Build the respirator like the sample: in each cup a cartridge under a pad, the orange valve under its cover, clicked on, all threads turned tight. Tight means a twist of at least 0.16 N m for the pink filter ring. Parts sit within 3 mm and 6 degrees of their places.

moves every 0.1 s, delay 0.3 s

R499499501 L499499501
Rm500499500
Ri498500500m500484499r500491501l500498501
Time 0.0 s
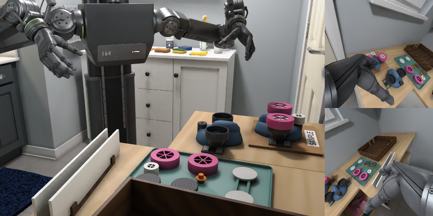C519 R445535448578560519504527404081t513490603i518589604m503590605r489590602l476588586e347533495 L561535507442559444420472554080t513510603i518411604m503411605r489410602l476412586e572535613

Ri496500500m500463488r500464495l502480506
R500500501i496500500m501453468r502446473l505455497
Ri497500500m502465463r502457456l506449473 L500500501
Rl503468461
Rm501496489l502490471
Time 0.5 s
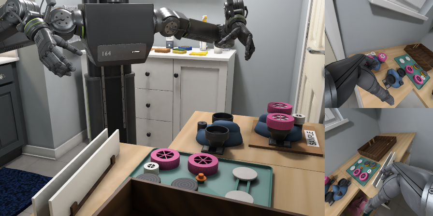C519 R445535448578560520504527404073t513490603i515589604m503561599r489565601l478575591e347533495 L561535507442559444420472554080t513510603i518411604m503411605r489410602l476412586e572535613

Rm500499495
Rm500500496r500501496l501500495
R499497501 L499497501
R499492501l500501498e500492500 L499491501e500492500
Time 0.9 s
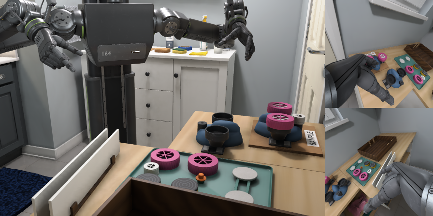C519 R445535449578560520504527404061t513489603i513589604m505536566r491533559l482532554e347533495 L561535507442559444420472554080t513510603i518411604m503411605r489410602l476412586e572535613

R499484501r500500499l500500499e500484500 L499483501e500483500
R499475501e500476500 L500475501e500475500
R499467501e501472498 L500468501e501470499
R499466501e502472498 L500466501e501468499
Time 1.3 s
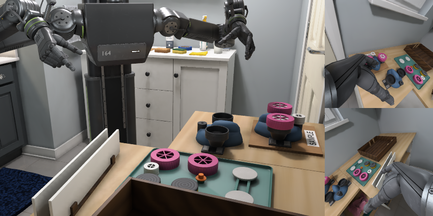C519 R445533448578560520504527404061t513489603i513589604m505536563r491534556l482533551e347531495 L561533507442559444420472554080t513510603i518411604m503411605r489410602l476412586e572533613

R500466501e502471498 L499466501e501468499
R500468501e501470499 L499468501e500469500
R500468501e501469499 L499468501e500468500
R499469501e500469500 L500469501e500469500
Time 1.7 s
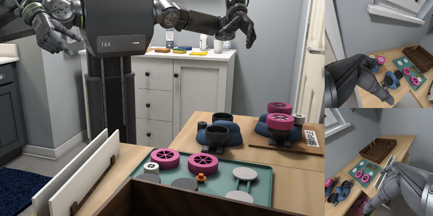C519 R444524448578560520504527404061t513489603i513589604m505536563r491534556l482533550e348524494 L561524507442559444420472554080t513510603i518411604m503411605r489410602l476412586e573526613

R499469501e500470500 L500469501e500469500
R499470501e500470500 L500470501e500470500
R500474501e499471501 L499474501e499472501
R500481501e498476502 L499481501e499478502
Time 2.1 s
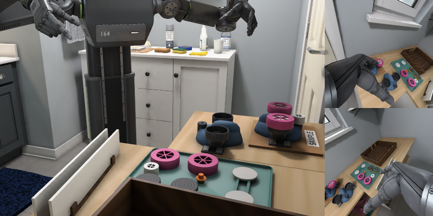C519 R445514448578560520504527404061t513489603i513589604m505536563r491534556l482533550e348514494 L561514507442559444420472554080t513510603i518411604m503411605r489410602l476412586e573516613

hold
hold
hold
hold
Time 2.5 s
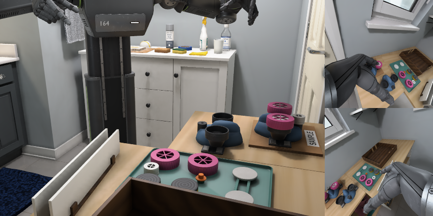C519 R445506448578560520504527404061t513489603i513589604m505536563r491534556l482533550e348505494 L561506507442559444420472554080t513510603i518411604m503411605r489410602l476412586e573507613

R499499501 B500499502
B502497509
B504493521
B507489534
B510484546
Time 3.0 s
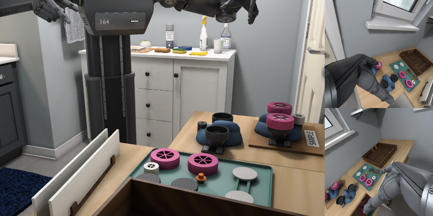C519 R445505448578560520504527404061t513489603i513589604m505536563r491534556l482533550e347503495 L561506507442559444420472553080t513510603i518411604m503411605r489410602l476412586e572506613

B513481556
B514478565
B515477572
B517475577
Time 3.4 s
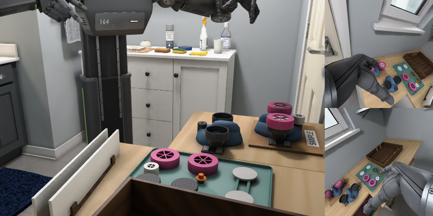C519 R456505444575560528514527405061t513489603i513589604m505536563r491534556l482533550e355503475 L564506515448559438415472544080t513510603i518411604m503411605r489410602l476412586e562506623

B518474579
B518474580
B517475578
B516476575
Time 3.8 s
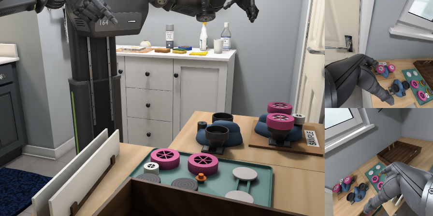C519 R474505438569560541531527409061t513489603i513589604m505536563r491534556l482533550e368504454 L568506528461559429408472528080t513510603i518411604m503411605r489410602l476412586e549506633

B515477569
B513480561
B511483551
B509487540
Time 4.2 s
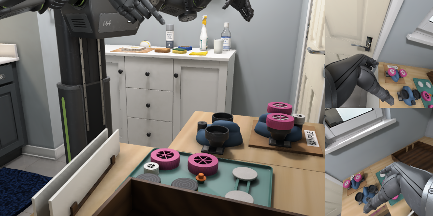C519 R498506436558560556551527418061t513489603i513589604m505536563r491534556l482533550e391503427 L570506544478559422404472507080t513510603i518411604m503411605r489410602l476412586e527506643

B506490528
B503495515
hold
hold
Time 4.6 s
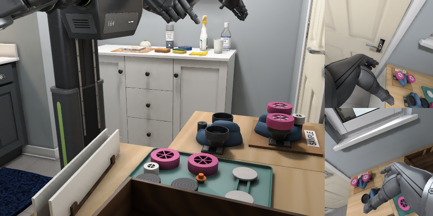C519 R515506437548560564563527427061t513489603i513589604m505536563r491534556l482533550e410503413 L569506556490559420404472492080t513510603i518411604m503411605r489410602l476412586e511506646

hold
hold
hold
hold
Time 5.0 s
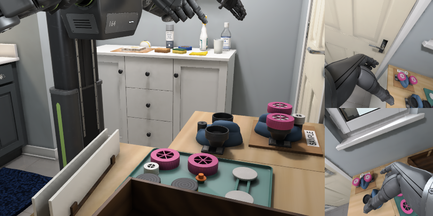C519 R517505438547560565565527429061t513489603i513589604m505536563r491534556l482533550e413503411 L568506558492559420405472489080t513510603i518411604m503411605r489410602l476412586e508506647

hold
hold
hold
R500502499498499500500
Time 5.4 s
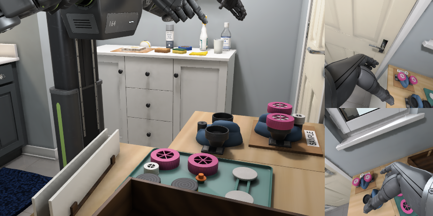C519 R518505438547560565565527429061t513489603i513589604m505536563r491534556l482533550e414503411 L568506558492559420405472489080t513510603i518411604m503411605r489410602l476412586e508506647

R501507494494497499500e501506501
R503515488487493498500e501511502
R503525480479489497500e500519505
R503536473470486497500e499524507
R501548464463483498500e496529510
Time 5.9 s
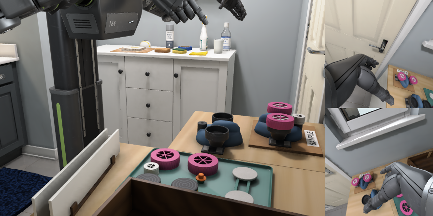C519 R518507437546562564567524429061t513489603i513589604m505536563r491534556l482533550e414504411 L568506558492559420405472489080t513510603i518411604m503411605r489410602l476412586e508506647

R497560457456481501500e493533513
R490570451451479505500e490535517
R481577447448478510500e486536520
R471580446448478514500e482535523
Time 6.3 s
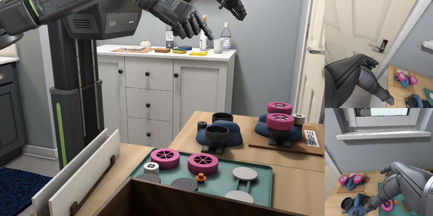C519 R519519428539579548578500437061t513489603i513589604m505536563r491534556l482533550e413510412 L568506558492559420405472489080t513510603i518411604m503411605r489410602l476412586e508506647

R463580447450478519500e480533525
R457575451454479521500e479527525
R454567458459481523500e479522524
R456556466466483521500e481517521
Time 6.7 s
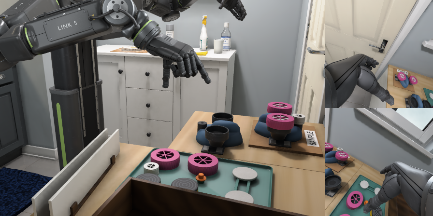C519 R513544410524597506591480464061t513489603i513589604m505536563r491534556l482533550e409521418 L568506558492559420405472489080t513510603i518411604m503411605r489410602l476412586e508506647

R463542475474487518500e485512516
R474527484483491513500e490508511
R485514492
hold
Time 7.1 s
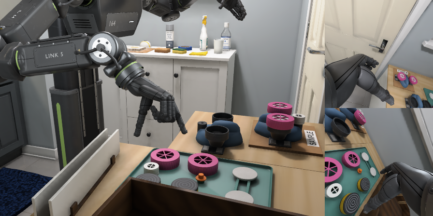C519 R499565395505594466599492491061t513489603i513589604m505536563r491534556l482533550e402529426 L568506558492559420405472489080t513510603i518411604m503411605r489410602l476412586e508506647

hold
hold
hold
hold
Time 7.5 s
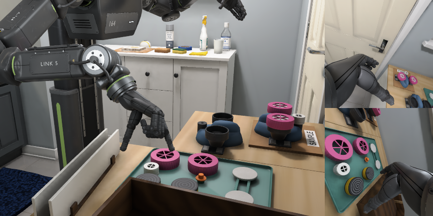C519 R494570392499590456600500498061t513489603i513589604m505536563r491534556l482533550e400531429 L568506558492559420405472489080t513510603i518411604m503411605r489410602l476412586e508506647

hold
R499498501
hold
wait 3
R498508500t500505501i500496501
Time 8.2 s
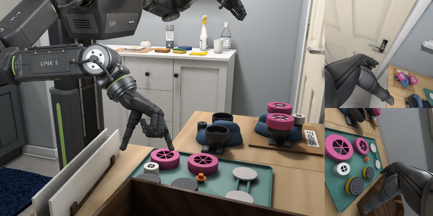C519 R494569392499590456600500498061t513489603i513589604m505536563r491534556l482533550e400531429 L568506558492559420405472489080t513510603i518411604m503411605r489410602l476412586e508506647

R498517499
R498528499t500505501i500495501
R498534498t500504501i500496501
R499536499t500514502i500485502m500500498r500500499l500500499
R499535499t500502500i500497500m500500499r500500499l500501500
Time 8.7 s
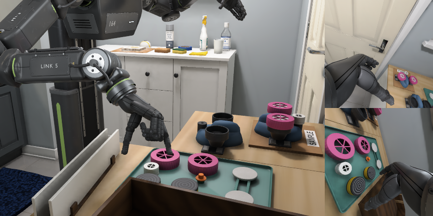C519 R494574391499590456600500498053t513494604i513584605m505536563r491534556l482533550e400533430 L568506558492559420405472489080t513510603i518411604m503411605r489410602l476412586e508506647

R499530500t500509501i500491501l500500499
R499523501t501527498i501474498m500500498r500500498l500500498
R499514501t500501500i500499500m500500501r500500501l501500500
Rt501512499i501488499m500500499r500500499l500500499
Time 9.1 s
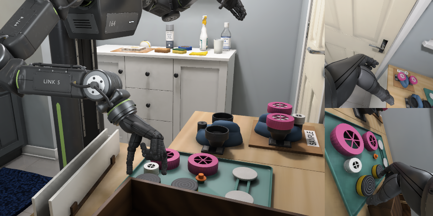C519 R494585391499590456600500498042t513502605i513576606m505536562r491534555l482533550e401537433 L568506558492559420405472489080t513510603i518411604m503411605r489410602l476412586e508506647

Rt501490498i500512498m500500502r500500501l500500501
Rt501489498i500513498m500500501l500500501
Rt501487498i500515498
Rt500496499i500504499
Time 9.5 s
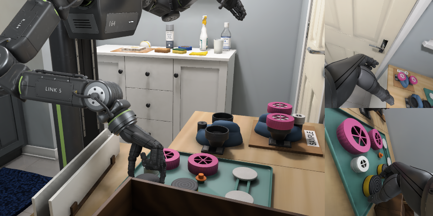C519 R494588391499590456600500498033t512508606i513570607m505536561r492533554l482533549e402538434 L568506558492559420405472489080t513510603i518411604m503411605r489410602l476412586e508506647

Rt500506500i500494500
hold
Rt500507500i500494500
Rt500506500i500494500
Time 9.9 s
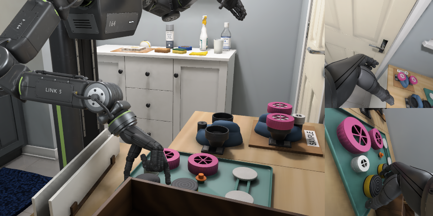C519 R494589391499590456600500498048t513498604i512581605m505536562r492533555l482533550e402538434 L568506558492559420405472489080t513510603i518411604m503411605r489410602l476412586e508506647

Rt500506500i500494500
Rt500505500i500494500
Rt500504500i500494500
hold
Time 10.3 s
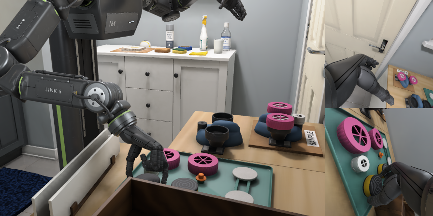C519 R494589391499590456600500498037t513506604i512573605m505536562r492533555l482533550e402538434 L568506558492559420405472489080t513510603i518411604m503411605r489410602l476412586e508506647

Rt500510500i501489500m500500498r500501498l500500498
Rt501518498i502483498m500500497r500500497
R500491502500498500500t501519498i502482498l501500498
R502477504500495500500t502520497i502481497m500500497r500500498l501501498
R507463512500491500500r500500498
R515456525500487500500m500500497r500500498l500500498
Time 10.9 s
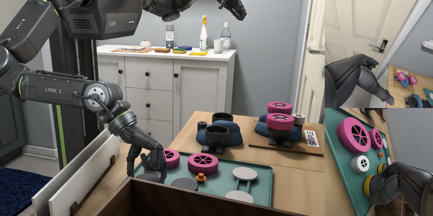C519 R494589391499590456600500498032t512508604i513569605m505536561r492534553l482533548e402538434 L568506558492559420405472489080t513510603i518411604m503411605r489410602l476412586e508506647

R524458538500485500500r500500498l500500498
R530466548500485500500
R535475554500485500500m500500498r500500498l500501498e523509496
R537483557500485500500
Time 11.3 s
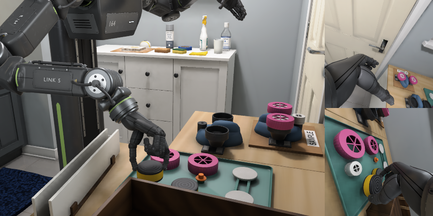C519 R497578395503590456600500507032t513509604i513569605m505537557r492534551l482534546e401532429 L568506558492559420405472489080t513510603i518411604m503411605r489410602l476412586e508506647

R539489559500486500500
R539493560501487500500m500501498r500501499l500501499
R539496560501487499500
R539497560501487499500
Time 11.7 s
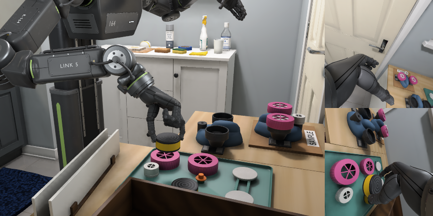C519 R507570410509590457598500522032t513509604i513569605m505537555r492534549l482534544e406534428 L568506558492559420405472489080t513510603i518411604m503411605r489410602l476412586e508506647

R539498560501487499500
R539499560500487500500r500501499
R539500560500487500500
R539500560500487499500
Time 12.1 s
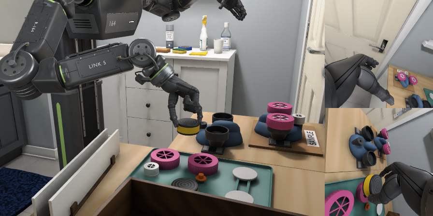C519 R519569429515590459594500535032t513509604i513569605m505538553r492535548l482535543e419542430 L568506558492559420405472489080t513510603i518411604m503411605r489410602l476412586e508506647

R538500559501488499500e547516526
R538501559501487499500
R535503555501488500500
R531505547500489500500
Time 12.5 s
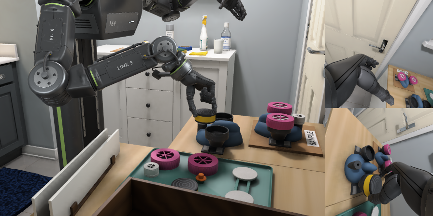C519 R532569448520590461588501548032t513509604i513569605m505538553r492535547l482535543e434548436 L568506558492559420405472489080t513510603i518411604m503411605r489410602l476412586e508506647

R522506534500492499500
R512504520500495499500
hold
hold
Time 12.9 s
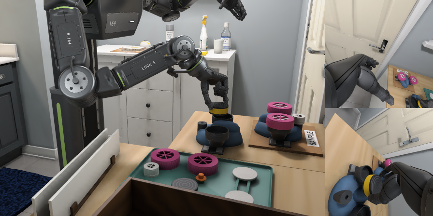C519 R544570466525590465581501559032t513509604i513569605m505538553r492535547l482535543e448552444 L568506558492559420405472489080t513510603i518411604m503411605r489410602l476412586e508506647

hold
hold
hold
hold
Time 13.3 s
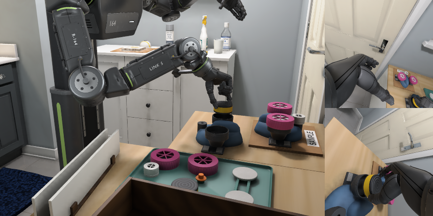C519 R547571471527590465578500563032t513509604i513569605m505538553r492535547l482535543e452552447 L568506558492559420405472489080t513510603i518411604m503411605r489410602l476412586e508506647

R498499499
R498499498
hold
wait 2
R499507500500500499500
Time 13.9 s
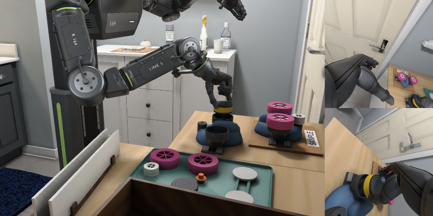C519 R547571471527590466578500563032t513509604i513569605m505538553r492535547l482535543e451552447 L568506558492559420405472489080t513510603i518411604m503411605r489410602l476412586e508506647

R499513500
R499517500
R499516499500500499500
R499511499
hold
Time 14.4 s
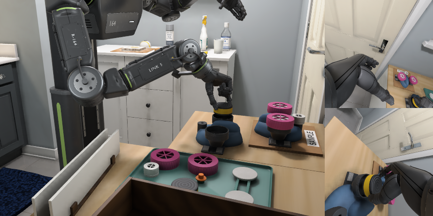C519 R547573471528590466578500563032t513509604i513569605m505538553r492535547l482535543e451552447 L568506558492559420405472489080t513510603i518411604m503411605r489410602l476412586e508506647

hold
R499504499
hold
hold
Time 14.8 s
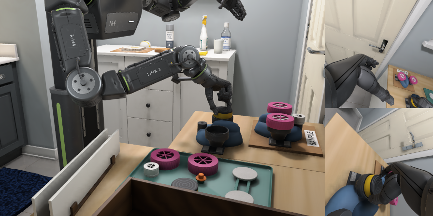C519 R547576471529589466578499563032t512509604i512569605m505538553r492535547l482535543e449553448 L568506558492559419405472489080t513510603i518411604m503411605r489410602l476412586e508506647

R499501499t502510500i501490500
R499500500t500501500i500500501
Rt500499500i500501500
Rt500499500i500501500
Rt500498500i500502500
R498497499t500498500i500503500
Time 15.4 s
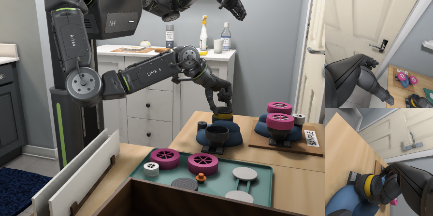C519 R548577471529589466578499563034t511507604i512570606m505538553r492535547l482535543e450553448 L568506558492559420405472489080t513510603i518411604m503411605r489410602l476412586e508506647

R498489499t501492500i500508500m500499503r500500502l500499502
R497480497500502500500t501493500m500500505r500499503
R493476484500505500500t501495500m500500505r500499506l501498504
R486479467500508500500m500500505r500499505l500500503
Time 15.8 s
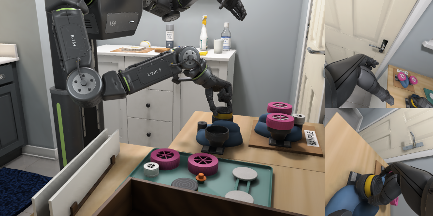C519 R548577471528590466578499563038t511505604i512573606m505537553r492535547l482535543e450553447 L568506558492559420405472489080t513510603i518411604m503411605r489410602l476412586e508506647

R480486451500511500500m500500504l500500503
R475492442500512500500t500501500m500500503l500500502
R473497437500512500500m500500502r500500502
R473499436499512500500l501499502e467490479
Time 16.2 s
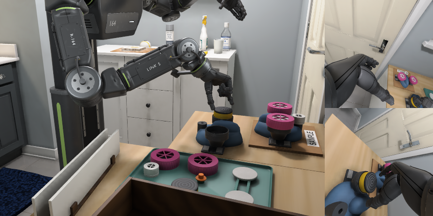C519 R546571467527589464581499559047t512498604i512579606m505537559r492534553l482534547e449552445 L568506558492559419405472489080t513510603i518411604m503411605r489410602l476412586e508506647

R473500435499512500500l500500501e468489481
R473501436499512500500l500500501
R473501436500512500500
R473502435499512500500
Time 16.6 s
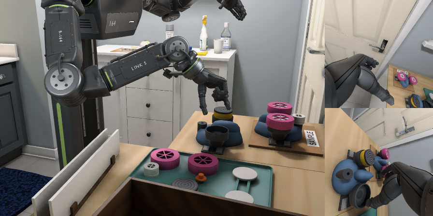C519 R538569448522590462587499548047t512499604i512579606m505537562r492534555l482533549e439549437 L568506558492559420405472489080t513510603i518411604m503411605r489410602l476412586e508506647

R473502435499513500500
R473503435499513500500
R473504436499513500500
R473505436499512501500
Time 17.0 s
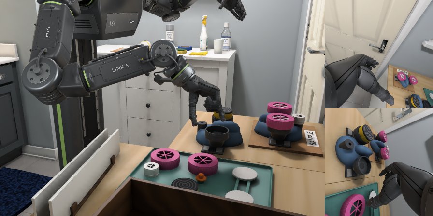C519 R530569428517590459593499536046t512499604i512579606m505537562r492534555l482533550e429544431 L568506558492559420405472489080t513510603i518411604m503411605r489410602l476412586e508506647

R473508437500513501500
R474510438500513500500
R478515448499512500500
R483518461499510500500
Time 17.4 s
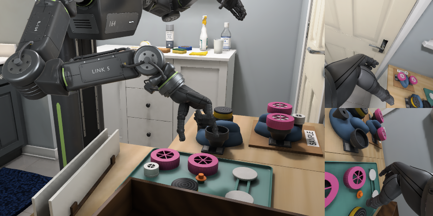C519 R522571407511589456597500523046t512499604i512579606m505537562r492534555l482533550e422539427 L568506558492559420405472489080t513510603i518411604m503411605r489410602l476412586e508506647

R490515477499507500500
hold
hold
hold
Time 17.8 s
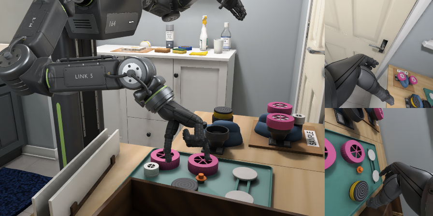C519 R515575389505589455599500510046t512499604i512579606m505537562r492534555l482533550e419536425 L568506558492559420405472489080t513510603i518411604m503411605r489410602l476412586e508506647

hold
hold
hold
hold
hold
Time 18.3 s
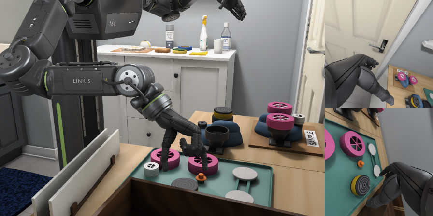C519 R514578386503589455600500507046t512499604i512579606m505537562r492534555l482533550e419537426 L568506558492559420405472489080t513510603i518411604m503411605r489410602l476412586e508506647

R499506501
R499514501
R499522501
R499526501
R499525501
R499520501
R499512501
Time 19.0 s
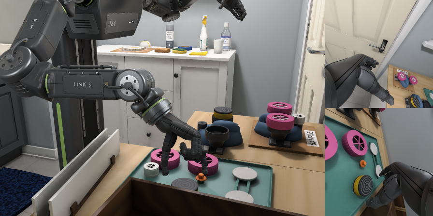C519 R514581386503589455600500507046t512499604i512579606m505537562r492534555l482533550e419538427 L568506558492559420405472489080t513510603i518411604m503411605r489410602l476412586e508506647

hold
hold
hold
hold
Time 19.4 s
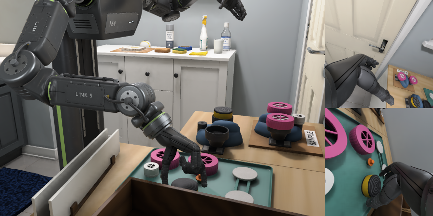C519 R514588386503589455600500507046t512499604i512579606m505537562r492534555l482533550e420540429 L568506558492559420405472489080t513510603i518411604m503411605r489410602l476412586e508506647

Rt500506500i500496500
hold
Rt500506500
Rt500505500i500496500
Rt500505500
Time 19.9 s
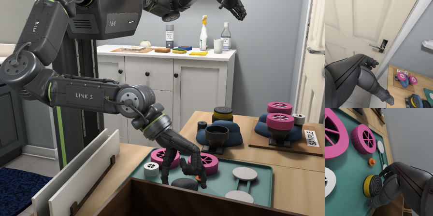C519 R514589386503589455600500507041t512503604i512576606m505537562r492534555l482533550e420541429 L568506558492559420405472489080t513510603i518411604m503411605r489410602l476412586e508506647

Ri500496500
Rt500504500i500496500
Rt500502500i500498500
Rt501509500i501492500m500500499r500500499l500500499
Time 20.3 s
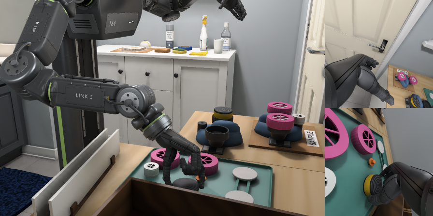C519 R514588386503589455600500507034t512508604i512573605m505537562r492534555l482533550e420541429 L568506558492559420405472489080t513510603i518411604m503411605r489410602l476412586e508506647

Rt501516499i502485499m500500497r500500497l500500498
R500491502t501518498i502482498l501500498
R501476504500497500500t501519497i501481498m500500497l501500498e497494496
R505461513500494500500i501481498m500500497r500500498l501500498
R510453525500491500500r500500498
R516455540500490500500m500500497r500500498l500500498
R522464553500489500500
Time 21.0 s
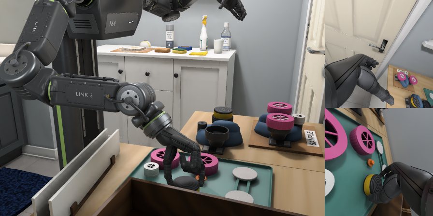C519 R514585387504589455600500508031t513510605i512571605m505537559r492534552l482533548e419539428 L568506558492559420405472489080t513510603i518411604m503411605r489410602l476412586e508506647

R526475561500489500500m500500498r500500498l500500498
R528484565500490500500m500500498r500500498
R529491567500490500500
R529496567500491500500
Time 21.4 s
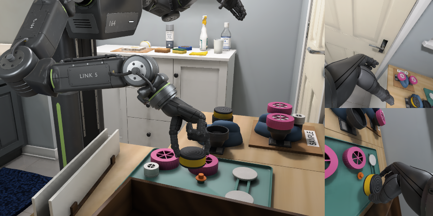C519 R518573397508589455598500517031t513511605i512571605m505537556r492534550l482533546e420537426 L568506558492559420405472489080t513510603i518411604m503411605r489410602l476412586e508506647

R530499567501491500500m500501499r499501499l500501499
R530501567501491499500
R527503563501491499500
R523506554500492499500
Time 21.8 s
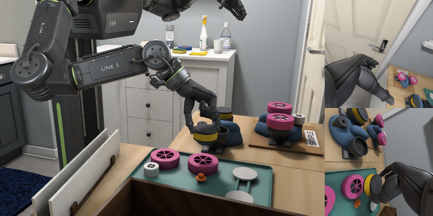C519 R528569418512589456596501528031t513511605i512571605m505537554r492534549l482533544e428542429 L568506558492559420405472489080t513510603i518411604m503411605r489410602l476412586e508506647

R516506539500494500500r500501499l500501499
R509505523
hold
hold
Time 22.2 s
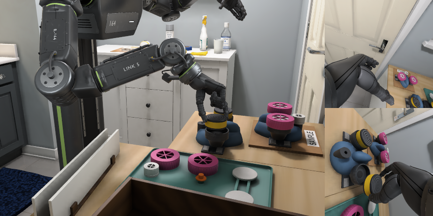C519 R537570438517589457593500537031t513511605i512571605m505538553r491535548l482534543e437548436 L568506558492559420405472489080t513510603i518411604m503411605r489410602l476412586e508506647

hold
hold
hold
hold
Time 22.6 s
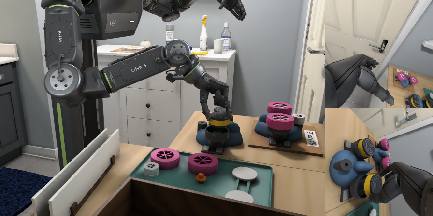C519 R539571444518589458592501540031t513511605i512571605m505538553r491535547l482535543e440549439 L568506558492559420405472489080t513510603i518411604m503411605r489410602l476412586e508506647

R498499499
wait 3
R496507498500500499500
R495513498
R495518498
R496517499
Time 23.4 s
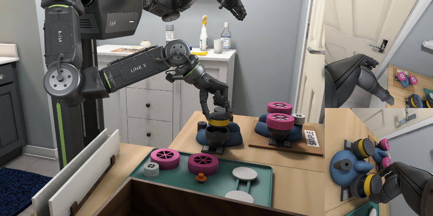C519 R539571444518589458592500540031t513511605i512571605m505538553r491535547l482535543e440549438 L568506558492559420405472489080t513510603i518411604m503411605r489410602l476412586e508506647

hold
R498506500
hold
hold
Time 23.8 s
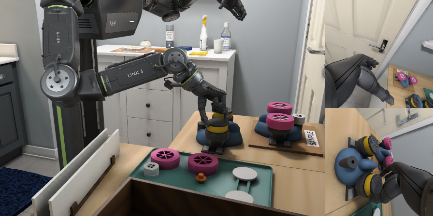C519 R538576444519589458592500540031t512511604i512571605m505538553r491535547l482535543e438550439 L568506558492559420405472489080t513510603i518411604m503411605r489410602l476412586e508506647

hold
Rt501509499i501490499
R499500499t501500500i500499500
Rt500499500i500501500
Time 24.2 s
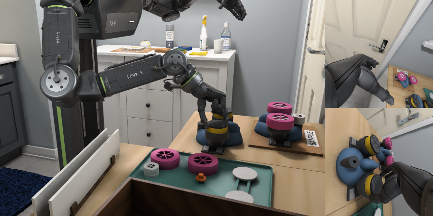C519 R538577444519589458592500540033t512510604i512572605m505538553r491535547l482535543e437550439 L568506558492559420405472489080t513510603i518411604m503411605r489410602l476412586e508506647

R499498499t500499500i500501500
R498493499502500500500t500498500i500502500
R499487499504500501500t500497500i500502500e504499498
R499486499509500503500t500492500i500507500m500499503r500500502l500499503
R500488498514499506500t501493500i501505500m500500505r500499503
R500490498517499508500i501502500m500500505r500498506l501498505
R501492497519499508500m500500505r500499505l500500503e513487487
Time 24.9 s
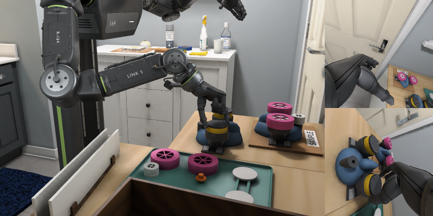C519 R538576443518590459592499540036t512507604i512575605m505538553r491535547l482535543e437550439 L568506558492559420405472489080t513510603i518411604m503411605r489410602l476412586e508506647

R502493496520500508500i500499500m500499504l500500502e513484483
R503495496520500508500m500499503r500500502l500500501e513481480
R503496495518500508500r500500502l500500501e513481482
R503497496516500507500m500500501e512485487
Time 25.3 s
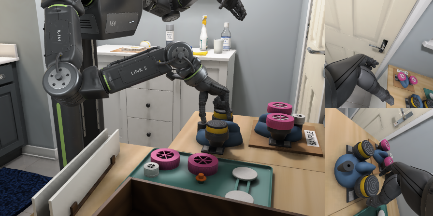C519 R538573443511596475591500540045t513501604i513579605m505537559r492534552l482534547e441548436 L568506558492559420405472489080t513510603i518411604m503411605r489410602l476412586e508506647

R501498497511500505500l500500501
R500499498
Rl501499501
hold
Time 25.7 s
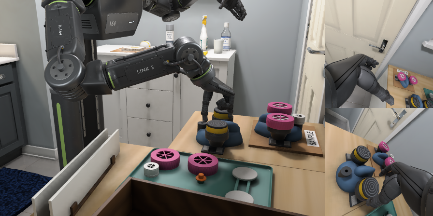C519 R539571443503600495591500540045t513500604i513578605m505536562r492534555l482534549e445542431 L568506558492559420405472489080t513510603i518411604m503411605r489410602l476412586e508506647

hold
hold
Rt510507502i501507498m500500505r500500501
Rt535526497i503521493m499509527r500500514l500498504
Rt547548483i506529487m498545543r497522541l497505524
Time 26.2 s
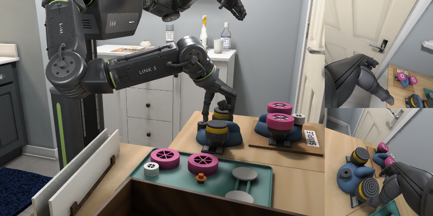C519 R539571442500600500591500540045t513500604i513578605m505537562r492534555l482533550e446541430 L568506558492559420405472489080t513510603i518411604m503411605r489410602l476412586e508506647

Rt535563467i508532481m498582524r492566539l489534537
Rt501564460i507521485m500582495r494582513l482565519
Rr497562489l485560500
Rt487521485m501510492l497538486
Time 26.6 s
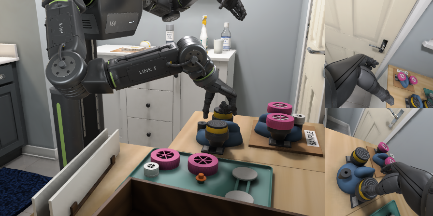C519 R539571442500600500591500540037t547523602i516598599m504546592r491534574l485532558e446541430 L568506558492559420405472489080t513510603i518411604m503411605r489410602l476412586e508506647

Rt495503499i497494505m500493505r500508493l500512492
Rt497488509i492469520m499465516r501486508l501498502
Rt490475512i492442523m500428501r503442511l505466513
Rt480465507i496433513m501424471r506420483l513438497
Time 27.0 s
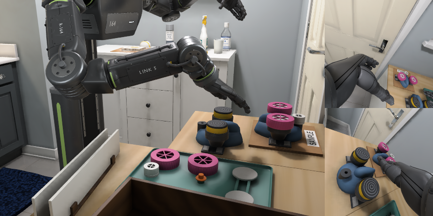C519 R539571443500600500591500540025t551585563i522618584m504626589r485615588l465597577e446541430 L568506558492559420405472489080t513510603i518411604m503411605r489410602l476412586e508506647

Rt474464496i499454502m502451458r505438461l513443474
Rt480476494i500480498m501484469r503474460l504467466
Rt489486496i500496499r501496481
Ri501497499r500500493l503499493
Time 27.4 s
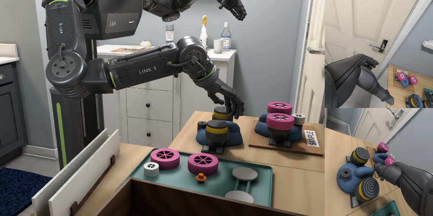C519 R539571443500600500591500540000t539564574i514565608m504553594r488559596l477565587e446541430 L568506558492559420405472489080t513510603i518411604m503411605r489410602l476412586e508506647

R499500500t499498499i500498499m500500499l502500496
R499505501t498498499i500497499l501500497
R499511501i500498499
R498514501i501497499
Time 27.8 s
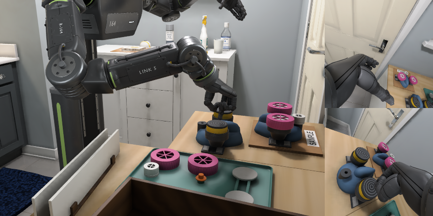C519 R539571442500600500591500540000t520539569i514544606m505537563r492534557l480532553e446541430 L568506558492559420405472489080t513510603i518411604m503411605r489410602l476412586e508506647

R498515500
R499514500
R499516499i499501501
R499516499
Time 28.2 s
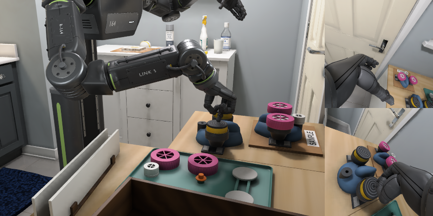C519 R539574443500600500591500540000t518537568i515540604m505537563r491534555l481532551e446542431 L568506558492559420405472489080t513510603i518411604m503411605r489410602l476412586e508506647

R498516500i499501501
R497516499500500501500
Ri499505502
Ri498508503
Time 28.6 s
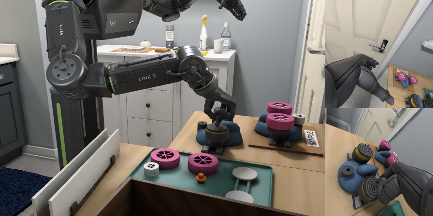C519 R540577443501600500591499540000t518537568i515535603m505537563r491534555l481532551e446543432 L568506558492559419405472489080t513510603i518411604m503411605r489410602l476412586e508506647

Rt500501500i498509503
Ri498510503
Ri498511504
R497511499i498512504
R497504499i498512504
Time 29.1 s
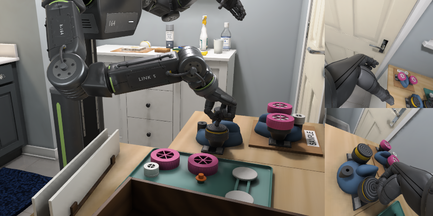C519 R540577443501600500592499540000t518536568i515534602m505537563r491534555l481532551e446543432 L568506559492559419405472489080t513510603i518411604m503411605r489410602l476412586e508506647

R499496502i498512504
R501487509
R506483522i498511503
R511483537i499503501e516496502
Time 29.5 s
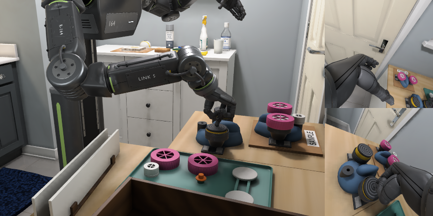C519 R540577443500600500592500540000t518537568i515537603m505537563r491534555l481532551e446543432 L568506558492559419405472489080t513510603i518411604m503411605r489410602l476412586e508506647

R515488550i501496499e521499507
R517494556i501495499
R517497554i501495499
R514498546
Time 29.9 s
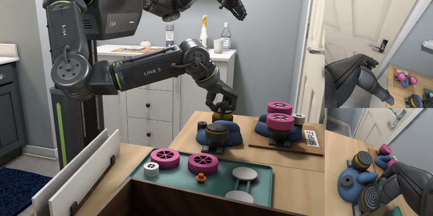C519 R543573452500600500592500540000t518537568i514545606m505537563r491534555l481532551e450542432 L568505558492559420405472489080t513510603i518411604m503411605r489410602l476412586e508506647

R510502534
R505509520
R501514509
R499518502
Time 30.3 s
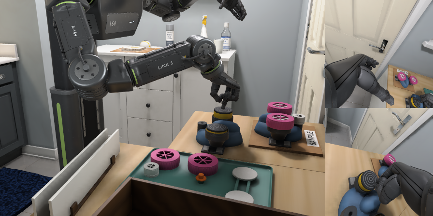C519 R547572467499600500592500540000t518537568i515540604m505537563r491534555l481532551e456544437 L568506558492559420405472489080t513510603i518411604m503411605r489410602l476412586e508506647

R498520500
R498524499i499502501
R499521498
R497517498i499503501
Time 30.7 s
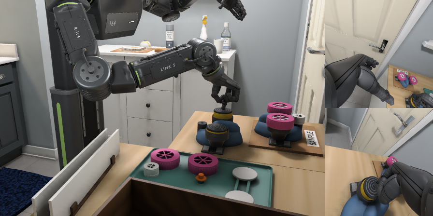C519 R548575471500600500591500540000t518537568i515538604m505537563r491534555l481532551e458545440 L568505558492559419405472489080t513510603i518411604m503411605r489410602l476412586e508506647

R496516498i499505502
hold
Ri499507502
hold
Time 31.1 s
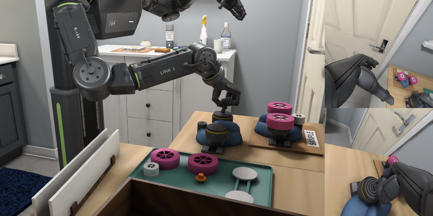C519 R549577471501600501592499540000t518537568i516534602m505537563r491534555l481532551e457546441 L568506558492559419405472489080t513510603i518411604m503411605r489410602l476412586e508506647

R496514498i498508503
R496505499i498509503
R497496497499500501500i498509503
R497486491497501500500
R498478482494502498500i498509503
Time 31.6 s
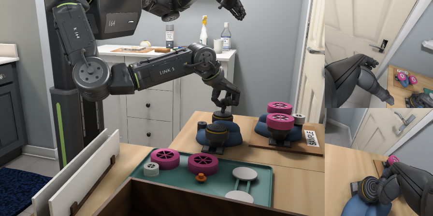C519 R549577471501600501592499540000t518536568i515535603m505537563r491534555l481532551e457546441 L568505558492559419404472489080t513510603i518411604m503411605r489410602l476412586e508506647

R498478464491503497500i499505501
R497485448489504496500i500499500
R497495435488505496500i501496499
R498500430487505495500
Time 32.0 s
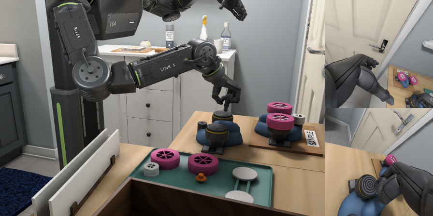C519 R549573467501600497592500539000t518537568i514544606m505537563r491534555l481532551e457545439 L569506558492559420405472489080t513510603i518411604m503411605r489410602l476412586e508506647

R499503428487505495500
R499504428487505496500
R498505428487505496500
R498506429487505496500
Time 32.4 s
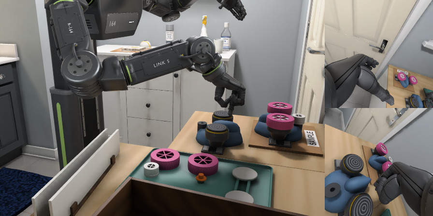C519 R549571447505599484594501534000t518537568i515541605m505537563r491534555l481532551e454541433 L568506558492559420405472489080t513510603i518411604m503411605r489410602l476412586e508506647

R498509429486505495500
R498513432486505495500
R498518443487504496500
R498522457488504497500
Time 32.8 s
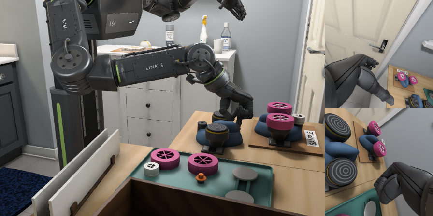C519 R549573424508595470596501529000t518537568i515540605m505537563r491534555l481532551e450537428 L568506558492559420405472489080t513510603i518411604m503411605r489410602l476412586e508506647

R499517475
R499510488
hold
R499501500499500499500
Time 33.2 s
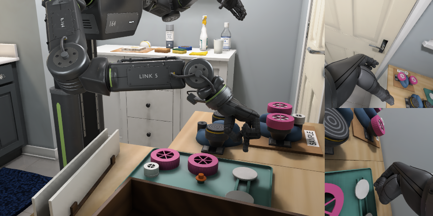C519 R549579406511590457597500525000t518537568i515540605m505537563r491534555l481532551e448536426 L568506558492559420405472489080t513510603i518411604m503411605r489410602l476412586e508506647

hold
hold
R499500500
Rt500500502i500502501
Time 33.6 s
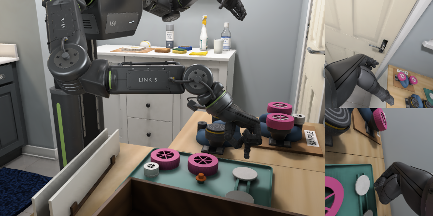C519 R549580404511588455597500524000t518537568i515540605m505537563r491534555l481532551e449536427 L568506558492559420405472489080t513510603i518411604m503411605r489410602l476412586e508506647

Rt499498515i498514503
Rt497484532i497532503
Rt496464533i498542499l501500500
Rt496456520i500535496
Rt498469506
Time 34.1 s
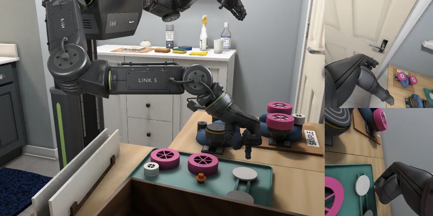C519 R549580404511588454597500524000t517535584i513554608m505537563r491534555l481532551e448537427 L568506558492559420405472489080t513510603i518411604m503411605r489410602l476412586e508506647

Rt499484499
Rt500494498
hold
hold
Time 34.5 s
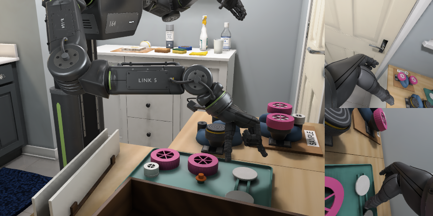C519 R549580404511588454597500524056t513493604i513586605m505537563r491534555l482532551e448537427 L568506558492559420405472489080t513510603i518411604m503411605r489410602l476412586e508506647

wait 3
R499504500t500505502i500498501
R499509500t500511502i500495501
R499516501t500510501
R499520501t500505500i500495500
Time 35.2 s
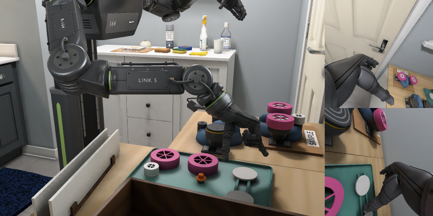C519 R549580404511588454597500524060t513489603i513587605m505537563r491534555l482532551e448537427 L568506558492559420405472489080t513510603i518411604m503411605r489410602l476412586e508506647

R498522501500501500500t499499500i499499500
R499520500t500512501i500486501m500500498r500500499l501501499
R499516500t500501500i500498500m500500499r501500500
R499512500t500512501i500489501r500500499
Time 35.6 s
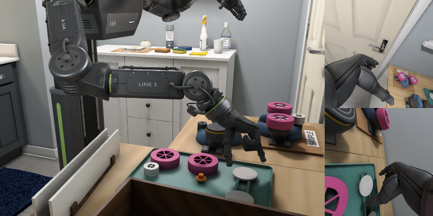C519 R549585404511588455597500524047t513500605i513581606m505537563r491534555l482532551e449538428 L568506558492559420405472489080t513510603i518411604m503411605r489410602l476412586e508506647

R499508500t500496499i500504499m500500501r500500501
Rt500495499i500505499
Rt500493499i500507499
Ri500503499
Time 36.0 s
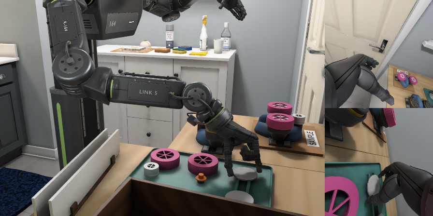C519 R549591404511588454597500523036t513506606i513572607m505537562r492534555l482533550e450540430 L568506558492559420405472489080t513510603i518411604m503411605r489410602l476412586e508506647

Rt500499500
hold
Rt500505500i500495500
Ri500493500
Rt500504500i500493500
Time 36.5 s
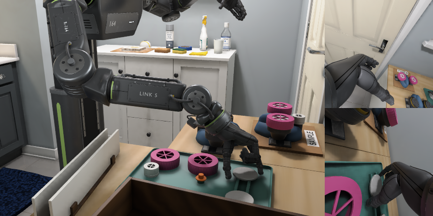C519 R549592404511588454597500523046t513500605i513578605m505537563r492534556l483533550e450540430 L568506558492559420405472489080t513510603i518411604m503411605r489410602l476412586e508506647

Rt500504500i500494500
Ri500494500
Rt500499500i500499500
Rt500503500i500495500m500500499r500500499
Rt500504500m500500497r500500497l500500498
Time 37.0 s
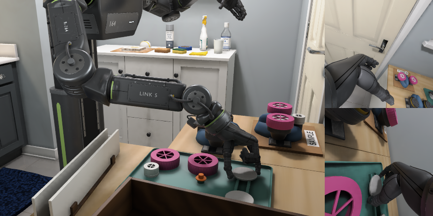C519 R549592404511588454597500523037t513505605i513571605m505537563r492534556l483533550e450540430 L568506558492559420405472489080t513510603i518411604m503411605r489410602l476412586e508506647

R499492500500499500500t500505500
R498481500500498500500t500506500i500495500m500500497l500500498
R498467505500495500500r500500498l500500498
R498456515500492500500t500505500m500500498r500501498
R498456530500489500500
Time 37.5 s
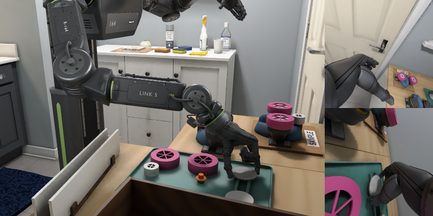C519 R549590404511588454597500524036t513505604i512569605m505537559r492534553l482533548e449539429 L568506558492559420405472489080t513510603i518411604m503411605r489410602l476412586e508506647

R498465546500488500500
R498477558501488500500
R498486566501488500500
R498491569501488500500
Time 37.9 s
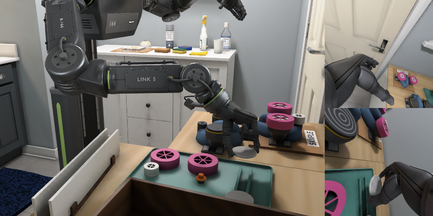C519 R549577411516588455594500533036t512505604i512569605m505537558r492535551l482533546e446536426 L568506558492559420405472489080t513510603i518411604m503411605r489410602l476412586e508506647

R498495570500489500500
R498497570500489500500
R498498570500489500500
R497499570501489500500
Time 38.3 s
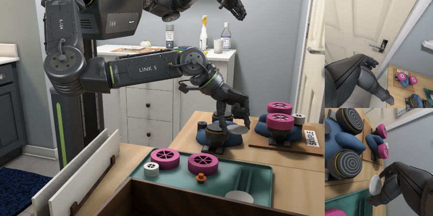C519 R548573430521588458590500544036t512505604i512569605m505537558r492535551l482533546e446538427 L568506558492559420405472489080t513510603i518411604m503411605r489410602l476412586e508506647

R497499570501490500500
R497499565501490500500
R498499558501491500500
R498499544500493500500
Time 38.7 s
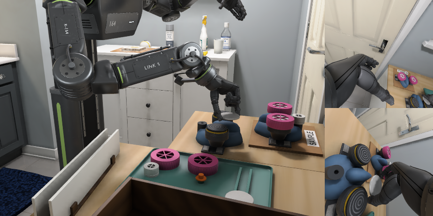C519 R548573455526588461583500555036t512505604i512569605m505537558r492535551l482533546e449543433 L568506558492559420405472489080t513510603i518411604m503411605r489410602l476412586e508506647

hold
hold
R499500503
R499500500501500500500
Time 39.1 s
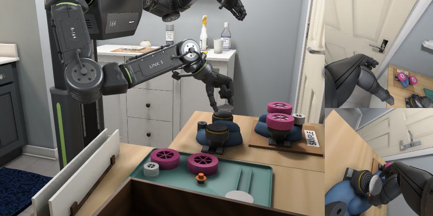C519 R548573470529588463579500562036t512505604i512569605m505537558r492535551l482533546e452546438 L568506558492559420405472489080t513510603i518411604m503411605r489410602l476412586e508506647

hold
hold
R498506500500500500500
R498511501499500500500
R498515501
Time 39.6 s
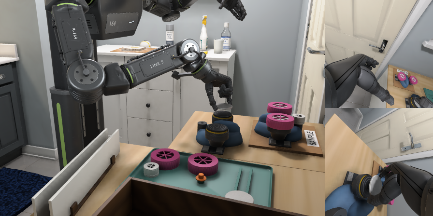C519 R548573472529588464578500562036t512505604i512569605m505537558r492535551l482533546e453547439 L568506558492559420405472489080t513510603i518411604m503411605r489410602l476412586e508506647

R498513501
R498509500
hold
hold
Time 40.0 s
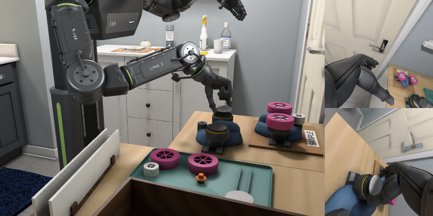C519 R547576472529588463578501562036t512505604i512569605m505537558r492535551l482533546e452548440 L568506558492559420405472489080t513510603i518411604m503411605r489410602l476412586e508506647

hold
hold
R499497499
R500495499
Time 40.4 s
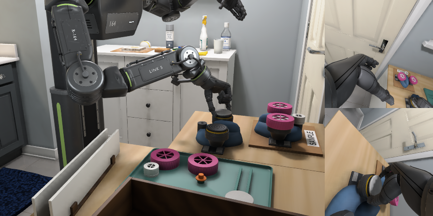C519 R547578472529588463578501562036t512505604i512569605m505537558r492535551l482533546e451548440 L568506558492559420405472489080t513510603i518411604m503411605r489410602l476412586e508506647

R500497499
R500501499
hold
R499502500
hold
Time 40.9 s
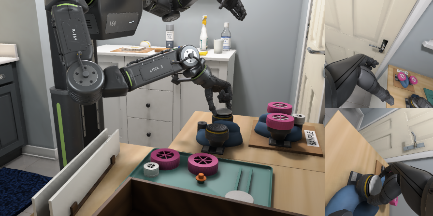C519 R548577472529588463578501562036t512505604i512569605m505537558r492535551l482533546e452548440 L568506558492559420405472489080t513510603i518411604m503411605r489410602l476412586e508506647

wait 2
R498497500
R498495500
R498497500
R498501500
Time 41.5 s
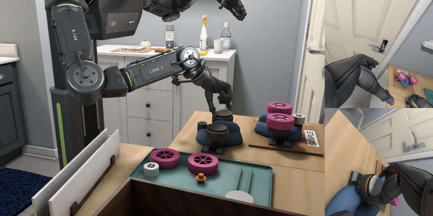C519 R548578472529588463578501562036t512505604i512569605m505537558r492535551l482533546e452548440 L568506558492559420405472489080t513510603i518411604m503411605r489410602l476412586e508506647

Rt499505500i501495500
hold
hold
R499500499
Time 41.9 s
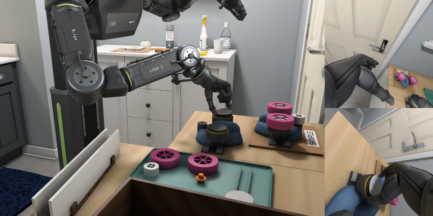C519 R547578472529588463578501562036t512505604i512569605m505537558r492535551l482533546e451548440 L568506558492559420405472489080t513510603i518411604m503411605r489410602l476412586e508506647

hold
hold
Rt500502500i500497500
Rt501500500i500499500
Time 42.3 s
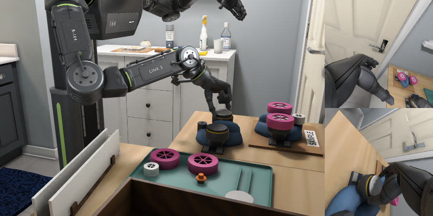C519 R547578472529588463578501562036t511505604i513569605m505537558r492535551l482533546e451548440 L568506558492559420405472489080t513510603i518411604m503411605r489410602l476412586e508506647

Rt500499500i500501500
Rt500498500i500502500
Rt500498500i500503500
Rt500497500i500503500
Rt500496500i500507500m500500502r500500502l500500501
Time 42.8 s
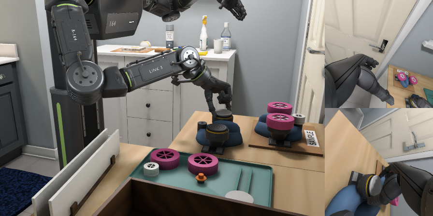C519 R547578472529588463578501562037t512504604i513570605m505537558r492535551l482533546e451548440 L568506558492559420405472489080t513510603i518411604m503411605r489410602l476412586e508506647

Rt501498500m500500503
Rm500500504l500499502
Rr500500502l501499502
R499494500l500500501
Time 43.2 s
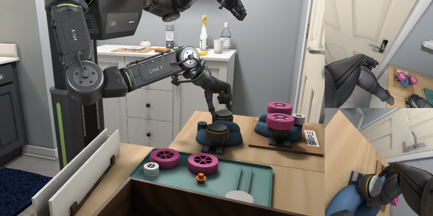C519 R547578472529588463578501562043t512500604i513574605m505537558r492535552l482533546e451548440 L568506558492559420405472489080t513510603i518411604m503411605r489410602l476412586e508506647

R499484500500501500500l500500501
R498478490500503500500r500500501l500500501
R496478473500506500500
R495484454500508500500r500499501
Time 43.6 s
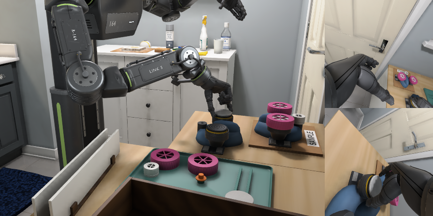C519 R547578472529588463578501562045t513500604i513578605m505537562r492534554l482532549e451548440 L568506558492559420405472489080t513510603i518411604m503411605r489410602l476412586e508506647

R494490441500510500500
R493495433500510499500
R493499431500511499500
R493501430499510499500
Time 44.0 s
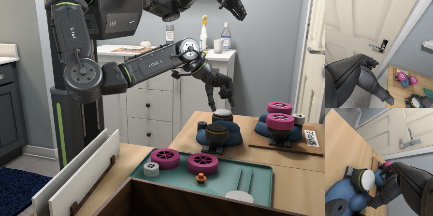C519 R547572466527588462581501558045t513500604i513578605m505537562r492534555l482532550e451546437 L568506558492559419405472489080t513510603i518411604m503411605r489410602l476412586e508506647

R493502430499511500500
R493502429499511500500
R493502429500510500500
R493503429500510499500
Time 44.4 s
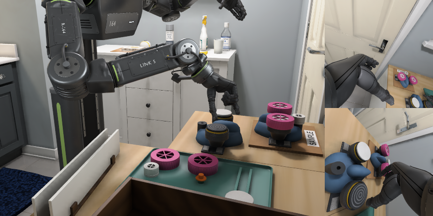C519 R545571444523588459587500549045t513500604i513578605m505537562r492533556l482532550e445541430 L568506558492559420405472489080t513510603i518411604m503411605r489410602l476412586e508506647

R493503430500510499500
R492504430499511499500
R492505430499511500500
R492507431499511500500
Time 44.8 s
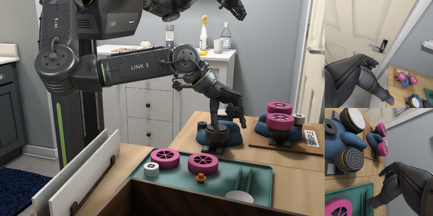C519 R543572421518588457592500539045t513500604i513578605m505537562r492533556l482532550e441536425 L568506558492559420405472489080t513510603i518411604m503411605r489410602l476412586e508506647

R493510431500511500500
R494514438500511499500
R495518450499510499500
R496518467499508500500
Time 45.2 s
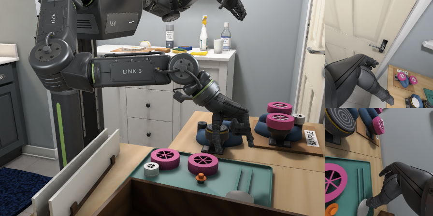C519 R541574396512588454596500526045t513500604i513578605m505537562r492533556l482532550e441532421 L568506558492559420405472489080t513510603i518411604m503411605r489410602l476412586e508506647

R498512483
hold
hold
hold
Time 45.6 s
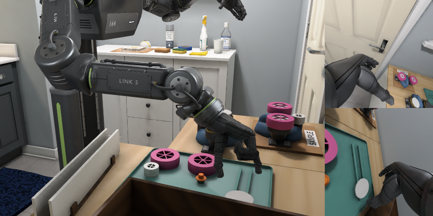C519 R540579381508588454599499517045t513500604i513578605m505537562r492533556l482532550e445531422 L568506558492559420405472489080t513510603i518411604m503411605r489410602l476412586e508506647

hold
hold
hold
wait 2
R500506501
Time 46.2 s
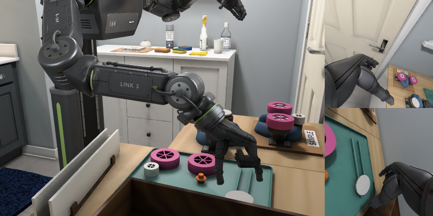C519 R540580379507588453599500515045t513500604i513578605m505537562r492533556l482532550e446532422 L568506558492559420405472489080t513510603i518411604m503411605r489410602l476412586e508506647

R500514500
R500523500
R500526500
R499524500500500499500
R499519501
R498512500
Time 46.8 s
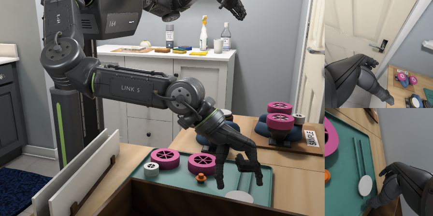C519 R540584379507588453599500515045t513500604i513578605m505537562r492533556l482532550e447533423 L568506558492559420405472489080t513510603i518411604m503411605r489410602l476412586e508506647

R499506501
hold
hold
hold
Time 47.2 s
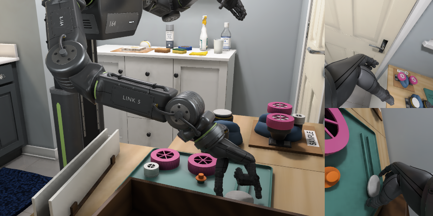C519 R540591379508588453599499515045t513500604i513578605m505537562r492533556l482532550e449535425 L568506558492559420405472489080t513510603i518411604m503411605r489410602l476412586e508506647

Rt500503500i500497500
Rt500506500i500495500
Ri500495500
Rt500505500i500495500
Rt500504500i500495500
Rt500504500i500495500
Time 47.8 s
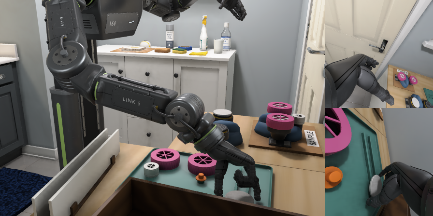C519 R540592380508588453599499515041t513502604i513576605m505537562r492533556l482532550e449535425 L568506558492559420405472489080t513510603i518411604m503411605r489410602l476412586e508506647

Rt500502500i500497500
Rt500504500i500496500m500500498r500500498l500501499
R499497500t500505500i500495500m500500497l501501498
R499488500500499500500r500500497
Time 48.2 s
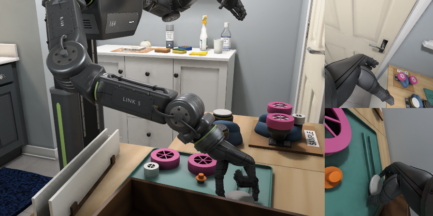C519 R540591380508588453599499515035t513506604i513571605m505537562r492533556l482532550e449535425 L568506558492559420405472489080t513510603i518411604m503411605r489410602l476412586e508506647

R499475501500498500500m500500498l500500498
R498462509500496500500
R498455519500494500500
R498460535500493500500m500500499r500501499
R498470549500493500500
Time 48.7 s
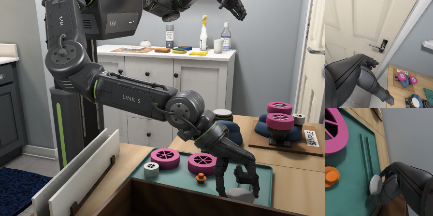C519 R540589379508588453599500516035t512506604i512571605m505537559r492533553l482533547e448534424 L568506558492559420405472489080t513510603i518411604m503411605r489410602l476412586e508506647

R498481560500493500500
R498489566500493500500
R498493568500493500500
R498496569501493500500
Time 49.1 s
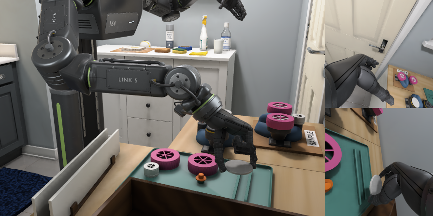C519 R540576388511588453597499522035t512506604i512571605m505537558r492534552l482533547e442532421 L568506558492559420405472489080t513510603i518411604m503411605r489410602l476412586e508506647

R498498568501493500500
R497499568501493500500
R498499568501494499500
R498499567501494499500
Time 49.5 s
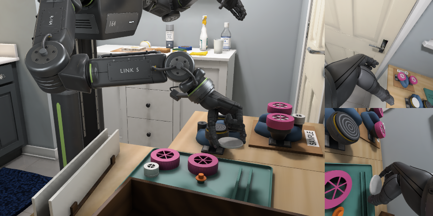C519 R540573409515587454596500530035t512507604i512571605m505537557r492534552l482533547e437535423 L568506558492559420405472489080t513510603i518411604m503411605r489410602l476412586e508506647

R498500560501495500500
R498500550500495500500
R498500533
hold
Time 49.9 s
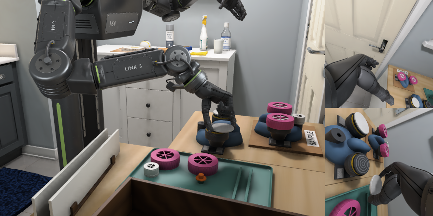C519 R539573431518588455593499536035t512507604i512571605m505537557r492534552l482533547e437540427 L568506558492559420405472489080t513510603i518411604m503411605r489410602l476412586e508506647

hold
hold
hold
hold
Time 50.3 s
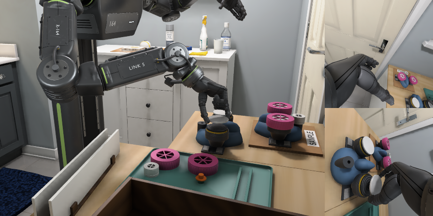C519 R539573444520588456592499540035t512507604i512571605m505537557r492534552l482533547e439543431 L568506558492559420405472489080t513510603i518411604m503411605r489410602l476412586e508506647

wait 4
R498506499501500500500
R498512499502500501500
R498515499
R499514500
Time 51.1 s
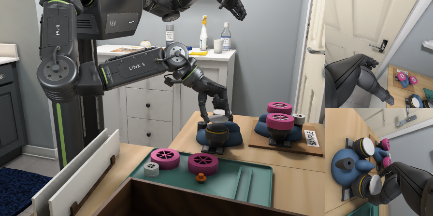C519 R539573444520588456592499540035t512507604i512571605m505537557r492534552l482533547e439543431 L568506558492559420405472489080t513510603i518411604m503411605r489410602l476412586e508506647

hold
hold
hold
hold
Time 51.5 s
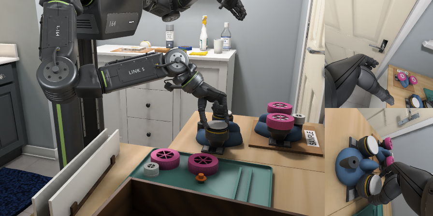C519 R539578444519589458592499540035t512507604i512571605m505537557r492534552l482533547e438544432 L568506558492559420405472489080t513510603i518411604m503411605r489410602l476412586e508506647

Rt500503500i500497500
Rt501500500i501500500
Rt500499500i500501500
Rt500498500i500502500
Rt500498500i500502500
Rt500497500i500503500
Rt500493500i500508500m500500502r500500502l500500501
Ri500507500m500500503
Rm500500504l501499502
Rr500500502l500500501
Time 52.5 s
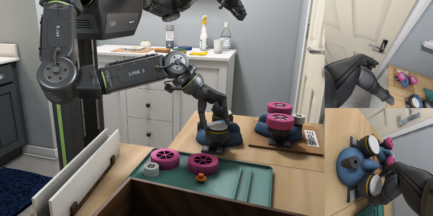C519 R539578444519589458592499540040t512503604i512575605m505537558r492534552l482533547e438544432 L568506558492559420405472489080t513510603i518411604m503411605r489410602l476412586e508506647

R498494500500499500500l500500501
R498484500500497500500l500500501
R502478510500493500500r500500501
R508478527500487500500m500500501l500500501
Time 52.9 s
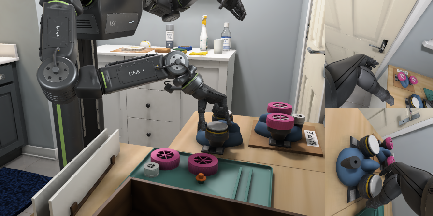C519 R539578444519589458592499540049t512498604i512581605m505537561r492534554l482533548e438544432 L568506558492559420405472489080t513510603i518411604m503411605r489410602l476412586e508506647

R514484545500482500500
R518489558500479500500
R519494560500480500500
R517497554500482500500
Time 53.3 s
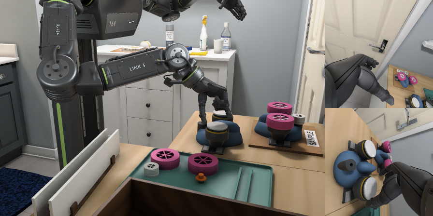C519 R539573447522589459589500546049t512497604i512581605m505537562r492534555l482533549e440543431 L568506558492559420405472489080t513510603i518411604m503411605r489410602l476412586e508506647

R512498540500487500500
R506499524500492499500
hold
hold
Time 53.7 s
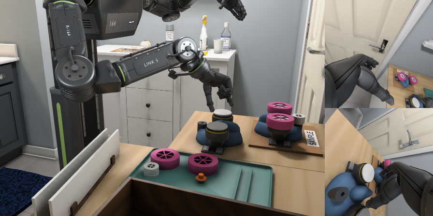C519 R546571465530589464577500564049t512497604i512581605m505537563r492534555l482533550e449544434 L568506558492559420405472489080t513510603i518411604m503411605r489410602l476412586e508506647

hold
hold
R499506500t500503500i500498500
R498511500t501509501i501492501m500500499
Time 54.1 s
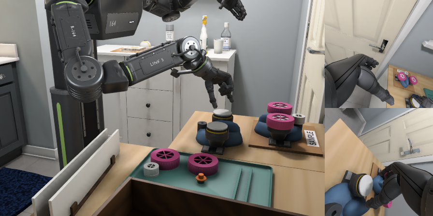C519 R548570471533588466572500569049t512497604i512581605m505537563r492534555l482533550e452545436 L568506558492559420405472489080t513510603i518411604m503411605r489410602l476412586e508506647

R497516500500500501500t500502500i500498500m500499500
R497516500t500499500i500501500
R498514500
R498512500
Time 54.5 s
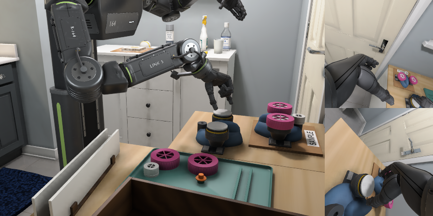C519 R547573471533588466572500569042t513502605i513576606m505537562r492534555l482533550e452545437 L568506558492559420405472489080t513510603i518411604m503411605r489410602l476412586e508506647

Rm500501500
hold
R499501499
hold
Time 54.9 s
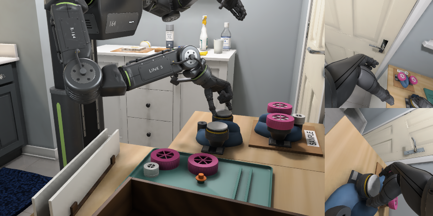C519 R547577471532589466572500569045t512500605i513579606m505536563r492534555l482533550e451546438 L568506558492559420405472489080t513510603i518411604m503411605r489410602l476412586e508506647

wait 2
Rt500504500i500496500
hold
Rt500504500
Rt500504500i500496500
Rt500504500
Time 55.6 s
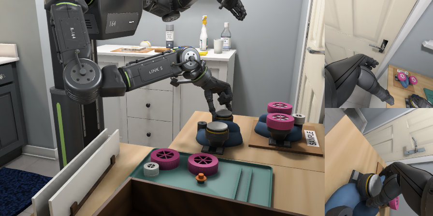C519 R547578471532589466572500569043t512502605i513577606m505537563r492534555l482533550e451546438 L568506558492559420405472489080t513510603i518411604m503411605r489410602l476412586e508506647

Ri500497500
Rt501500500i500501500
Rt500503500i500496500m500500499r500500499
R499498500t500503500m500500497r500500498l501500498
R500496500t500504500
Rt500505500i500496500m500500497r500500498
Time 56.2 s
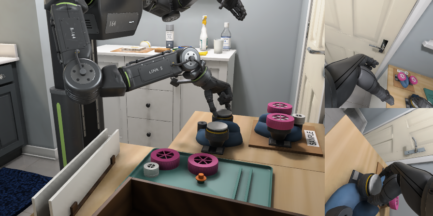C519 R547578471532589466572500569036t512506605i513573606m505537563r492534555l482533550e451546438 L568506558492559420405472489080t513510603i518411604m503411605r489410602l476412586e508506647

R500500500m500500498r500500498l500501498
R499503500m500500498
Rr500500498
hold
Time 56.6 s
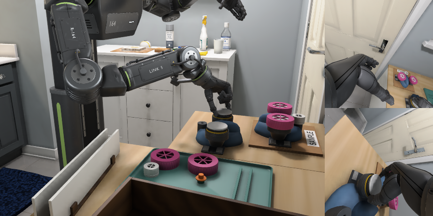C519 R547577471532589466572500569035t513507604i512572606m505537560r492534553l482533548e451546438 L568506558492559420405472489080t513510603i518411604m503411605r489410602l476412586e508506647

hold
hold
R499498499
R499496498
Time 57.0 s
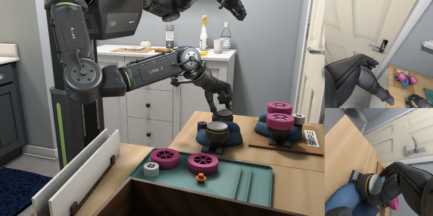C519 R547578471532589466572500569035t512507604i512572605m505537558r492534551l482534546e451546438 L568506558492559420405472489080t513510603i518411604m503411605r489410602l476412586e508506647

R499498498
R499501499
hold
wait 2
Rt501503500
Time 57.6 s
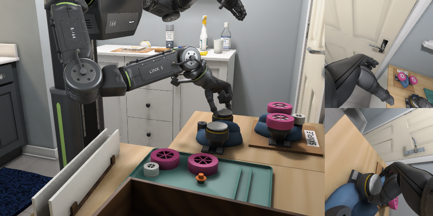C519 R548578471532589466572500569035t512507604i512572605m505537558r492534551l482534546e451546438 L568506558492559420405472489080t513510603i518411604m503411605r489410602l476412586e508506647

Rt500501500i500499500
Rt500499500i500501500
Rt500499500i500502500
Rt500498500i500502500
Rt500497500i500503500
Rt500495500i500504500m500500501r500500501l500500501
Rm500500503r500500502
Rm500500504r500500503l500499502
Rt501499500l500499502
Rl500499502
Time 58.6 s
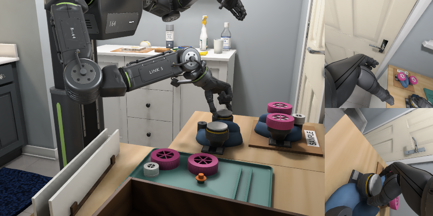C519 R548578471532589466572500569042t512502604i512577606m505537558r492534551l482534547e451546438 L568506558492559420405472489080t513510603i518411604m503411605r489410602l476412586e508506647

R499494499r500500502
R499488499
R499484499m500500501
R499484500
R499488500
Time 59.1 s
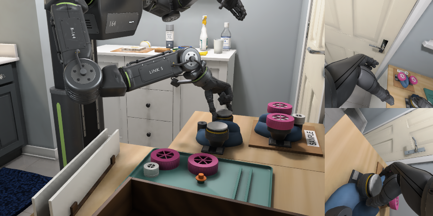C519 R547578471532589466572500569044t513500604i512578605m505537562r492534554l482532549e451546438 L568506558492559420405472489080t513510603i518411604m503411605r489410602l476412586e508506647

hold
hold
hold
hold
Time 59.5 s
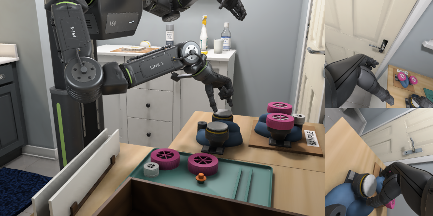C519 R548573471532589466572500569044t513500604i512578605m505537563r492534555l482532549e452545437 L568506558492559420405472489080t513510603i518411604m503411605r489410602l476412586e508506647

R495493489500504500500t500505500i501495500l500500501
R491488477500508500500t500511500i501490500
R485487460501512500500t500512500i500489500
R481490448501513500500t500510500i500489500
R479495439500514500500t500509500i500489500
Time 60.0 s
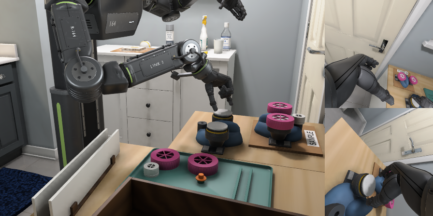C519 R547572471532589466573500569043t513501604i512577606m505537563r492534555l482532550e452545436 L568506558492559420405472489080t513510603i518411604m503411605r489410602l476412586e508506647

R478498436500514500500t500509500i500495500
R477501435500515500500t500501500
R477502435500515500500t501510498i502486497m500500499r500500499l501501499
R477504435500514500500t500501500i500497500m500499500r499500500l501500500
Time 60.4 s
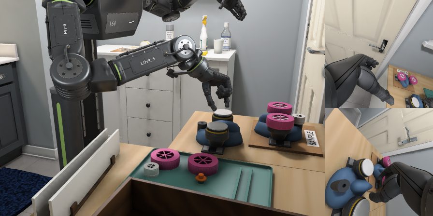C519 R543569456527589463581500558023t513514605i513563606m505537563r492534556l482532550e445542431 L568506558492559420405472489080t513510603i518411604m503411605r489410602l476412586e508506647

R477504435500514500500t501509498i501491498m500500499l500500499
R477505435500514500500t499499501i498505501m500500501l500500501
R477507435500515500500l500500501
R478510436500515500500i499505501l501500500
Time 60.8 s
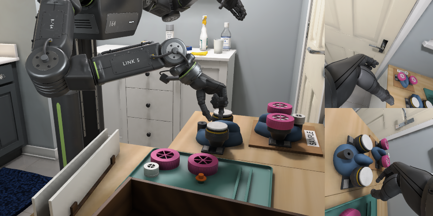C519 R536570435520589459590500545010t513522604i514553604m505537562r492534555l482533550e435537425 L568506558492559420405472489080t513510603i518411604m503411605r489410602l476412586e508506647

R478513438500515501500
R482517449500514501500t500499500
R486519461500512500500
R491516477499508500500
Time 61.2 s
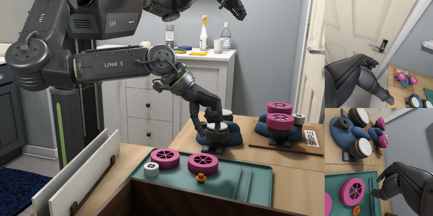C519 R529572414514589457595500530013t513522605i513557605m505537563r491534556l482533551e427532421 L568506558492559420405472489080t513510603i518411604m503411605r489410602l476412586e508506647

hold
hold
hold
hold
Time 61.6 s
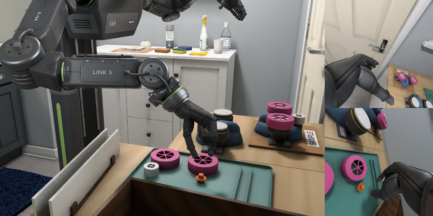C519 R524578400507590456599500517013t512521605i513557605m505537563r491534556l483533550e424531420 L568506558492559420405472489080t513510603i518411604m503411605r489410602l476412586e508506647

hold
hold
hold
R500499501
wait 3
R499507501
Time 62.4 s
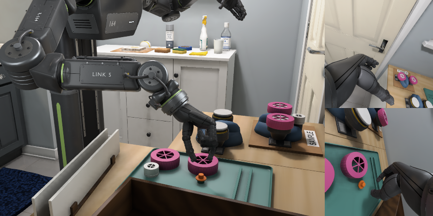C519 R524579399507589455599500515014t512521605i513557605m505537563r491534556l483533550e424532421 L568506558492559420405472489080t513510603i518411604m503411605r489410602l476412586e508506647

R499514501
R498523501
R498526500
R498525500
R499520501
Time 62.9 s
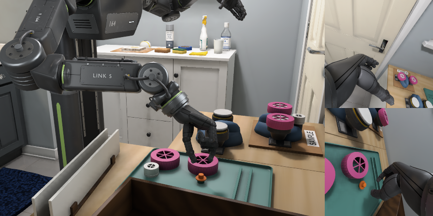C519 R524581399507589455599500515014t512521605i513557605m505537563r491534556l483533550e425533422 L568506558492559420405472489080t513510603i518411604m503411605r489410602l476412586e508506647

R499512501
hold
hold
hold
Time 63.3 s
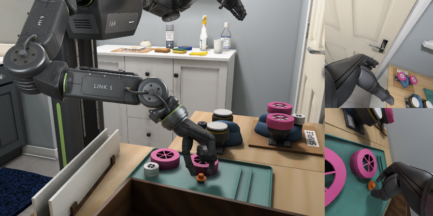C519 R523588399507589455599500515014t512521605i513557605m505537563r491534556l483533550e425535423 L568506558492559420405472489080t513510603i518411604m503411605r489410602l476412586e508506647

hold
Rt500506500i500495500
hold
Rt500506500i500495500
Rt500506500i500494500
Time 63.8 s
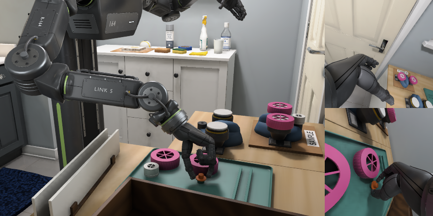C519 R523590399507589455599500515013t512521605i513557605m505537563r491534556l483533550e425536424 L568506558492559420405472489080t513510603i518411604m503411605r489410602l476412586e508506647

Ri500499500
hold
Rt501505498i501494498m500500499
Rt501509497i501489497m500500497r500500497l500500498
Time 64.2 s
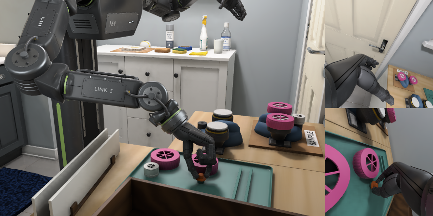C519 R523590399507589455599500515003t512528605i513551606m505537563r491534556l483533550e425536424 L568506558492559420405472489080t513510603i518411604m503411605r489410602l476412586e508506647

R500494500t501505498i501493498
R500485500m500500497l500500498
R500470501500497500500m500500497r500500498l500500498
R499455505500494500500t501506498r500500498
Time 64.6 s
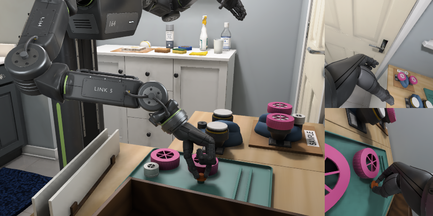C519 R523590399507589455599500515001t512530604i513550606m505537561r491534554l482533549e425536424 L568506558492559420405472489080t513510603i518411604m503411605r489410602l476412586e508506647

R501451517500491500500
R503458536500489500500m500500498r500501498l501501499
R505470553501488500500t501508498i501493498m500500498l501501499
R507481564501488500500t501509498i501492498m500500497r500501498l501501498
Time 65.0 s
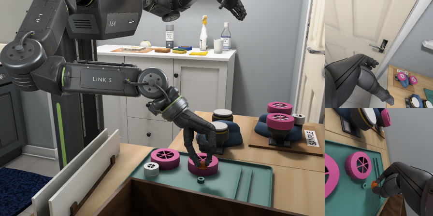C519 R524580400508589456598500519002t512529604i513550605m505537558r491534551l482533547e424533421 L568506558492559420405472489080t513510603i518411604m503411605r489410602l476412586e508506647

R507489569501488500500t501510497i501490497r500501498
R508494571500489500500t501510497i502489496m500500498l500500498
R507497571500489500500t501511496i502487495m500500498r500501498
R507499571500489500500t502509497i502489496l500501499
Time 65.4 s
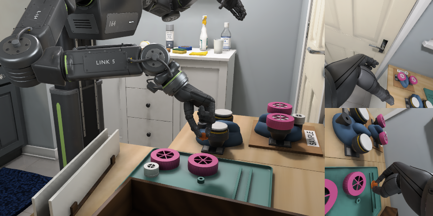C519 R526570416514589457595500531001t512530604i513550606m505537556r491535550l482534545e424530420 L568506558492559420405472489080t513510603i518411604m503411605r489410602l476412586e508506647

R507502571500489500500t501506498i501493498
R508505570501488500500t501505498i501495498m500500501r500500501
R507509563501489500500l500500501
R505514552501490500500t501505499m500500502
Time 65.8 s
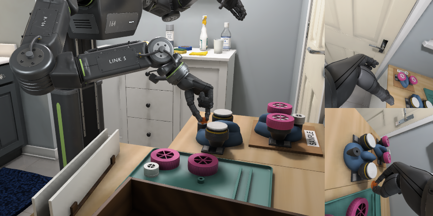C519 R528570439519589459591500542001t512529604i513550606m505537554r492536548l482535543e428536424 L568506558492559420405472489080t513510603i518411604m503411605r489410602l476412586e508506647

R503514536500492500500r500499501l500499502
R501510520
hold
hold
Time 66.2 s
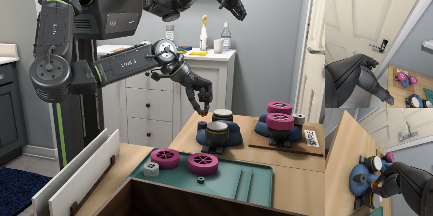C519 R531574460524589462584500553002t512529604i513550605m505537555r492535549l482535544e435544431 L568506558492559420405472489080t513510603i518411604m503411605r489410602l476412586e508506647

hold
hold
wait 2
R498500499
hold
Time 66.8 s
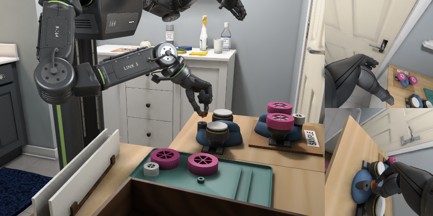C519 R531575462524589462583501555002t512529604i513550605m505537555r492535549l482534545e436545432 L568506558492559420405472489080t513510603i518411604m503411605r489410602l476412586e508506647

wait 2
R499505499500500499500
R498510498501500497500
R498513498
R498512499
R499510499
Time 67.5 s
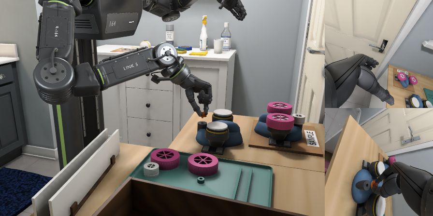C519 R531575462525589462583500555002t512529604i513550605m505537555r492535549l482534545e435545432 L568506558492559420405472489080t513510603i518411604m503411605r489410602l476412586e508506647

R499509500
R499506500
hold
hold
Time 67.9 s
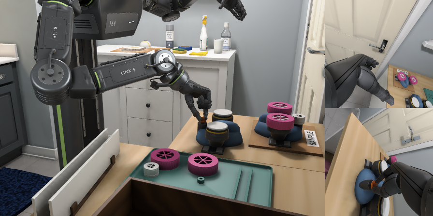C519 R531579461527589463583498555002t512529604i513550605m505537555r492535549l482534545e433546433 L568506558492559420405472489080t513510603i518411604m503411605r489410602l476412586e508506647

Rt502506498i501493498
Rt502508498i501492498r500501500l500500499
Rt502509497i501490497m500500499r500501499l500501499
Rt501504499i501495499r500500499l500500499
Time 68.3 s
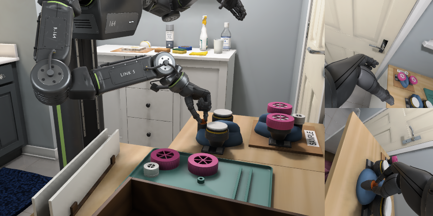C519 R531580461527589463583498555002t512529604i513550605m505537555r492535549l482534545e433546433 L568506558492559420405472489080t513510603i518411604m503411605r489410602l476412586e508506647

R499500499t500499500i500501500m500500501r500499500l500500501
Rm500500501
Rt500498500i500502500
R499494499500501500500t500498500i500503500
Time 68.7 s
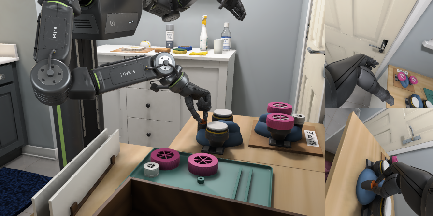C519 R531580461527589463583498555002t512529604i513550605m505537555r492535549l481534544e433546433 L568506558492559420405472489080t513510603i518411604m503411605r489410602l476412586e508506647

R498486498500502500500t500497500i499504500
R492481488500506500500t500491500i499510500m500500502r500500502l500500501
R481484472500511500500t501486500i500514500m500499503r500500503
R470491456500517501500t501485500i500514500m500499503r500500503l500500501
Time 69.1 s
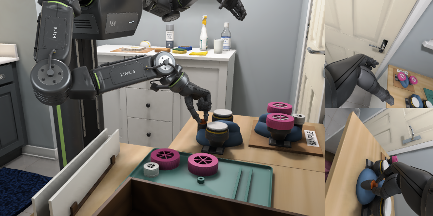C519 R531580461527589463584498555005t512527604i513552605m505537556r492534549l481534546e433546433 L568506558492559420405472489080t513510603i518411604m503411605r489410602l476412586e508506647

R463496447500520501500m500500504r500500503l500500501
R460499443500521501500m500500504r500499503l501499503
R460500441500521501500
R460501440500521501500r500500502
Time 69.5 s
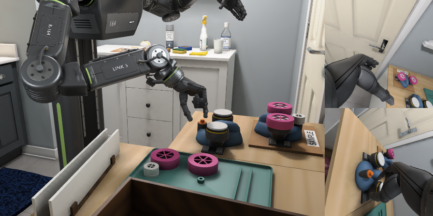C519 R525575452521589460590498544027t513513605i513567605m505536559r492534552l481534547e428543430 L568506558492559419405472489080t513510603i518411604m503411605r489410602l476412586e508506647

R460501440500521501500
R460502440500521500500l500500501
R460503441500522500500
R463506445500521501500
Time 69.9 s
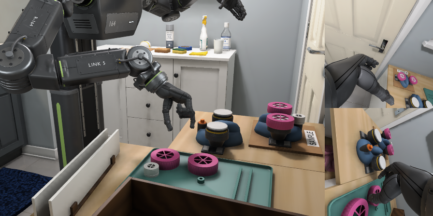C519 R511576431509590457598499519031t513509604i513569605m505536562r492534555l482533549e412533424 L568506558492559420405472489080t513510603i518411604m503411605r489410602l476412586e508506647

R468509454500519501500
R477509467500514501500
R486506481
R493503491499504500500
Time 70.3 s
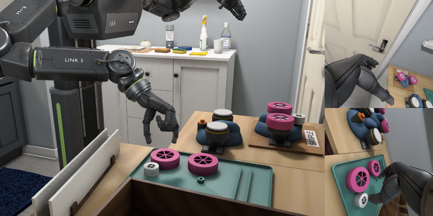C519 R500577415500590457600499499031t513509604i513569605m505536562r492534556l482533550e404525422 L568506558492559420405472489080t513510603i518411604m503411605r489410602l476412586e508506647

hold
R499500500
hold
hold
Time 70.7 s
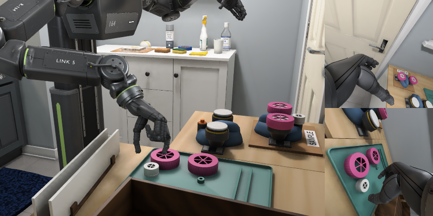C519 R495579408496590457599500489031t513509604i513569605m505536562r492534556l482533550e401523422 L568506558492559420405472489080t513510603i518411604m503411605r489410602l476412586e508506647

R499506501
R499514501
R499522501501500501500
R499526501
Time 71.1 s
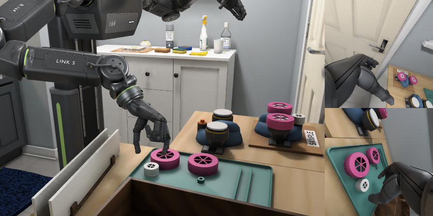C519 R495579408496590456599499489031t513509604i513569605m505536562r492534556l482533550e401523422 L568506558492559420405472489080t513510603i518411604m503411605r489410602l476412586e508506647

R499524501
R499520500
hold
R499506501
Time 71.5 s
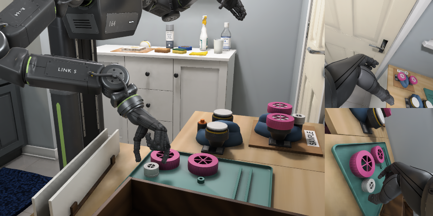C519 R495587408495590457599501489031t513509604i513569605m505536562r492534556l482533550e402528425 L568506558492559420405472489080t513510603i518411604m503411605r489410602l476412586e508506647

hold
hold
hold
Rt500503500i500497500
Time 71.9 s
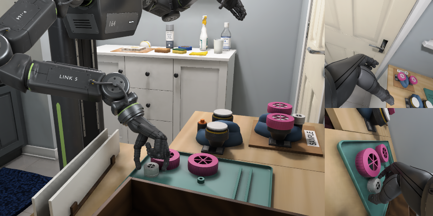C519 R495590408495590457599501489031t513509604i513569605m505536562r492534556l482533550e402530426 L568506558492559420405472489080t513510603i518411604m503411605r489410602l476412586e508506647

Rt500505500i500495500
Rt500505500i500495500
Rt500505500i500495500
Rt500504500i500495500
Rt500504500i500495500
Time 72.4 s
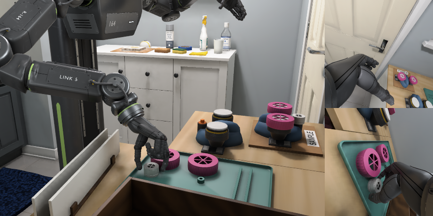C519 R495590408495590457599501489026t513512605i513566605m505536562r492534556l482533550e402530426 L568506558492559420405472489080t513510603i518411604m503411605r489410602l476412586e508506647

Rt500504500i500495500
hold
Rt500510498i501490498m500500498r500500498l500500498
Rt501517496i502483495m500500497
R500497500t501518496i502482495r500500497l501500498
R501483502500496500500t502519495i503481494m500500497l501501498
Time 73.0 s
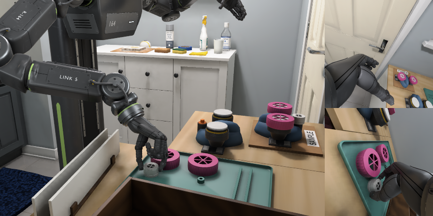C519 R495590408495590457599501489020t513516605i512561606m505536562r492534556l482533550e402530426 L568506558492559420405472489080t513510603i518411604m503411605r489410602l476412586e508506647

R503467506500491500500r500500498
R510456518500485500500m500500497r500500498l500500498
R519453531500481500500r500500498l500500498
R528459544500479500500
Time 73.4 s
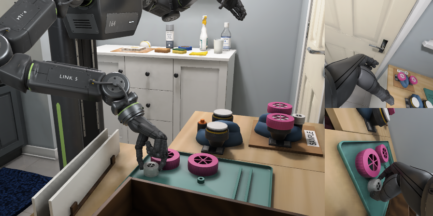C519 R496589408495590457599501490018t513517605i512559605m505536559r492534553l482533548e402529426 L568506558492559420405472489080t513510603i518411604m503411605r489410602l476412586e508506647

R534469553500478500500i502482495m500500497r500500498l500500498
R537480559501479500500
R539488561501480500500r500500498l500500498
R540494563501481500500
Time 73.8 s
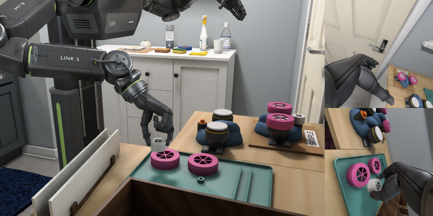C519 R502574418504590456599501511018t513517604i513559605m505536556r492534550l482534545e406523420 L568506558492559420405472489080t513510603i518411604m503411605r489410602l476412586e508506647

R541497563500481500500m500501499r500501499l500501499
R541500563500481499500
R540501561501482499500
R535504554501483499500r499501499
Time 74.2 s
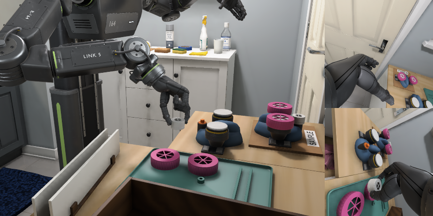C519 R513570435512590459596501530018t513518604i513559605m505537554r492534548l482534543e415531422 L568506558492559420405472489080t513510603i518411604m503411605r489410602l476412586e508506647

R528506544501486500500
R517506529500490500500
hold
R502501505
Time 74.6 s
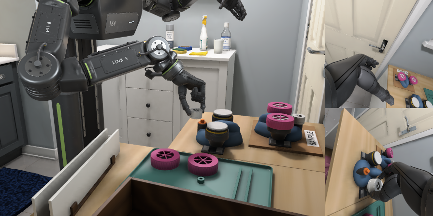C519 R526571454520590462588501548018t513518604i513559605m505538553r492535548l482535543e431542429 L568506558492559420405472489080t513510603i518411604m503411605r489410602l476412586e508506647

hold
hold
hold
R498506499500500499500
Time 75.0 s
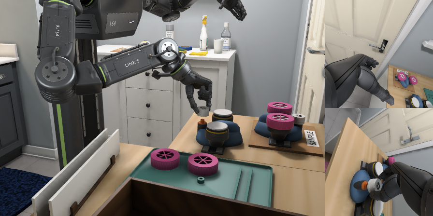C519 R531572462523590463583501555018t513518604i513559605m505538553r491535547l482535543e437544432 L568506558492559420405472489080t513510603i518411604m503411605r489410602l476412586e508506647

R497513499500500498500
R497517499
R498516500499500498500
R498515500
R499514500
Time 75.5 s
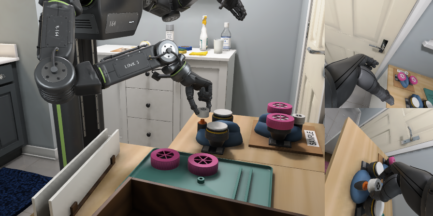C519 R531574462524590464583501555018t513518604i513559605m505538553r491535547l482535543e436544432 L568506558492559420405472489080t513510603i518411604m503411605r489410602l476412586e508506647

R499510500
hold
hold
hold
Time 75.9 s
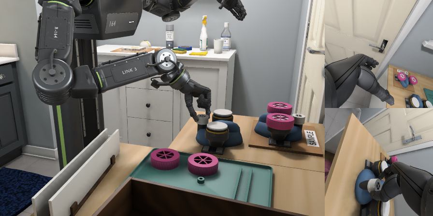C519 R531580462525589463583500555018t513518604i513559605m505538553r491535547l482535543e434546433 L568506558492559420405472489080t513510603i518411604m503411605r489410602l476412586e508506647

hold
Rt501510498i501490498
R499500500t501500500i500500501
Rt500499500i500501500
R499498499t500499500i500501500
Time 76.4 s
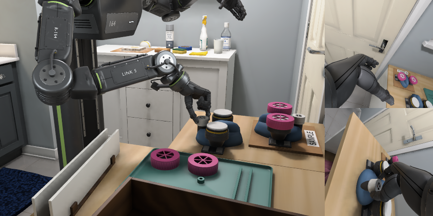C519 R531580462525589463583500555020t512517604i512560606m505538553r491535547l482535543e434546433 L568506558492559420405472489080t513510603i518411604m503411605r489410602l476412586e508506647

R499493499502500501500t500499500i500502499
R499487499503500502500t500498500i500503500
R500484499508500505500t501494500i501507500m500499503r500500502l500500502
R500485498512500508500t501495500m500499506r500499503l500499503
R501486497516500510500m500499506r501498504l500498505
R501487497517500511500i500501500m500500505r500499505
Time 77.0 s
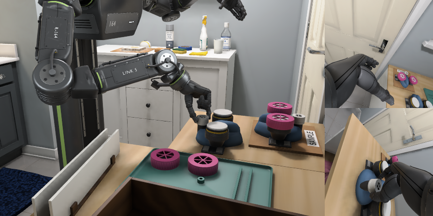C519 R531578462524590465583500555024t512514604i512563605m505537553r491535547l482535543e435545432 L568506558492559420405472489080t513510603i518411604m503411605r489410602l476412586e508506647

R501489496518500511500t500501500m500500504l500500502
R501490496518500511500r500501503l501500501
R501492495517500510500r500500502l501500501
R502494495515500509500
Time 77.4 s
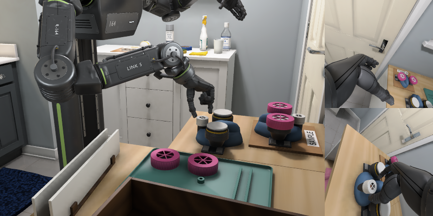C519 R531575462515596478583500555030t513510604i513568605m505536559r492533552l482533547e438543430 L568506558492559420405472489080t513510603i518411604m503411605r489410602l476412586e508506647

R502495496510500506500l500500501
Rt500499500l500500501
hold
hold
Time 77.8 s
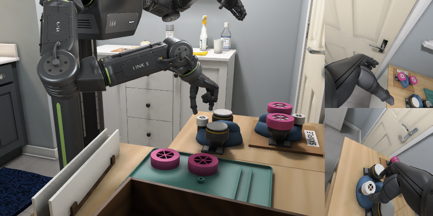C519 R531572461502600498583499555029t513511604i513568605m505536562r492534555l482533549e442540428 L568506558492559420405472489080t513510603i518411604m503411605r489410602l476412586e508506647

hold
hold
Rt513507501i500508499m500500505r500500501
Rt535524495i502526495m498508526r500500514l501498504
Rt544543482i505540486m497544543r497522541l497506524
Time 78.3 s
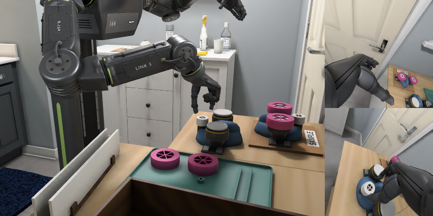C519 R532572461500600501583499555029t513510604i513568605m505536562r492534555l482533550e442540428 L568506558492559420405472489080t513510603i518411604m503411605r489410602l476412586e508506647

R498500500t531556467i508537482m498581525r494566539l490535537
Rt498557461i508526482m499580499r494582513l482564520
Rt488538472m502548483r497563489l486563497
Rt492516487i502504496l495530491
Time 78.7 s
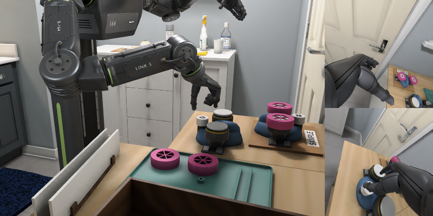C519 R532572460501600501583499555026t546531601i515593601m503545591r491534574l484532558e442540428 L568506558492559420405472489080t513510603i518411604m503411605r489410602l476412586e508506647

Rt498501500i497491508m501500499r500508493l500509494
Rt498488508i492467521m499470514r501484509l501495504
Rt490476511i493441522m500428505r503441511l506468510
Rt480466506i496435511m501422475r505420483l513440494
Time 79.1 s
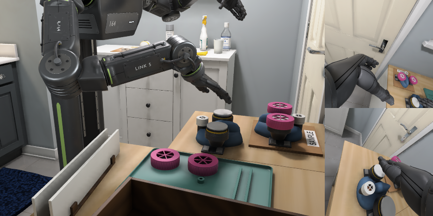C519 R532572461501600501583499555024t550585563i522618584m503624591r485616587l466597577e442540428 L568506558492559420405472489080t513510603i518411604m503411605r489410602l476412586e508506647

Rt473464496i499457502m502447461r505439461l513445471
Rt480475496i501475496r503474461l516473464
Rt489487495i500492498
Rt496495499m501499494r500500493
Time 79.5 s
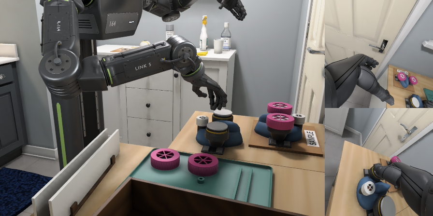C519 R532572460501600501583499555000t535558574i514554608m504545585r490545586l469545581e442540428 L568506558492559420405472489080t513510603i518411604m503411605r489410602l476412586e508506647

R499501500t499498499i500497499l500500497
R499507500t499499499m500500497l500500499
R499515500t499499499
R499517500500499501500
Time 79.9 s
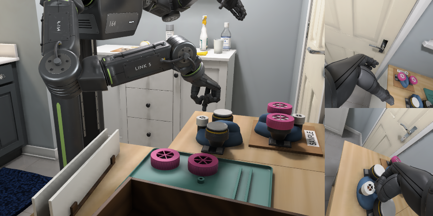C519 R532572460501600501583499555000t520539569i514542605m505537565r492533557l481533551e442540428 L568506558492559420405472489080t513510603i518411604m503411605r489410602l476412586e508506647

R498516500t499500500
R498514500t499500500
R498512500t499500500
R498514500
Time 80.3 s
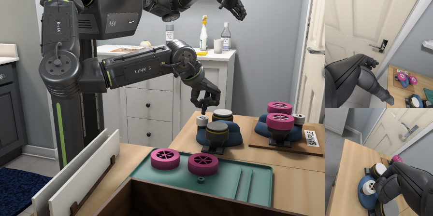C519 R532575460500600501583499555000t519537568i515539604m505537562r491534556l481533550e442541429 L568506558492559420405472489080t513510603i518411604m503411605r489410602l476412586e508506647

R498517499i500502501
R497517498
Ri499505502
Ri499507502
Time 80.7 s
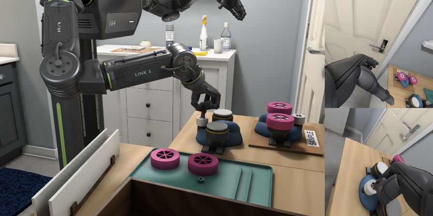C519 R532577461501600501583499556000t518537568i515537604m505537562r491534556l481533550e442541429 L568506558492559419405472489080t513510603i518411604m503411605r489410602l476412586e508506647

R495516498i498508503
Ri498509503
Ri498510503
Lt504498501i500498499
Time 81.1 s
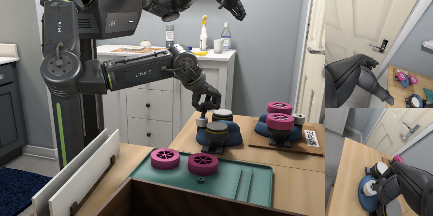C519 R532577461501600501583499556000t518536568i515535603m505537562r491534556l481533550e442541429 L568506559492559419405472489080t513510603i518411604m503411605r489410602l476412586e508506647

Ri498510503 Lt528480501i501489495m500493499r500498499
Ri498512504 Lt548454491i503481490m500482495r499490496l498497498
Lt544432474i504472480m500473490r497480490l495494496
Ri498512504 Lt513426461m500474487r497477487l492489491
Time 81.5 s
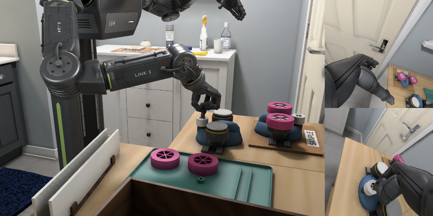C519 R532577461501600501583499556000t518536568i515536603m505537562r491534556l481533550e442541429 L568506558492559419404472489080t515509604i518411604m503410605r489410602l476412586e508506647

Lt487444467i502487488m500482489r497480485l492487488
Li501495495m500489491l495492492
Lt489489493i501499499m500496496
Lt496500503i501506505m500520512r500506505l499500500
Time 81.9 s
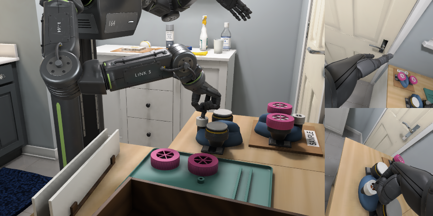C519 R532577461501600501583499556000t518537568i515536603m505537562r491534556l481533550e442541429 L568506559492559419404472489038t564433575i521384587m503380594r487387591l470405580e508506647

Ri498513504 Lt495509511i502515512m501567513r502541519l502520512
Lt488515514i502519514m501588481r505579501l509555509
Ri498514504 Lt481515511i502515510m501566451r506578461l514567480
Lt485511505i501509505r504546451l510546461
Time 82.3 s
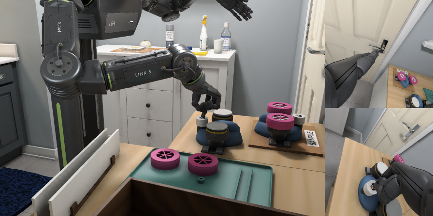C519 R532577461501600501583499556000t518537568i515536603m505537562r491534556l481533550e442541429 L568506559492559419405472489017t548416566i523385588m503386598r486385588l467400575e508506647

Ri498515504 Lt491506502i500508503l507516464
Ri497516505 Lt497503500m500499494l503500484
Ri497517505 Lt499502501r500499495l501499494
R496511498i497518505 Lm500500499r500499496
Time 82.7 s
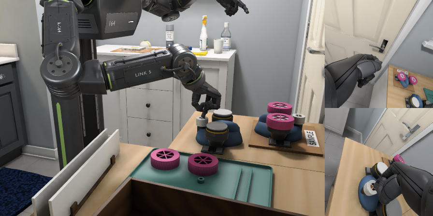C519 R532577461501600501583499556000t518537568i515537603m505537562r491534556l481533550e442541429 L568505559492559419405472489000t529432579i525403600m504467557r492470557l480469556e508506647

R496503498i497516505 Lt500501500l500500499
R495493497i497516505
R494483494i497516504
R488478484i498512503
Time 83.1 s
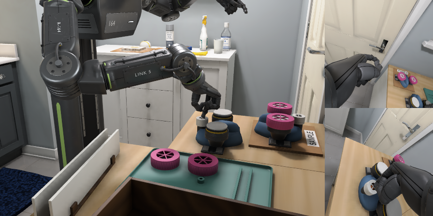C519 R532577461501600501583499556000t518537568i515538603m505537562r491534556l481533550e442541429 L568505558492559419404472489000t528434580i524408601m504466554r492469550l481468546e508506647

R477480469i500498500
R466488456i502490498
R461495448i502489497
R460499445i501494498
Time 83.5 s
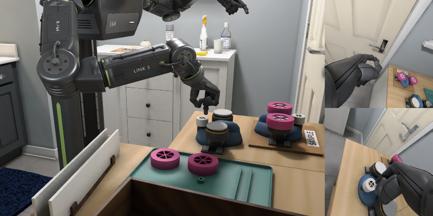C519 R529572456500600501583500556000t518537568i513551607m505537562r491534556l481533550e439538426 L569506558492559420405472489000t528434579i524408601m504466554r492469549l482469546e508506647

R460502444i500497499
R460506444
R461509445
R465514451
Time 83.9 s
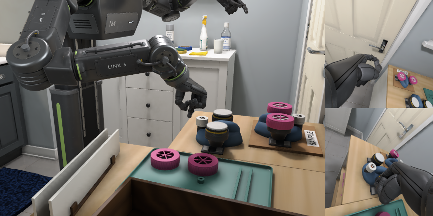C519 R518571442500600501583500556000t518537568i514541605m505537562r491534556l481533550e429532421 L568505558492559420405472489000t528434579i524408601m504466554r492469549l482469546e508506647

R472519462
R481520475499501500500
R490514487
hold
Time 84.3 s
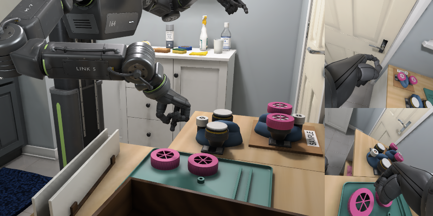C519 R506575423500600501583500556000t518537568i514540605m505537562r491534556l481533550e415523417 L568505558492559420405472489000t528434579i524408601m504466554r492469549l482469546e508506647

hold
hold
hold
hold
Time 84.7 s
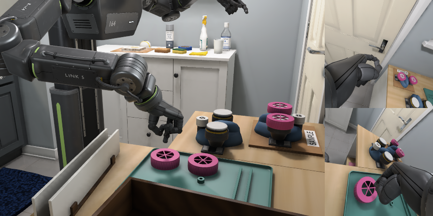C519 R503578420500600500583500555000t518537568i514540605m505537562r491534556l481533550e414523417 L568506558492559420405472489000t528434579i524408601m504466554r492469549l482469546e508506647

hold
R500500501
hold
hold
R499500501
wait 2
Rt500500502i500502501m500500501
Rt499499515i499514504m500501510
Rt497484532i501530503m499509527
Rt496464534i504538500m499533539
Rt496456520i504534497m500550531l501500500
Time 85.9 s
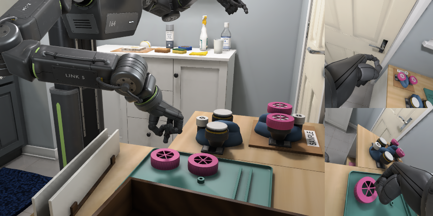C519 R503579420500600500583500555000t518537569i514542605m505537563r491534556l481533550e414523417 L568506558492559420405472489000t528434579i524408601m504466554r492469549l482469546e508506647

Rt498469506i505524496m501539516
Rt499483498m502524502
Rm501509499
hold
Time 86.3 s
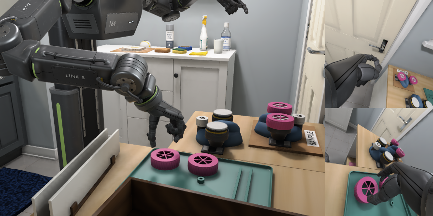C519 R503579420500600500583500555065t513500605i517580607m504575606r491534556l482533550e414523417 L568506558492559420405472489000t528434579i524408601m504466554r492469549l482469546e508506647

R499503501
R498510501
R498518501500499500500
R498525501
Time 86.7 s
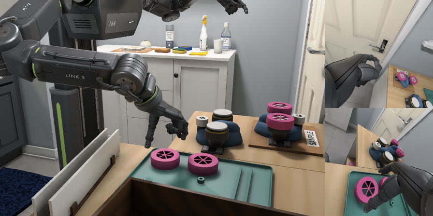C519 R503579420500600500583500555081t513490603i520588605m505589605r491534556l482533550e414523417 L568506558492559420405472489000t528434579i524408601m504466554r492469549l482469546e508506647

R499526501
R499522501
R499515501
R499508501
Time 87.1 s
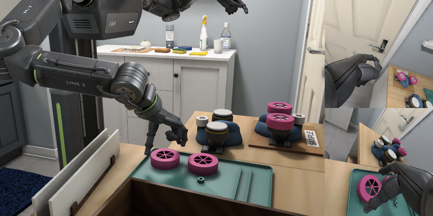C519 R503585420500600500583500556081t513490603i520588605m505589605r491534556l482533550e415526419 L568506558492559420405472489000t528434579i524408601m504466554r492469549l482469546e508506647

hold
hold
R499500500
hold
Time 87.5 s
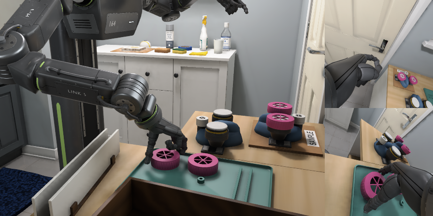C519 R503589420500600500583500556081t513490603i520588605m505589605r491534556l482533550e415528420 L568506558492559420405472489000t528434579i524408601m504466554r492469549l482469546e508506647

Rt500502501i500497501m500497500
Rt500504501i500495501m500495500
Rt500504501i500495501m500495500
Rt500505501i500498500m500495500
Ri500501499m500495500
Rt500498500i500507498m500495500
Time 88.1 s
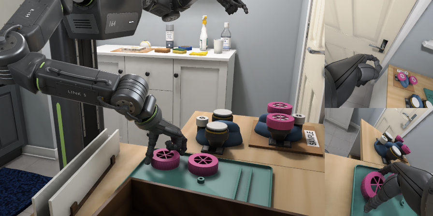C519 R503590420500600500583500556081t513491604i520585606m505587605r491534556l482533550e415528420 L568506558492559420405472489000t528434579i524408601m504466554r492469549l482469546e508506647

Rm500495500
Rm500495500
Rm500495500
Rm500495500
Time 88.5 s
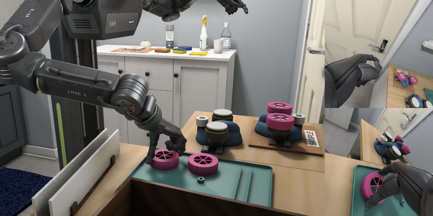C519 R503589420500600500583500556075t513494604i520581607m505580605r491534556l482533550e415528420 L568506558492559420405472489000t528434579i524408601m504466554r492469549l482469546e508506647

Rm500495500
Rt500503501m500499500
Rt500509502i500499500m500499500r500500499l500500499
Rt500514503i500497501m500497500r500500497l500500498
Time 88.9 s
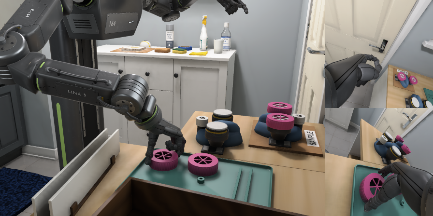C519 R503590420500600500583500556077t513490604i520586605m505574605r491534556l482533550e415528420 L568506558492559420405472489000t528434579i524408601m504466554r492469549l482469546e508506647

R500497501500499499500t500515503i500496501m500493499l501500498
R500486501500494499500t500511502m500491499l501501498
R502473503500488500500t499509501r500500498l501501498
R505463507500482500500t499508501m500489499r500500498
R509461511500478500500r500500498l500500498
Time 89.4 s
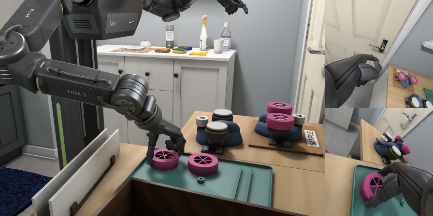C519 R503589420500600500583500556071t513496605i519582606m505576606r491534554l482533549e415528420 L568506558492559420405472489000t528434579i524408601m504466554r492469549l482469546e508506647

R514463516500476500500i500499500r500500498l500500498
R518468521500475500500e531495493
R522473526500475500500t499509501r500500498l500500498e537493492
R525478529500475500500e541490492
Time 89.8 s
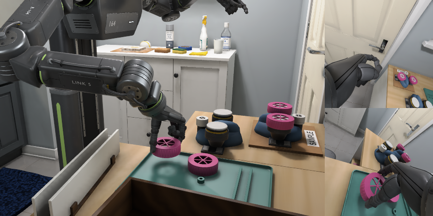C519 R505580422500600500573500569070t513496605i519581607m505576606r491534552l482534546e418526418 L568506558492559420405472489000t528434579i524408601m504466554r492469549l482469546e508506647

R528483533500476500500e545492495
R530486536500476500500t500510501r500501498l500501499e549492498
R533490539500476500500e553492501
R535493541500475500500e557491505
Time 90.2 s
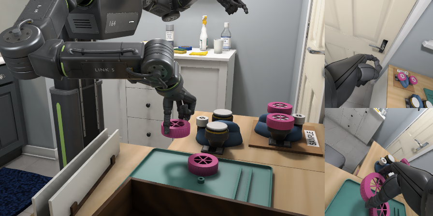C519 R512570431500600500548500588069t513496605i519580607m505576606r492534549l482534544e432523416 L568506558492559420405472489000t528434579i524408601m504466554r492469549l482469546e508506647

R536496543500475500500e560488508
R537497544500475500500e563484512
R538499544500476500500e564480516
R538499544500476500500e565477521
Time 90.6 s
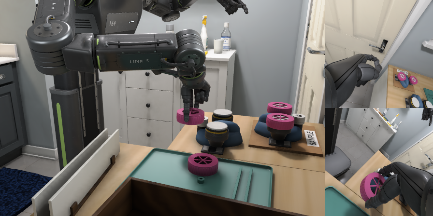C519 R522568442500600500526500596069t513496605i519580607m505576606r492535548l482535543e445522416 L568506558492559420405472489000t528434579i524408601m504466554r492469549l482469546e508506647

R537500543500476499500e564478527
R536501542500476499500e562480534
R532504537500478499500e557481537
R526506531500480499500e548481536
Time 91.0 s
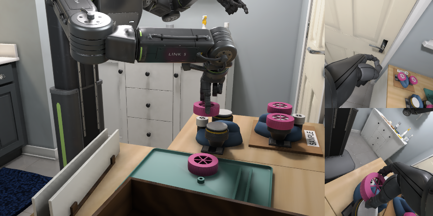C519 R534567456499600500499500600069t513496605i519580607m505576606r492535547l482535543e465516421 L568506558492559420405472489000t528434579i524408601m504466554r492469549l482469546e508506647

R517505520500486499500e533486527
hold
hold
hold
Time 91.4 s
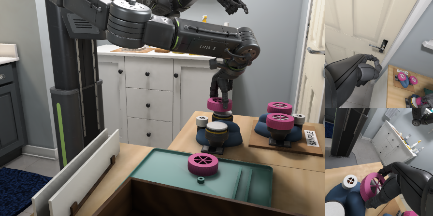C519 R546569470499600500471500596069t513496605i519580607m505576606r492535547l482535543e486508434 L568506558492559420405472489000t528434579i524408601m504466554r492469549l482469546e508506647

hold
Rt498509502r500501499
hold
hold
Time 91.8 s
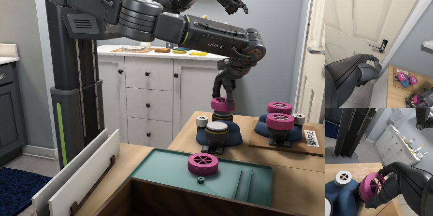C519 R547570471500600500467500594069t513496605i519580607m505576606r492535547l482535543e488508435 L568506558492559420405472489000t528434579i524408601m504466554r492469549l482469546e508506647

R498499499
hold
Rt500510501i500499500r500501500
hold
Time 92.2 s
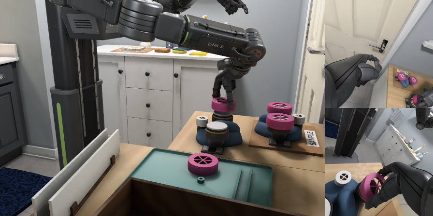C519 R547570471500600500467500594070t512496605i519580607m505576606r492536547l482535543e488508435 L568506558492559420405472489000t528434579i524408601m504466554r492469549l482469546e508506647

hold
hold
hold
L499506501501500500500
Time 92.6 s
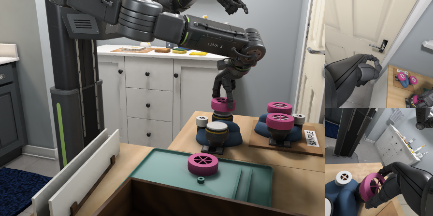C519 R547569471500600500467500594069t512496605i519579607m505576606r492536547l482535543e488508435 L568506558492559420405472489000t528434579i524408601m504466554r492469549l482469546e508506647

L499523503503501500500
L498549505505502501500e487528497
L492578504508505502500e478546493
L480604497510509502500e469561485
L462622485511514502500e459570477
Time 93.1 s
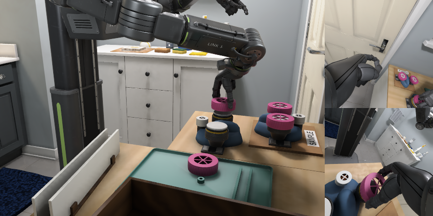C519 R547569471500600500467500594069t512496605i519579607m505576606r492536547l482535543e488508435 L569509559491560421405472489000t528434579i524408601m504466554r492469549l482469546e507509647

L442627468511519502500e452574467
L423619449509524500500e448573458
L410599433506528498500e447567450
L405574423503530495500e448557446
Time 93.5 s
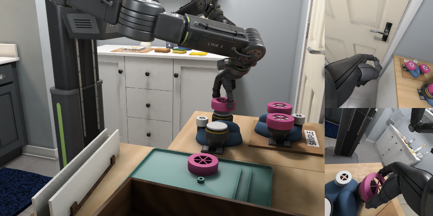C519 R547569471500600500467500594069t512496605i519579607m505576606r492536547l482535543e488508435 L564537559484566427404471494000t528434579i524408601m504466554r492469549l482469546e499524643

L410549423500528494500e453545447
L424527431497524493500e461533453
L444512448497518494500e473522464
L466504468497511496500
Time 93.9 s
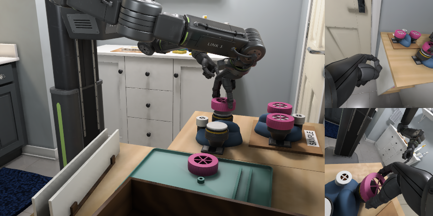C519 R547569471500600500467500594069t512496605i519579607m505576606r492536547l482535543e488508435 L538572541466572439406472519000t528434579i524408601m504466554r492469549l482469546e481546629

Rt501509501
hold
hold
hold
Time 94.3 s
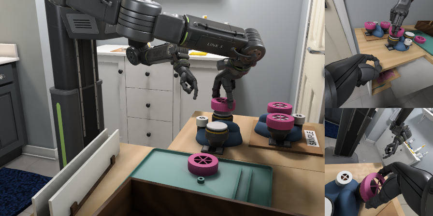C519 R547569471500600500467500594069t512496605i519579607m505576606r492536547l482535543e488508435 L518580522458573446411479540000t528434579i524408601m504466554r492469549l482469546e471555616

hold
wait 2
L499499501
hold
Rt499510501m500489499
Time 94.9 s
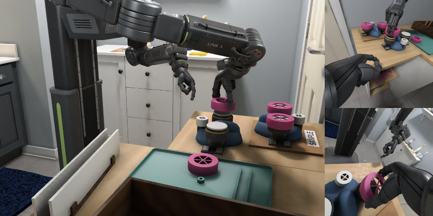C519 R547569471500600500467500594069t513496604i519579607m505576606r492536547l482535543e488508435 L516580521458573446411479542000t528434579i524408601m504466554r492469549l482469546e470555615

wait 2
L499500499500500499500
L500502494502501497500
L502505483504501493500
L504508469507503488500e512515469
L507507454510504482500e518520455
L509500440513505474500e525521443
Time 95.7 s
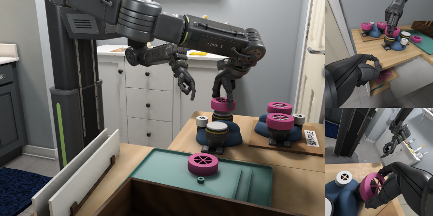C519 R547569471500600500467500594069t513496604i519579607m505575606r492536547l482535543e488508435 L517580520459575448411481542000t528434579i524408601m504466554r492469549l482469546e471556613

L510489429514505467500e529519432
L509473422513505461500e532514426
L507457422510504457500e534507425
L503444427507503455500e533501428
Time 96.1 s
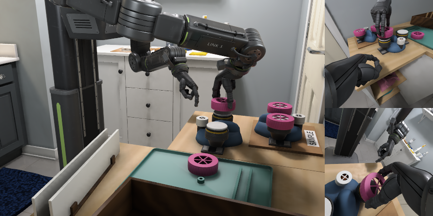C519 R547569471500600500467500594069t513496604i519579607m505575606r492536547l482535543e488508435 L520583506473586458411494544000t528434579i524408601m504466554r492469549l482469546e475561602

L498438437503502456500e529496436
L494440450500501462500e524493448
L493452465499500471500e517493463
Rt498510501 L495469481498500482500e511494478
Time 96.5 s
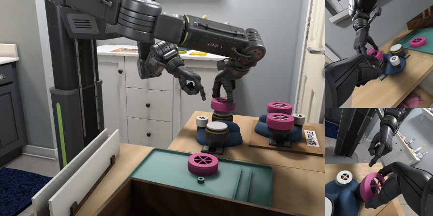C519 R547570471500600500467500594069t513496604i519579607m505575606r492536547l482535543e488508435 L524570482513594470418528550000t528434579i524408601m504466554r492469549l482469546e485564579

L497484492
hold
hold
hold
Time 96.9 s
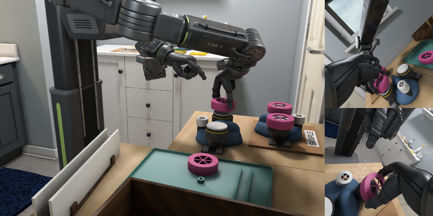C519 R547569470500600500467500594069t513496604i519579607m505575606r492536547l482535543e488508435 L523556471542586470430552550000t528434579i524408601m504466554r492469549l482469546e492562565

hold
R499505502e503499503 L500510501e493502503
R499511503e505499505 L499521501
R499515503e505500506 L499530501
R499515502e505501506 L499532501
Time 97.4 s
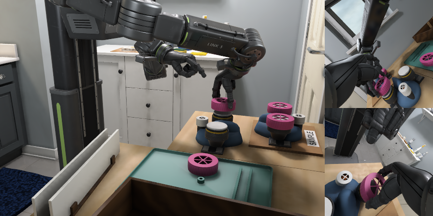C519 R547570471500600500467500594069t512496604i519579607m505575606r492536547l482535543e488508435 L523555470543585469431553550000t528434579i524408601m504466554r492469549l482469546e492562565

R499514501e505502506 L500533502
R499513501e505503506 L499534501
R499509501 L499533501
R499505501499500500500 L499533501
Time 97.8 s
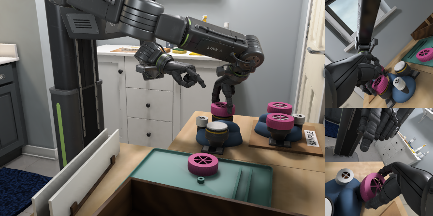C519 R547575471500600500467500594069t512496604i519579607m505575606r492536547l482535543e489508437 L523565470543585469431553550000t528434579i524408601m504466554r492469549l482469546e489563568

L500533502500499499500
Rt501510502 L500533501
L500529501
L499525501500500500500
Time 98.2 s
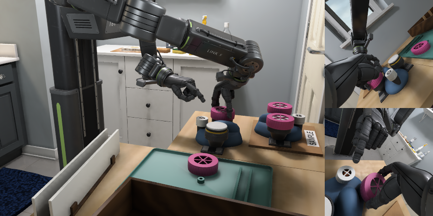C519 R547577471500600500467500594069t512496604i519579607m505576606r492536547l482535543e489508438 L523575470543585469431553550000t528434579i524408601m504466554r492469549l482469546e489564570

L499520501
L499516501
L499510501
hold
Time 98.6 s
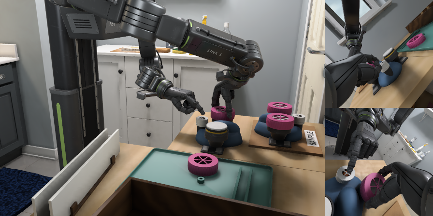C519 R547577471500600500467500594069t512496605i519579607m505576606r492536547l482535543e490508438 L523585470544585469431553549000t528434579i524408601m504466554r492469549l482469546e487564571

L500503500i499504502
Li499506503
hold
Li499507504
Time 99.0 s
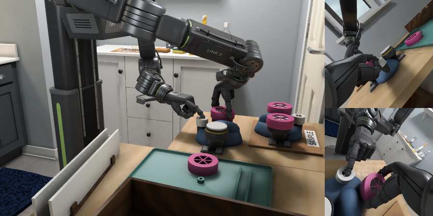C519 R547577471500600500467500594069t512496605i519579607m505575606r492536547l482535543e490508438 L523587471544584469431554549000t528434579i525403599m504466554r492469549l482469546e487564572

R499500500t501515502i500497501m500487499 Li499508504
R499500499t501516502 Li500507503
R499500499500511500500t501516501e495496492 Li500508503
R500500500500531500500t501516501i500497500m500485498 Li500509503
R500500500500550500500e470490465 Li499509504
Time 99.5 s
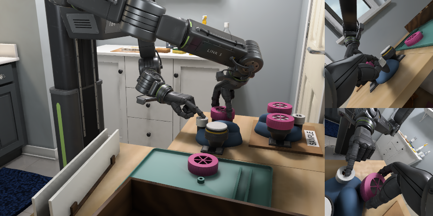C519 R547577471500600500467500594069t512496605i519579607m505575606r492536547l482535543e490508438 L523587470544584469431554549000t528434579i524402600m504466554r492469549l482469546e487564572

R500500500500562500500 Li499510504
R500500500500566500500 Li499511504
R500500500500565499500m499486498e479467475
R500500500501559499500 Li499512504
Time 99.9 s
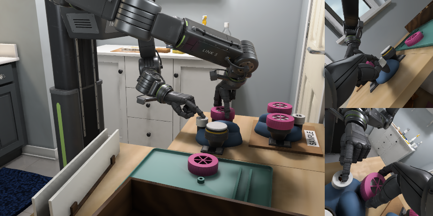C519 R547577471500600499491501600067t513497605i520577607m505576606r492536547l482535543e486506432 L523587470544584468431554549000t528434579i525403600m504466554r492469549l482469546e487564572

R499499500501548498500m500484498 Li499513504
R499499500502536499500e516450510 Li499514504
R498499501502528500500e510470507 Li498514504
R498500501501524501500 Li498515504
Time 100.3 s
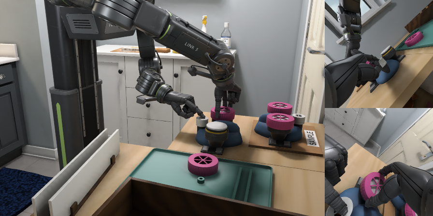C519 R548577471500600498564502577067t514498605i520578607m505576605r492536547l482535543e479493424 L523587470544584468432554549000t528434579i525404601m504466554r492469549l482469546e487564572

R498500501501524500500
R498500500500533500500
R499500499500547500500m500486499e481546491 Li499514504
R500500498499559499500 Li499515505
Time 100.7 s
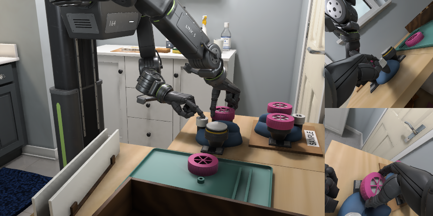C519 R548577471499600499583501556067t513498605i520578607m505577605r492536547l482535543e481487425 L523587470544584468432555548000t528434579i524406601m504466554r492469549l482469546e487564571

R501500498499566499500e504539511
R500499498499569498500t502513501i499495501m499483498e517529520 Li499516505
R500500499500569499500m499482498e531512529
R499499499499556499500e532500528
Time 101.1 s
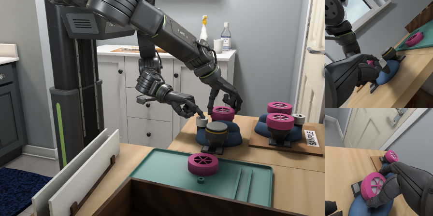C519 R548577471498600500599502516067t512499605i520578607m505578605r492536547l482535543e476499422 L523587470544584468432555548000t528434579i524406601m504466554r492469549l482469546e487564572

R499499500499536500500
R498499500 Li498517504
Rt499515501i500497500m500485498
hold
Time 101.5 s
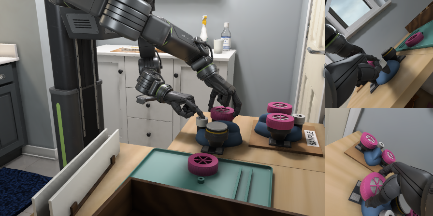C519 R548577471500600501584500446067t514497605i519577607m505576606r492536547l482535543e482505429 L523586470544584468432555548000t528434579i524406601m504466554r492469549l482469546e487564572

hold
Rt497515501 Li499517504
Re497507499
Re493514498
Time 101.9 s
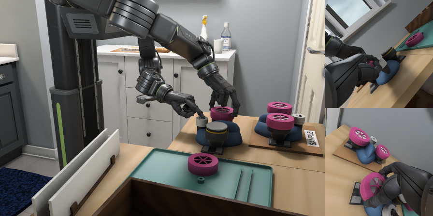C519 R548577470500600500575500434067t514497605i519577607m505576606r492536547l482535543e485505432 L523586470545584468432555548000t528434579i524407602m504466554r492469549l482469546e487564572

Rt498510501i500498500m500490499
R497500501500502500500t500502500i500499500m500498500
R496500501500503500500t500499500i500501500m500501500e502498501 Li498517504
R496500501500503500500t500499500i500502500m500501500e504495502
Rt500498500i500502500m500501500
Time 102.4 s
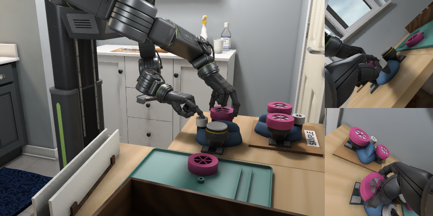C519 R548577471500600500575500434067t514497605i519577607m505576606r492536547l482535543e484508431 L523586470544584468432555548000t528434579i525407602m504466554r492469549l482469546e487564572

R498499501500499500500t500497500i500501500m500501500 Li498518505
R499498500500491500500t500494499i500504499m500508500r500500501l500500501
R499498500500472500500t499495499i500506499m500512500r500500503l500499503
R499498500500454500500i500507498r500499503e480482477
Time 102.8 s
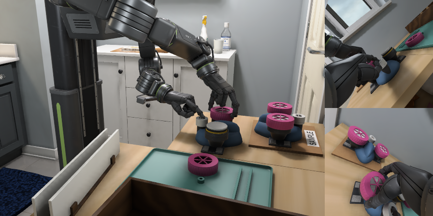C519 R547577471500600500573500432072t514495604i520581607m505579606r492536547l482535543e485507432 L523586470545584468432555548000t528434579i524407602m504466554r492469549l482469546e487564572

R499499500500440500500m500504500r500498506l501499504 Li498518504
R499499499501435500500m500499499r500499503l501499503
R499499500501432501500r500500503l501499503e489463485
R499498500501437500500m500499500r500500502
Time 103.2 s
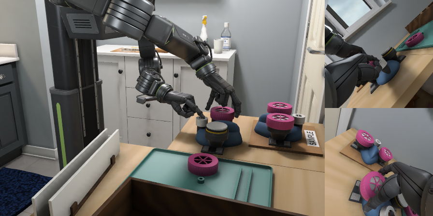C519 R547577471500600500587500451081t513490603i520587605m505590606r492536549l481534545e482505428 L523586470545584468432555548000t528434579i524407602m504466554r492469549l482469546e487564572

R500497499501452499500
R501496499501469498500l500500501
R501497499501480499500r500499501 Li499518504
R500498501501485500500
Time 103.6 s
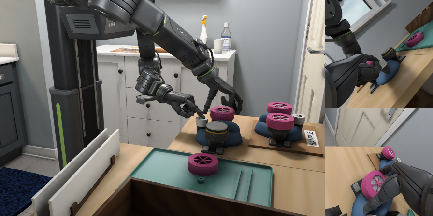C519 R546577471498600499596502528081t513489603i520588605m505590605r492535554l482533549e478491423 L523586470545584468432555548000t528434579i524407602m504466554r492469549l482469546e487564572

R500499500500486500500e520474519
R501499499500487500500e514481515 Li498518504e500498499
R501499500500487500500e503498503
R501499501500487499500e491520490 Li498518504
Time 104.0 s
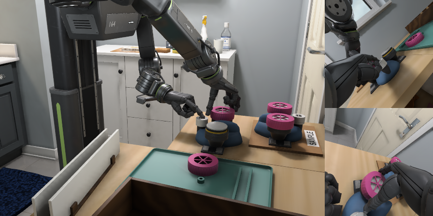C519 R547577471499600500587500549081t513489603i520588605m505590605r492534555l482533550e481484425 L523586470545584468432555548000t528434579i524407602m504466554r492469549l482469546e487564572

R500499501500487500500
R499499500500484500500
R499500499500472500500
R499500499500458500500
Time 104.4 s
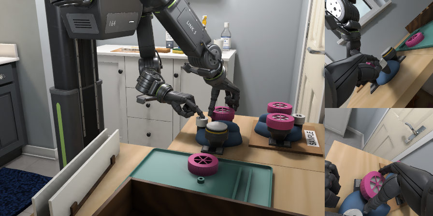C519 R547577471500600500579501561081t513489603i520588605m505589605r492534555l482533550e484482428 L523586470545584468432555548000t528434579i524408602m504466554r492469549l482469546e487564572

R499499499501445500500
R499499500501437500500e517535522
R499499502502434500500e533521534
R500498502502434500500
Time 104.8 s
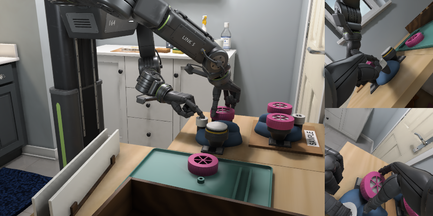C519 R547577470499600498554502584081t513489603i520588605m505589606r492534555l482533550e478500424 L523586470545584468432555548000t528434579i524408602m504466554r492469549l482469546e487564572

R500497503501449500500
R500498502501469500500 Li499518504
R499499501500486500500
hold
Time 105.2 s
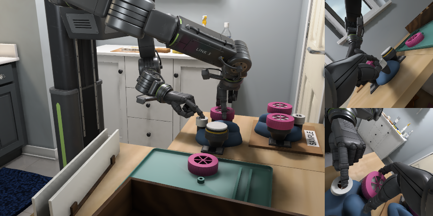C519 R547577470499600499495500600081t513489603i520588605m505589606r492534555l482533550e485505431 L523586470545583468432555548000t528434579i524408602m504466554r492469549l482469546e487564572

hold
hold
R500501500t500504502i500495501m500496500
R500501501i500495501m500495500
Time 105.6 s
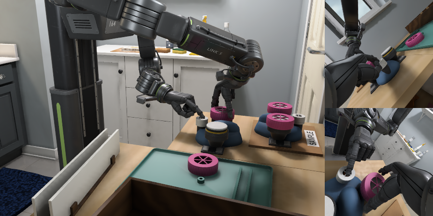C519 R547576471500600501469499595081t513489603i520588605m505589606r492534555l482533550e490506437 L523586470545584468432555548000t528434579i524408602m504466554r492469549l482469546e487564572

Rt500504501i500496500
Rt499507501i500503499m500496500
Ri500506498m500496499
Rm500496500
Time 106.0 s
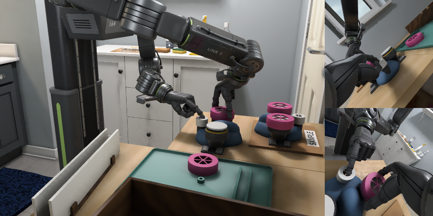C519 R547577471500600500468500595078t513493604i520582607m505586605r492534555l482533550e490507438 L523586470545584468432555548000t528434579i524408602m504466554r492469549l482469546e487564572

Rt500503500m500495500
R499500500t500498500m500494501 Li498519504
Rt500503500i500501499m500498500
R499500500499503500500t500511501i500498501m500495500r500500498l500501498
R499501500499521500500t501518501i500495502m500491500l501500498e488494484
R499501500499541500500t501517501i500495501m500490500r500500497l501500498
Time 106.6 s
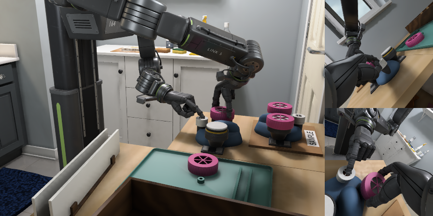C519 R547577471500600500468500595071t513498605i519584606m505580605r492534555l482533550e490507438 L523586470545584468432555548000t528434579i524408602m504466554r492469549l482469546e487564572

R499501500500557499500i500494501m500489499l501500498 Li498518504
R499501500500564499500t501516500r500500498l500500498e467481464
R499501500500565499500r500500498l500500498
R499501500501563499500i499495501m500489500r500500498l500500498e492452486
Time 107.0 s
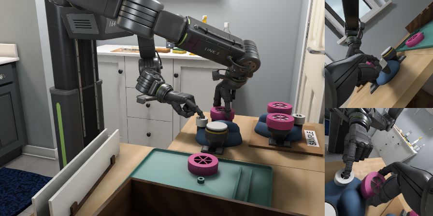C519 R547577470500600499485501599067t513501605i520582607m505580605r492534553l483533548e487505434 L523586470545583468432555548000t528434579i524408602m504466554r492469549l482469546e487564572

R499501501502551499500
R499501501502536499500r500500498l500501498
R498501501501523500500
R496501502501515501500e514472514
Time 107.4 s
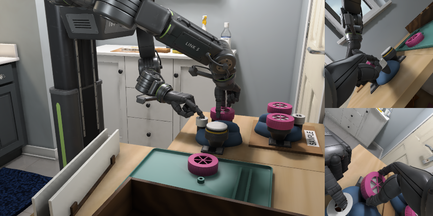C519 R547577471499600498559502581067t514501605i520581607m505580605r492534550l482533545e480492424 L523586470545584468432555548000t528434579i524408602m504466554r492469549l482469546e487564571

R496501501500513501500m500490500r499501499l500501499e499499499
R498501500500514501500e485519486
R499501498499515500500 L499505501e504499500
R500501498499515499500e480531484
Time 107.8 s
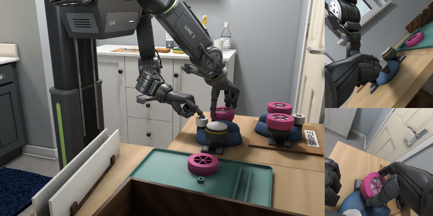C519 R547577471500600500578500563067t512501605i520581607m505580605r492534549l482534544e484482428 L523586470545583468432555548000t528434579i524408602m504466554r492469549l482469546e487564571

R500501498499515499500t505516501r500501499
R499501499499517500500
R499502500499530501500 Li498518505
R499502500499546500500
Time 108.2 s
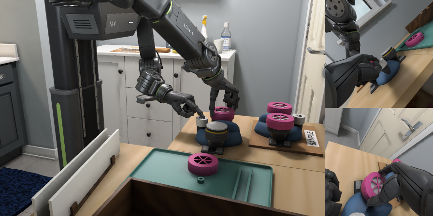C519 R547577471499600500586500551067t511501605i520581607m505580605r491534548l482535543e479488424 L523586470545583468432555548000t528434579i524408602m504466554r492469549l482469546e487564572

R499501499499560500500e498542507
R499501499499567499500e511534516 Li498518505
R500501500499569499500t500514500i498493501m501487499r500501499e524524525
R500501500499565499500e534507530
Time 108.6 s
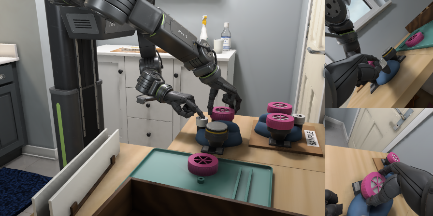C519 R547577471499600500599501517067t513502605i520582606m505581605r491535547l482535543e474502421 L523586470545584468432555548000t528434579i524407602m504466554r492469549l482469546e488564572

R499501500499548499500 Li498517504
Rt498516500i499495501m500489500
hold
Li498519504
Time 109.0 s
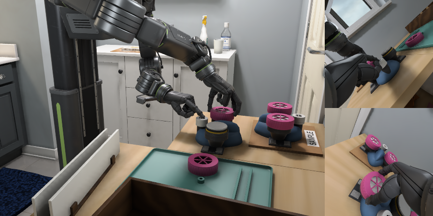C519 R547577471499600501585501447067t515501605i520582607m505580605r492536547l482535543e482506429 L523586470545584468432555548000t528434579i524406602m504466554r492469549l482469546e488564572

hold
Li498519504
R498501500499502501500t499508501i499498501m500495500e504497503
R499501500499503500500t501500500i500501500m500499500e506494504 Li497519504
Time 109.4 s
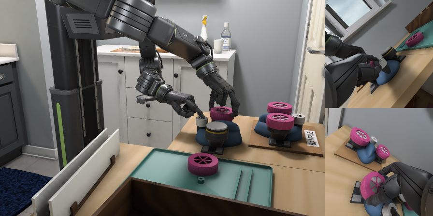C519 R547577471500600500576500435067t514501605i520581607m505580605r492536547l482535543e484507431 L523586470545584468432555548000t528434579i524407602m504466554r492469549l482469546e488564572

R499501499500504500500t500499500m500501500e506494504
R499501499500503500500t500498500i500501500m500501500
R499500499500501500500t499498500m500502500 Li498519504
R500499500500498500500t499498500m500503500
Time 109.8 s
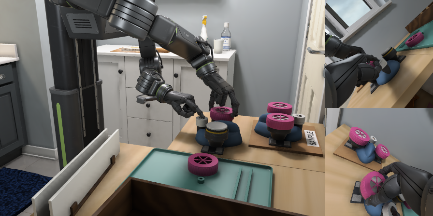C519 R547577471500600500575500433069t515500605i520583606m505581605r492536547l482535543e485506431 L523586470545583468432555548000t528434579i524408602m504466554r492469549l482469546e488564572

R500498500500486500500t499493499i500502499m500508500r500499503l500500502
R500498500500467501500t499493498i499505498l500499503
R499498500500450501500r500498506l500499505e479480476
R499499500500439500500t499497499i500505498r500499504l500499504
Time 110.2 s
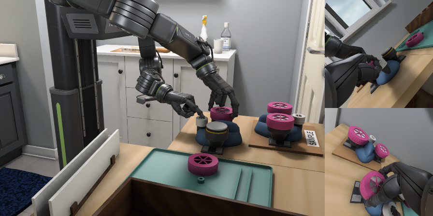C519 R547577471500600500574500433074t514497605i520584606m505584605r492536547l482535543e485505432 L523586470545584468432555548000t528434579i524408602m504466554r492469549l482469546e488564572

R499499500500435500500r500500502l500500502e482470480
R499499501501433500500i501504499r500500502l500500501e492462489
R499498501501442499500i501504499l500500501e506455501 Le500499499
R500497500501459499500i501504499
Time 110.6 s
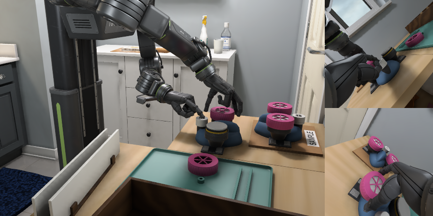C519 R547577471499600499598501479081t513490603i519585606m505590605r492534553l482533548e480500426 L523586470545583468432555548000t528434579i524408602m504466554r492469549l482469546e488564572

R501497499501475499500i500502499r500500502 Li498519504
R501498499501485500500l501500501
R500499500500489500500i500501500l501499501
R500499501500490500500
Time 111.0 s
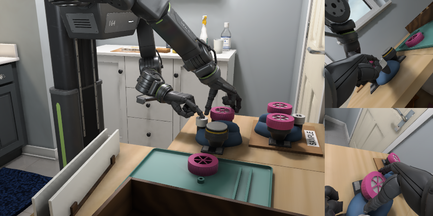C519 R547577471500600499593501537081t513490603i520589604m505590605r492534554l481533549e480488424 L523586470545583468432555548000t528434579i524408602m504466554r492469549l482469546e488564572

R499500500500490500500
R498500501500489501500e513484515
R500500503500490500500e510492511 Li498519505
R504503514501490498500e492527490
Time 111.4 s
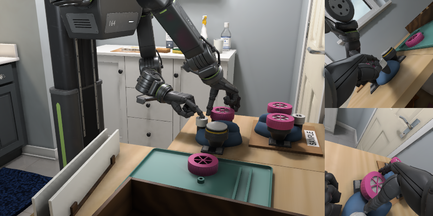C519 R547577471500600500587500550081t513490603i520589604m505590605r492534556l482533550e483482427 L523586470545583468432555548000t528434579i524408602m504466554r492469549l482469546e488564572

R503500507500490498500e466564469
R499499496500490500500e457570465
R496496487499490501500e464550475 Li498519504
R497498489499482501500e482531491
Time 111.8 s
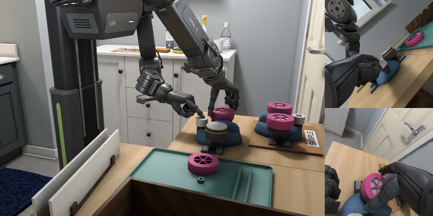C519 R547577473500600500581500559081t513490603i520589604m505590605r492534556l482533550e486480430 L523586470545583468432555548000t528434579i524407602m504466554r492469549l482469546e488564572

R499499497499469500500e495526501
R501500500500456500500 Li499520504
R500499501501445500500
R500499501502438500500e525522527
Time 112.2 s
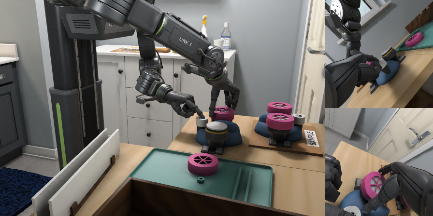C519 R547577470499600499571501570081t513489603i520589604m505590605r492534556l482533550e475497421 L523586470545583468432555548000t528434579i524408602m504466554r492469549l482469546e488564572

R500498502502435500500
R500498503502438500500e540506541
R500498503501456500500 Li498519504
R500498502500475500500
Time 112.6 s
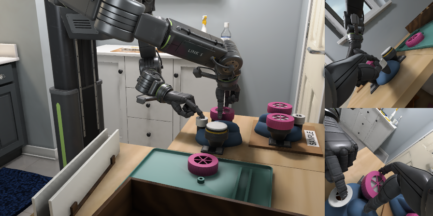C519 R547577470499600499521502598081t513490603i520589604m505590605r492534556l482533550e478506425 L523586470545583468432555548000t528434579i525408602m504466554r492469549l482469546e488564572

hold
hold
R499500499
R499500500500500500500
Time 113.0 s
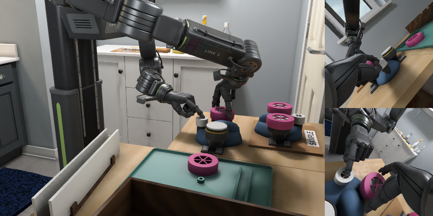C519 R547576471500600500474500597081t513490603i520589604m505590605r492534556l482533550e488508436 L523586470545583468432555548000t528434579i525408602m504466554r492469549l482469546e487564572

hold
Li497519504
hold
R500500500
hold
Rt500509501i500492501m500495500
R500501501 Li498519504
Rt500508501i500493501m500495500
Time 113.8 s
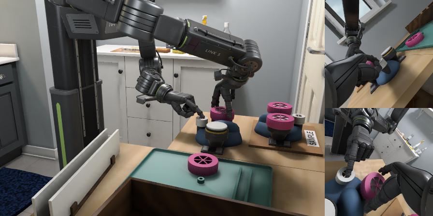C519 R547576470500600500473500596081t513490603i520589604m505590605r492534556l482533550e488508436 L523586470545583468432555548000t528434579i524408602m504466554r492469549l482469546e487564572

Rt500506500i500495500m500495500
R500501501t500506500i500495500m500495500
Rt500501500i500501500m500495500
Rm500495500 Li499519504
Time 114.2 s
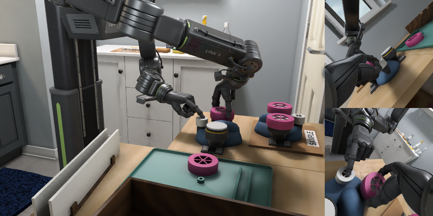C519 R547577470500600500473500596072t513499604i520581605m505584605r492534556l482533550e489508436 L523586470545583468432555548000t528434579i524408602m504466554r492469549l482469546e488564572

Rt500507500i499496500m500498500
Rt500515500i499492500m500496500r500500498l500501498
Rt500522500i499489501m500492500l500500498
R499499501500511500500t500522500m500491500r500500497l501500498
R499500501499530500500t500522499i499489501m500490500l501500498e480496477
R499500501499549500500t501522499r500500498
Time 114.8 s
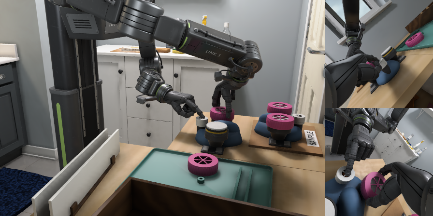C519 R547577471500600500473500596067t513501604i520580605m505581605r492534555l482533549e489508437 L523586470545583468432555548000t528434579i525408602m504466554r492469549l482469546e488564572

R499500501500560499500r500500498l500500498e465486463
R499500501501562499500r500500498l500500498
R499500500501559499500
R500500501501555499500i499488501r500500498l500500498e495460488 Li498519504
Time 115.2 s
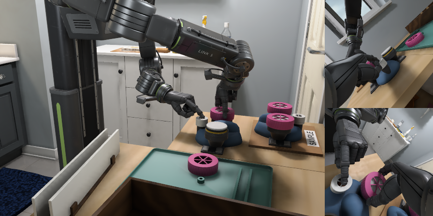C519 R547577471499600498506502600066t513501604i520579605m506580605r492534552l483533547e484507431 L523586470545583468432555548000t528434579i525408602m504466554r492469549l482469546e488564572

R500500501501548499500e508454499
R499500501501541500500e505468500
R498500502501536500500r500501498l500501499 Li497520504
R499501502501536500500
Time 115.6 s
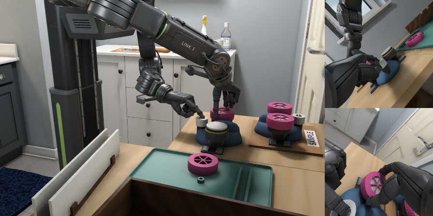C519 R547577471500600498570501572066t514502605i521580605m506580605r492534550l482533544e477495422 L523586470545583468432555548000t528434579i524407602m504466554r492469549l482469546e488564572

R499501501500544500500
R500500500500555499500
R501500499499563499500
R501500499499567499500t505520499m500488499r499501499l500501499e510538517
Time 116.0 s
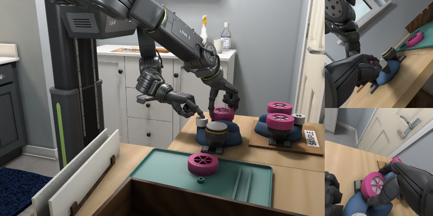C519 R547577471499600500590501544066t511502604i520580605m505581605r492534548l482534543e476494422 L523586470545583468432555548000t528434579i524408602m504466554r492469549l482469546e487563572

R501500499499568499500e524524525 Li499519505
R500500500499564499500e536505530
R500500500499547499500
R500500500498527500500t500521499m499489500r500501500e521493516
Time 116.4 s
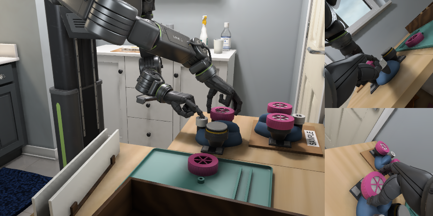C519 R547577471499600500598501480066t513502605i521580605m506581605r492535547l482535543e474507423 L523586470545583468432555548000t528434579i524408602m504466554r492469549l482469546e487563572

Li498519504
R499500499499504501500
hold
Li498519504
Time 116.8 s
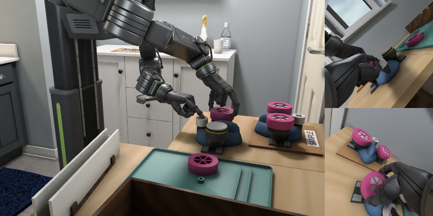C519 R547577471500600500577500436066t514502605i520580605m505580605r491536547l482535542e482509430 L523586470545583468432555548000t528434579i525407602m504466554r492469549l482469546e487564572

R499500499500502500500t500511500i499494500m500495500
R499500499500503500500t499500500i499500500m500500501e503498502
R499500499500504500500t500499500i500501500m500501500e503497502 Li497519504
R499500499t500499500i500502500m500502500
R499499500500499500500t500499500i500502500m500502499e502494500
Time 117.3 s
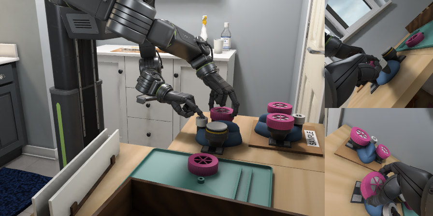C519 R547577471500600500575500434066t514502604i520580605m505580605r491536547l482535542e484508431 L523586470545583468432555548000t528434579i525408602m504466554r492469549l482469546e487564572

R500499500500492500500t500498500i500502500m500503500e501488497
R500498500500477500500t499490499i500506500m500507500r500498502l500498502e496480490
R500499500500457500500i500506499r500497503l500498505
R499498500500441501500r500499505l500499503
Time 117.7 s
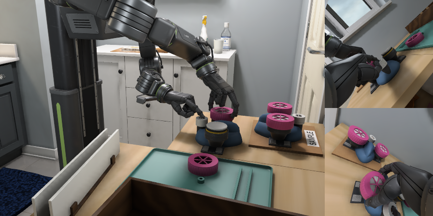C519 R547577471500600500573500432071t514499604i520582605m505582605r491536547l482535542e484507431 L523586470545583468432555548000t528434579i524408602m504466554r492469549l482469546e487564572

R498499500500431500500r500500504l501500502 Li498519504
R498499500501431500500r500500502l500500503
R498499500501435500500r500500502
R499499502502441500500l500500502
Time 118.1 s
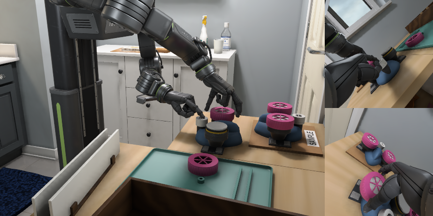C519 R547577471499600500593500463081t513489603i520589604m505589605r491534550l481533546e481501427 L523586470545583468432555548000t528434579i524408602m504466554r492469549l482469546e487564572

R502497499501454499500t499501500r500500502l501500501e523452519 Li499519504
R504495497501468498500r500500502l501500501e513477511
R505495496500478497500e497501498
R502497499500483498500e491518491
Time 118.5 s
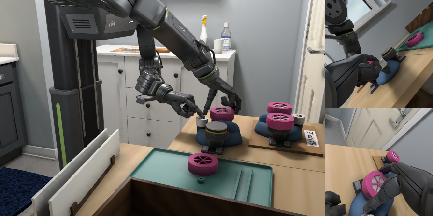C519 R545578472497600500590503543081t513489603i520589604m505589605r492534554l481533549e482485426 L523586470545583468432555548000t528434579i524408602m504466554r492469549l482469546e487564572

R500499501501483499500
R499499501501484500500
R499500501501484500500
R499500501500484500500
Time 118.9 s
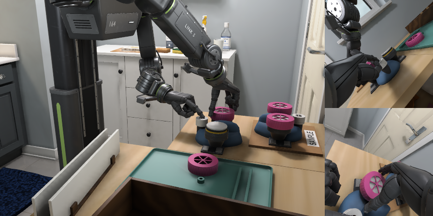C519 R547577470500600499578501563081t512490603i520589604m505589605r492534555l482533550e481485425 L523586470545583468432555548000t528434579i525408602m504466554r492469549l482469546e487564572

R499500501500484500500
R500500500500480500500
R500499500500465500500e506524509
R500499500500448500500
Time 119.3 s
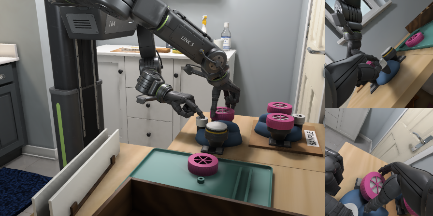C519 R547577471500600500564500577081t512490603i520589604m505589605r492534555l482533550e477496422 L523586470545583468432555548000t528434579i524408602m504466554r492469549l482469546e487564572

R500499501500435500500
R500499502501433500500e538518541 Li498519504
R500498503502451500500
hold
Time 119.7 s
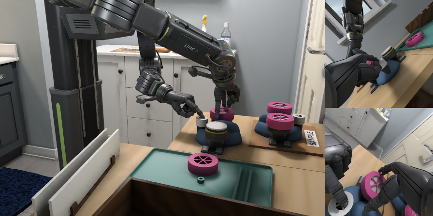C519 R547577470499600499538501593081t512490603i520589604m505589605r492534555l482533550e478502424 L523586470545583468432555548000t528434579i524408602m504466554r492469549l482469546e487564572

R499499501500489500500 Li497519504
Li497519504
hold
hold
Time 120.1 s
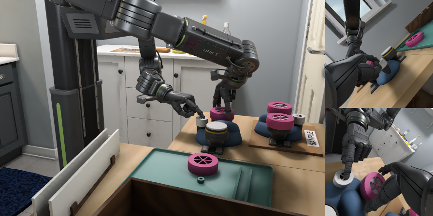C519 R547577471500600500480499598081t512490603i520589604m505589605r492534555l482533550e487506435 L523586470545583468432555548000t528434579i525408602m504466554r492469549l482469546e487564572

hold
R500499501
hold
hold
hold
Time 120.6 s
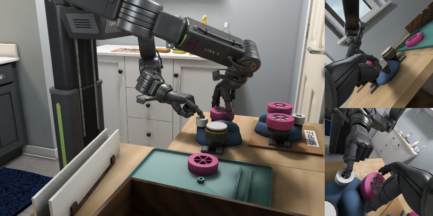C519 R547577470500600500477500597081t512490603i520589604m505589605r492534555l482533550e488506435 L523586470545583468432555548000t528434579i524408602m504466554r492469549l482469546e487564572

R500501501t500510501i500492501m500495500 Li499519504
R500502502
Rt500509501i500493501m500495500
Rt500507500i500495500m500495500
Rt500502500i500495500m500495500
Ri499500500m500495500
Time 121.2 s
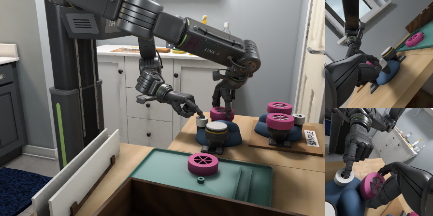C519 R547577471500600500477500597072t512498604i520581605m505584605r492534555l482533550e488507436 L523586470545583468432555548000t528434579i524408602m504466554r492469549l482469546e487564572

Rm500495500
Rt500506501i500497500m500499500
Rt500514501i500493501m500496500r500500499l500500499
R500500500500503500500t501521500i500490501m500493500r500500497l500500498 Li498519504
R500500500500520500500t501523500i499490501m500491500
R500500500500540500500l501500498e477493473
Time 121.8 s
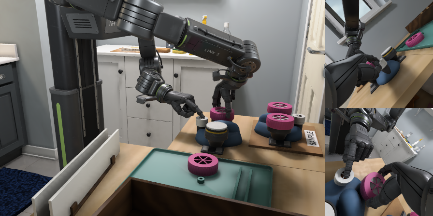C519 R547577471500600500477500597068t513499604i520579605m505580605r492534555l482533550e488507436 L523586470545583468432555548000t528434579i524408602m504466554r492469549l482469546e487564572

R499500500500555500500r500500498l501501498
R499500500500561500500t501521499r500500498
R499500501501559499500i499489500r500500498l500500498e478472475
R500501501501555499500
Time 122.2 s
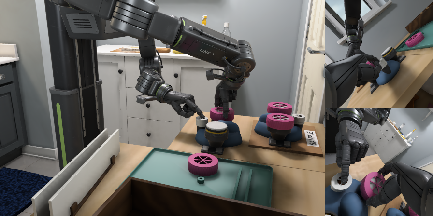C519 R547577471500600499509501600066t513501605i520579605m505580605r492534552l482533547e483505429 L523586470545583468432555548000t528434579i524408602m504466554r492469549l482469546e487564572

R500501502501548499500m500490499r500500498l500500498
R500500501501537499500
R500500500501526499500e525450521 Li498519505
R498500502501519500500i498490501m500492500r500501498l500501499
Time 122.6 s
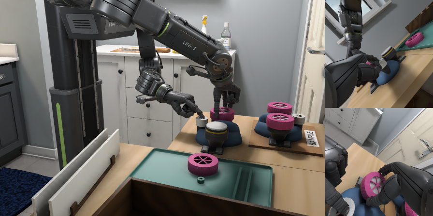C519 R547577471500600499566501575066t513501604i521579605m505580605r492534550l482534545e479494423 L523586470545583468432555548000t528434579i524408602m504466554r492469549l482469546e487564572

R498500502501516501500
R499500501501516501500 Li497519504
R500500499500517500500 Li497518504
R500500499500517500500t505520500m500490500r500501499
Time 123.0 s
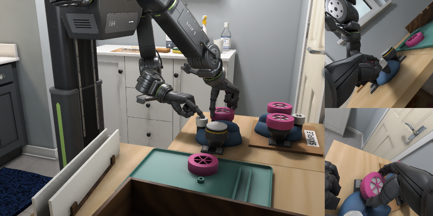C519 R547577471500600500583501556066t511501604i520579605m505580605r492535548l482535543e482484426 L523586470545583468432555548000t528434579i525407602m504466554r492469549l482469546e487564572

R500501500499521500500 Li498519504
R500501500499535500500
R500501500499549500500e491541500
R500500500499560499500
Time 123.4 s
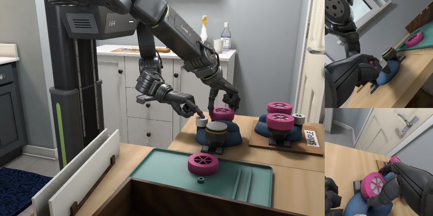C519 R547577471499600500591501542066t512501604i520579605m505580605r492535547l482535543e478490423 L523586470545583468432555548000t528434579i524407602m504466554r492469549l482469546e487564572

R500500500499565499500e512534517 Li499519504
R500501500500567499500e526520526
R499501500500561499500e534503530
R499500500499542499500t500520500i499488501
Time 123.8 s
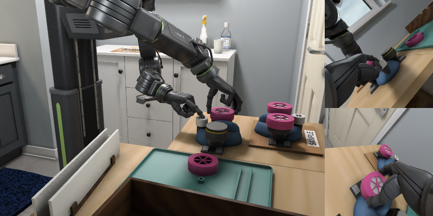C519 R547577471499600500599501484066t514502605i520580605m505580605r492536547l482535543e476504424 L523586470545583468432555548000t528434579i524408602m504466554r492469549l482469546e487564572

R499500500498523500500
hold
hold
hold
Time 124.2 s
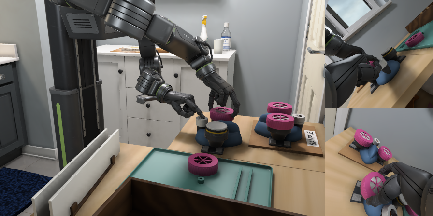C519 R547577471500600501579500438066t514501605i520579605m505580605r492536547l482535543e483505430 L523586470545583468432555548000t528434579i525408602m504466554r492469549l482469546e487564572

hold
hold
Re496510499 Li497518504
Rt500517500i499490501m500491500e493515498
R499501499500502500500t500507500i499496500m500496500
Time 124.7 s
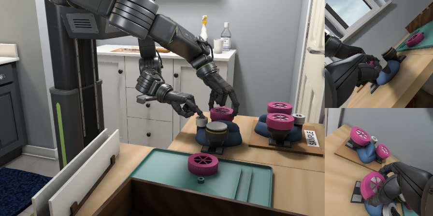C519 R547577471500600500576500435066t513501605i520579605m505580605r492536547l482535543e485505432 L523586470545583468432555548000t528434579i525408602m504466554r492469549l482469546e487564572

R499500499500504500500t500499500i500501500m500501500e501500501
Rt500499500e504495502
R499500499t499499500i500502500m500502500
R499500500500499500500t499498500i500502500m500502500
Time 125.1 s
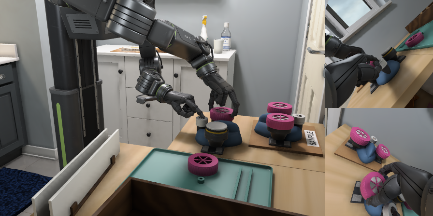C519 R547577471499600500575500433068t514500605i521580605m505581605r492536547l482535543e484508431 L523586470545583468432555548000t528434579i524408602m504466554r492469549l482469546e487564572

R499498500500496500500t500496500i500504500m500504500 Li498519504
R500498500500479500500t499491499i499506499m500507500r500498502l500499503
R500498500500459500500i499505499r500499505e482484479
R500499500500442500500r500499504
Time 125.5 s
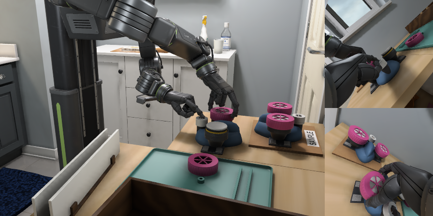C519 R547577471499600500574500433074t513497605i521584605m505584605r492536547l482535543e484507431 L523586470545583468432555548000t528434579i524408602m504466554r492469549l482469546e487564572

R499499500501433500500l501498503e477472475
R498499500501429500500r500501503 Li499518504
R498499500501429500500r500500503l501499502e500453494
R499498500501443499500
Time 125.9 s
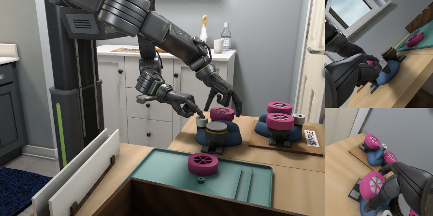C519 R547577471499600499595501469081t513490603i520589604m505589605r492534551l482534546e480503427 L523586470545583468432555548000t528434579i524408602m504466554r492469549l482469546e487564572

R502496500502460498500r500500502l500500501
R502496499502475498500
R502497498500483499500r500500501e518469518
R501498498500486499500l500501501e506491506
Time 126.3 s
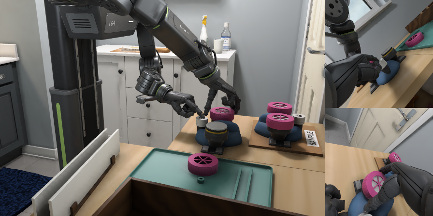C519 R546578471498600499592502540081t513490603i520589604m505589605r492534554l483532549e478491423 L523586470545583468432555548000t528434579i524408602m504466554r492469549l482469546e487564572

R501499500500486500500
R500499501500486500500
R499500501500485500500 Li497518504
R499499500500485500500
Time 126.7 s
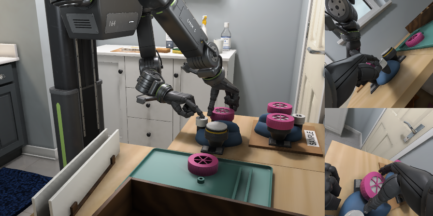C519 R547577470500600499580500560081t513490603i520589604m505589605r492534555l482533550e483482427 L523586470545583468432555548000t528434579i525408602m504466554r492469549l482469546e487564572

R499500500500481500500e483540490
R500500500500466500500
R500500500500450500500
R500499499501437500500
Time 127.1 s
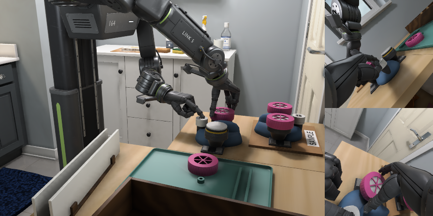C519 R547577470500600499571501570081t513490603i520589604m505589605r492534555l482533550e479490424 L523586470545583468432555548000t528434579i524408602m504466554r492469549l482469546e487564572

R499498501502436500500e527525530 Li499519504
R499498502502452500500
hold
hold
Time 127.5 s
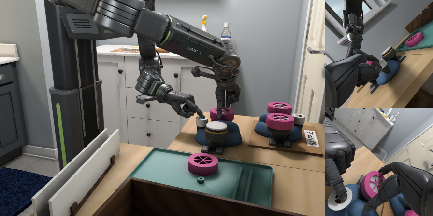C519 R547577470499600498526502597081t513490603i520589604m505589605r492534555l482533550e478504425 L523586470545583468432555548000t528434579i524408602m504466554r492469549l482469546e487564572

hold
R499500501500499500500
R500500501
hold
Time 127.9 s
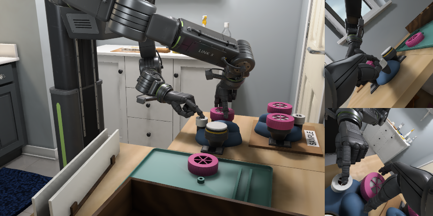C519 R547576470500600500494500600081t513490603i520589604m505589605r492534555l482533550e484507431 L523586470545583468432555548000t528434579i525408602m504466554r492469549l482469546e487564572

Ri500499501
Rt500504501i500491501m500495500
Ri500492501 Li498518504
Rm500495500
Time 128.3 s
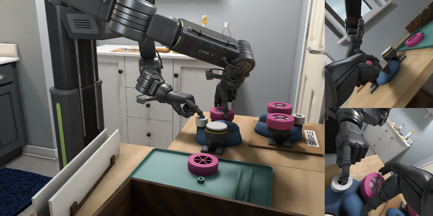C519 R547577471500600500494500600081t513490603i520589604m505589605r492534555l482533550e484507432 L523586470545583468432555548000t528434579i525408602m504466554r492469549l482469546e487564572

Rt500506500i500501500m500495500
Rt500506500m500495500
Rt500505500m500495500
Rt500505500m500501500 Li497518504
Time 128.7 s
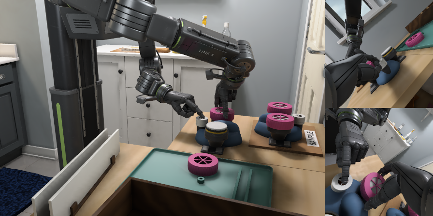C519 R547577471500600500494500600077t513494604i520582605m505584605r492534555l482533550e485507432 L523586470545583468432555548000t528434579i524408602m504466554r492469549l482469546e487564572

Rt500506500m500501500
Rt500503500i500499500m500498500
Rt500507501i500497501m500495500r500500499l500500499
Rt500511501i500495501m500492500r500500497l500500498
Rt500513501i500494501l501500498
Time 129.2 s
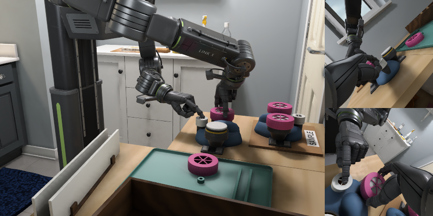C519 R547577470500600500494500600069t513501604i520583605m505583605r492534555l482533550e485507432 L523586470545583468432555548000t528434579i524408602m504466554r492469549l482469546e487564572

Rl501500498 Li499519504
R500501501r500500498l501500498
R500502502500514500500r499500498l500500498
R500502501499535500500r499500498l500500498e480493480
R499502501499553500500
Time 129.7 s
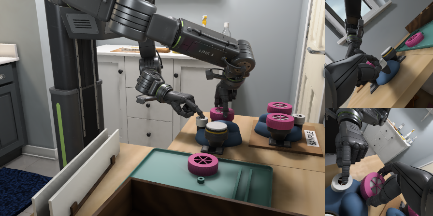C519 R547576470500600500494500600067t513502605i520581606m505581605r492534552l483533547e485507432 L523586470545583468432555548000t528434579i524408602m504466554r492469549l482469546e487564572

R499502500499564499500t501513500r500501498l500500498e476473473
R499502501501562499500
R499501501502553498500
R498501502502543499500t499512500i498495501r500501498l500501499e505462499
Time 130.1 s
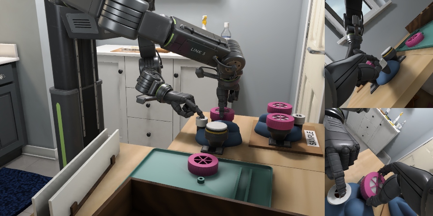C519 R547577471499600498530502595067t513502605i521581606m505581605r491534550l482533545e480505427 L523586470545583468432555548000t528434579i524408602m504466554r492469549l482469546e487564572

R498501503502536499500e498486497
R498501503502539500500
R499501502501550499500
R500501500500562499500t504512501r500501499l500501499 Li498518505
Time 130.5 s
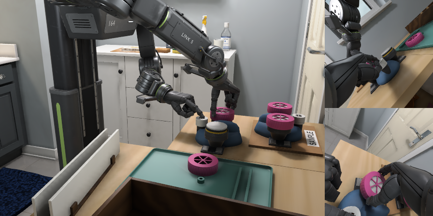C519 R547577471499600498580502560067t513502605i520581606m505581605r492535548l482534544e478492423 L523586470545583468432555548000t528434579i524408602m504466554r492469549l482469546e487564572

R501500499499570498500e497547509
R501500499499573497500t506510501i500494501m500491501e514535520
R501500500499573497500e528523529
R501500500499562498500e532509529 Li498519504
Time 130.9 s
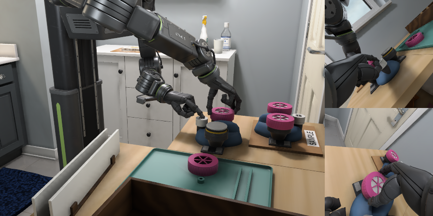C519 R546577471497600500599503515067t511503605i519582606m505583605r492536547l482535543e474501421 L523586470545583468432555548000t528434579i524407602m504466554r492469549l482469546e487564572

R500500500499542498500
R500500500
Rt507512501i498495501
hold
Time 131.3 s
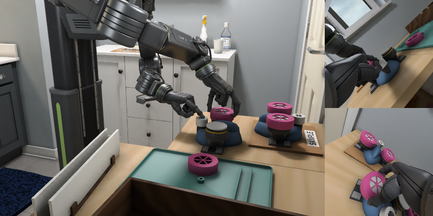C519 R547577471499600501583501444067t510502605i520581606m506581606r492536547l481535542e479509428 L523586470545583468432555548000t528434579i524407602m504466554r492469549l482469546e487564572

hold
Rt505510500i498496500m499494500e504495502
R499499500t502504500i499499500m500498500
Rt499500500i500501500m500501500e506489502
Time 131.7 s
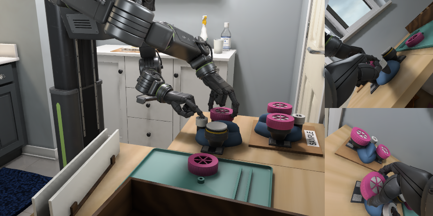C519 R547577471500600500576500435067t511502605i520581606m506581606r492536547l481535542e483510431 L523586470545583468432555548000t528434579i524408602m504466554r492469549l482469546e487564572

R500498500t500499500m500501500
R500495500t500498500i500502500m500502500e506486501
R500492500t500498500i500502500m500502500e505485500
R500488501t500494500i500504499m500505500r500500501l500500501
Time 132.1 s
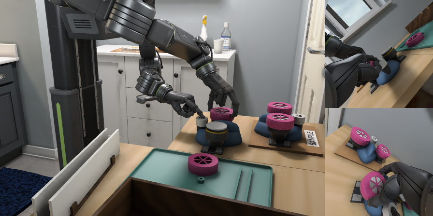C519 R547577471500600500576500435070t511500605i520582606m506582606r492536547l481535542e483508431 L523586470545583468432555548000t528434579i524408602m504466554r492469549l482469546e487564572

R500487501500497501500t501492499i500504499m500506500r500499504l500499503
R500490501500481501500t501493499r500499503l501498503
R499492499500465500500t501496499i499502499r500498505l500499503
R496489491500462500500m499501500r500500503l500500502e475479474
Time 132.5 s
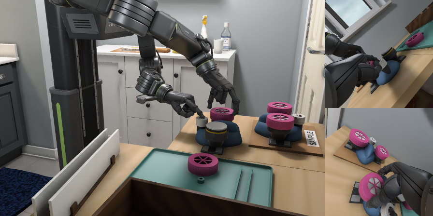C519 R547575471500600500576500434078t511495605i521586605m506586606r492536547l481535543e485503431 L523586470545583468432555548000t528434579i524408602m504466554r492469549l482469546e487564572

R492484481500468499500t501499500r500501503l500500501
R486484466500474500500i500503499r500500502l501500501
R481490453500477500500l500500501
R478496442500478500500l500500502e447481469 Li498518503
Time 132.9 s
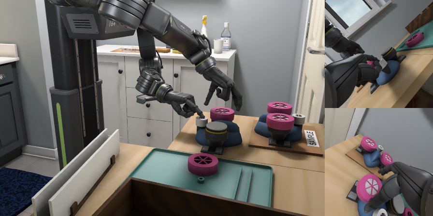C519 R546572470500600500592500462081t512490603i519586605m506590606r492535552l481534547e481499426 L523586470545583468432555548000t528434579i524408602m504466554r492469549l482469546e487564572

R476501438501479500500r500499501e446482473
R475503436501479500500r500499502l501499502
R475504436500479500500l501500501e454487483 Li498519504
R476504436500479500500e458491488 Li498520504e500500499
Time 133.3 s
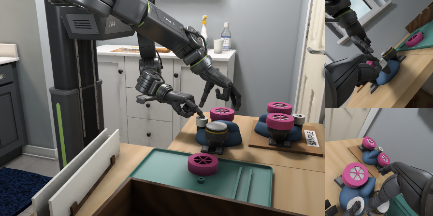C519 R541569455500600499599500487081t513490603i520588605m505590606r492535554l482533548e467493416 L523586470545583468432555548000t528434579i524408602m504466554r492469549l482469546e487564572

R476505437500479500500l500500501e462498490
R477507438500479500500e466507493
R479511441499478499500
R483517453499479499500
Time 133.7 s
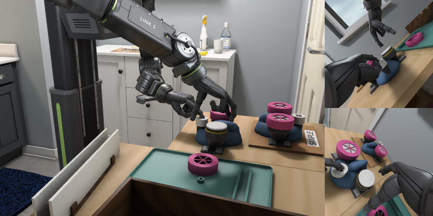C519 R533570434499600500599501510081t513489603i520588605m505590606r492534556l482533549e452488410 L523586470545584468432555548000t528434579i524408601m504466554r492469549l482469546e487564572

R488522468500482499500 Li498520505
R493518483500488499500
R497511493500493499500
Li499519505
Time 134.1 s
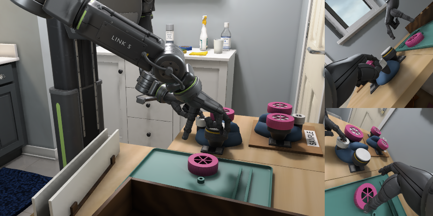C519 R527574416499600500595501532081t513489603i520588605m505590606r492534556l482533550e442492408 L523586470545584468432555548000t528434579i524408601m504466554r492469549l482469546e487564572

hold
hold
hold
R500507502
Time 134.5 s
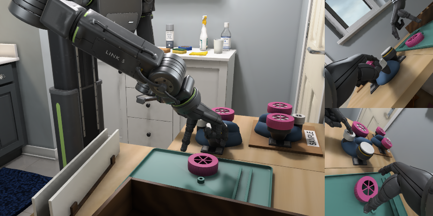C519 R526578413500600500592500540081t513489603i520588605m505590606r492534556l482533550e442497408 L523586470545583468432555548000t528434579i524407602m504466554r492469549l482469546e487564572

R501514503 Li498519504
R501523504
R501527503
R500525502
R500520502
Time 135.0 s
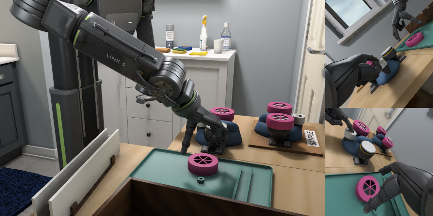C519 R526582413500600500592500540081t513489603i520588605m505590606r492534556l482533550e443500409 L523586470545583468432555548000t528434579i524408602m504466554r492469549l482469546e487564572

R499513501500500500500
hold
R500502501
hold
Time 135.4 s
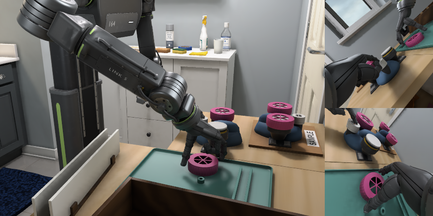C519 R526588414500600500592500540081t513489603i520588605m505590606r492534556l482533550e444503409 L523586470545583468432555548000t528434579i524408602m504466554r492469549l482469546e487564572

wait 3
R501499501
hold
hold
Rt500505502i500495501m500495500
Ri500495501
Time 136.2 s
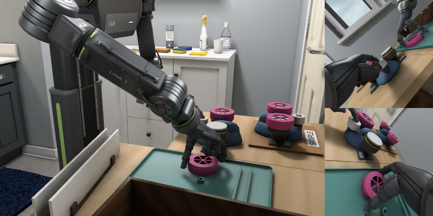C519 R526590414500600500592500540081t513489603i520588605m505590606r492534556l482533550e445505410 L523586470545583468432555548000t528434579i524408602m504466554r492469549l482469546e487564572

Rt500504501i500496500
Rt500506500i501500499m500496499
Rt500502500i501506498
R500500501t500499500m500495500
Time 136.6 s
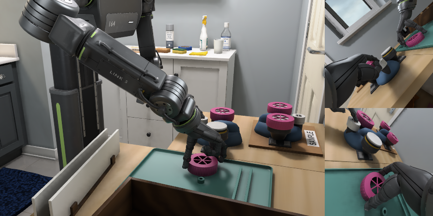C519 R526590414500600500592500540077t513494604i519581607m505585606r492534556l482533550e445505410 L523586470545583468432555548000t528434579i524408602m504466554r492469549l482469546e487564572

Rt500498500m500494500
hold
Ri500505499m500495500
Rm500498500
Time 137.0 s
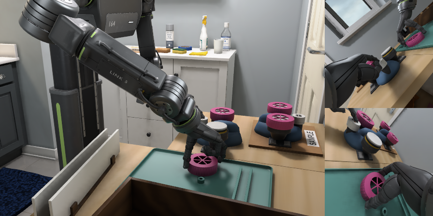C519 R526590414500600500592500540075t513494604i520583606m505579605r492534556l482533550e445505410 L523586470545583468432555548000t528434579i524408602m504466554r492469549l482469546e487564572

Rt500506501i500501499r500500499l500500499
Rt500512502i500497501m500497500r500500498l500500498
Rt500515503i500495502m500494500r500500497l501500498 Li499519503
Rt500511502m500493500l501500498
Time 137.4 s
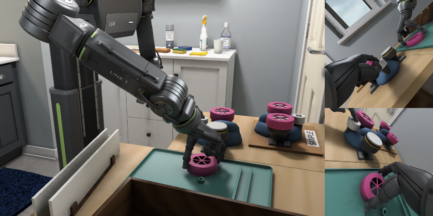C519 R526590414500600500592500540076t513493604i520586605m505577605r492534556l482533550e445505410 L523586470545583468432555548000t528434579i524408602m504466554r492469549l482469546e487564572

R500494501500497500500i500496501m500490499r500500498l501500498
R500486502500491500500t499508500r500500498l500500498e501494499
R501477503500484500500t499509500m500489499r500500498l500500498 Li498518504
R502470504500479500500r500500498l500500498
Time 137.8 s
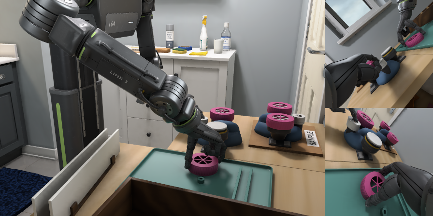C519 R526590414500600500592500540069t513499606i520582607m505579605r492534553l483533548e445505410 L523586470545583468432555548000t528434579i525408601m504466554r492469549l482469546e487564572

R502469505500477500500
R502469507500476500500t499509501r500500498l500501498 Li498518505
R504471509500475500500
R505473512500475500500 Li498519505
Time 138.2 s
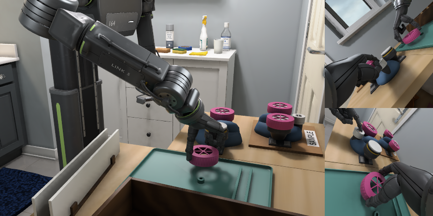C519 R526583414500600500584500555068t513498605i520580607m505578605r492533551l482533545e445503410 L523586470545583468432555548000t528434579i524408601m504466554r492469549l482469546e487564572

R506477514500475500500m501491499r500501499l500501499
R507480516500476500500
R508483519500476501500e523495505
R509486522500476501500r499501499
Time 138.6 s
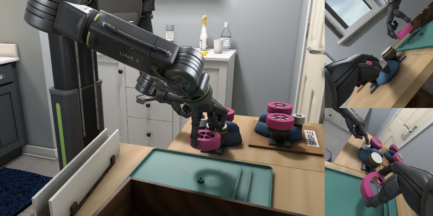C519 R528574417500600500566500575068t513498605i520580607m505578605r492533549l482534544e447501410 L523586470545583468432555548000t528434579i524407602m504466554r492469549l482469546e487564572

R510490526500475501500
R512493530500475500500
R513496532500475500500
R514498533500476500500 Li498520504
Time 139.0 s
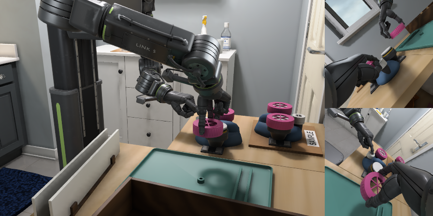C519 R530569423500600500543500590068t513498605i520580607m506578605r492535548l482535543e453499411 L523586470545583468432555548000t528434579i524407602m504466554r492469549l482469546e487564572

R514500533501476500500
R513502533501476500500e535503518
R512504530500476500500
R510506525500478500500
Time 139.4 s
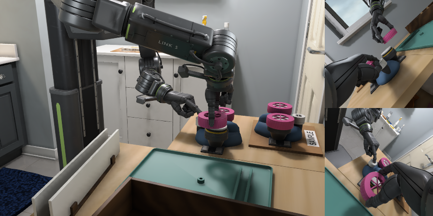C519 R534567433500600500517500599068t513498605i520580607m506578605r491535548l482535543e462500414 L523586470545583468432555548000t528434579i524408602m504466554r492469549l482469546e487564572

R507507519500483500500
R504505511500490500500e515501510 Li499519504
hold
hold
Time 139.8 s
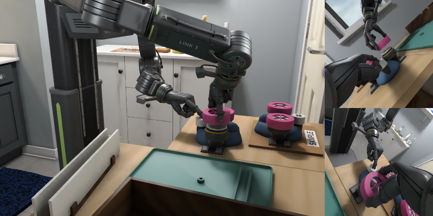C519 R538569442500600500491500600068t513498605i520580607m506578605r491535548l482535543e473501420 L523586470545583468432555548000t528434579i524408602m504466554r492469549l482469546e487564572

Li498518504
hold
R500500501
R500505501
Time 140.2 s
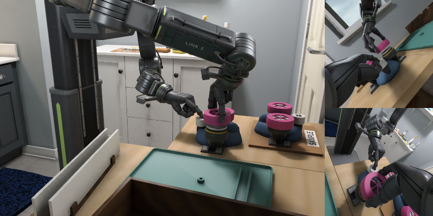C519 R539570443500600500485500599068t513498605i520580607m506578605r491535548l482535543e476501423 L523586470545583468432555548000t528434579i524408602m504466554r492469549l482469546e487564572

R499511501t501509501m499491500r500501499
R499514500
R499515500
R500514500499500500500
R500513501 Li498518504
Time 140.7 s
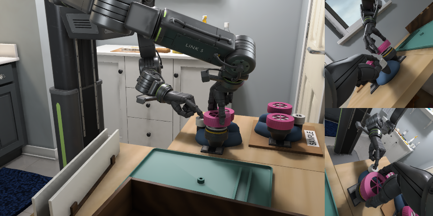C519 R538572444500600500485500599068t513498605i520580607m505578605r491535547l482535543e476502423 L523586470545583468432555548000t528434579i524408602m504466554r492469549l482469546e487564572

R500509501t498510501
R500505501
Li498517504
hold
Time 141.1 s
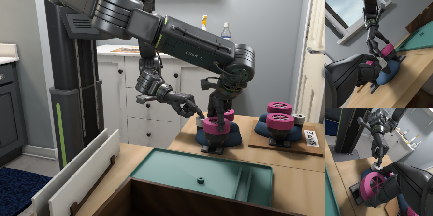C519 R538577443500600500485500599068t514498605i520580607m504578606r491536547l482535543e477505425 L523586470545583468432555548000t528434579i524408602m504466554r492469549l482469546e487564572

hold
R500500501500520500500t499515501i499496500m501488498
R500500501499541500500t499516501i499495501m501487499e469493477
R500500500499559500500t499517501
R499500500500565499500e457484472
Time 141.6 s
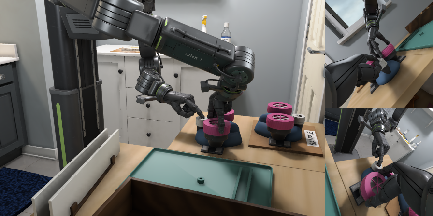C519 R538577443500600500486500599068t513498605i520580607m504578605r491536547l482535543e477506425 L523586470545583468432555548000t528434579i524408602m504466554r492469549l482469546e487564572

R500500500500567499500
R500500500500565499500e479465485
R500500501501555499500
R500500501501542498500
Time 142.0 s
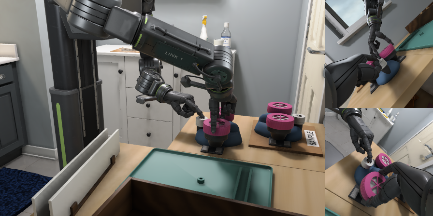C519 R539577443499600498552502585067t512499605i520580607m505578605r491536547l482535543e463501415 L523586470545583468432555548000t528434579i524408602m504466554r492469549l482469546e487564572

R499500501501532499500e517461506 Li499517504
R499500502501526500500
R499500502501525501500
R499501503500533501500
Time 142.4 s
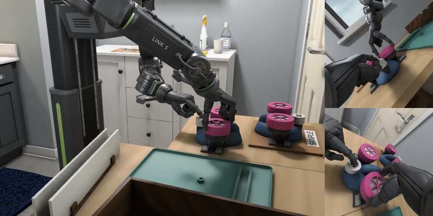C519 R539577443500600499587500550067t513499605i520580607m505578605r491536547l482535543e462492413 L523586470545583468432555548000t528434579i524408602m504466554r492469549l482469546e487563572

R499501501499547500500t503516501
R500500499498559499500
R501500497498567499500t506515501m500484498
R501500497499569499500e519530513 Li499518505
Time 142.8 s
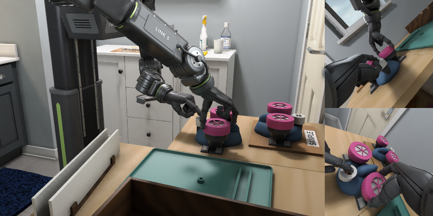C519 R538577444499600501598501521067t508499605i519580607m505578605r491536547l482535543e462489413 L523586470545583468432555548000t528434579i524408602m504466554r492469549l482469546e487564572

R500500498499569499500e532519518
R499500500499556499500e534509518
R499500500498536500500
Rt499515501m500486499 Li498518504
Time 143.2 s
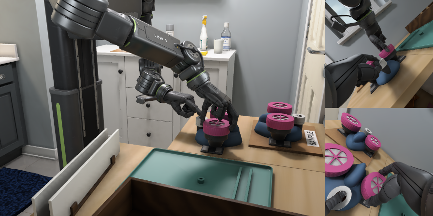C519 R539577443499600501588501453067t514499605i520580607m505578605r491536547l482535543e460503414 L523586470545583468432555548000t528434579i525407602m504466554r492469549l482469546e487564572

hold
hold
hold
R498500501500503500500t499511501i500497501m500490500
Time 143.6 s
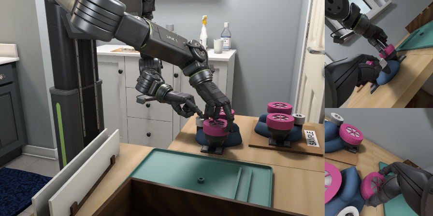C519 R539577443500600499563499422067t514499605i520580607m505578605r491536547l482535543e468505418 L523586470545583468432555548000t528434579i525408602m504466554r492469549l482469546e487564572

R498499501500504500500t500503500i500499500m500497500e504496501
Rt500499500i500501500m500501500e504495501
Rm500501500 Li498518504
R499499501500499500500t500498501i500501500m500502500
R499498501500494500500t500498500m500502500e498492497
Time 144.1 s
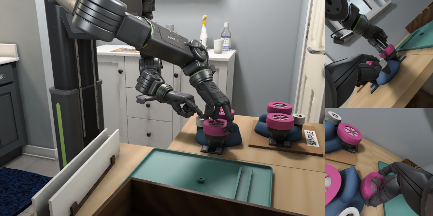C519 R539577443500600499561499421068t514499605i520580607m505579605r491536547l482535543e469505419 L523586470545583468432555548000t528434579i524408602m504466554r492469549l482469546e487564572

R499498500500476500500t500494499i499502500m500507500r500500501l500500501
R500498500500457501500t499495499i499504499m500509500r500499503
R499499500500442501500t499495499i500507498m500507500l500498504
R499499500501435500500t499497499r500499505l500499503
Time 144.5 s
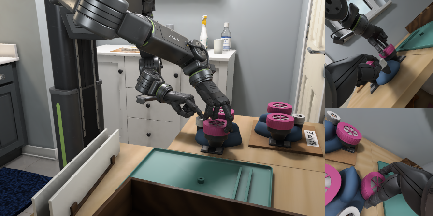C519 R538577443500600499562500421074t514496605i520582606m505581605r491536547l482535543e469503419 L523586470545583468432555548000t528434579i524408602m504466554r492469549l482469546e487564572

R499499500501432500500l501498503e482472489 Li498518503
R499499501501434500500r500500503l501499502
R501497500501448499500l501499502
R502496500501464498500r500500502 Li498518504
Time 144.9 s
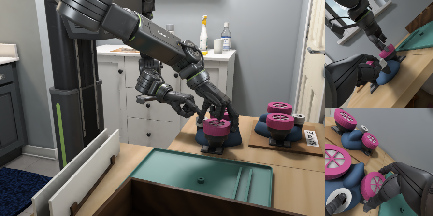C519 R538577443499600500593501463081t513490604i520588605m505590605r492535551l482533546e461499414 L523586470545583468432555548000t528434579i524408602m504466554r492469549l482469546e487564572

R502497499501477498500l500500501e522468511 Li498519504
R501498499500482499500e523472513 Le499500499
R502499499500484499500l500500501
R502498499499485499500
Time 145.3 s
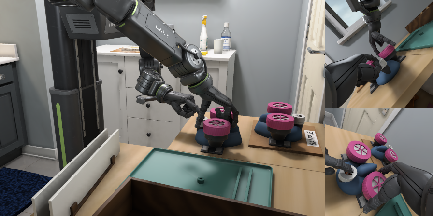C519 R538577444498600500597502525081t513489603i520589604m505590605r492534554l482532549e463487414 L523586470545583468432555548000t528434579i524408601m504466554r492469549l482469546e487564572

R500499500500485500500l500501501
R499498500500484500500 Li498519505
R499499500500476500500e482541494
R500499500500461500500
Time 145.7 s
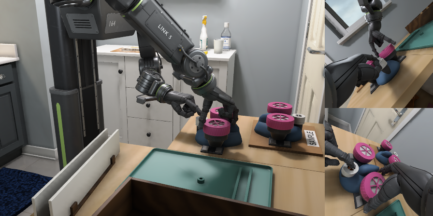C519 R539577443500600500591501542081t513489603i520589604m505590605r492534555l482532550e466484415 L523586470545583468432555548000t528434579i524408601m504466554r492469549l482469546e487564572

R499500500500447500500 Li499518505
R499499500501438500500
R500499501502434499500e538522523
R501498502502432500500 Li499518504
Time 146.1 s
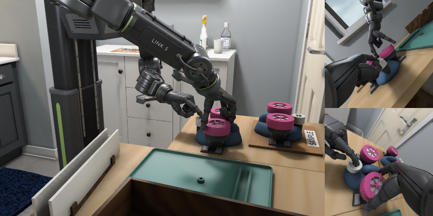C519 R539577443499600499577502563081t513489603i520589604m505590605r492534555l482533550e461495413 L523586470545583468432555548000t528434579i524408602m504466554r492469549l482469546e487564572

R501498502502441500500e549506532 Li499517504
R501497502501460500500
Li498518504
hold
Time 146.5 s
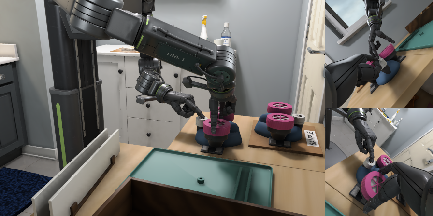C519 R538577443500600499519501598081t513489603i520589604m505590605r492534555l482533550e469504419 L523586470545583468432555548000t528434579i524407602m504466554r492469549l482469546e487564572

hold
hold
R500501501t500502501i500498501m500498500
R499502501t500505501i500495501m500495500
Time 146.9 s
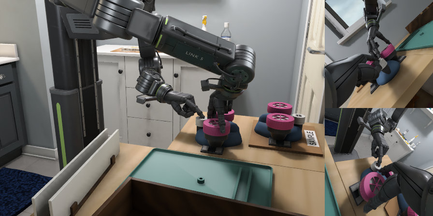C519 R539576443500600501485499599081t513489603i520589604m505590605r492534555l482533550e478505425 L523586470545583468432555548000t528434579i524408602m504466554r492469549l482469546e487564572

R499502501
Rt500506501i500495501m500496500
Rt499506500i500495500m500496500 Li499518503
Rm500495500
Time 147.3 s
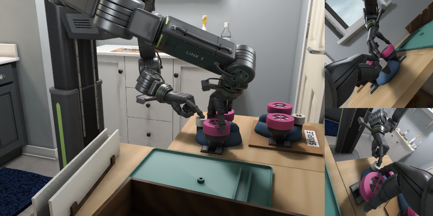C519 R539577443500600500484500599081t513492604i520587605m505588605r492534555l482533550e478505425 L523586470545583468432555548000t528434579i524408602m504466554r492469549l482469546e487564572

Rt500504500i500497500m500495500
Rt500499500i500501500m500495500 Li498518504
Rm500499500
R500499501500503500500t500509501i500496500m500498500l500500499
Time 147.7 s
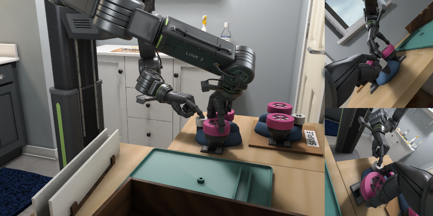C519 R538577443500600500484500599070t513498604i520580606m505582605r492534555l482533550e478505425 L523586470545583468432555548000t528434579i524408602m504466554r492469549l482469546e487564572

R500500500499521500500t500517501i500492501m500494500r500500498l500500498
R500500500499541500500t501522500i499490501m500491500l501500498
R499500500499557500500t501520500i499491501m500490500r500500498l501500498e457489471
R499500501500564499500i499490501r500500498l501501498 Li498518505
R499500501500566499500r500500498e463476477
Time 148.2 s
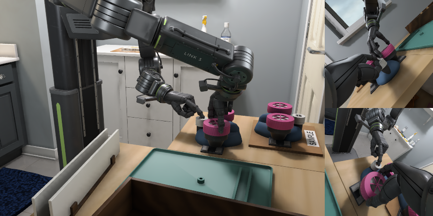C519 R539577443499600499495501600067t513500605i520580606m505580605r492534554l482533549e477505424 L523586470545584468432555548000t528434579i524408601m504466554r492469549l482469546e487564572

R499501501500565499500r500500498l500500498 Li499519505
R499500502501554498500r500500498l500500498e492460492
R499500502501541498500
R499500501501529499500r500500498l500500498e518458507
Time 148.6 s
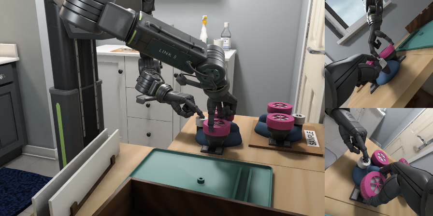C519 R538577443499600498559502580066t513501605i520580606m505580605r492534552l482534547e464501415 L523586470545583468432555548000t528434579i524407602m504466554r492469549l482469546e487564572

R499500501501524500500e516471507 Li498519504
R499500502501522500500
R499501502501523500500r500501498l500501499
R499501502500533501500
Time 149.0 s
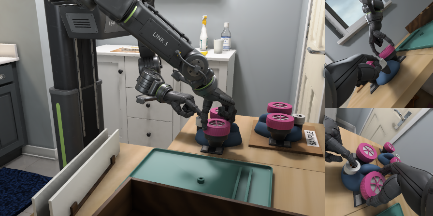C519 R538577443500600499589500545066t513501605i520580606m505580606r492534549l482534544e463488414 L523586470545583468432555548000t528434579i524408602m504466554r492469549l482469546e487564572

R500501501499548500500t505518500m500490499e481543495
R500501500499560500500
R501500499499567499500t508517500i499489501m500488499r500501499
R501500499499569499500e523527514 Li499518504
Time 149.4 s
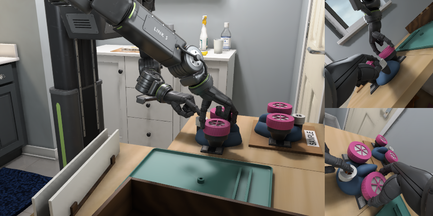C519 R538577444499600500598501519066t509502605i520580606m505581605r492535547l482535543e461490413 L523586470545583468432555548000t528434579i524408602m504466554r492469549l482469546e487564572

R500501500499568499500e536518520
R500501501498552499500
R500500501498532500500t501518500m500491500
hold
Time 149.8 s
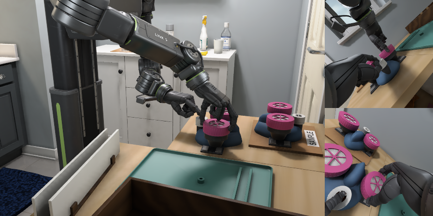C519 R538577443500600501582501443066t514501605i520580606m504579605r492536547l482535543e463503415 L523586470545583468432555548000t528434579i524408602m504466554r492469549l482469546e487564572

hold
Li498517504
Rt500518500m501491500
R500501501500501500500t500511500i500494500m501494500e503498501
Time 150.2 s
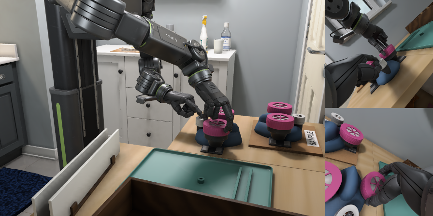C519 R538577443500600500563500423066t514501605i519580606m504579605r492536547l482535543e468504418 L523586470545583468432555548000t528434579i524408602m504466554r492469549l482469546e487564572

R500501501500503500500t500502500i500499500m500499500e505496502
R500500501500504500500t500499500i500501500m500501500e506495502
R500500501t500499500i500502500m499501500e505496502
R500500501500501500500t501498500m500502500e503497501
R500499500500498500500t501498500i500502500m500502500e502494500
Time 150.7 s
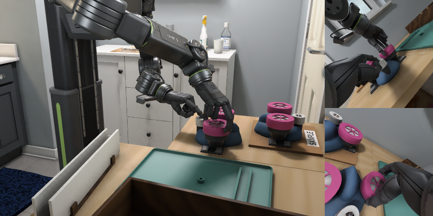C519 R538577443500600500562500422067t513500604i520580605m505580605r492536547l482535543e469503419 L523586470545583468432555548000t528434579i524408602m504466554r492469549l482469546e487564572

R500498500500489500500t500493499i500506499m500507500r500499502l500500501e496491496 Li499517503
R500498500500470500500t499492499i500506499m500507500r500499503l501498503
R499498500500452500500m501506500r500498506l500498504
R499499500500440500500i500502500r500500504l500499502 Li498518504
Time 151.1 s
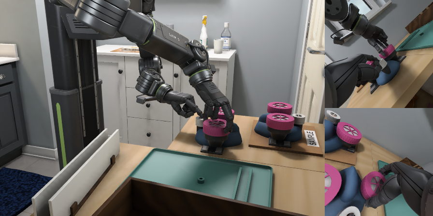C519 R538578443500600500561500421072t514498604i520582605m504582605r492536547l482535543e470502419 L523586470545583468432555548000t528434579i524408602m504466554r492469549l482469546e487564572

R498499500500435500500r500500502l500500501 Li498517504
R498499500501434500500r500500502l501500501
R499498501501438500500e499468497
R501497500501452499500l500500501
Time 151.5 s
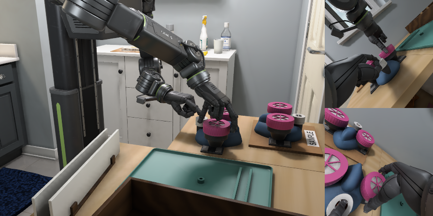C519 R538577443499600500588500452081t513490603i520589604m505590605r492534552l482533547e464498415 L523586470545583468432555548000t528434579i524408601m504466554r492469549l482469546e487564572

R502497500501466498500r500500502l500500501e519468508 Li499518505
R502497500501475498500l500500501e525467513 Le503500499
R503498499500480499500l500500501
R503498497499482499500l500500502
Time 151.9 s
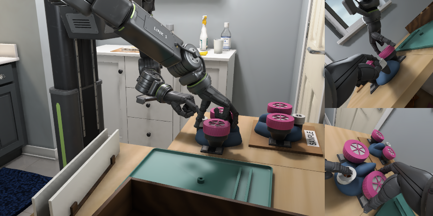C519 R537578444498600500598502518081t513490603i520589604m505590605r492534554l482533548e461490413 L523586470545583468432555548000t528434579i524408601m504466554r492469549l482469546e487564572

R501498498499482499500
R499499499500479500500
R499499500500467500500
R499499500500453500500 Li498519504
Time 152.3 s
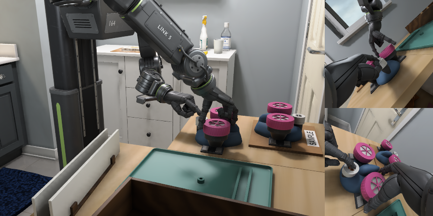C519 R539577443499600499591501542081t513490603i520589604m505590605r492534555l482533549e466484415 L523586470545583468432555548000t528434579i525407602m504466554r492469549l482469546e487564572

R500499501501442500500e514536511
R500499501502436500500 Li498519504
R500498502502433500500
R500498503502434500500e547514532
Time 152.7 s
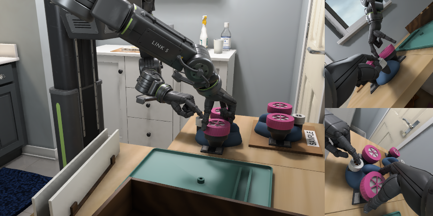C519 R538577443499600498573502568081t513490603i520589604m505590605r492534555l482533550e461496413 L523586470545583468432555548000t528434579i525407602m504466554r492469549l482469546e488564572

R500498502501450500500 Li498518504
R500499502
hold
R499500500499496500500
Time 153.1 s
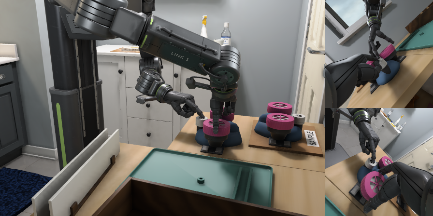C519 R538577443500600499511501599081t513490603i520589604m505590605r492534555l482533550e471504420 L523586470545583468432555548000t528434579i524408602m504466554r492469549l482469546e488564572

hold
R500500500
Li498518504
Rt500504501i500495501m500495500
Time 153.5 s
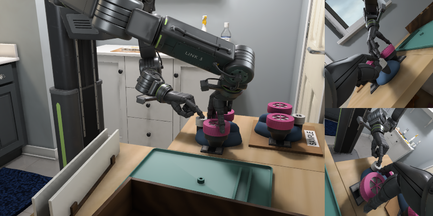C519 R538577443500600500486500599081t513490603i520589604m505590605r492534555l482533550e477505424 L523586470545583468432555548000t528434579i524408602m504466554r492469549l482469546e488564572

R500501501
Ri500494501m500495500
Rt500506500i500495500m500495500
Rt500506500i500496500m500495500
Rt500505500i500496500m500495500
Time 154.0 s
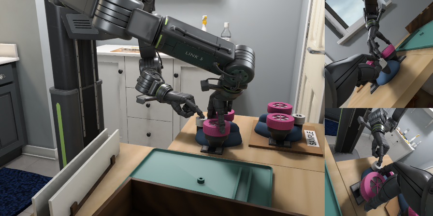C519 R538577443500600500485500599080t513493604i520585605m505586605r492534555l482533550e477505424 L523586470545583468432555548000t528434579i524408602m504466554r492469549l482469546e488564572

Rt500505500i500502500m500495500
Ri500499500m500499500
Rt500511501i500494501m500496500r500500499l500500499
Rt500517501i499490501m500492500r500500497l501500498
R499500501500509500500t501519500i499490501m500490500
R499500501500529500500t501519500m500489500l501500498e477495483
R499500501500548500500r500500498l500500498
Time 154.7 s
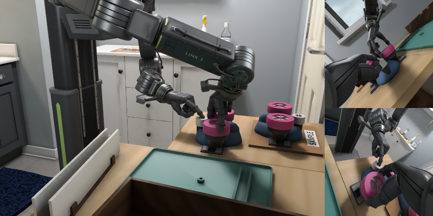C519 R538577443500600500485500599068t513500604i520581605m505581605r492534555l482533550e477505425 L523586470545583468432555548000t528434579i524408602m504466554r492469549l482469546e488564572

R499500500500561500500r499500498l500500498
R499500500500565499500r499500498l500500498e457482474
R499501500500566499500
R500501501500561499500i499490501r500500498l500501498e484462488
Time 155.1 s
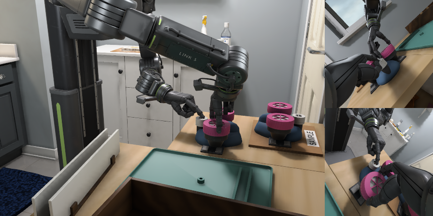C519 R538577443499600499517501599066t513501605i520580606m505580605r492534552l483533547e468503418 L523586470545583468432555548000t528434579i524408602m504466554r492469549l482469546e488564572

R500500502501548498500
R500500501501535498500
R499500501501525499500r500501498l500501499e518460508
R499500502501521500500
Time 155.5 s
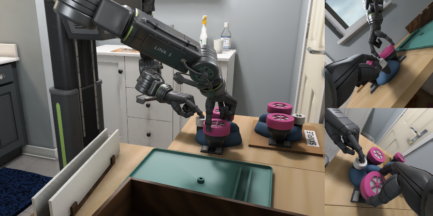C519 R538577443499600498572502570066t513501605i520580606m505580605r491534550l482533545e461497413 L523586470545583468432555548000t528434579i524408602m504466554r492469549l482469546e488564572

R499501502501520501500
R499501502501521501500 Li499518504
R499501502500533501500
R499501500499547500500e479544494
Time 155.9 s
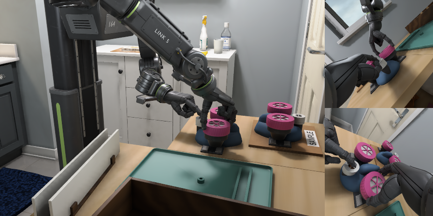C519 R538577443500600499591500541066t513501605i520580606m505580606r492535548l482534544e465485415 L523586470545583468432555548000t528434579i524408602m504466554r492469549l482469546e488564572

R500500499498560499500t506519500r500501499l500501499
R501500499498567498500
R501500499499569498500e522528514
R500500500499568499500e535517519
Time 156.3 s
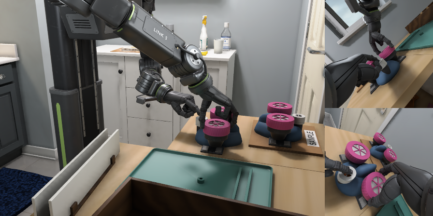C519 R538577444498600500600502503066t509502605i520580606m505581605r492535547l482535544e458496412 L523586470545583468432555548000t528434579i524408602m504466554r492469549l482469546e488564572

R500500501499552500500
R500500501499532500500e524503513
hold
hold
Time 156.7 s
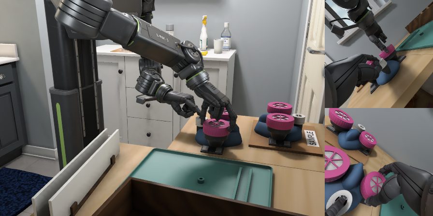C519 R538577443500600501576500435066t514501605i520580606m505580606r492536547l481536543e466503417 L523586470545583468432555548000t528434579i524408602m504466554r492469549l482469546e488564572

hold
Rt500519499 Li498518505
Rt500511501i499494501m500494500
R500500501500502500500t500502500i500499500m500499500e504498502
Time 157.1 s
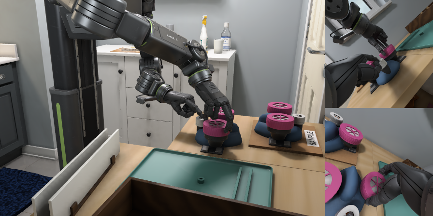C519 R538577443500600500563500422066t514501605i520580606m505580606r492536547l481536543e469503418 L523586470545583468432555548000t528434579i525408602m504466554r492469549l482469546e488564572

R500500500500504500500t500499500i500501500m500501500e505496502 Li498518504
Rt500499500i500502500m500502500 Li498517504
R500500501500501500500t501498500i500502500m500502500
R500499501500498500500t501498500i500502500m500503500e502495500 Li498518504
R500498501500489500500t500492499i500506499m500507500r500500501l500499502e496492496
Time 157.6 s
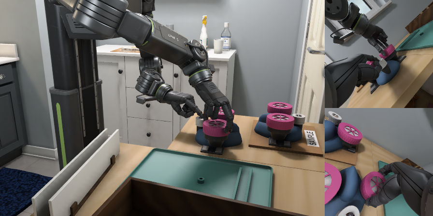C519 R538577443500600500561500421069t513500605i520581606m505581606r492536547l481536543e470503419 L523586470545583468432555548000t528434579i524407602m504466554r492469549l482469546e488564572

R500498500500471501500t499492499r500499503
R499499500500453501500i500504499r500498506l501498504
R499499499500441500500m500502500l501498504
R498499500500435500500l501499504e473478485
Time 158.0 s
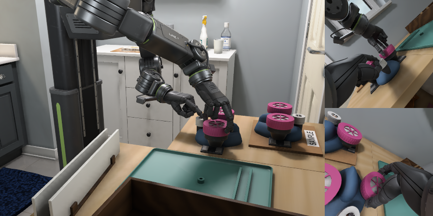C519 R538577444500600500563500422077t514496604i520585605m505585606r492536547l481535543e470501419 L523586470545583468432555548000t528434579i524408602m504466554r492469549l482469546e488564572

R498499500501433500500r500500502l500500503e483473490
R499498501501438500500r500500502e496471496
R501498500501453498500l500500501
R502497500501467498500r500500502
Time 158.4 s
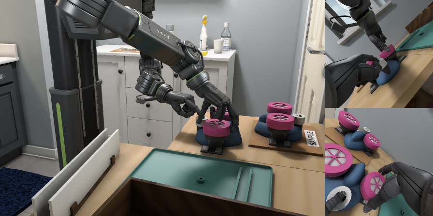C519 R538577443499600500595501467081t513490603i520589604m505589606r492534553l482533548e462497414 L523586470545583468432555548000t528434579i524408602m504466554r492469549l482469546e488564572

R502498500501477498500e524466512
R501498498500481499500e521475511
R502498498499482499500e506496503
R502498499499482499500 Li498518503
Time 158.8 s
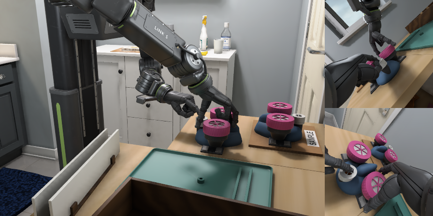C519 R538577444499600500597501525081t513490603i520589604m505590606r492534555l482533550e462488413 L523586470545583468432555548000t528434579i524408602m504466554r492469549l482469546e488564572

R501499500500479500500
R499499501500466501500
R499499500500453500500 Li498519504
R499499500501441500500e512539510
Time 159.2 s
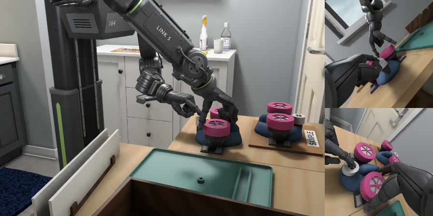C519 R539577443500600499588501547081t513490603i520589604m505590606r492534556l482533550e464487414 L523586470545583468432555548000t528434579i524408602m504466554r492469549l482469546e488564572

R500499501502436499500
R500498502502434499500 Li499520504
R500498503502437500500
R500498502501453500500
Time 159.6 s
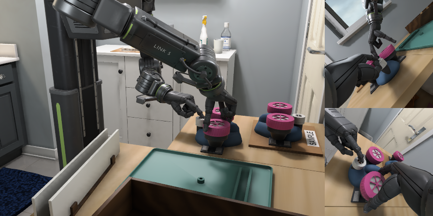C519 R538577443499600498562502578081t513490603i520589604m505590606r492534556l482533550e462498414 L523586470545583468432555548000t528434579i524408601m504466554r492469549l482469546e488564572

hold
Li498520505
hold
hold
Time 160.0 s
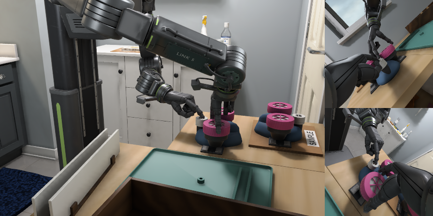C519 R539577443500600500495500600081t513490603i520589604m505590606r492534556l482533550e475505423 L523586470545583468432555548000t528434579i525408601m504466554r492469549l482469546e487564572

Li498518505
R500500501t500504501i499493501m501495499
R500501501
Rt500504501i500494501m500496500 Li497519504
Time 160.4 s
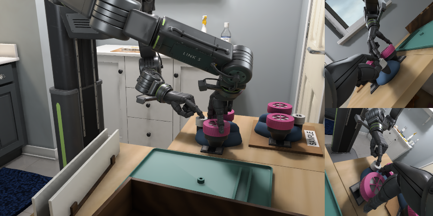C519 R538577443500600500490500600081t513490603i520588604m505589606r492534556l482533550e476505424 L523586470545583468432555548000t528434579i525408602m504466554r492469549l482469546e487564572

R500501501t500506500i500495500m500494500
hold
Rt499505500i500499500m500495500 Li498518504
Ri500502500m500495500
Rt500504500i500498500m500498500
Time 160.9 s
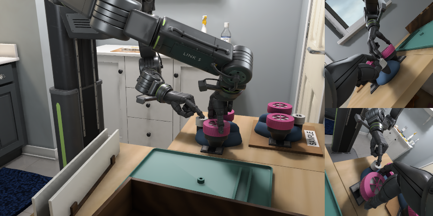C519 R538577443500600500490500600074t513495605i520581606m505583605r492534556l482533550e476505424 L523586470545583468432555548000t528434579i524408602m504466554r492469549l482469546e487564572

Rt501511501i500494500m500495500r500500498l500500499
Rt501518501i499490501m500492500l500500498 Li499518504
R499500501500511500500t501520501i499490501m500490500r500500497l501500498e492496493
R499500501500530500500t501520500i499489501m500489500l501501498
R499500501500549500500r500500498l501501498e465489475
R499500500500560500500r500500498l500500498
R499500501500564499500r500500498l500500498 Li498518503
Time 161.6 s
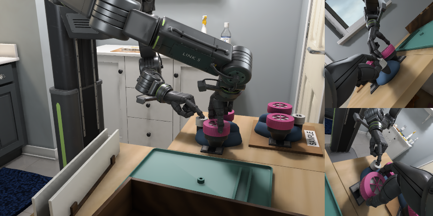C519 R539577443500600500495500600066t513500605i520579605m505579605r492534553l482533548e476505423 L523586470545583468432555548000t528434579i524408602m504466554r492469549l482469546e487564572

R499501501500564499500e472470482
R499501501500557499500r500500498l500500498
R499500502501544499500 Li498518504
R499500502501531499500 Li498519504
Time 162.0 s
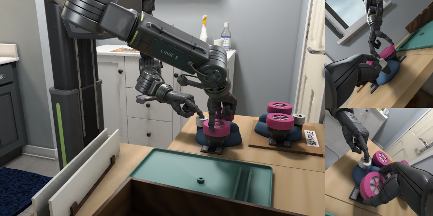C519 R538577443499600498562502578066t513501605i520579605m506579605r492534551l482534545e462499414 L523586470545583468432555548000t528434579i524408602m504466554r492469549l482469546e488564572

R500501501500522499500r500501498l500501499e525457512
R498501503501517501500e520470511
R498501503501516501500 Li498520504
R499501502501517501500
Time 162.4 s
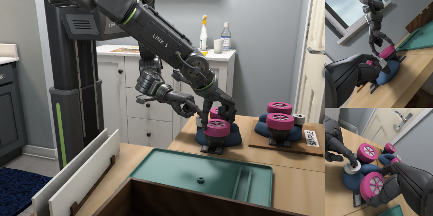C519 R538577443500600499588500548066t512500605i520579606m505579605r492534549l482534544e463489414 L523586470545584468432555548000t528434579i524408601m504466554r492469549l482469546e488565572

R499500500499518500500t505520500r499501499 Li498520505
R499501500499527500500
R499501500498542500500e481541495
R500501499499555500500 Li498519505
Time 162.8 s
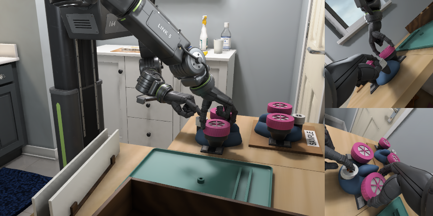C519 R538577444499600501596500529066t510501605i520578606m505579605r492535547l482535543e463487413 L523586470545583468432555548000t528434579i524408601m504466554r492469549l482469546e488564572

R500500499499564499500e506534507
R500500499499567499500
R500501500499567499500e532523519 Li499518504
R500500501499555500500
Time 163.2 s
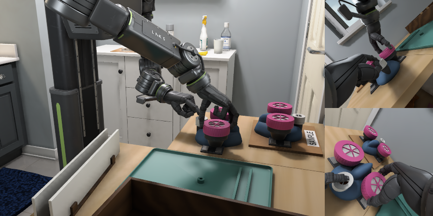C519 R538577444499600500599501487066t512501605i520579605m505580605r491535547l482535543e458496412 L523586470545583468432555548000t528434579i524408602m504466554r492469549l482469546e487564572

R500500501499535500500e523507513
hold
hold
hold
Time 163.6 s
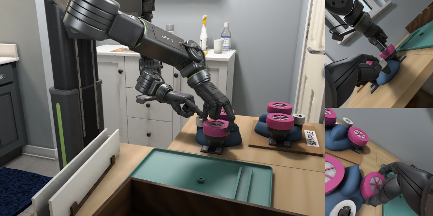C519 R538577444501600501569500428066t514501605i520579605m505580605r491535547l482535543e465504417 L523586470545583468432555548000t528434579i524408602m504466554r492469549l482469546e487564572

Li498518504
Rt500519500r500501500
Re498507501
Re495513501
Rt500513500i499492500m500492499e493517501
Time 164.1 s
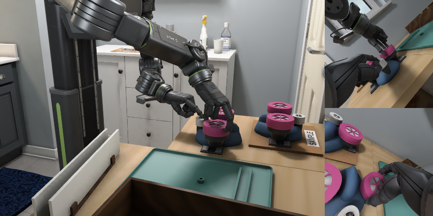C519 R538577444500600500563500422066t514501605i520579605m505580605r491535547l482535543e468505418 L523586470545583468432555548000t528434579i524408602m504466554r492469549l482469546e487564572

R499500501500502500500t500504500i500498500m500498500
R499500501500504500500t500499500i500501500m500501500e497512502
Rt500499500i500501500m500501500
Rt500498500i500502500m500502500
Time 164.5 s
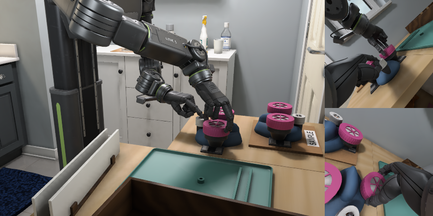C519 R538577443500600500563500422067t514500605i520580605m505580605r491536547l482535543e466509418 L523586470545583468432555548000t528434579i524408602m504466554r492469549l482469546e487564572

R500499500500499500500t500498500i500502500m500502500 Li498518503
R500499500500492500500t500494500i500506500m500506500r500499501l500500501
R500498500500472500500t500492499i500507499m500507500r500498503
R500499500500451500500t499493499r500497504l500498504 Li498519504
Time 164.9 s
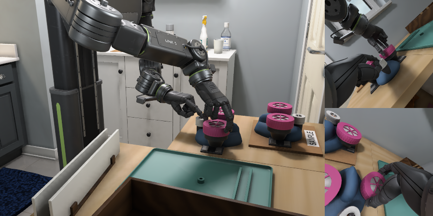C519 R538577444500600500560500420072t514498605i520582605m506583605r491536547l482535543e466510419 L523586470545583468432555548000t528434579i524408602m504466554r492469549l482469546e487564572

R499499500500436500500r500499505l500499503e468478481
R499499500500430500500l501498503
R499499500500432500500r500500502l501499502
R499498501501437499500i500502499r500500502l501499502e501463494
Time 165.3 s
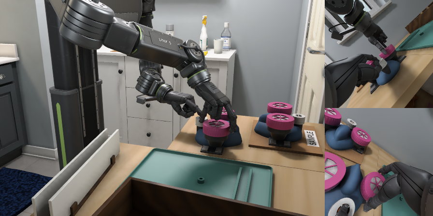C519 R538577443499600500582501443081t513490604i520587605m506589605r491533551l482533546e462509416 L523586470545583468432555548000t528434579i524408601m504466554r492469549l482469546e488564572

R500497500501444499500
R502496497501452498500l500500501e512473501 Li498520504
R504495496500459498500i500503499r500500501e506500502 Li498520505
R503496497501462498500i500504499l500500501e498524502
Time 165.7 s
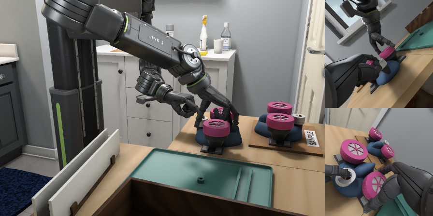C519 R537578444497600499599503514081t513489603i520587605m506589605r491533554l482532548e456500412 L523586470545583468432555548000t528434579i524408601m504466554r492469549l482469546e488564572

R501498500501455499500 Li498520505
R500499501501444500500i500501500l500501501 Li498518505
R500499502502434499500
R501498503502429499500e544518525 Li498518504
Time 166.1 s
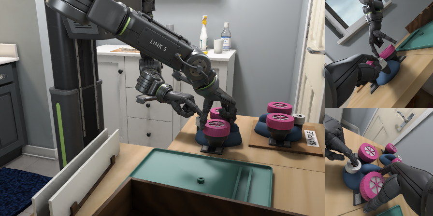C519 R538577443499600498582502557081t513489603i520589604m506589605r492533555l482532549e459496412 L523586470545583468432555548000t528434579i524408602m504466554r492469549l482469546e487564572

R501498503503440499500 Li499517504
R501497502502462499500
R500497502501482500500 Li498518504
Li498518504
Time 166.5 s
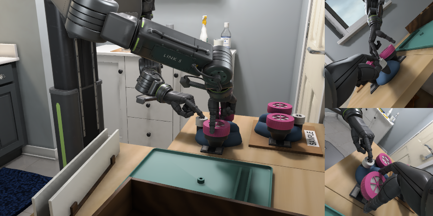C519 R538577443499600499526501596081t513489603i520588605m506590605r491533555l482533550e465505417 L523586470545583468432555548000t528434579i524408602m504466554r492469549l482469546e487564572

hold
R500500500
R501500500499500500500
Rt500508501i500497501m500497500
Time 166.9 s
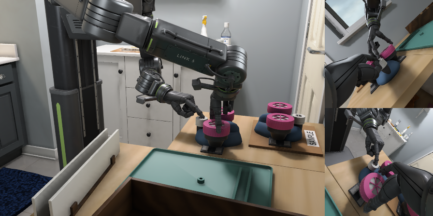C519 R538576443500600501503499600081t513489603i520588605m506590605r491533555l482533550e472506421 L523586470545583468432555548000t528434579i524408602m504466554r492469549l482469546e487564572

Rt500509501i500495501m500495500
Rt500508501i500495500m500495500
Rt500506500i500498499m500495500
Rt500506500i500505498m500495500
Rt500501500m500495500
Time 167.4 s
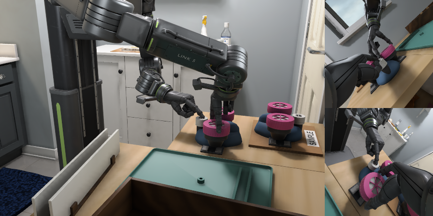C519 R538577443500600500503500600078t513496604i520585606m505587605r491533555l482533550e472506421 L523586470545583468432555548000t528434579i524408602m504466554r492469549l482469546e487564572

Rm500495500
Rt500504500i500503499m500499500
Rt500511501i500501500m500498500r500501499l501500499
Rt500515500i500498500m500496500r500500498l501500498 Li498518503
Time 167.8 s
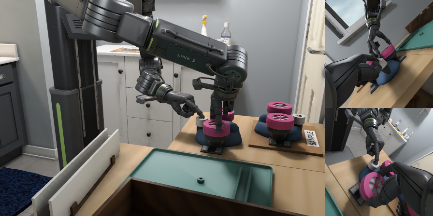C519 R538577443500600500503500600071t513499604i519583606m505580605r491533555l482533550e472506421 L523586470545583468432555548000t528434579i524408602m504466554r492469549l482469546e487564572

Rt500516500m500494500r500500497
R500501502i500497501m500493500l500500498
R499502502500505500500m500492500r500500498l500500498 Li499519504
R499502502500525500500t500513500r500500498e482496488
R499503502500546500500r500500498l501500498 Li499520504
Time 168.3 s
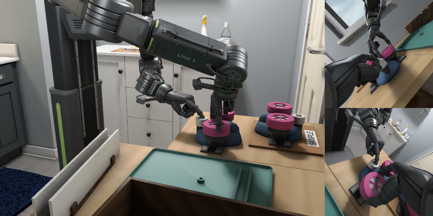C519 R538576443500600500503500600067t513502604i519582606m505581605r492534553l482533549e472506421 L523586470545583468432555548000t528434579i524408602m504466554r492469549l482469546e487564572

R499502502500563500500t501514500m500493500r500500498
R499502501500568500500e465477479
R499502502501562499500r500501498l500500498
R499502502501552498500
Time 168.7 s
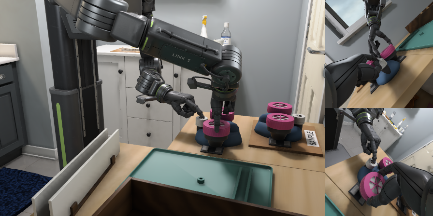C519 R538577443500600499523501597067t512502604i520583606m506581605r492533551l482533546e468505418 L523586470545583468432555548000t528434579i524408601m504466554r492469549l482469546e487564572

R499502503501544498500e498474496 Li498520505
R499502504502541499500e494493497
R499502504502544499500r500501499l500501499
R500502503501548499500 Li498519505
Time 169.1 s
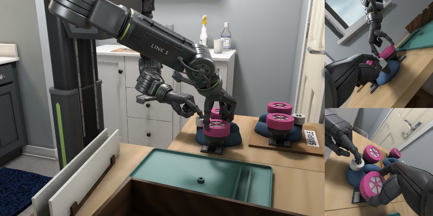C519 R538577443499600498580502560068t513502604i520583606m506581605r492534549l482533544e459497413 L523586470545583468432555548000t528434579i525408601m504466554r492469549l482469546e487564572

R501501501500555498500t505513501
R501501500499563498500e504534508
R501501500499570498500t506513501i499496501r499501499l500501499 Li498518504
R501501501499573498500e533523519
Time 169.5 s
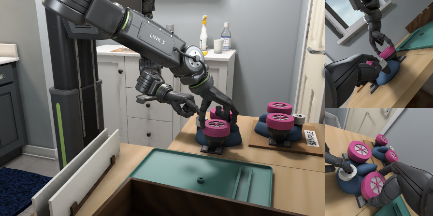C519 R538577444498600500598502518068t510502604i520584606m505582605r492535548l482534543e456497412 L523586470545583468432555548000t528434579i524408602m504466554r492469549l482469546e487564572

R501501502498562498500e536513519
R501500502498541498500
R501500502498521499500t509514500m499493500
hold
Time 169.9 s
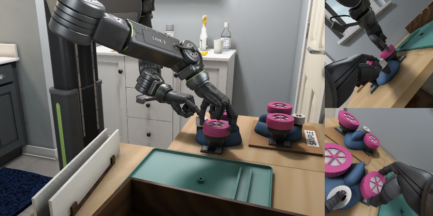C519 R538577443498600501586502449067t511502605i520583606m506581605r491536547l482535543e459507415 L523586470545583468432555548000t528434579i524408602m504466554r492469549l482469546e487564572

Rt512514500i499498500m498492500
hold
R501500501t509511501m499494500
Rt503504501i499500500m501499500e502497500 L501504501
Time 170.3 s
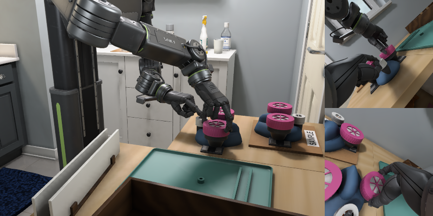C519 R538577443500600500564500423067t508502604i520582606m506581605r491536547l482535542e466508418 L523586470545583468432555548000t528434579i524408602m504466554r492469549l482469546e487564572

Rt499500500i500501500m501501500 L503502500
R501499502t500499500i500502500m501502500e506493501 L504500499i499518503
R501496502t501499500m501503500e506488500 L505499498
R500484501t501498500m501503500e507477498 L505497497i499515503
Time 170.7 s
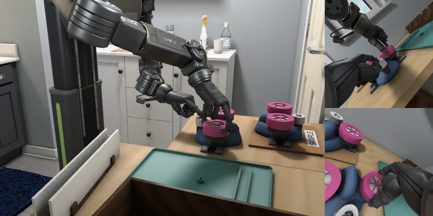C519 R538577443500600500563500423068t508500604i520582606m505581605r491536547l482535542e466508418 L523586470545583468432555548000t528434579i524408602m504466554r492469549l482469546e487564572

R499470501t502494500i500503499m500506500r500499501l500500501e506466496 L505495497i498515502
R492457501t503490499i500505499m499506500r501498503l501498502e502450493 L504491498i498513502
R482449501t504492499i500506498r500499505l500499503e496443491 L503487500
R466452500r500499504l501499505e484439490 L499478504
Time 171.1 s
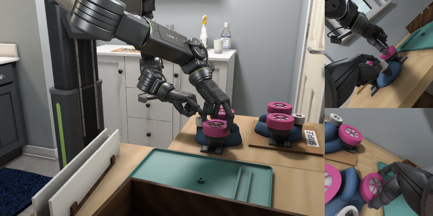C519 R538574443500600500563500422074t508497604i520582606m506585605r491536547l481535543e468502418 L525585469544584468432554549000t528434579i524416604m504466554r492469549l482469546e488564570

R451459500t502499500i500503499l500499504e472446488 L495469509i499503501
R439468500r500500502l500500503e462454487 L491462520i500490499
R434474500r500500502e452469485 L489460531i501487498
R437479500l500500501e451482487 L490464543i501487497
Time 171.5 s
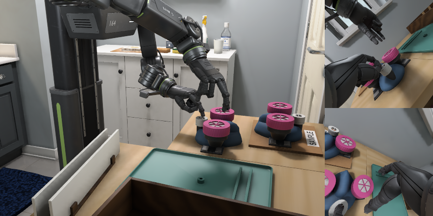C519 R533560443501600499563499422081t512489603i520588605m505589605r491534552l482534547e467488415 L526580469544585469431553549000t528434579i523426605m504466554r492469549l482469546e489563570

R446483501r500500502e454492489 L491470553i501491498
R464489501e468496493 L493476559e482499550
Rl501500501 L494480561e467498552
R492498501r500500501 L494483556e467495548
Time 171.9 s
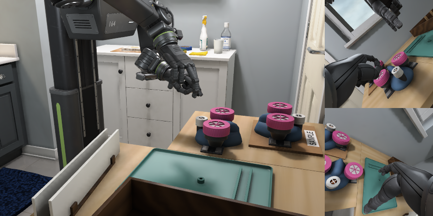C519 R513552442501600500563499422081t512489603i520589604m505589605r491534554l482533549e453476411 L522568478543585469431553549000t528434579i523412603m504466554r492469549l482469546e488564575

L495486548
L497490532
L498495518
R500500501
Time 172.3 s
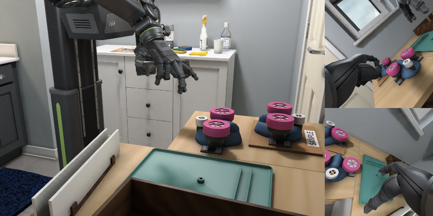C519 R506550442500600500563500422081t512489603i520589604m505589605r492534555l482533550e445476409 L520562497543585469431553549000t528434579i524408602m504466554r492469549l482469546e481564591

hold
hold
hold
hold
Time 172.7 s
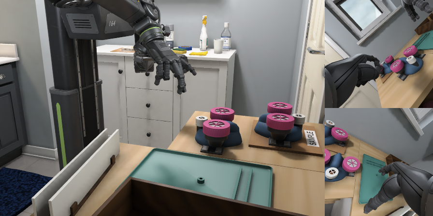C519 R506550442500600500563500422081t512489603i520589604m505589605r492534556l482533550e445476409 L519560502543585469431553549000t528434579i524408602m504466554r492469549l482469546e479562598

hold
hold
hold
hold
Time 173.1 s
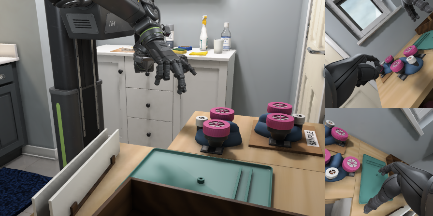C519 R506550442500600500563500422081t512489603i520589604m505589605r492534556l482533550e445476409 L519560503543585469431553549000t528434579i524408602m504466554r492469549l482469546e479562599

hold
hold
hold
hold
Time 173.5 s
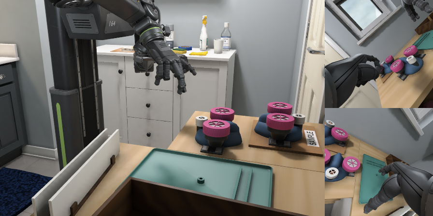C519 R506550442500600500563500422081t512489603i520589604m505589605r492534556l482533550e445476409 L519560503543585469431553549000t528434579i524408602m504466554r492469549l482469546e479562598

done
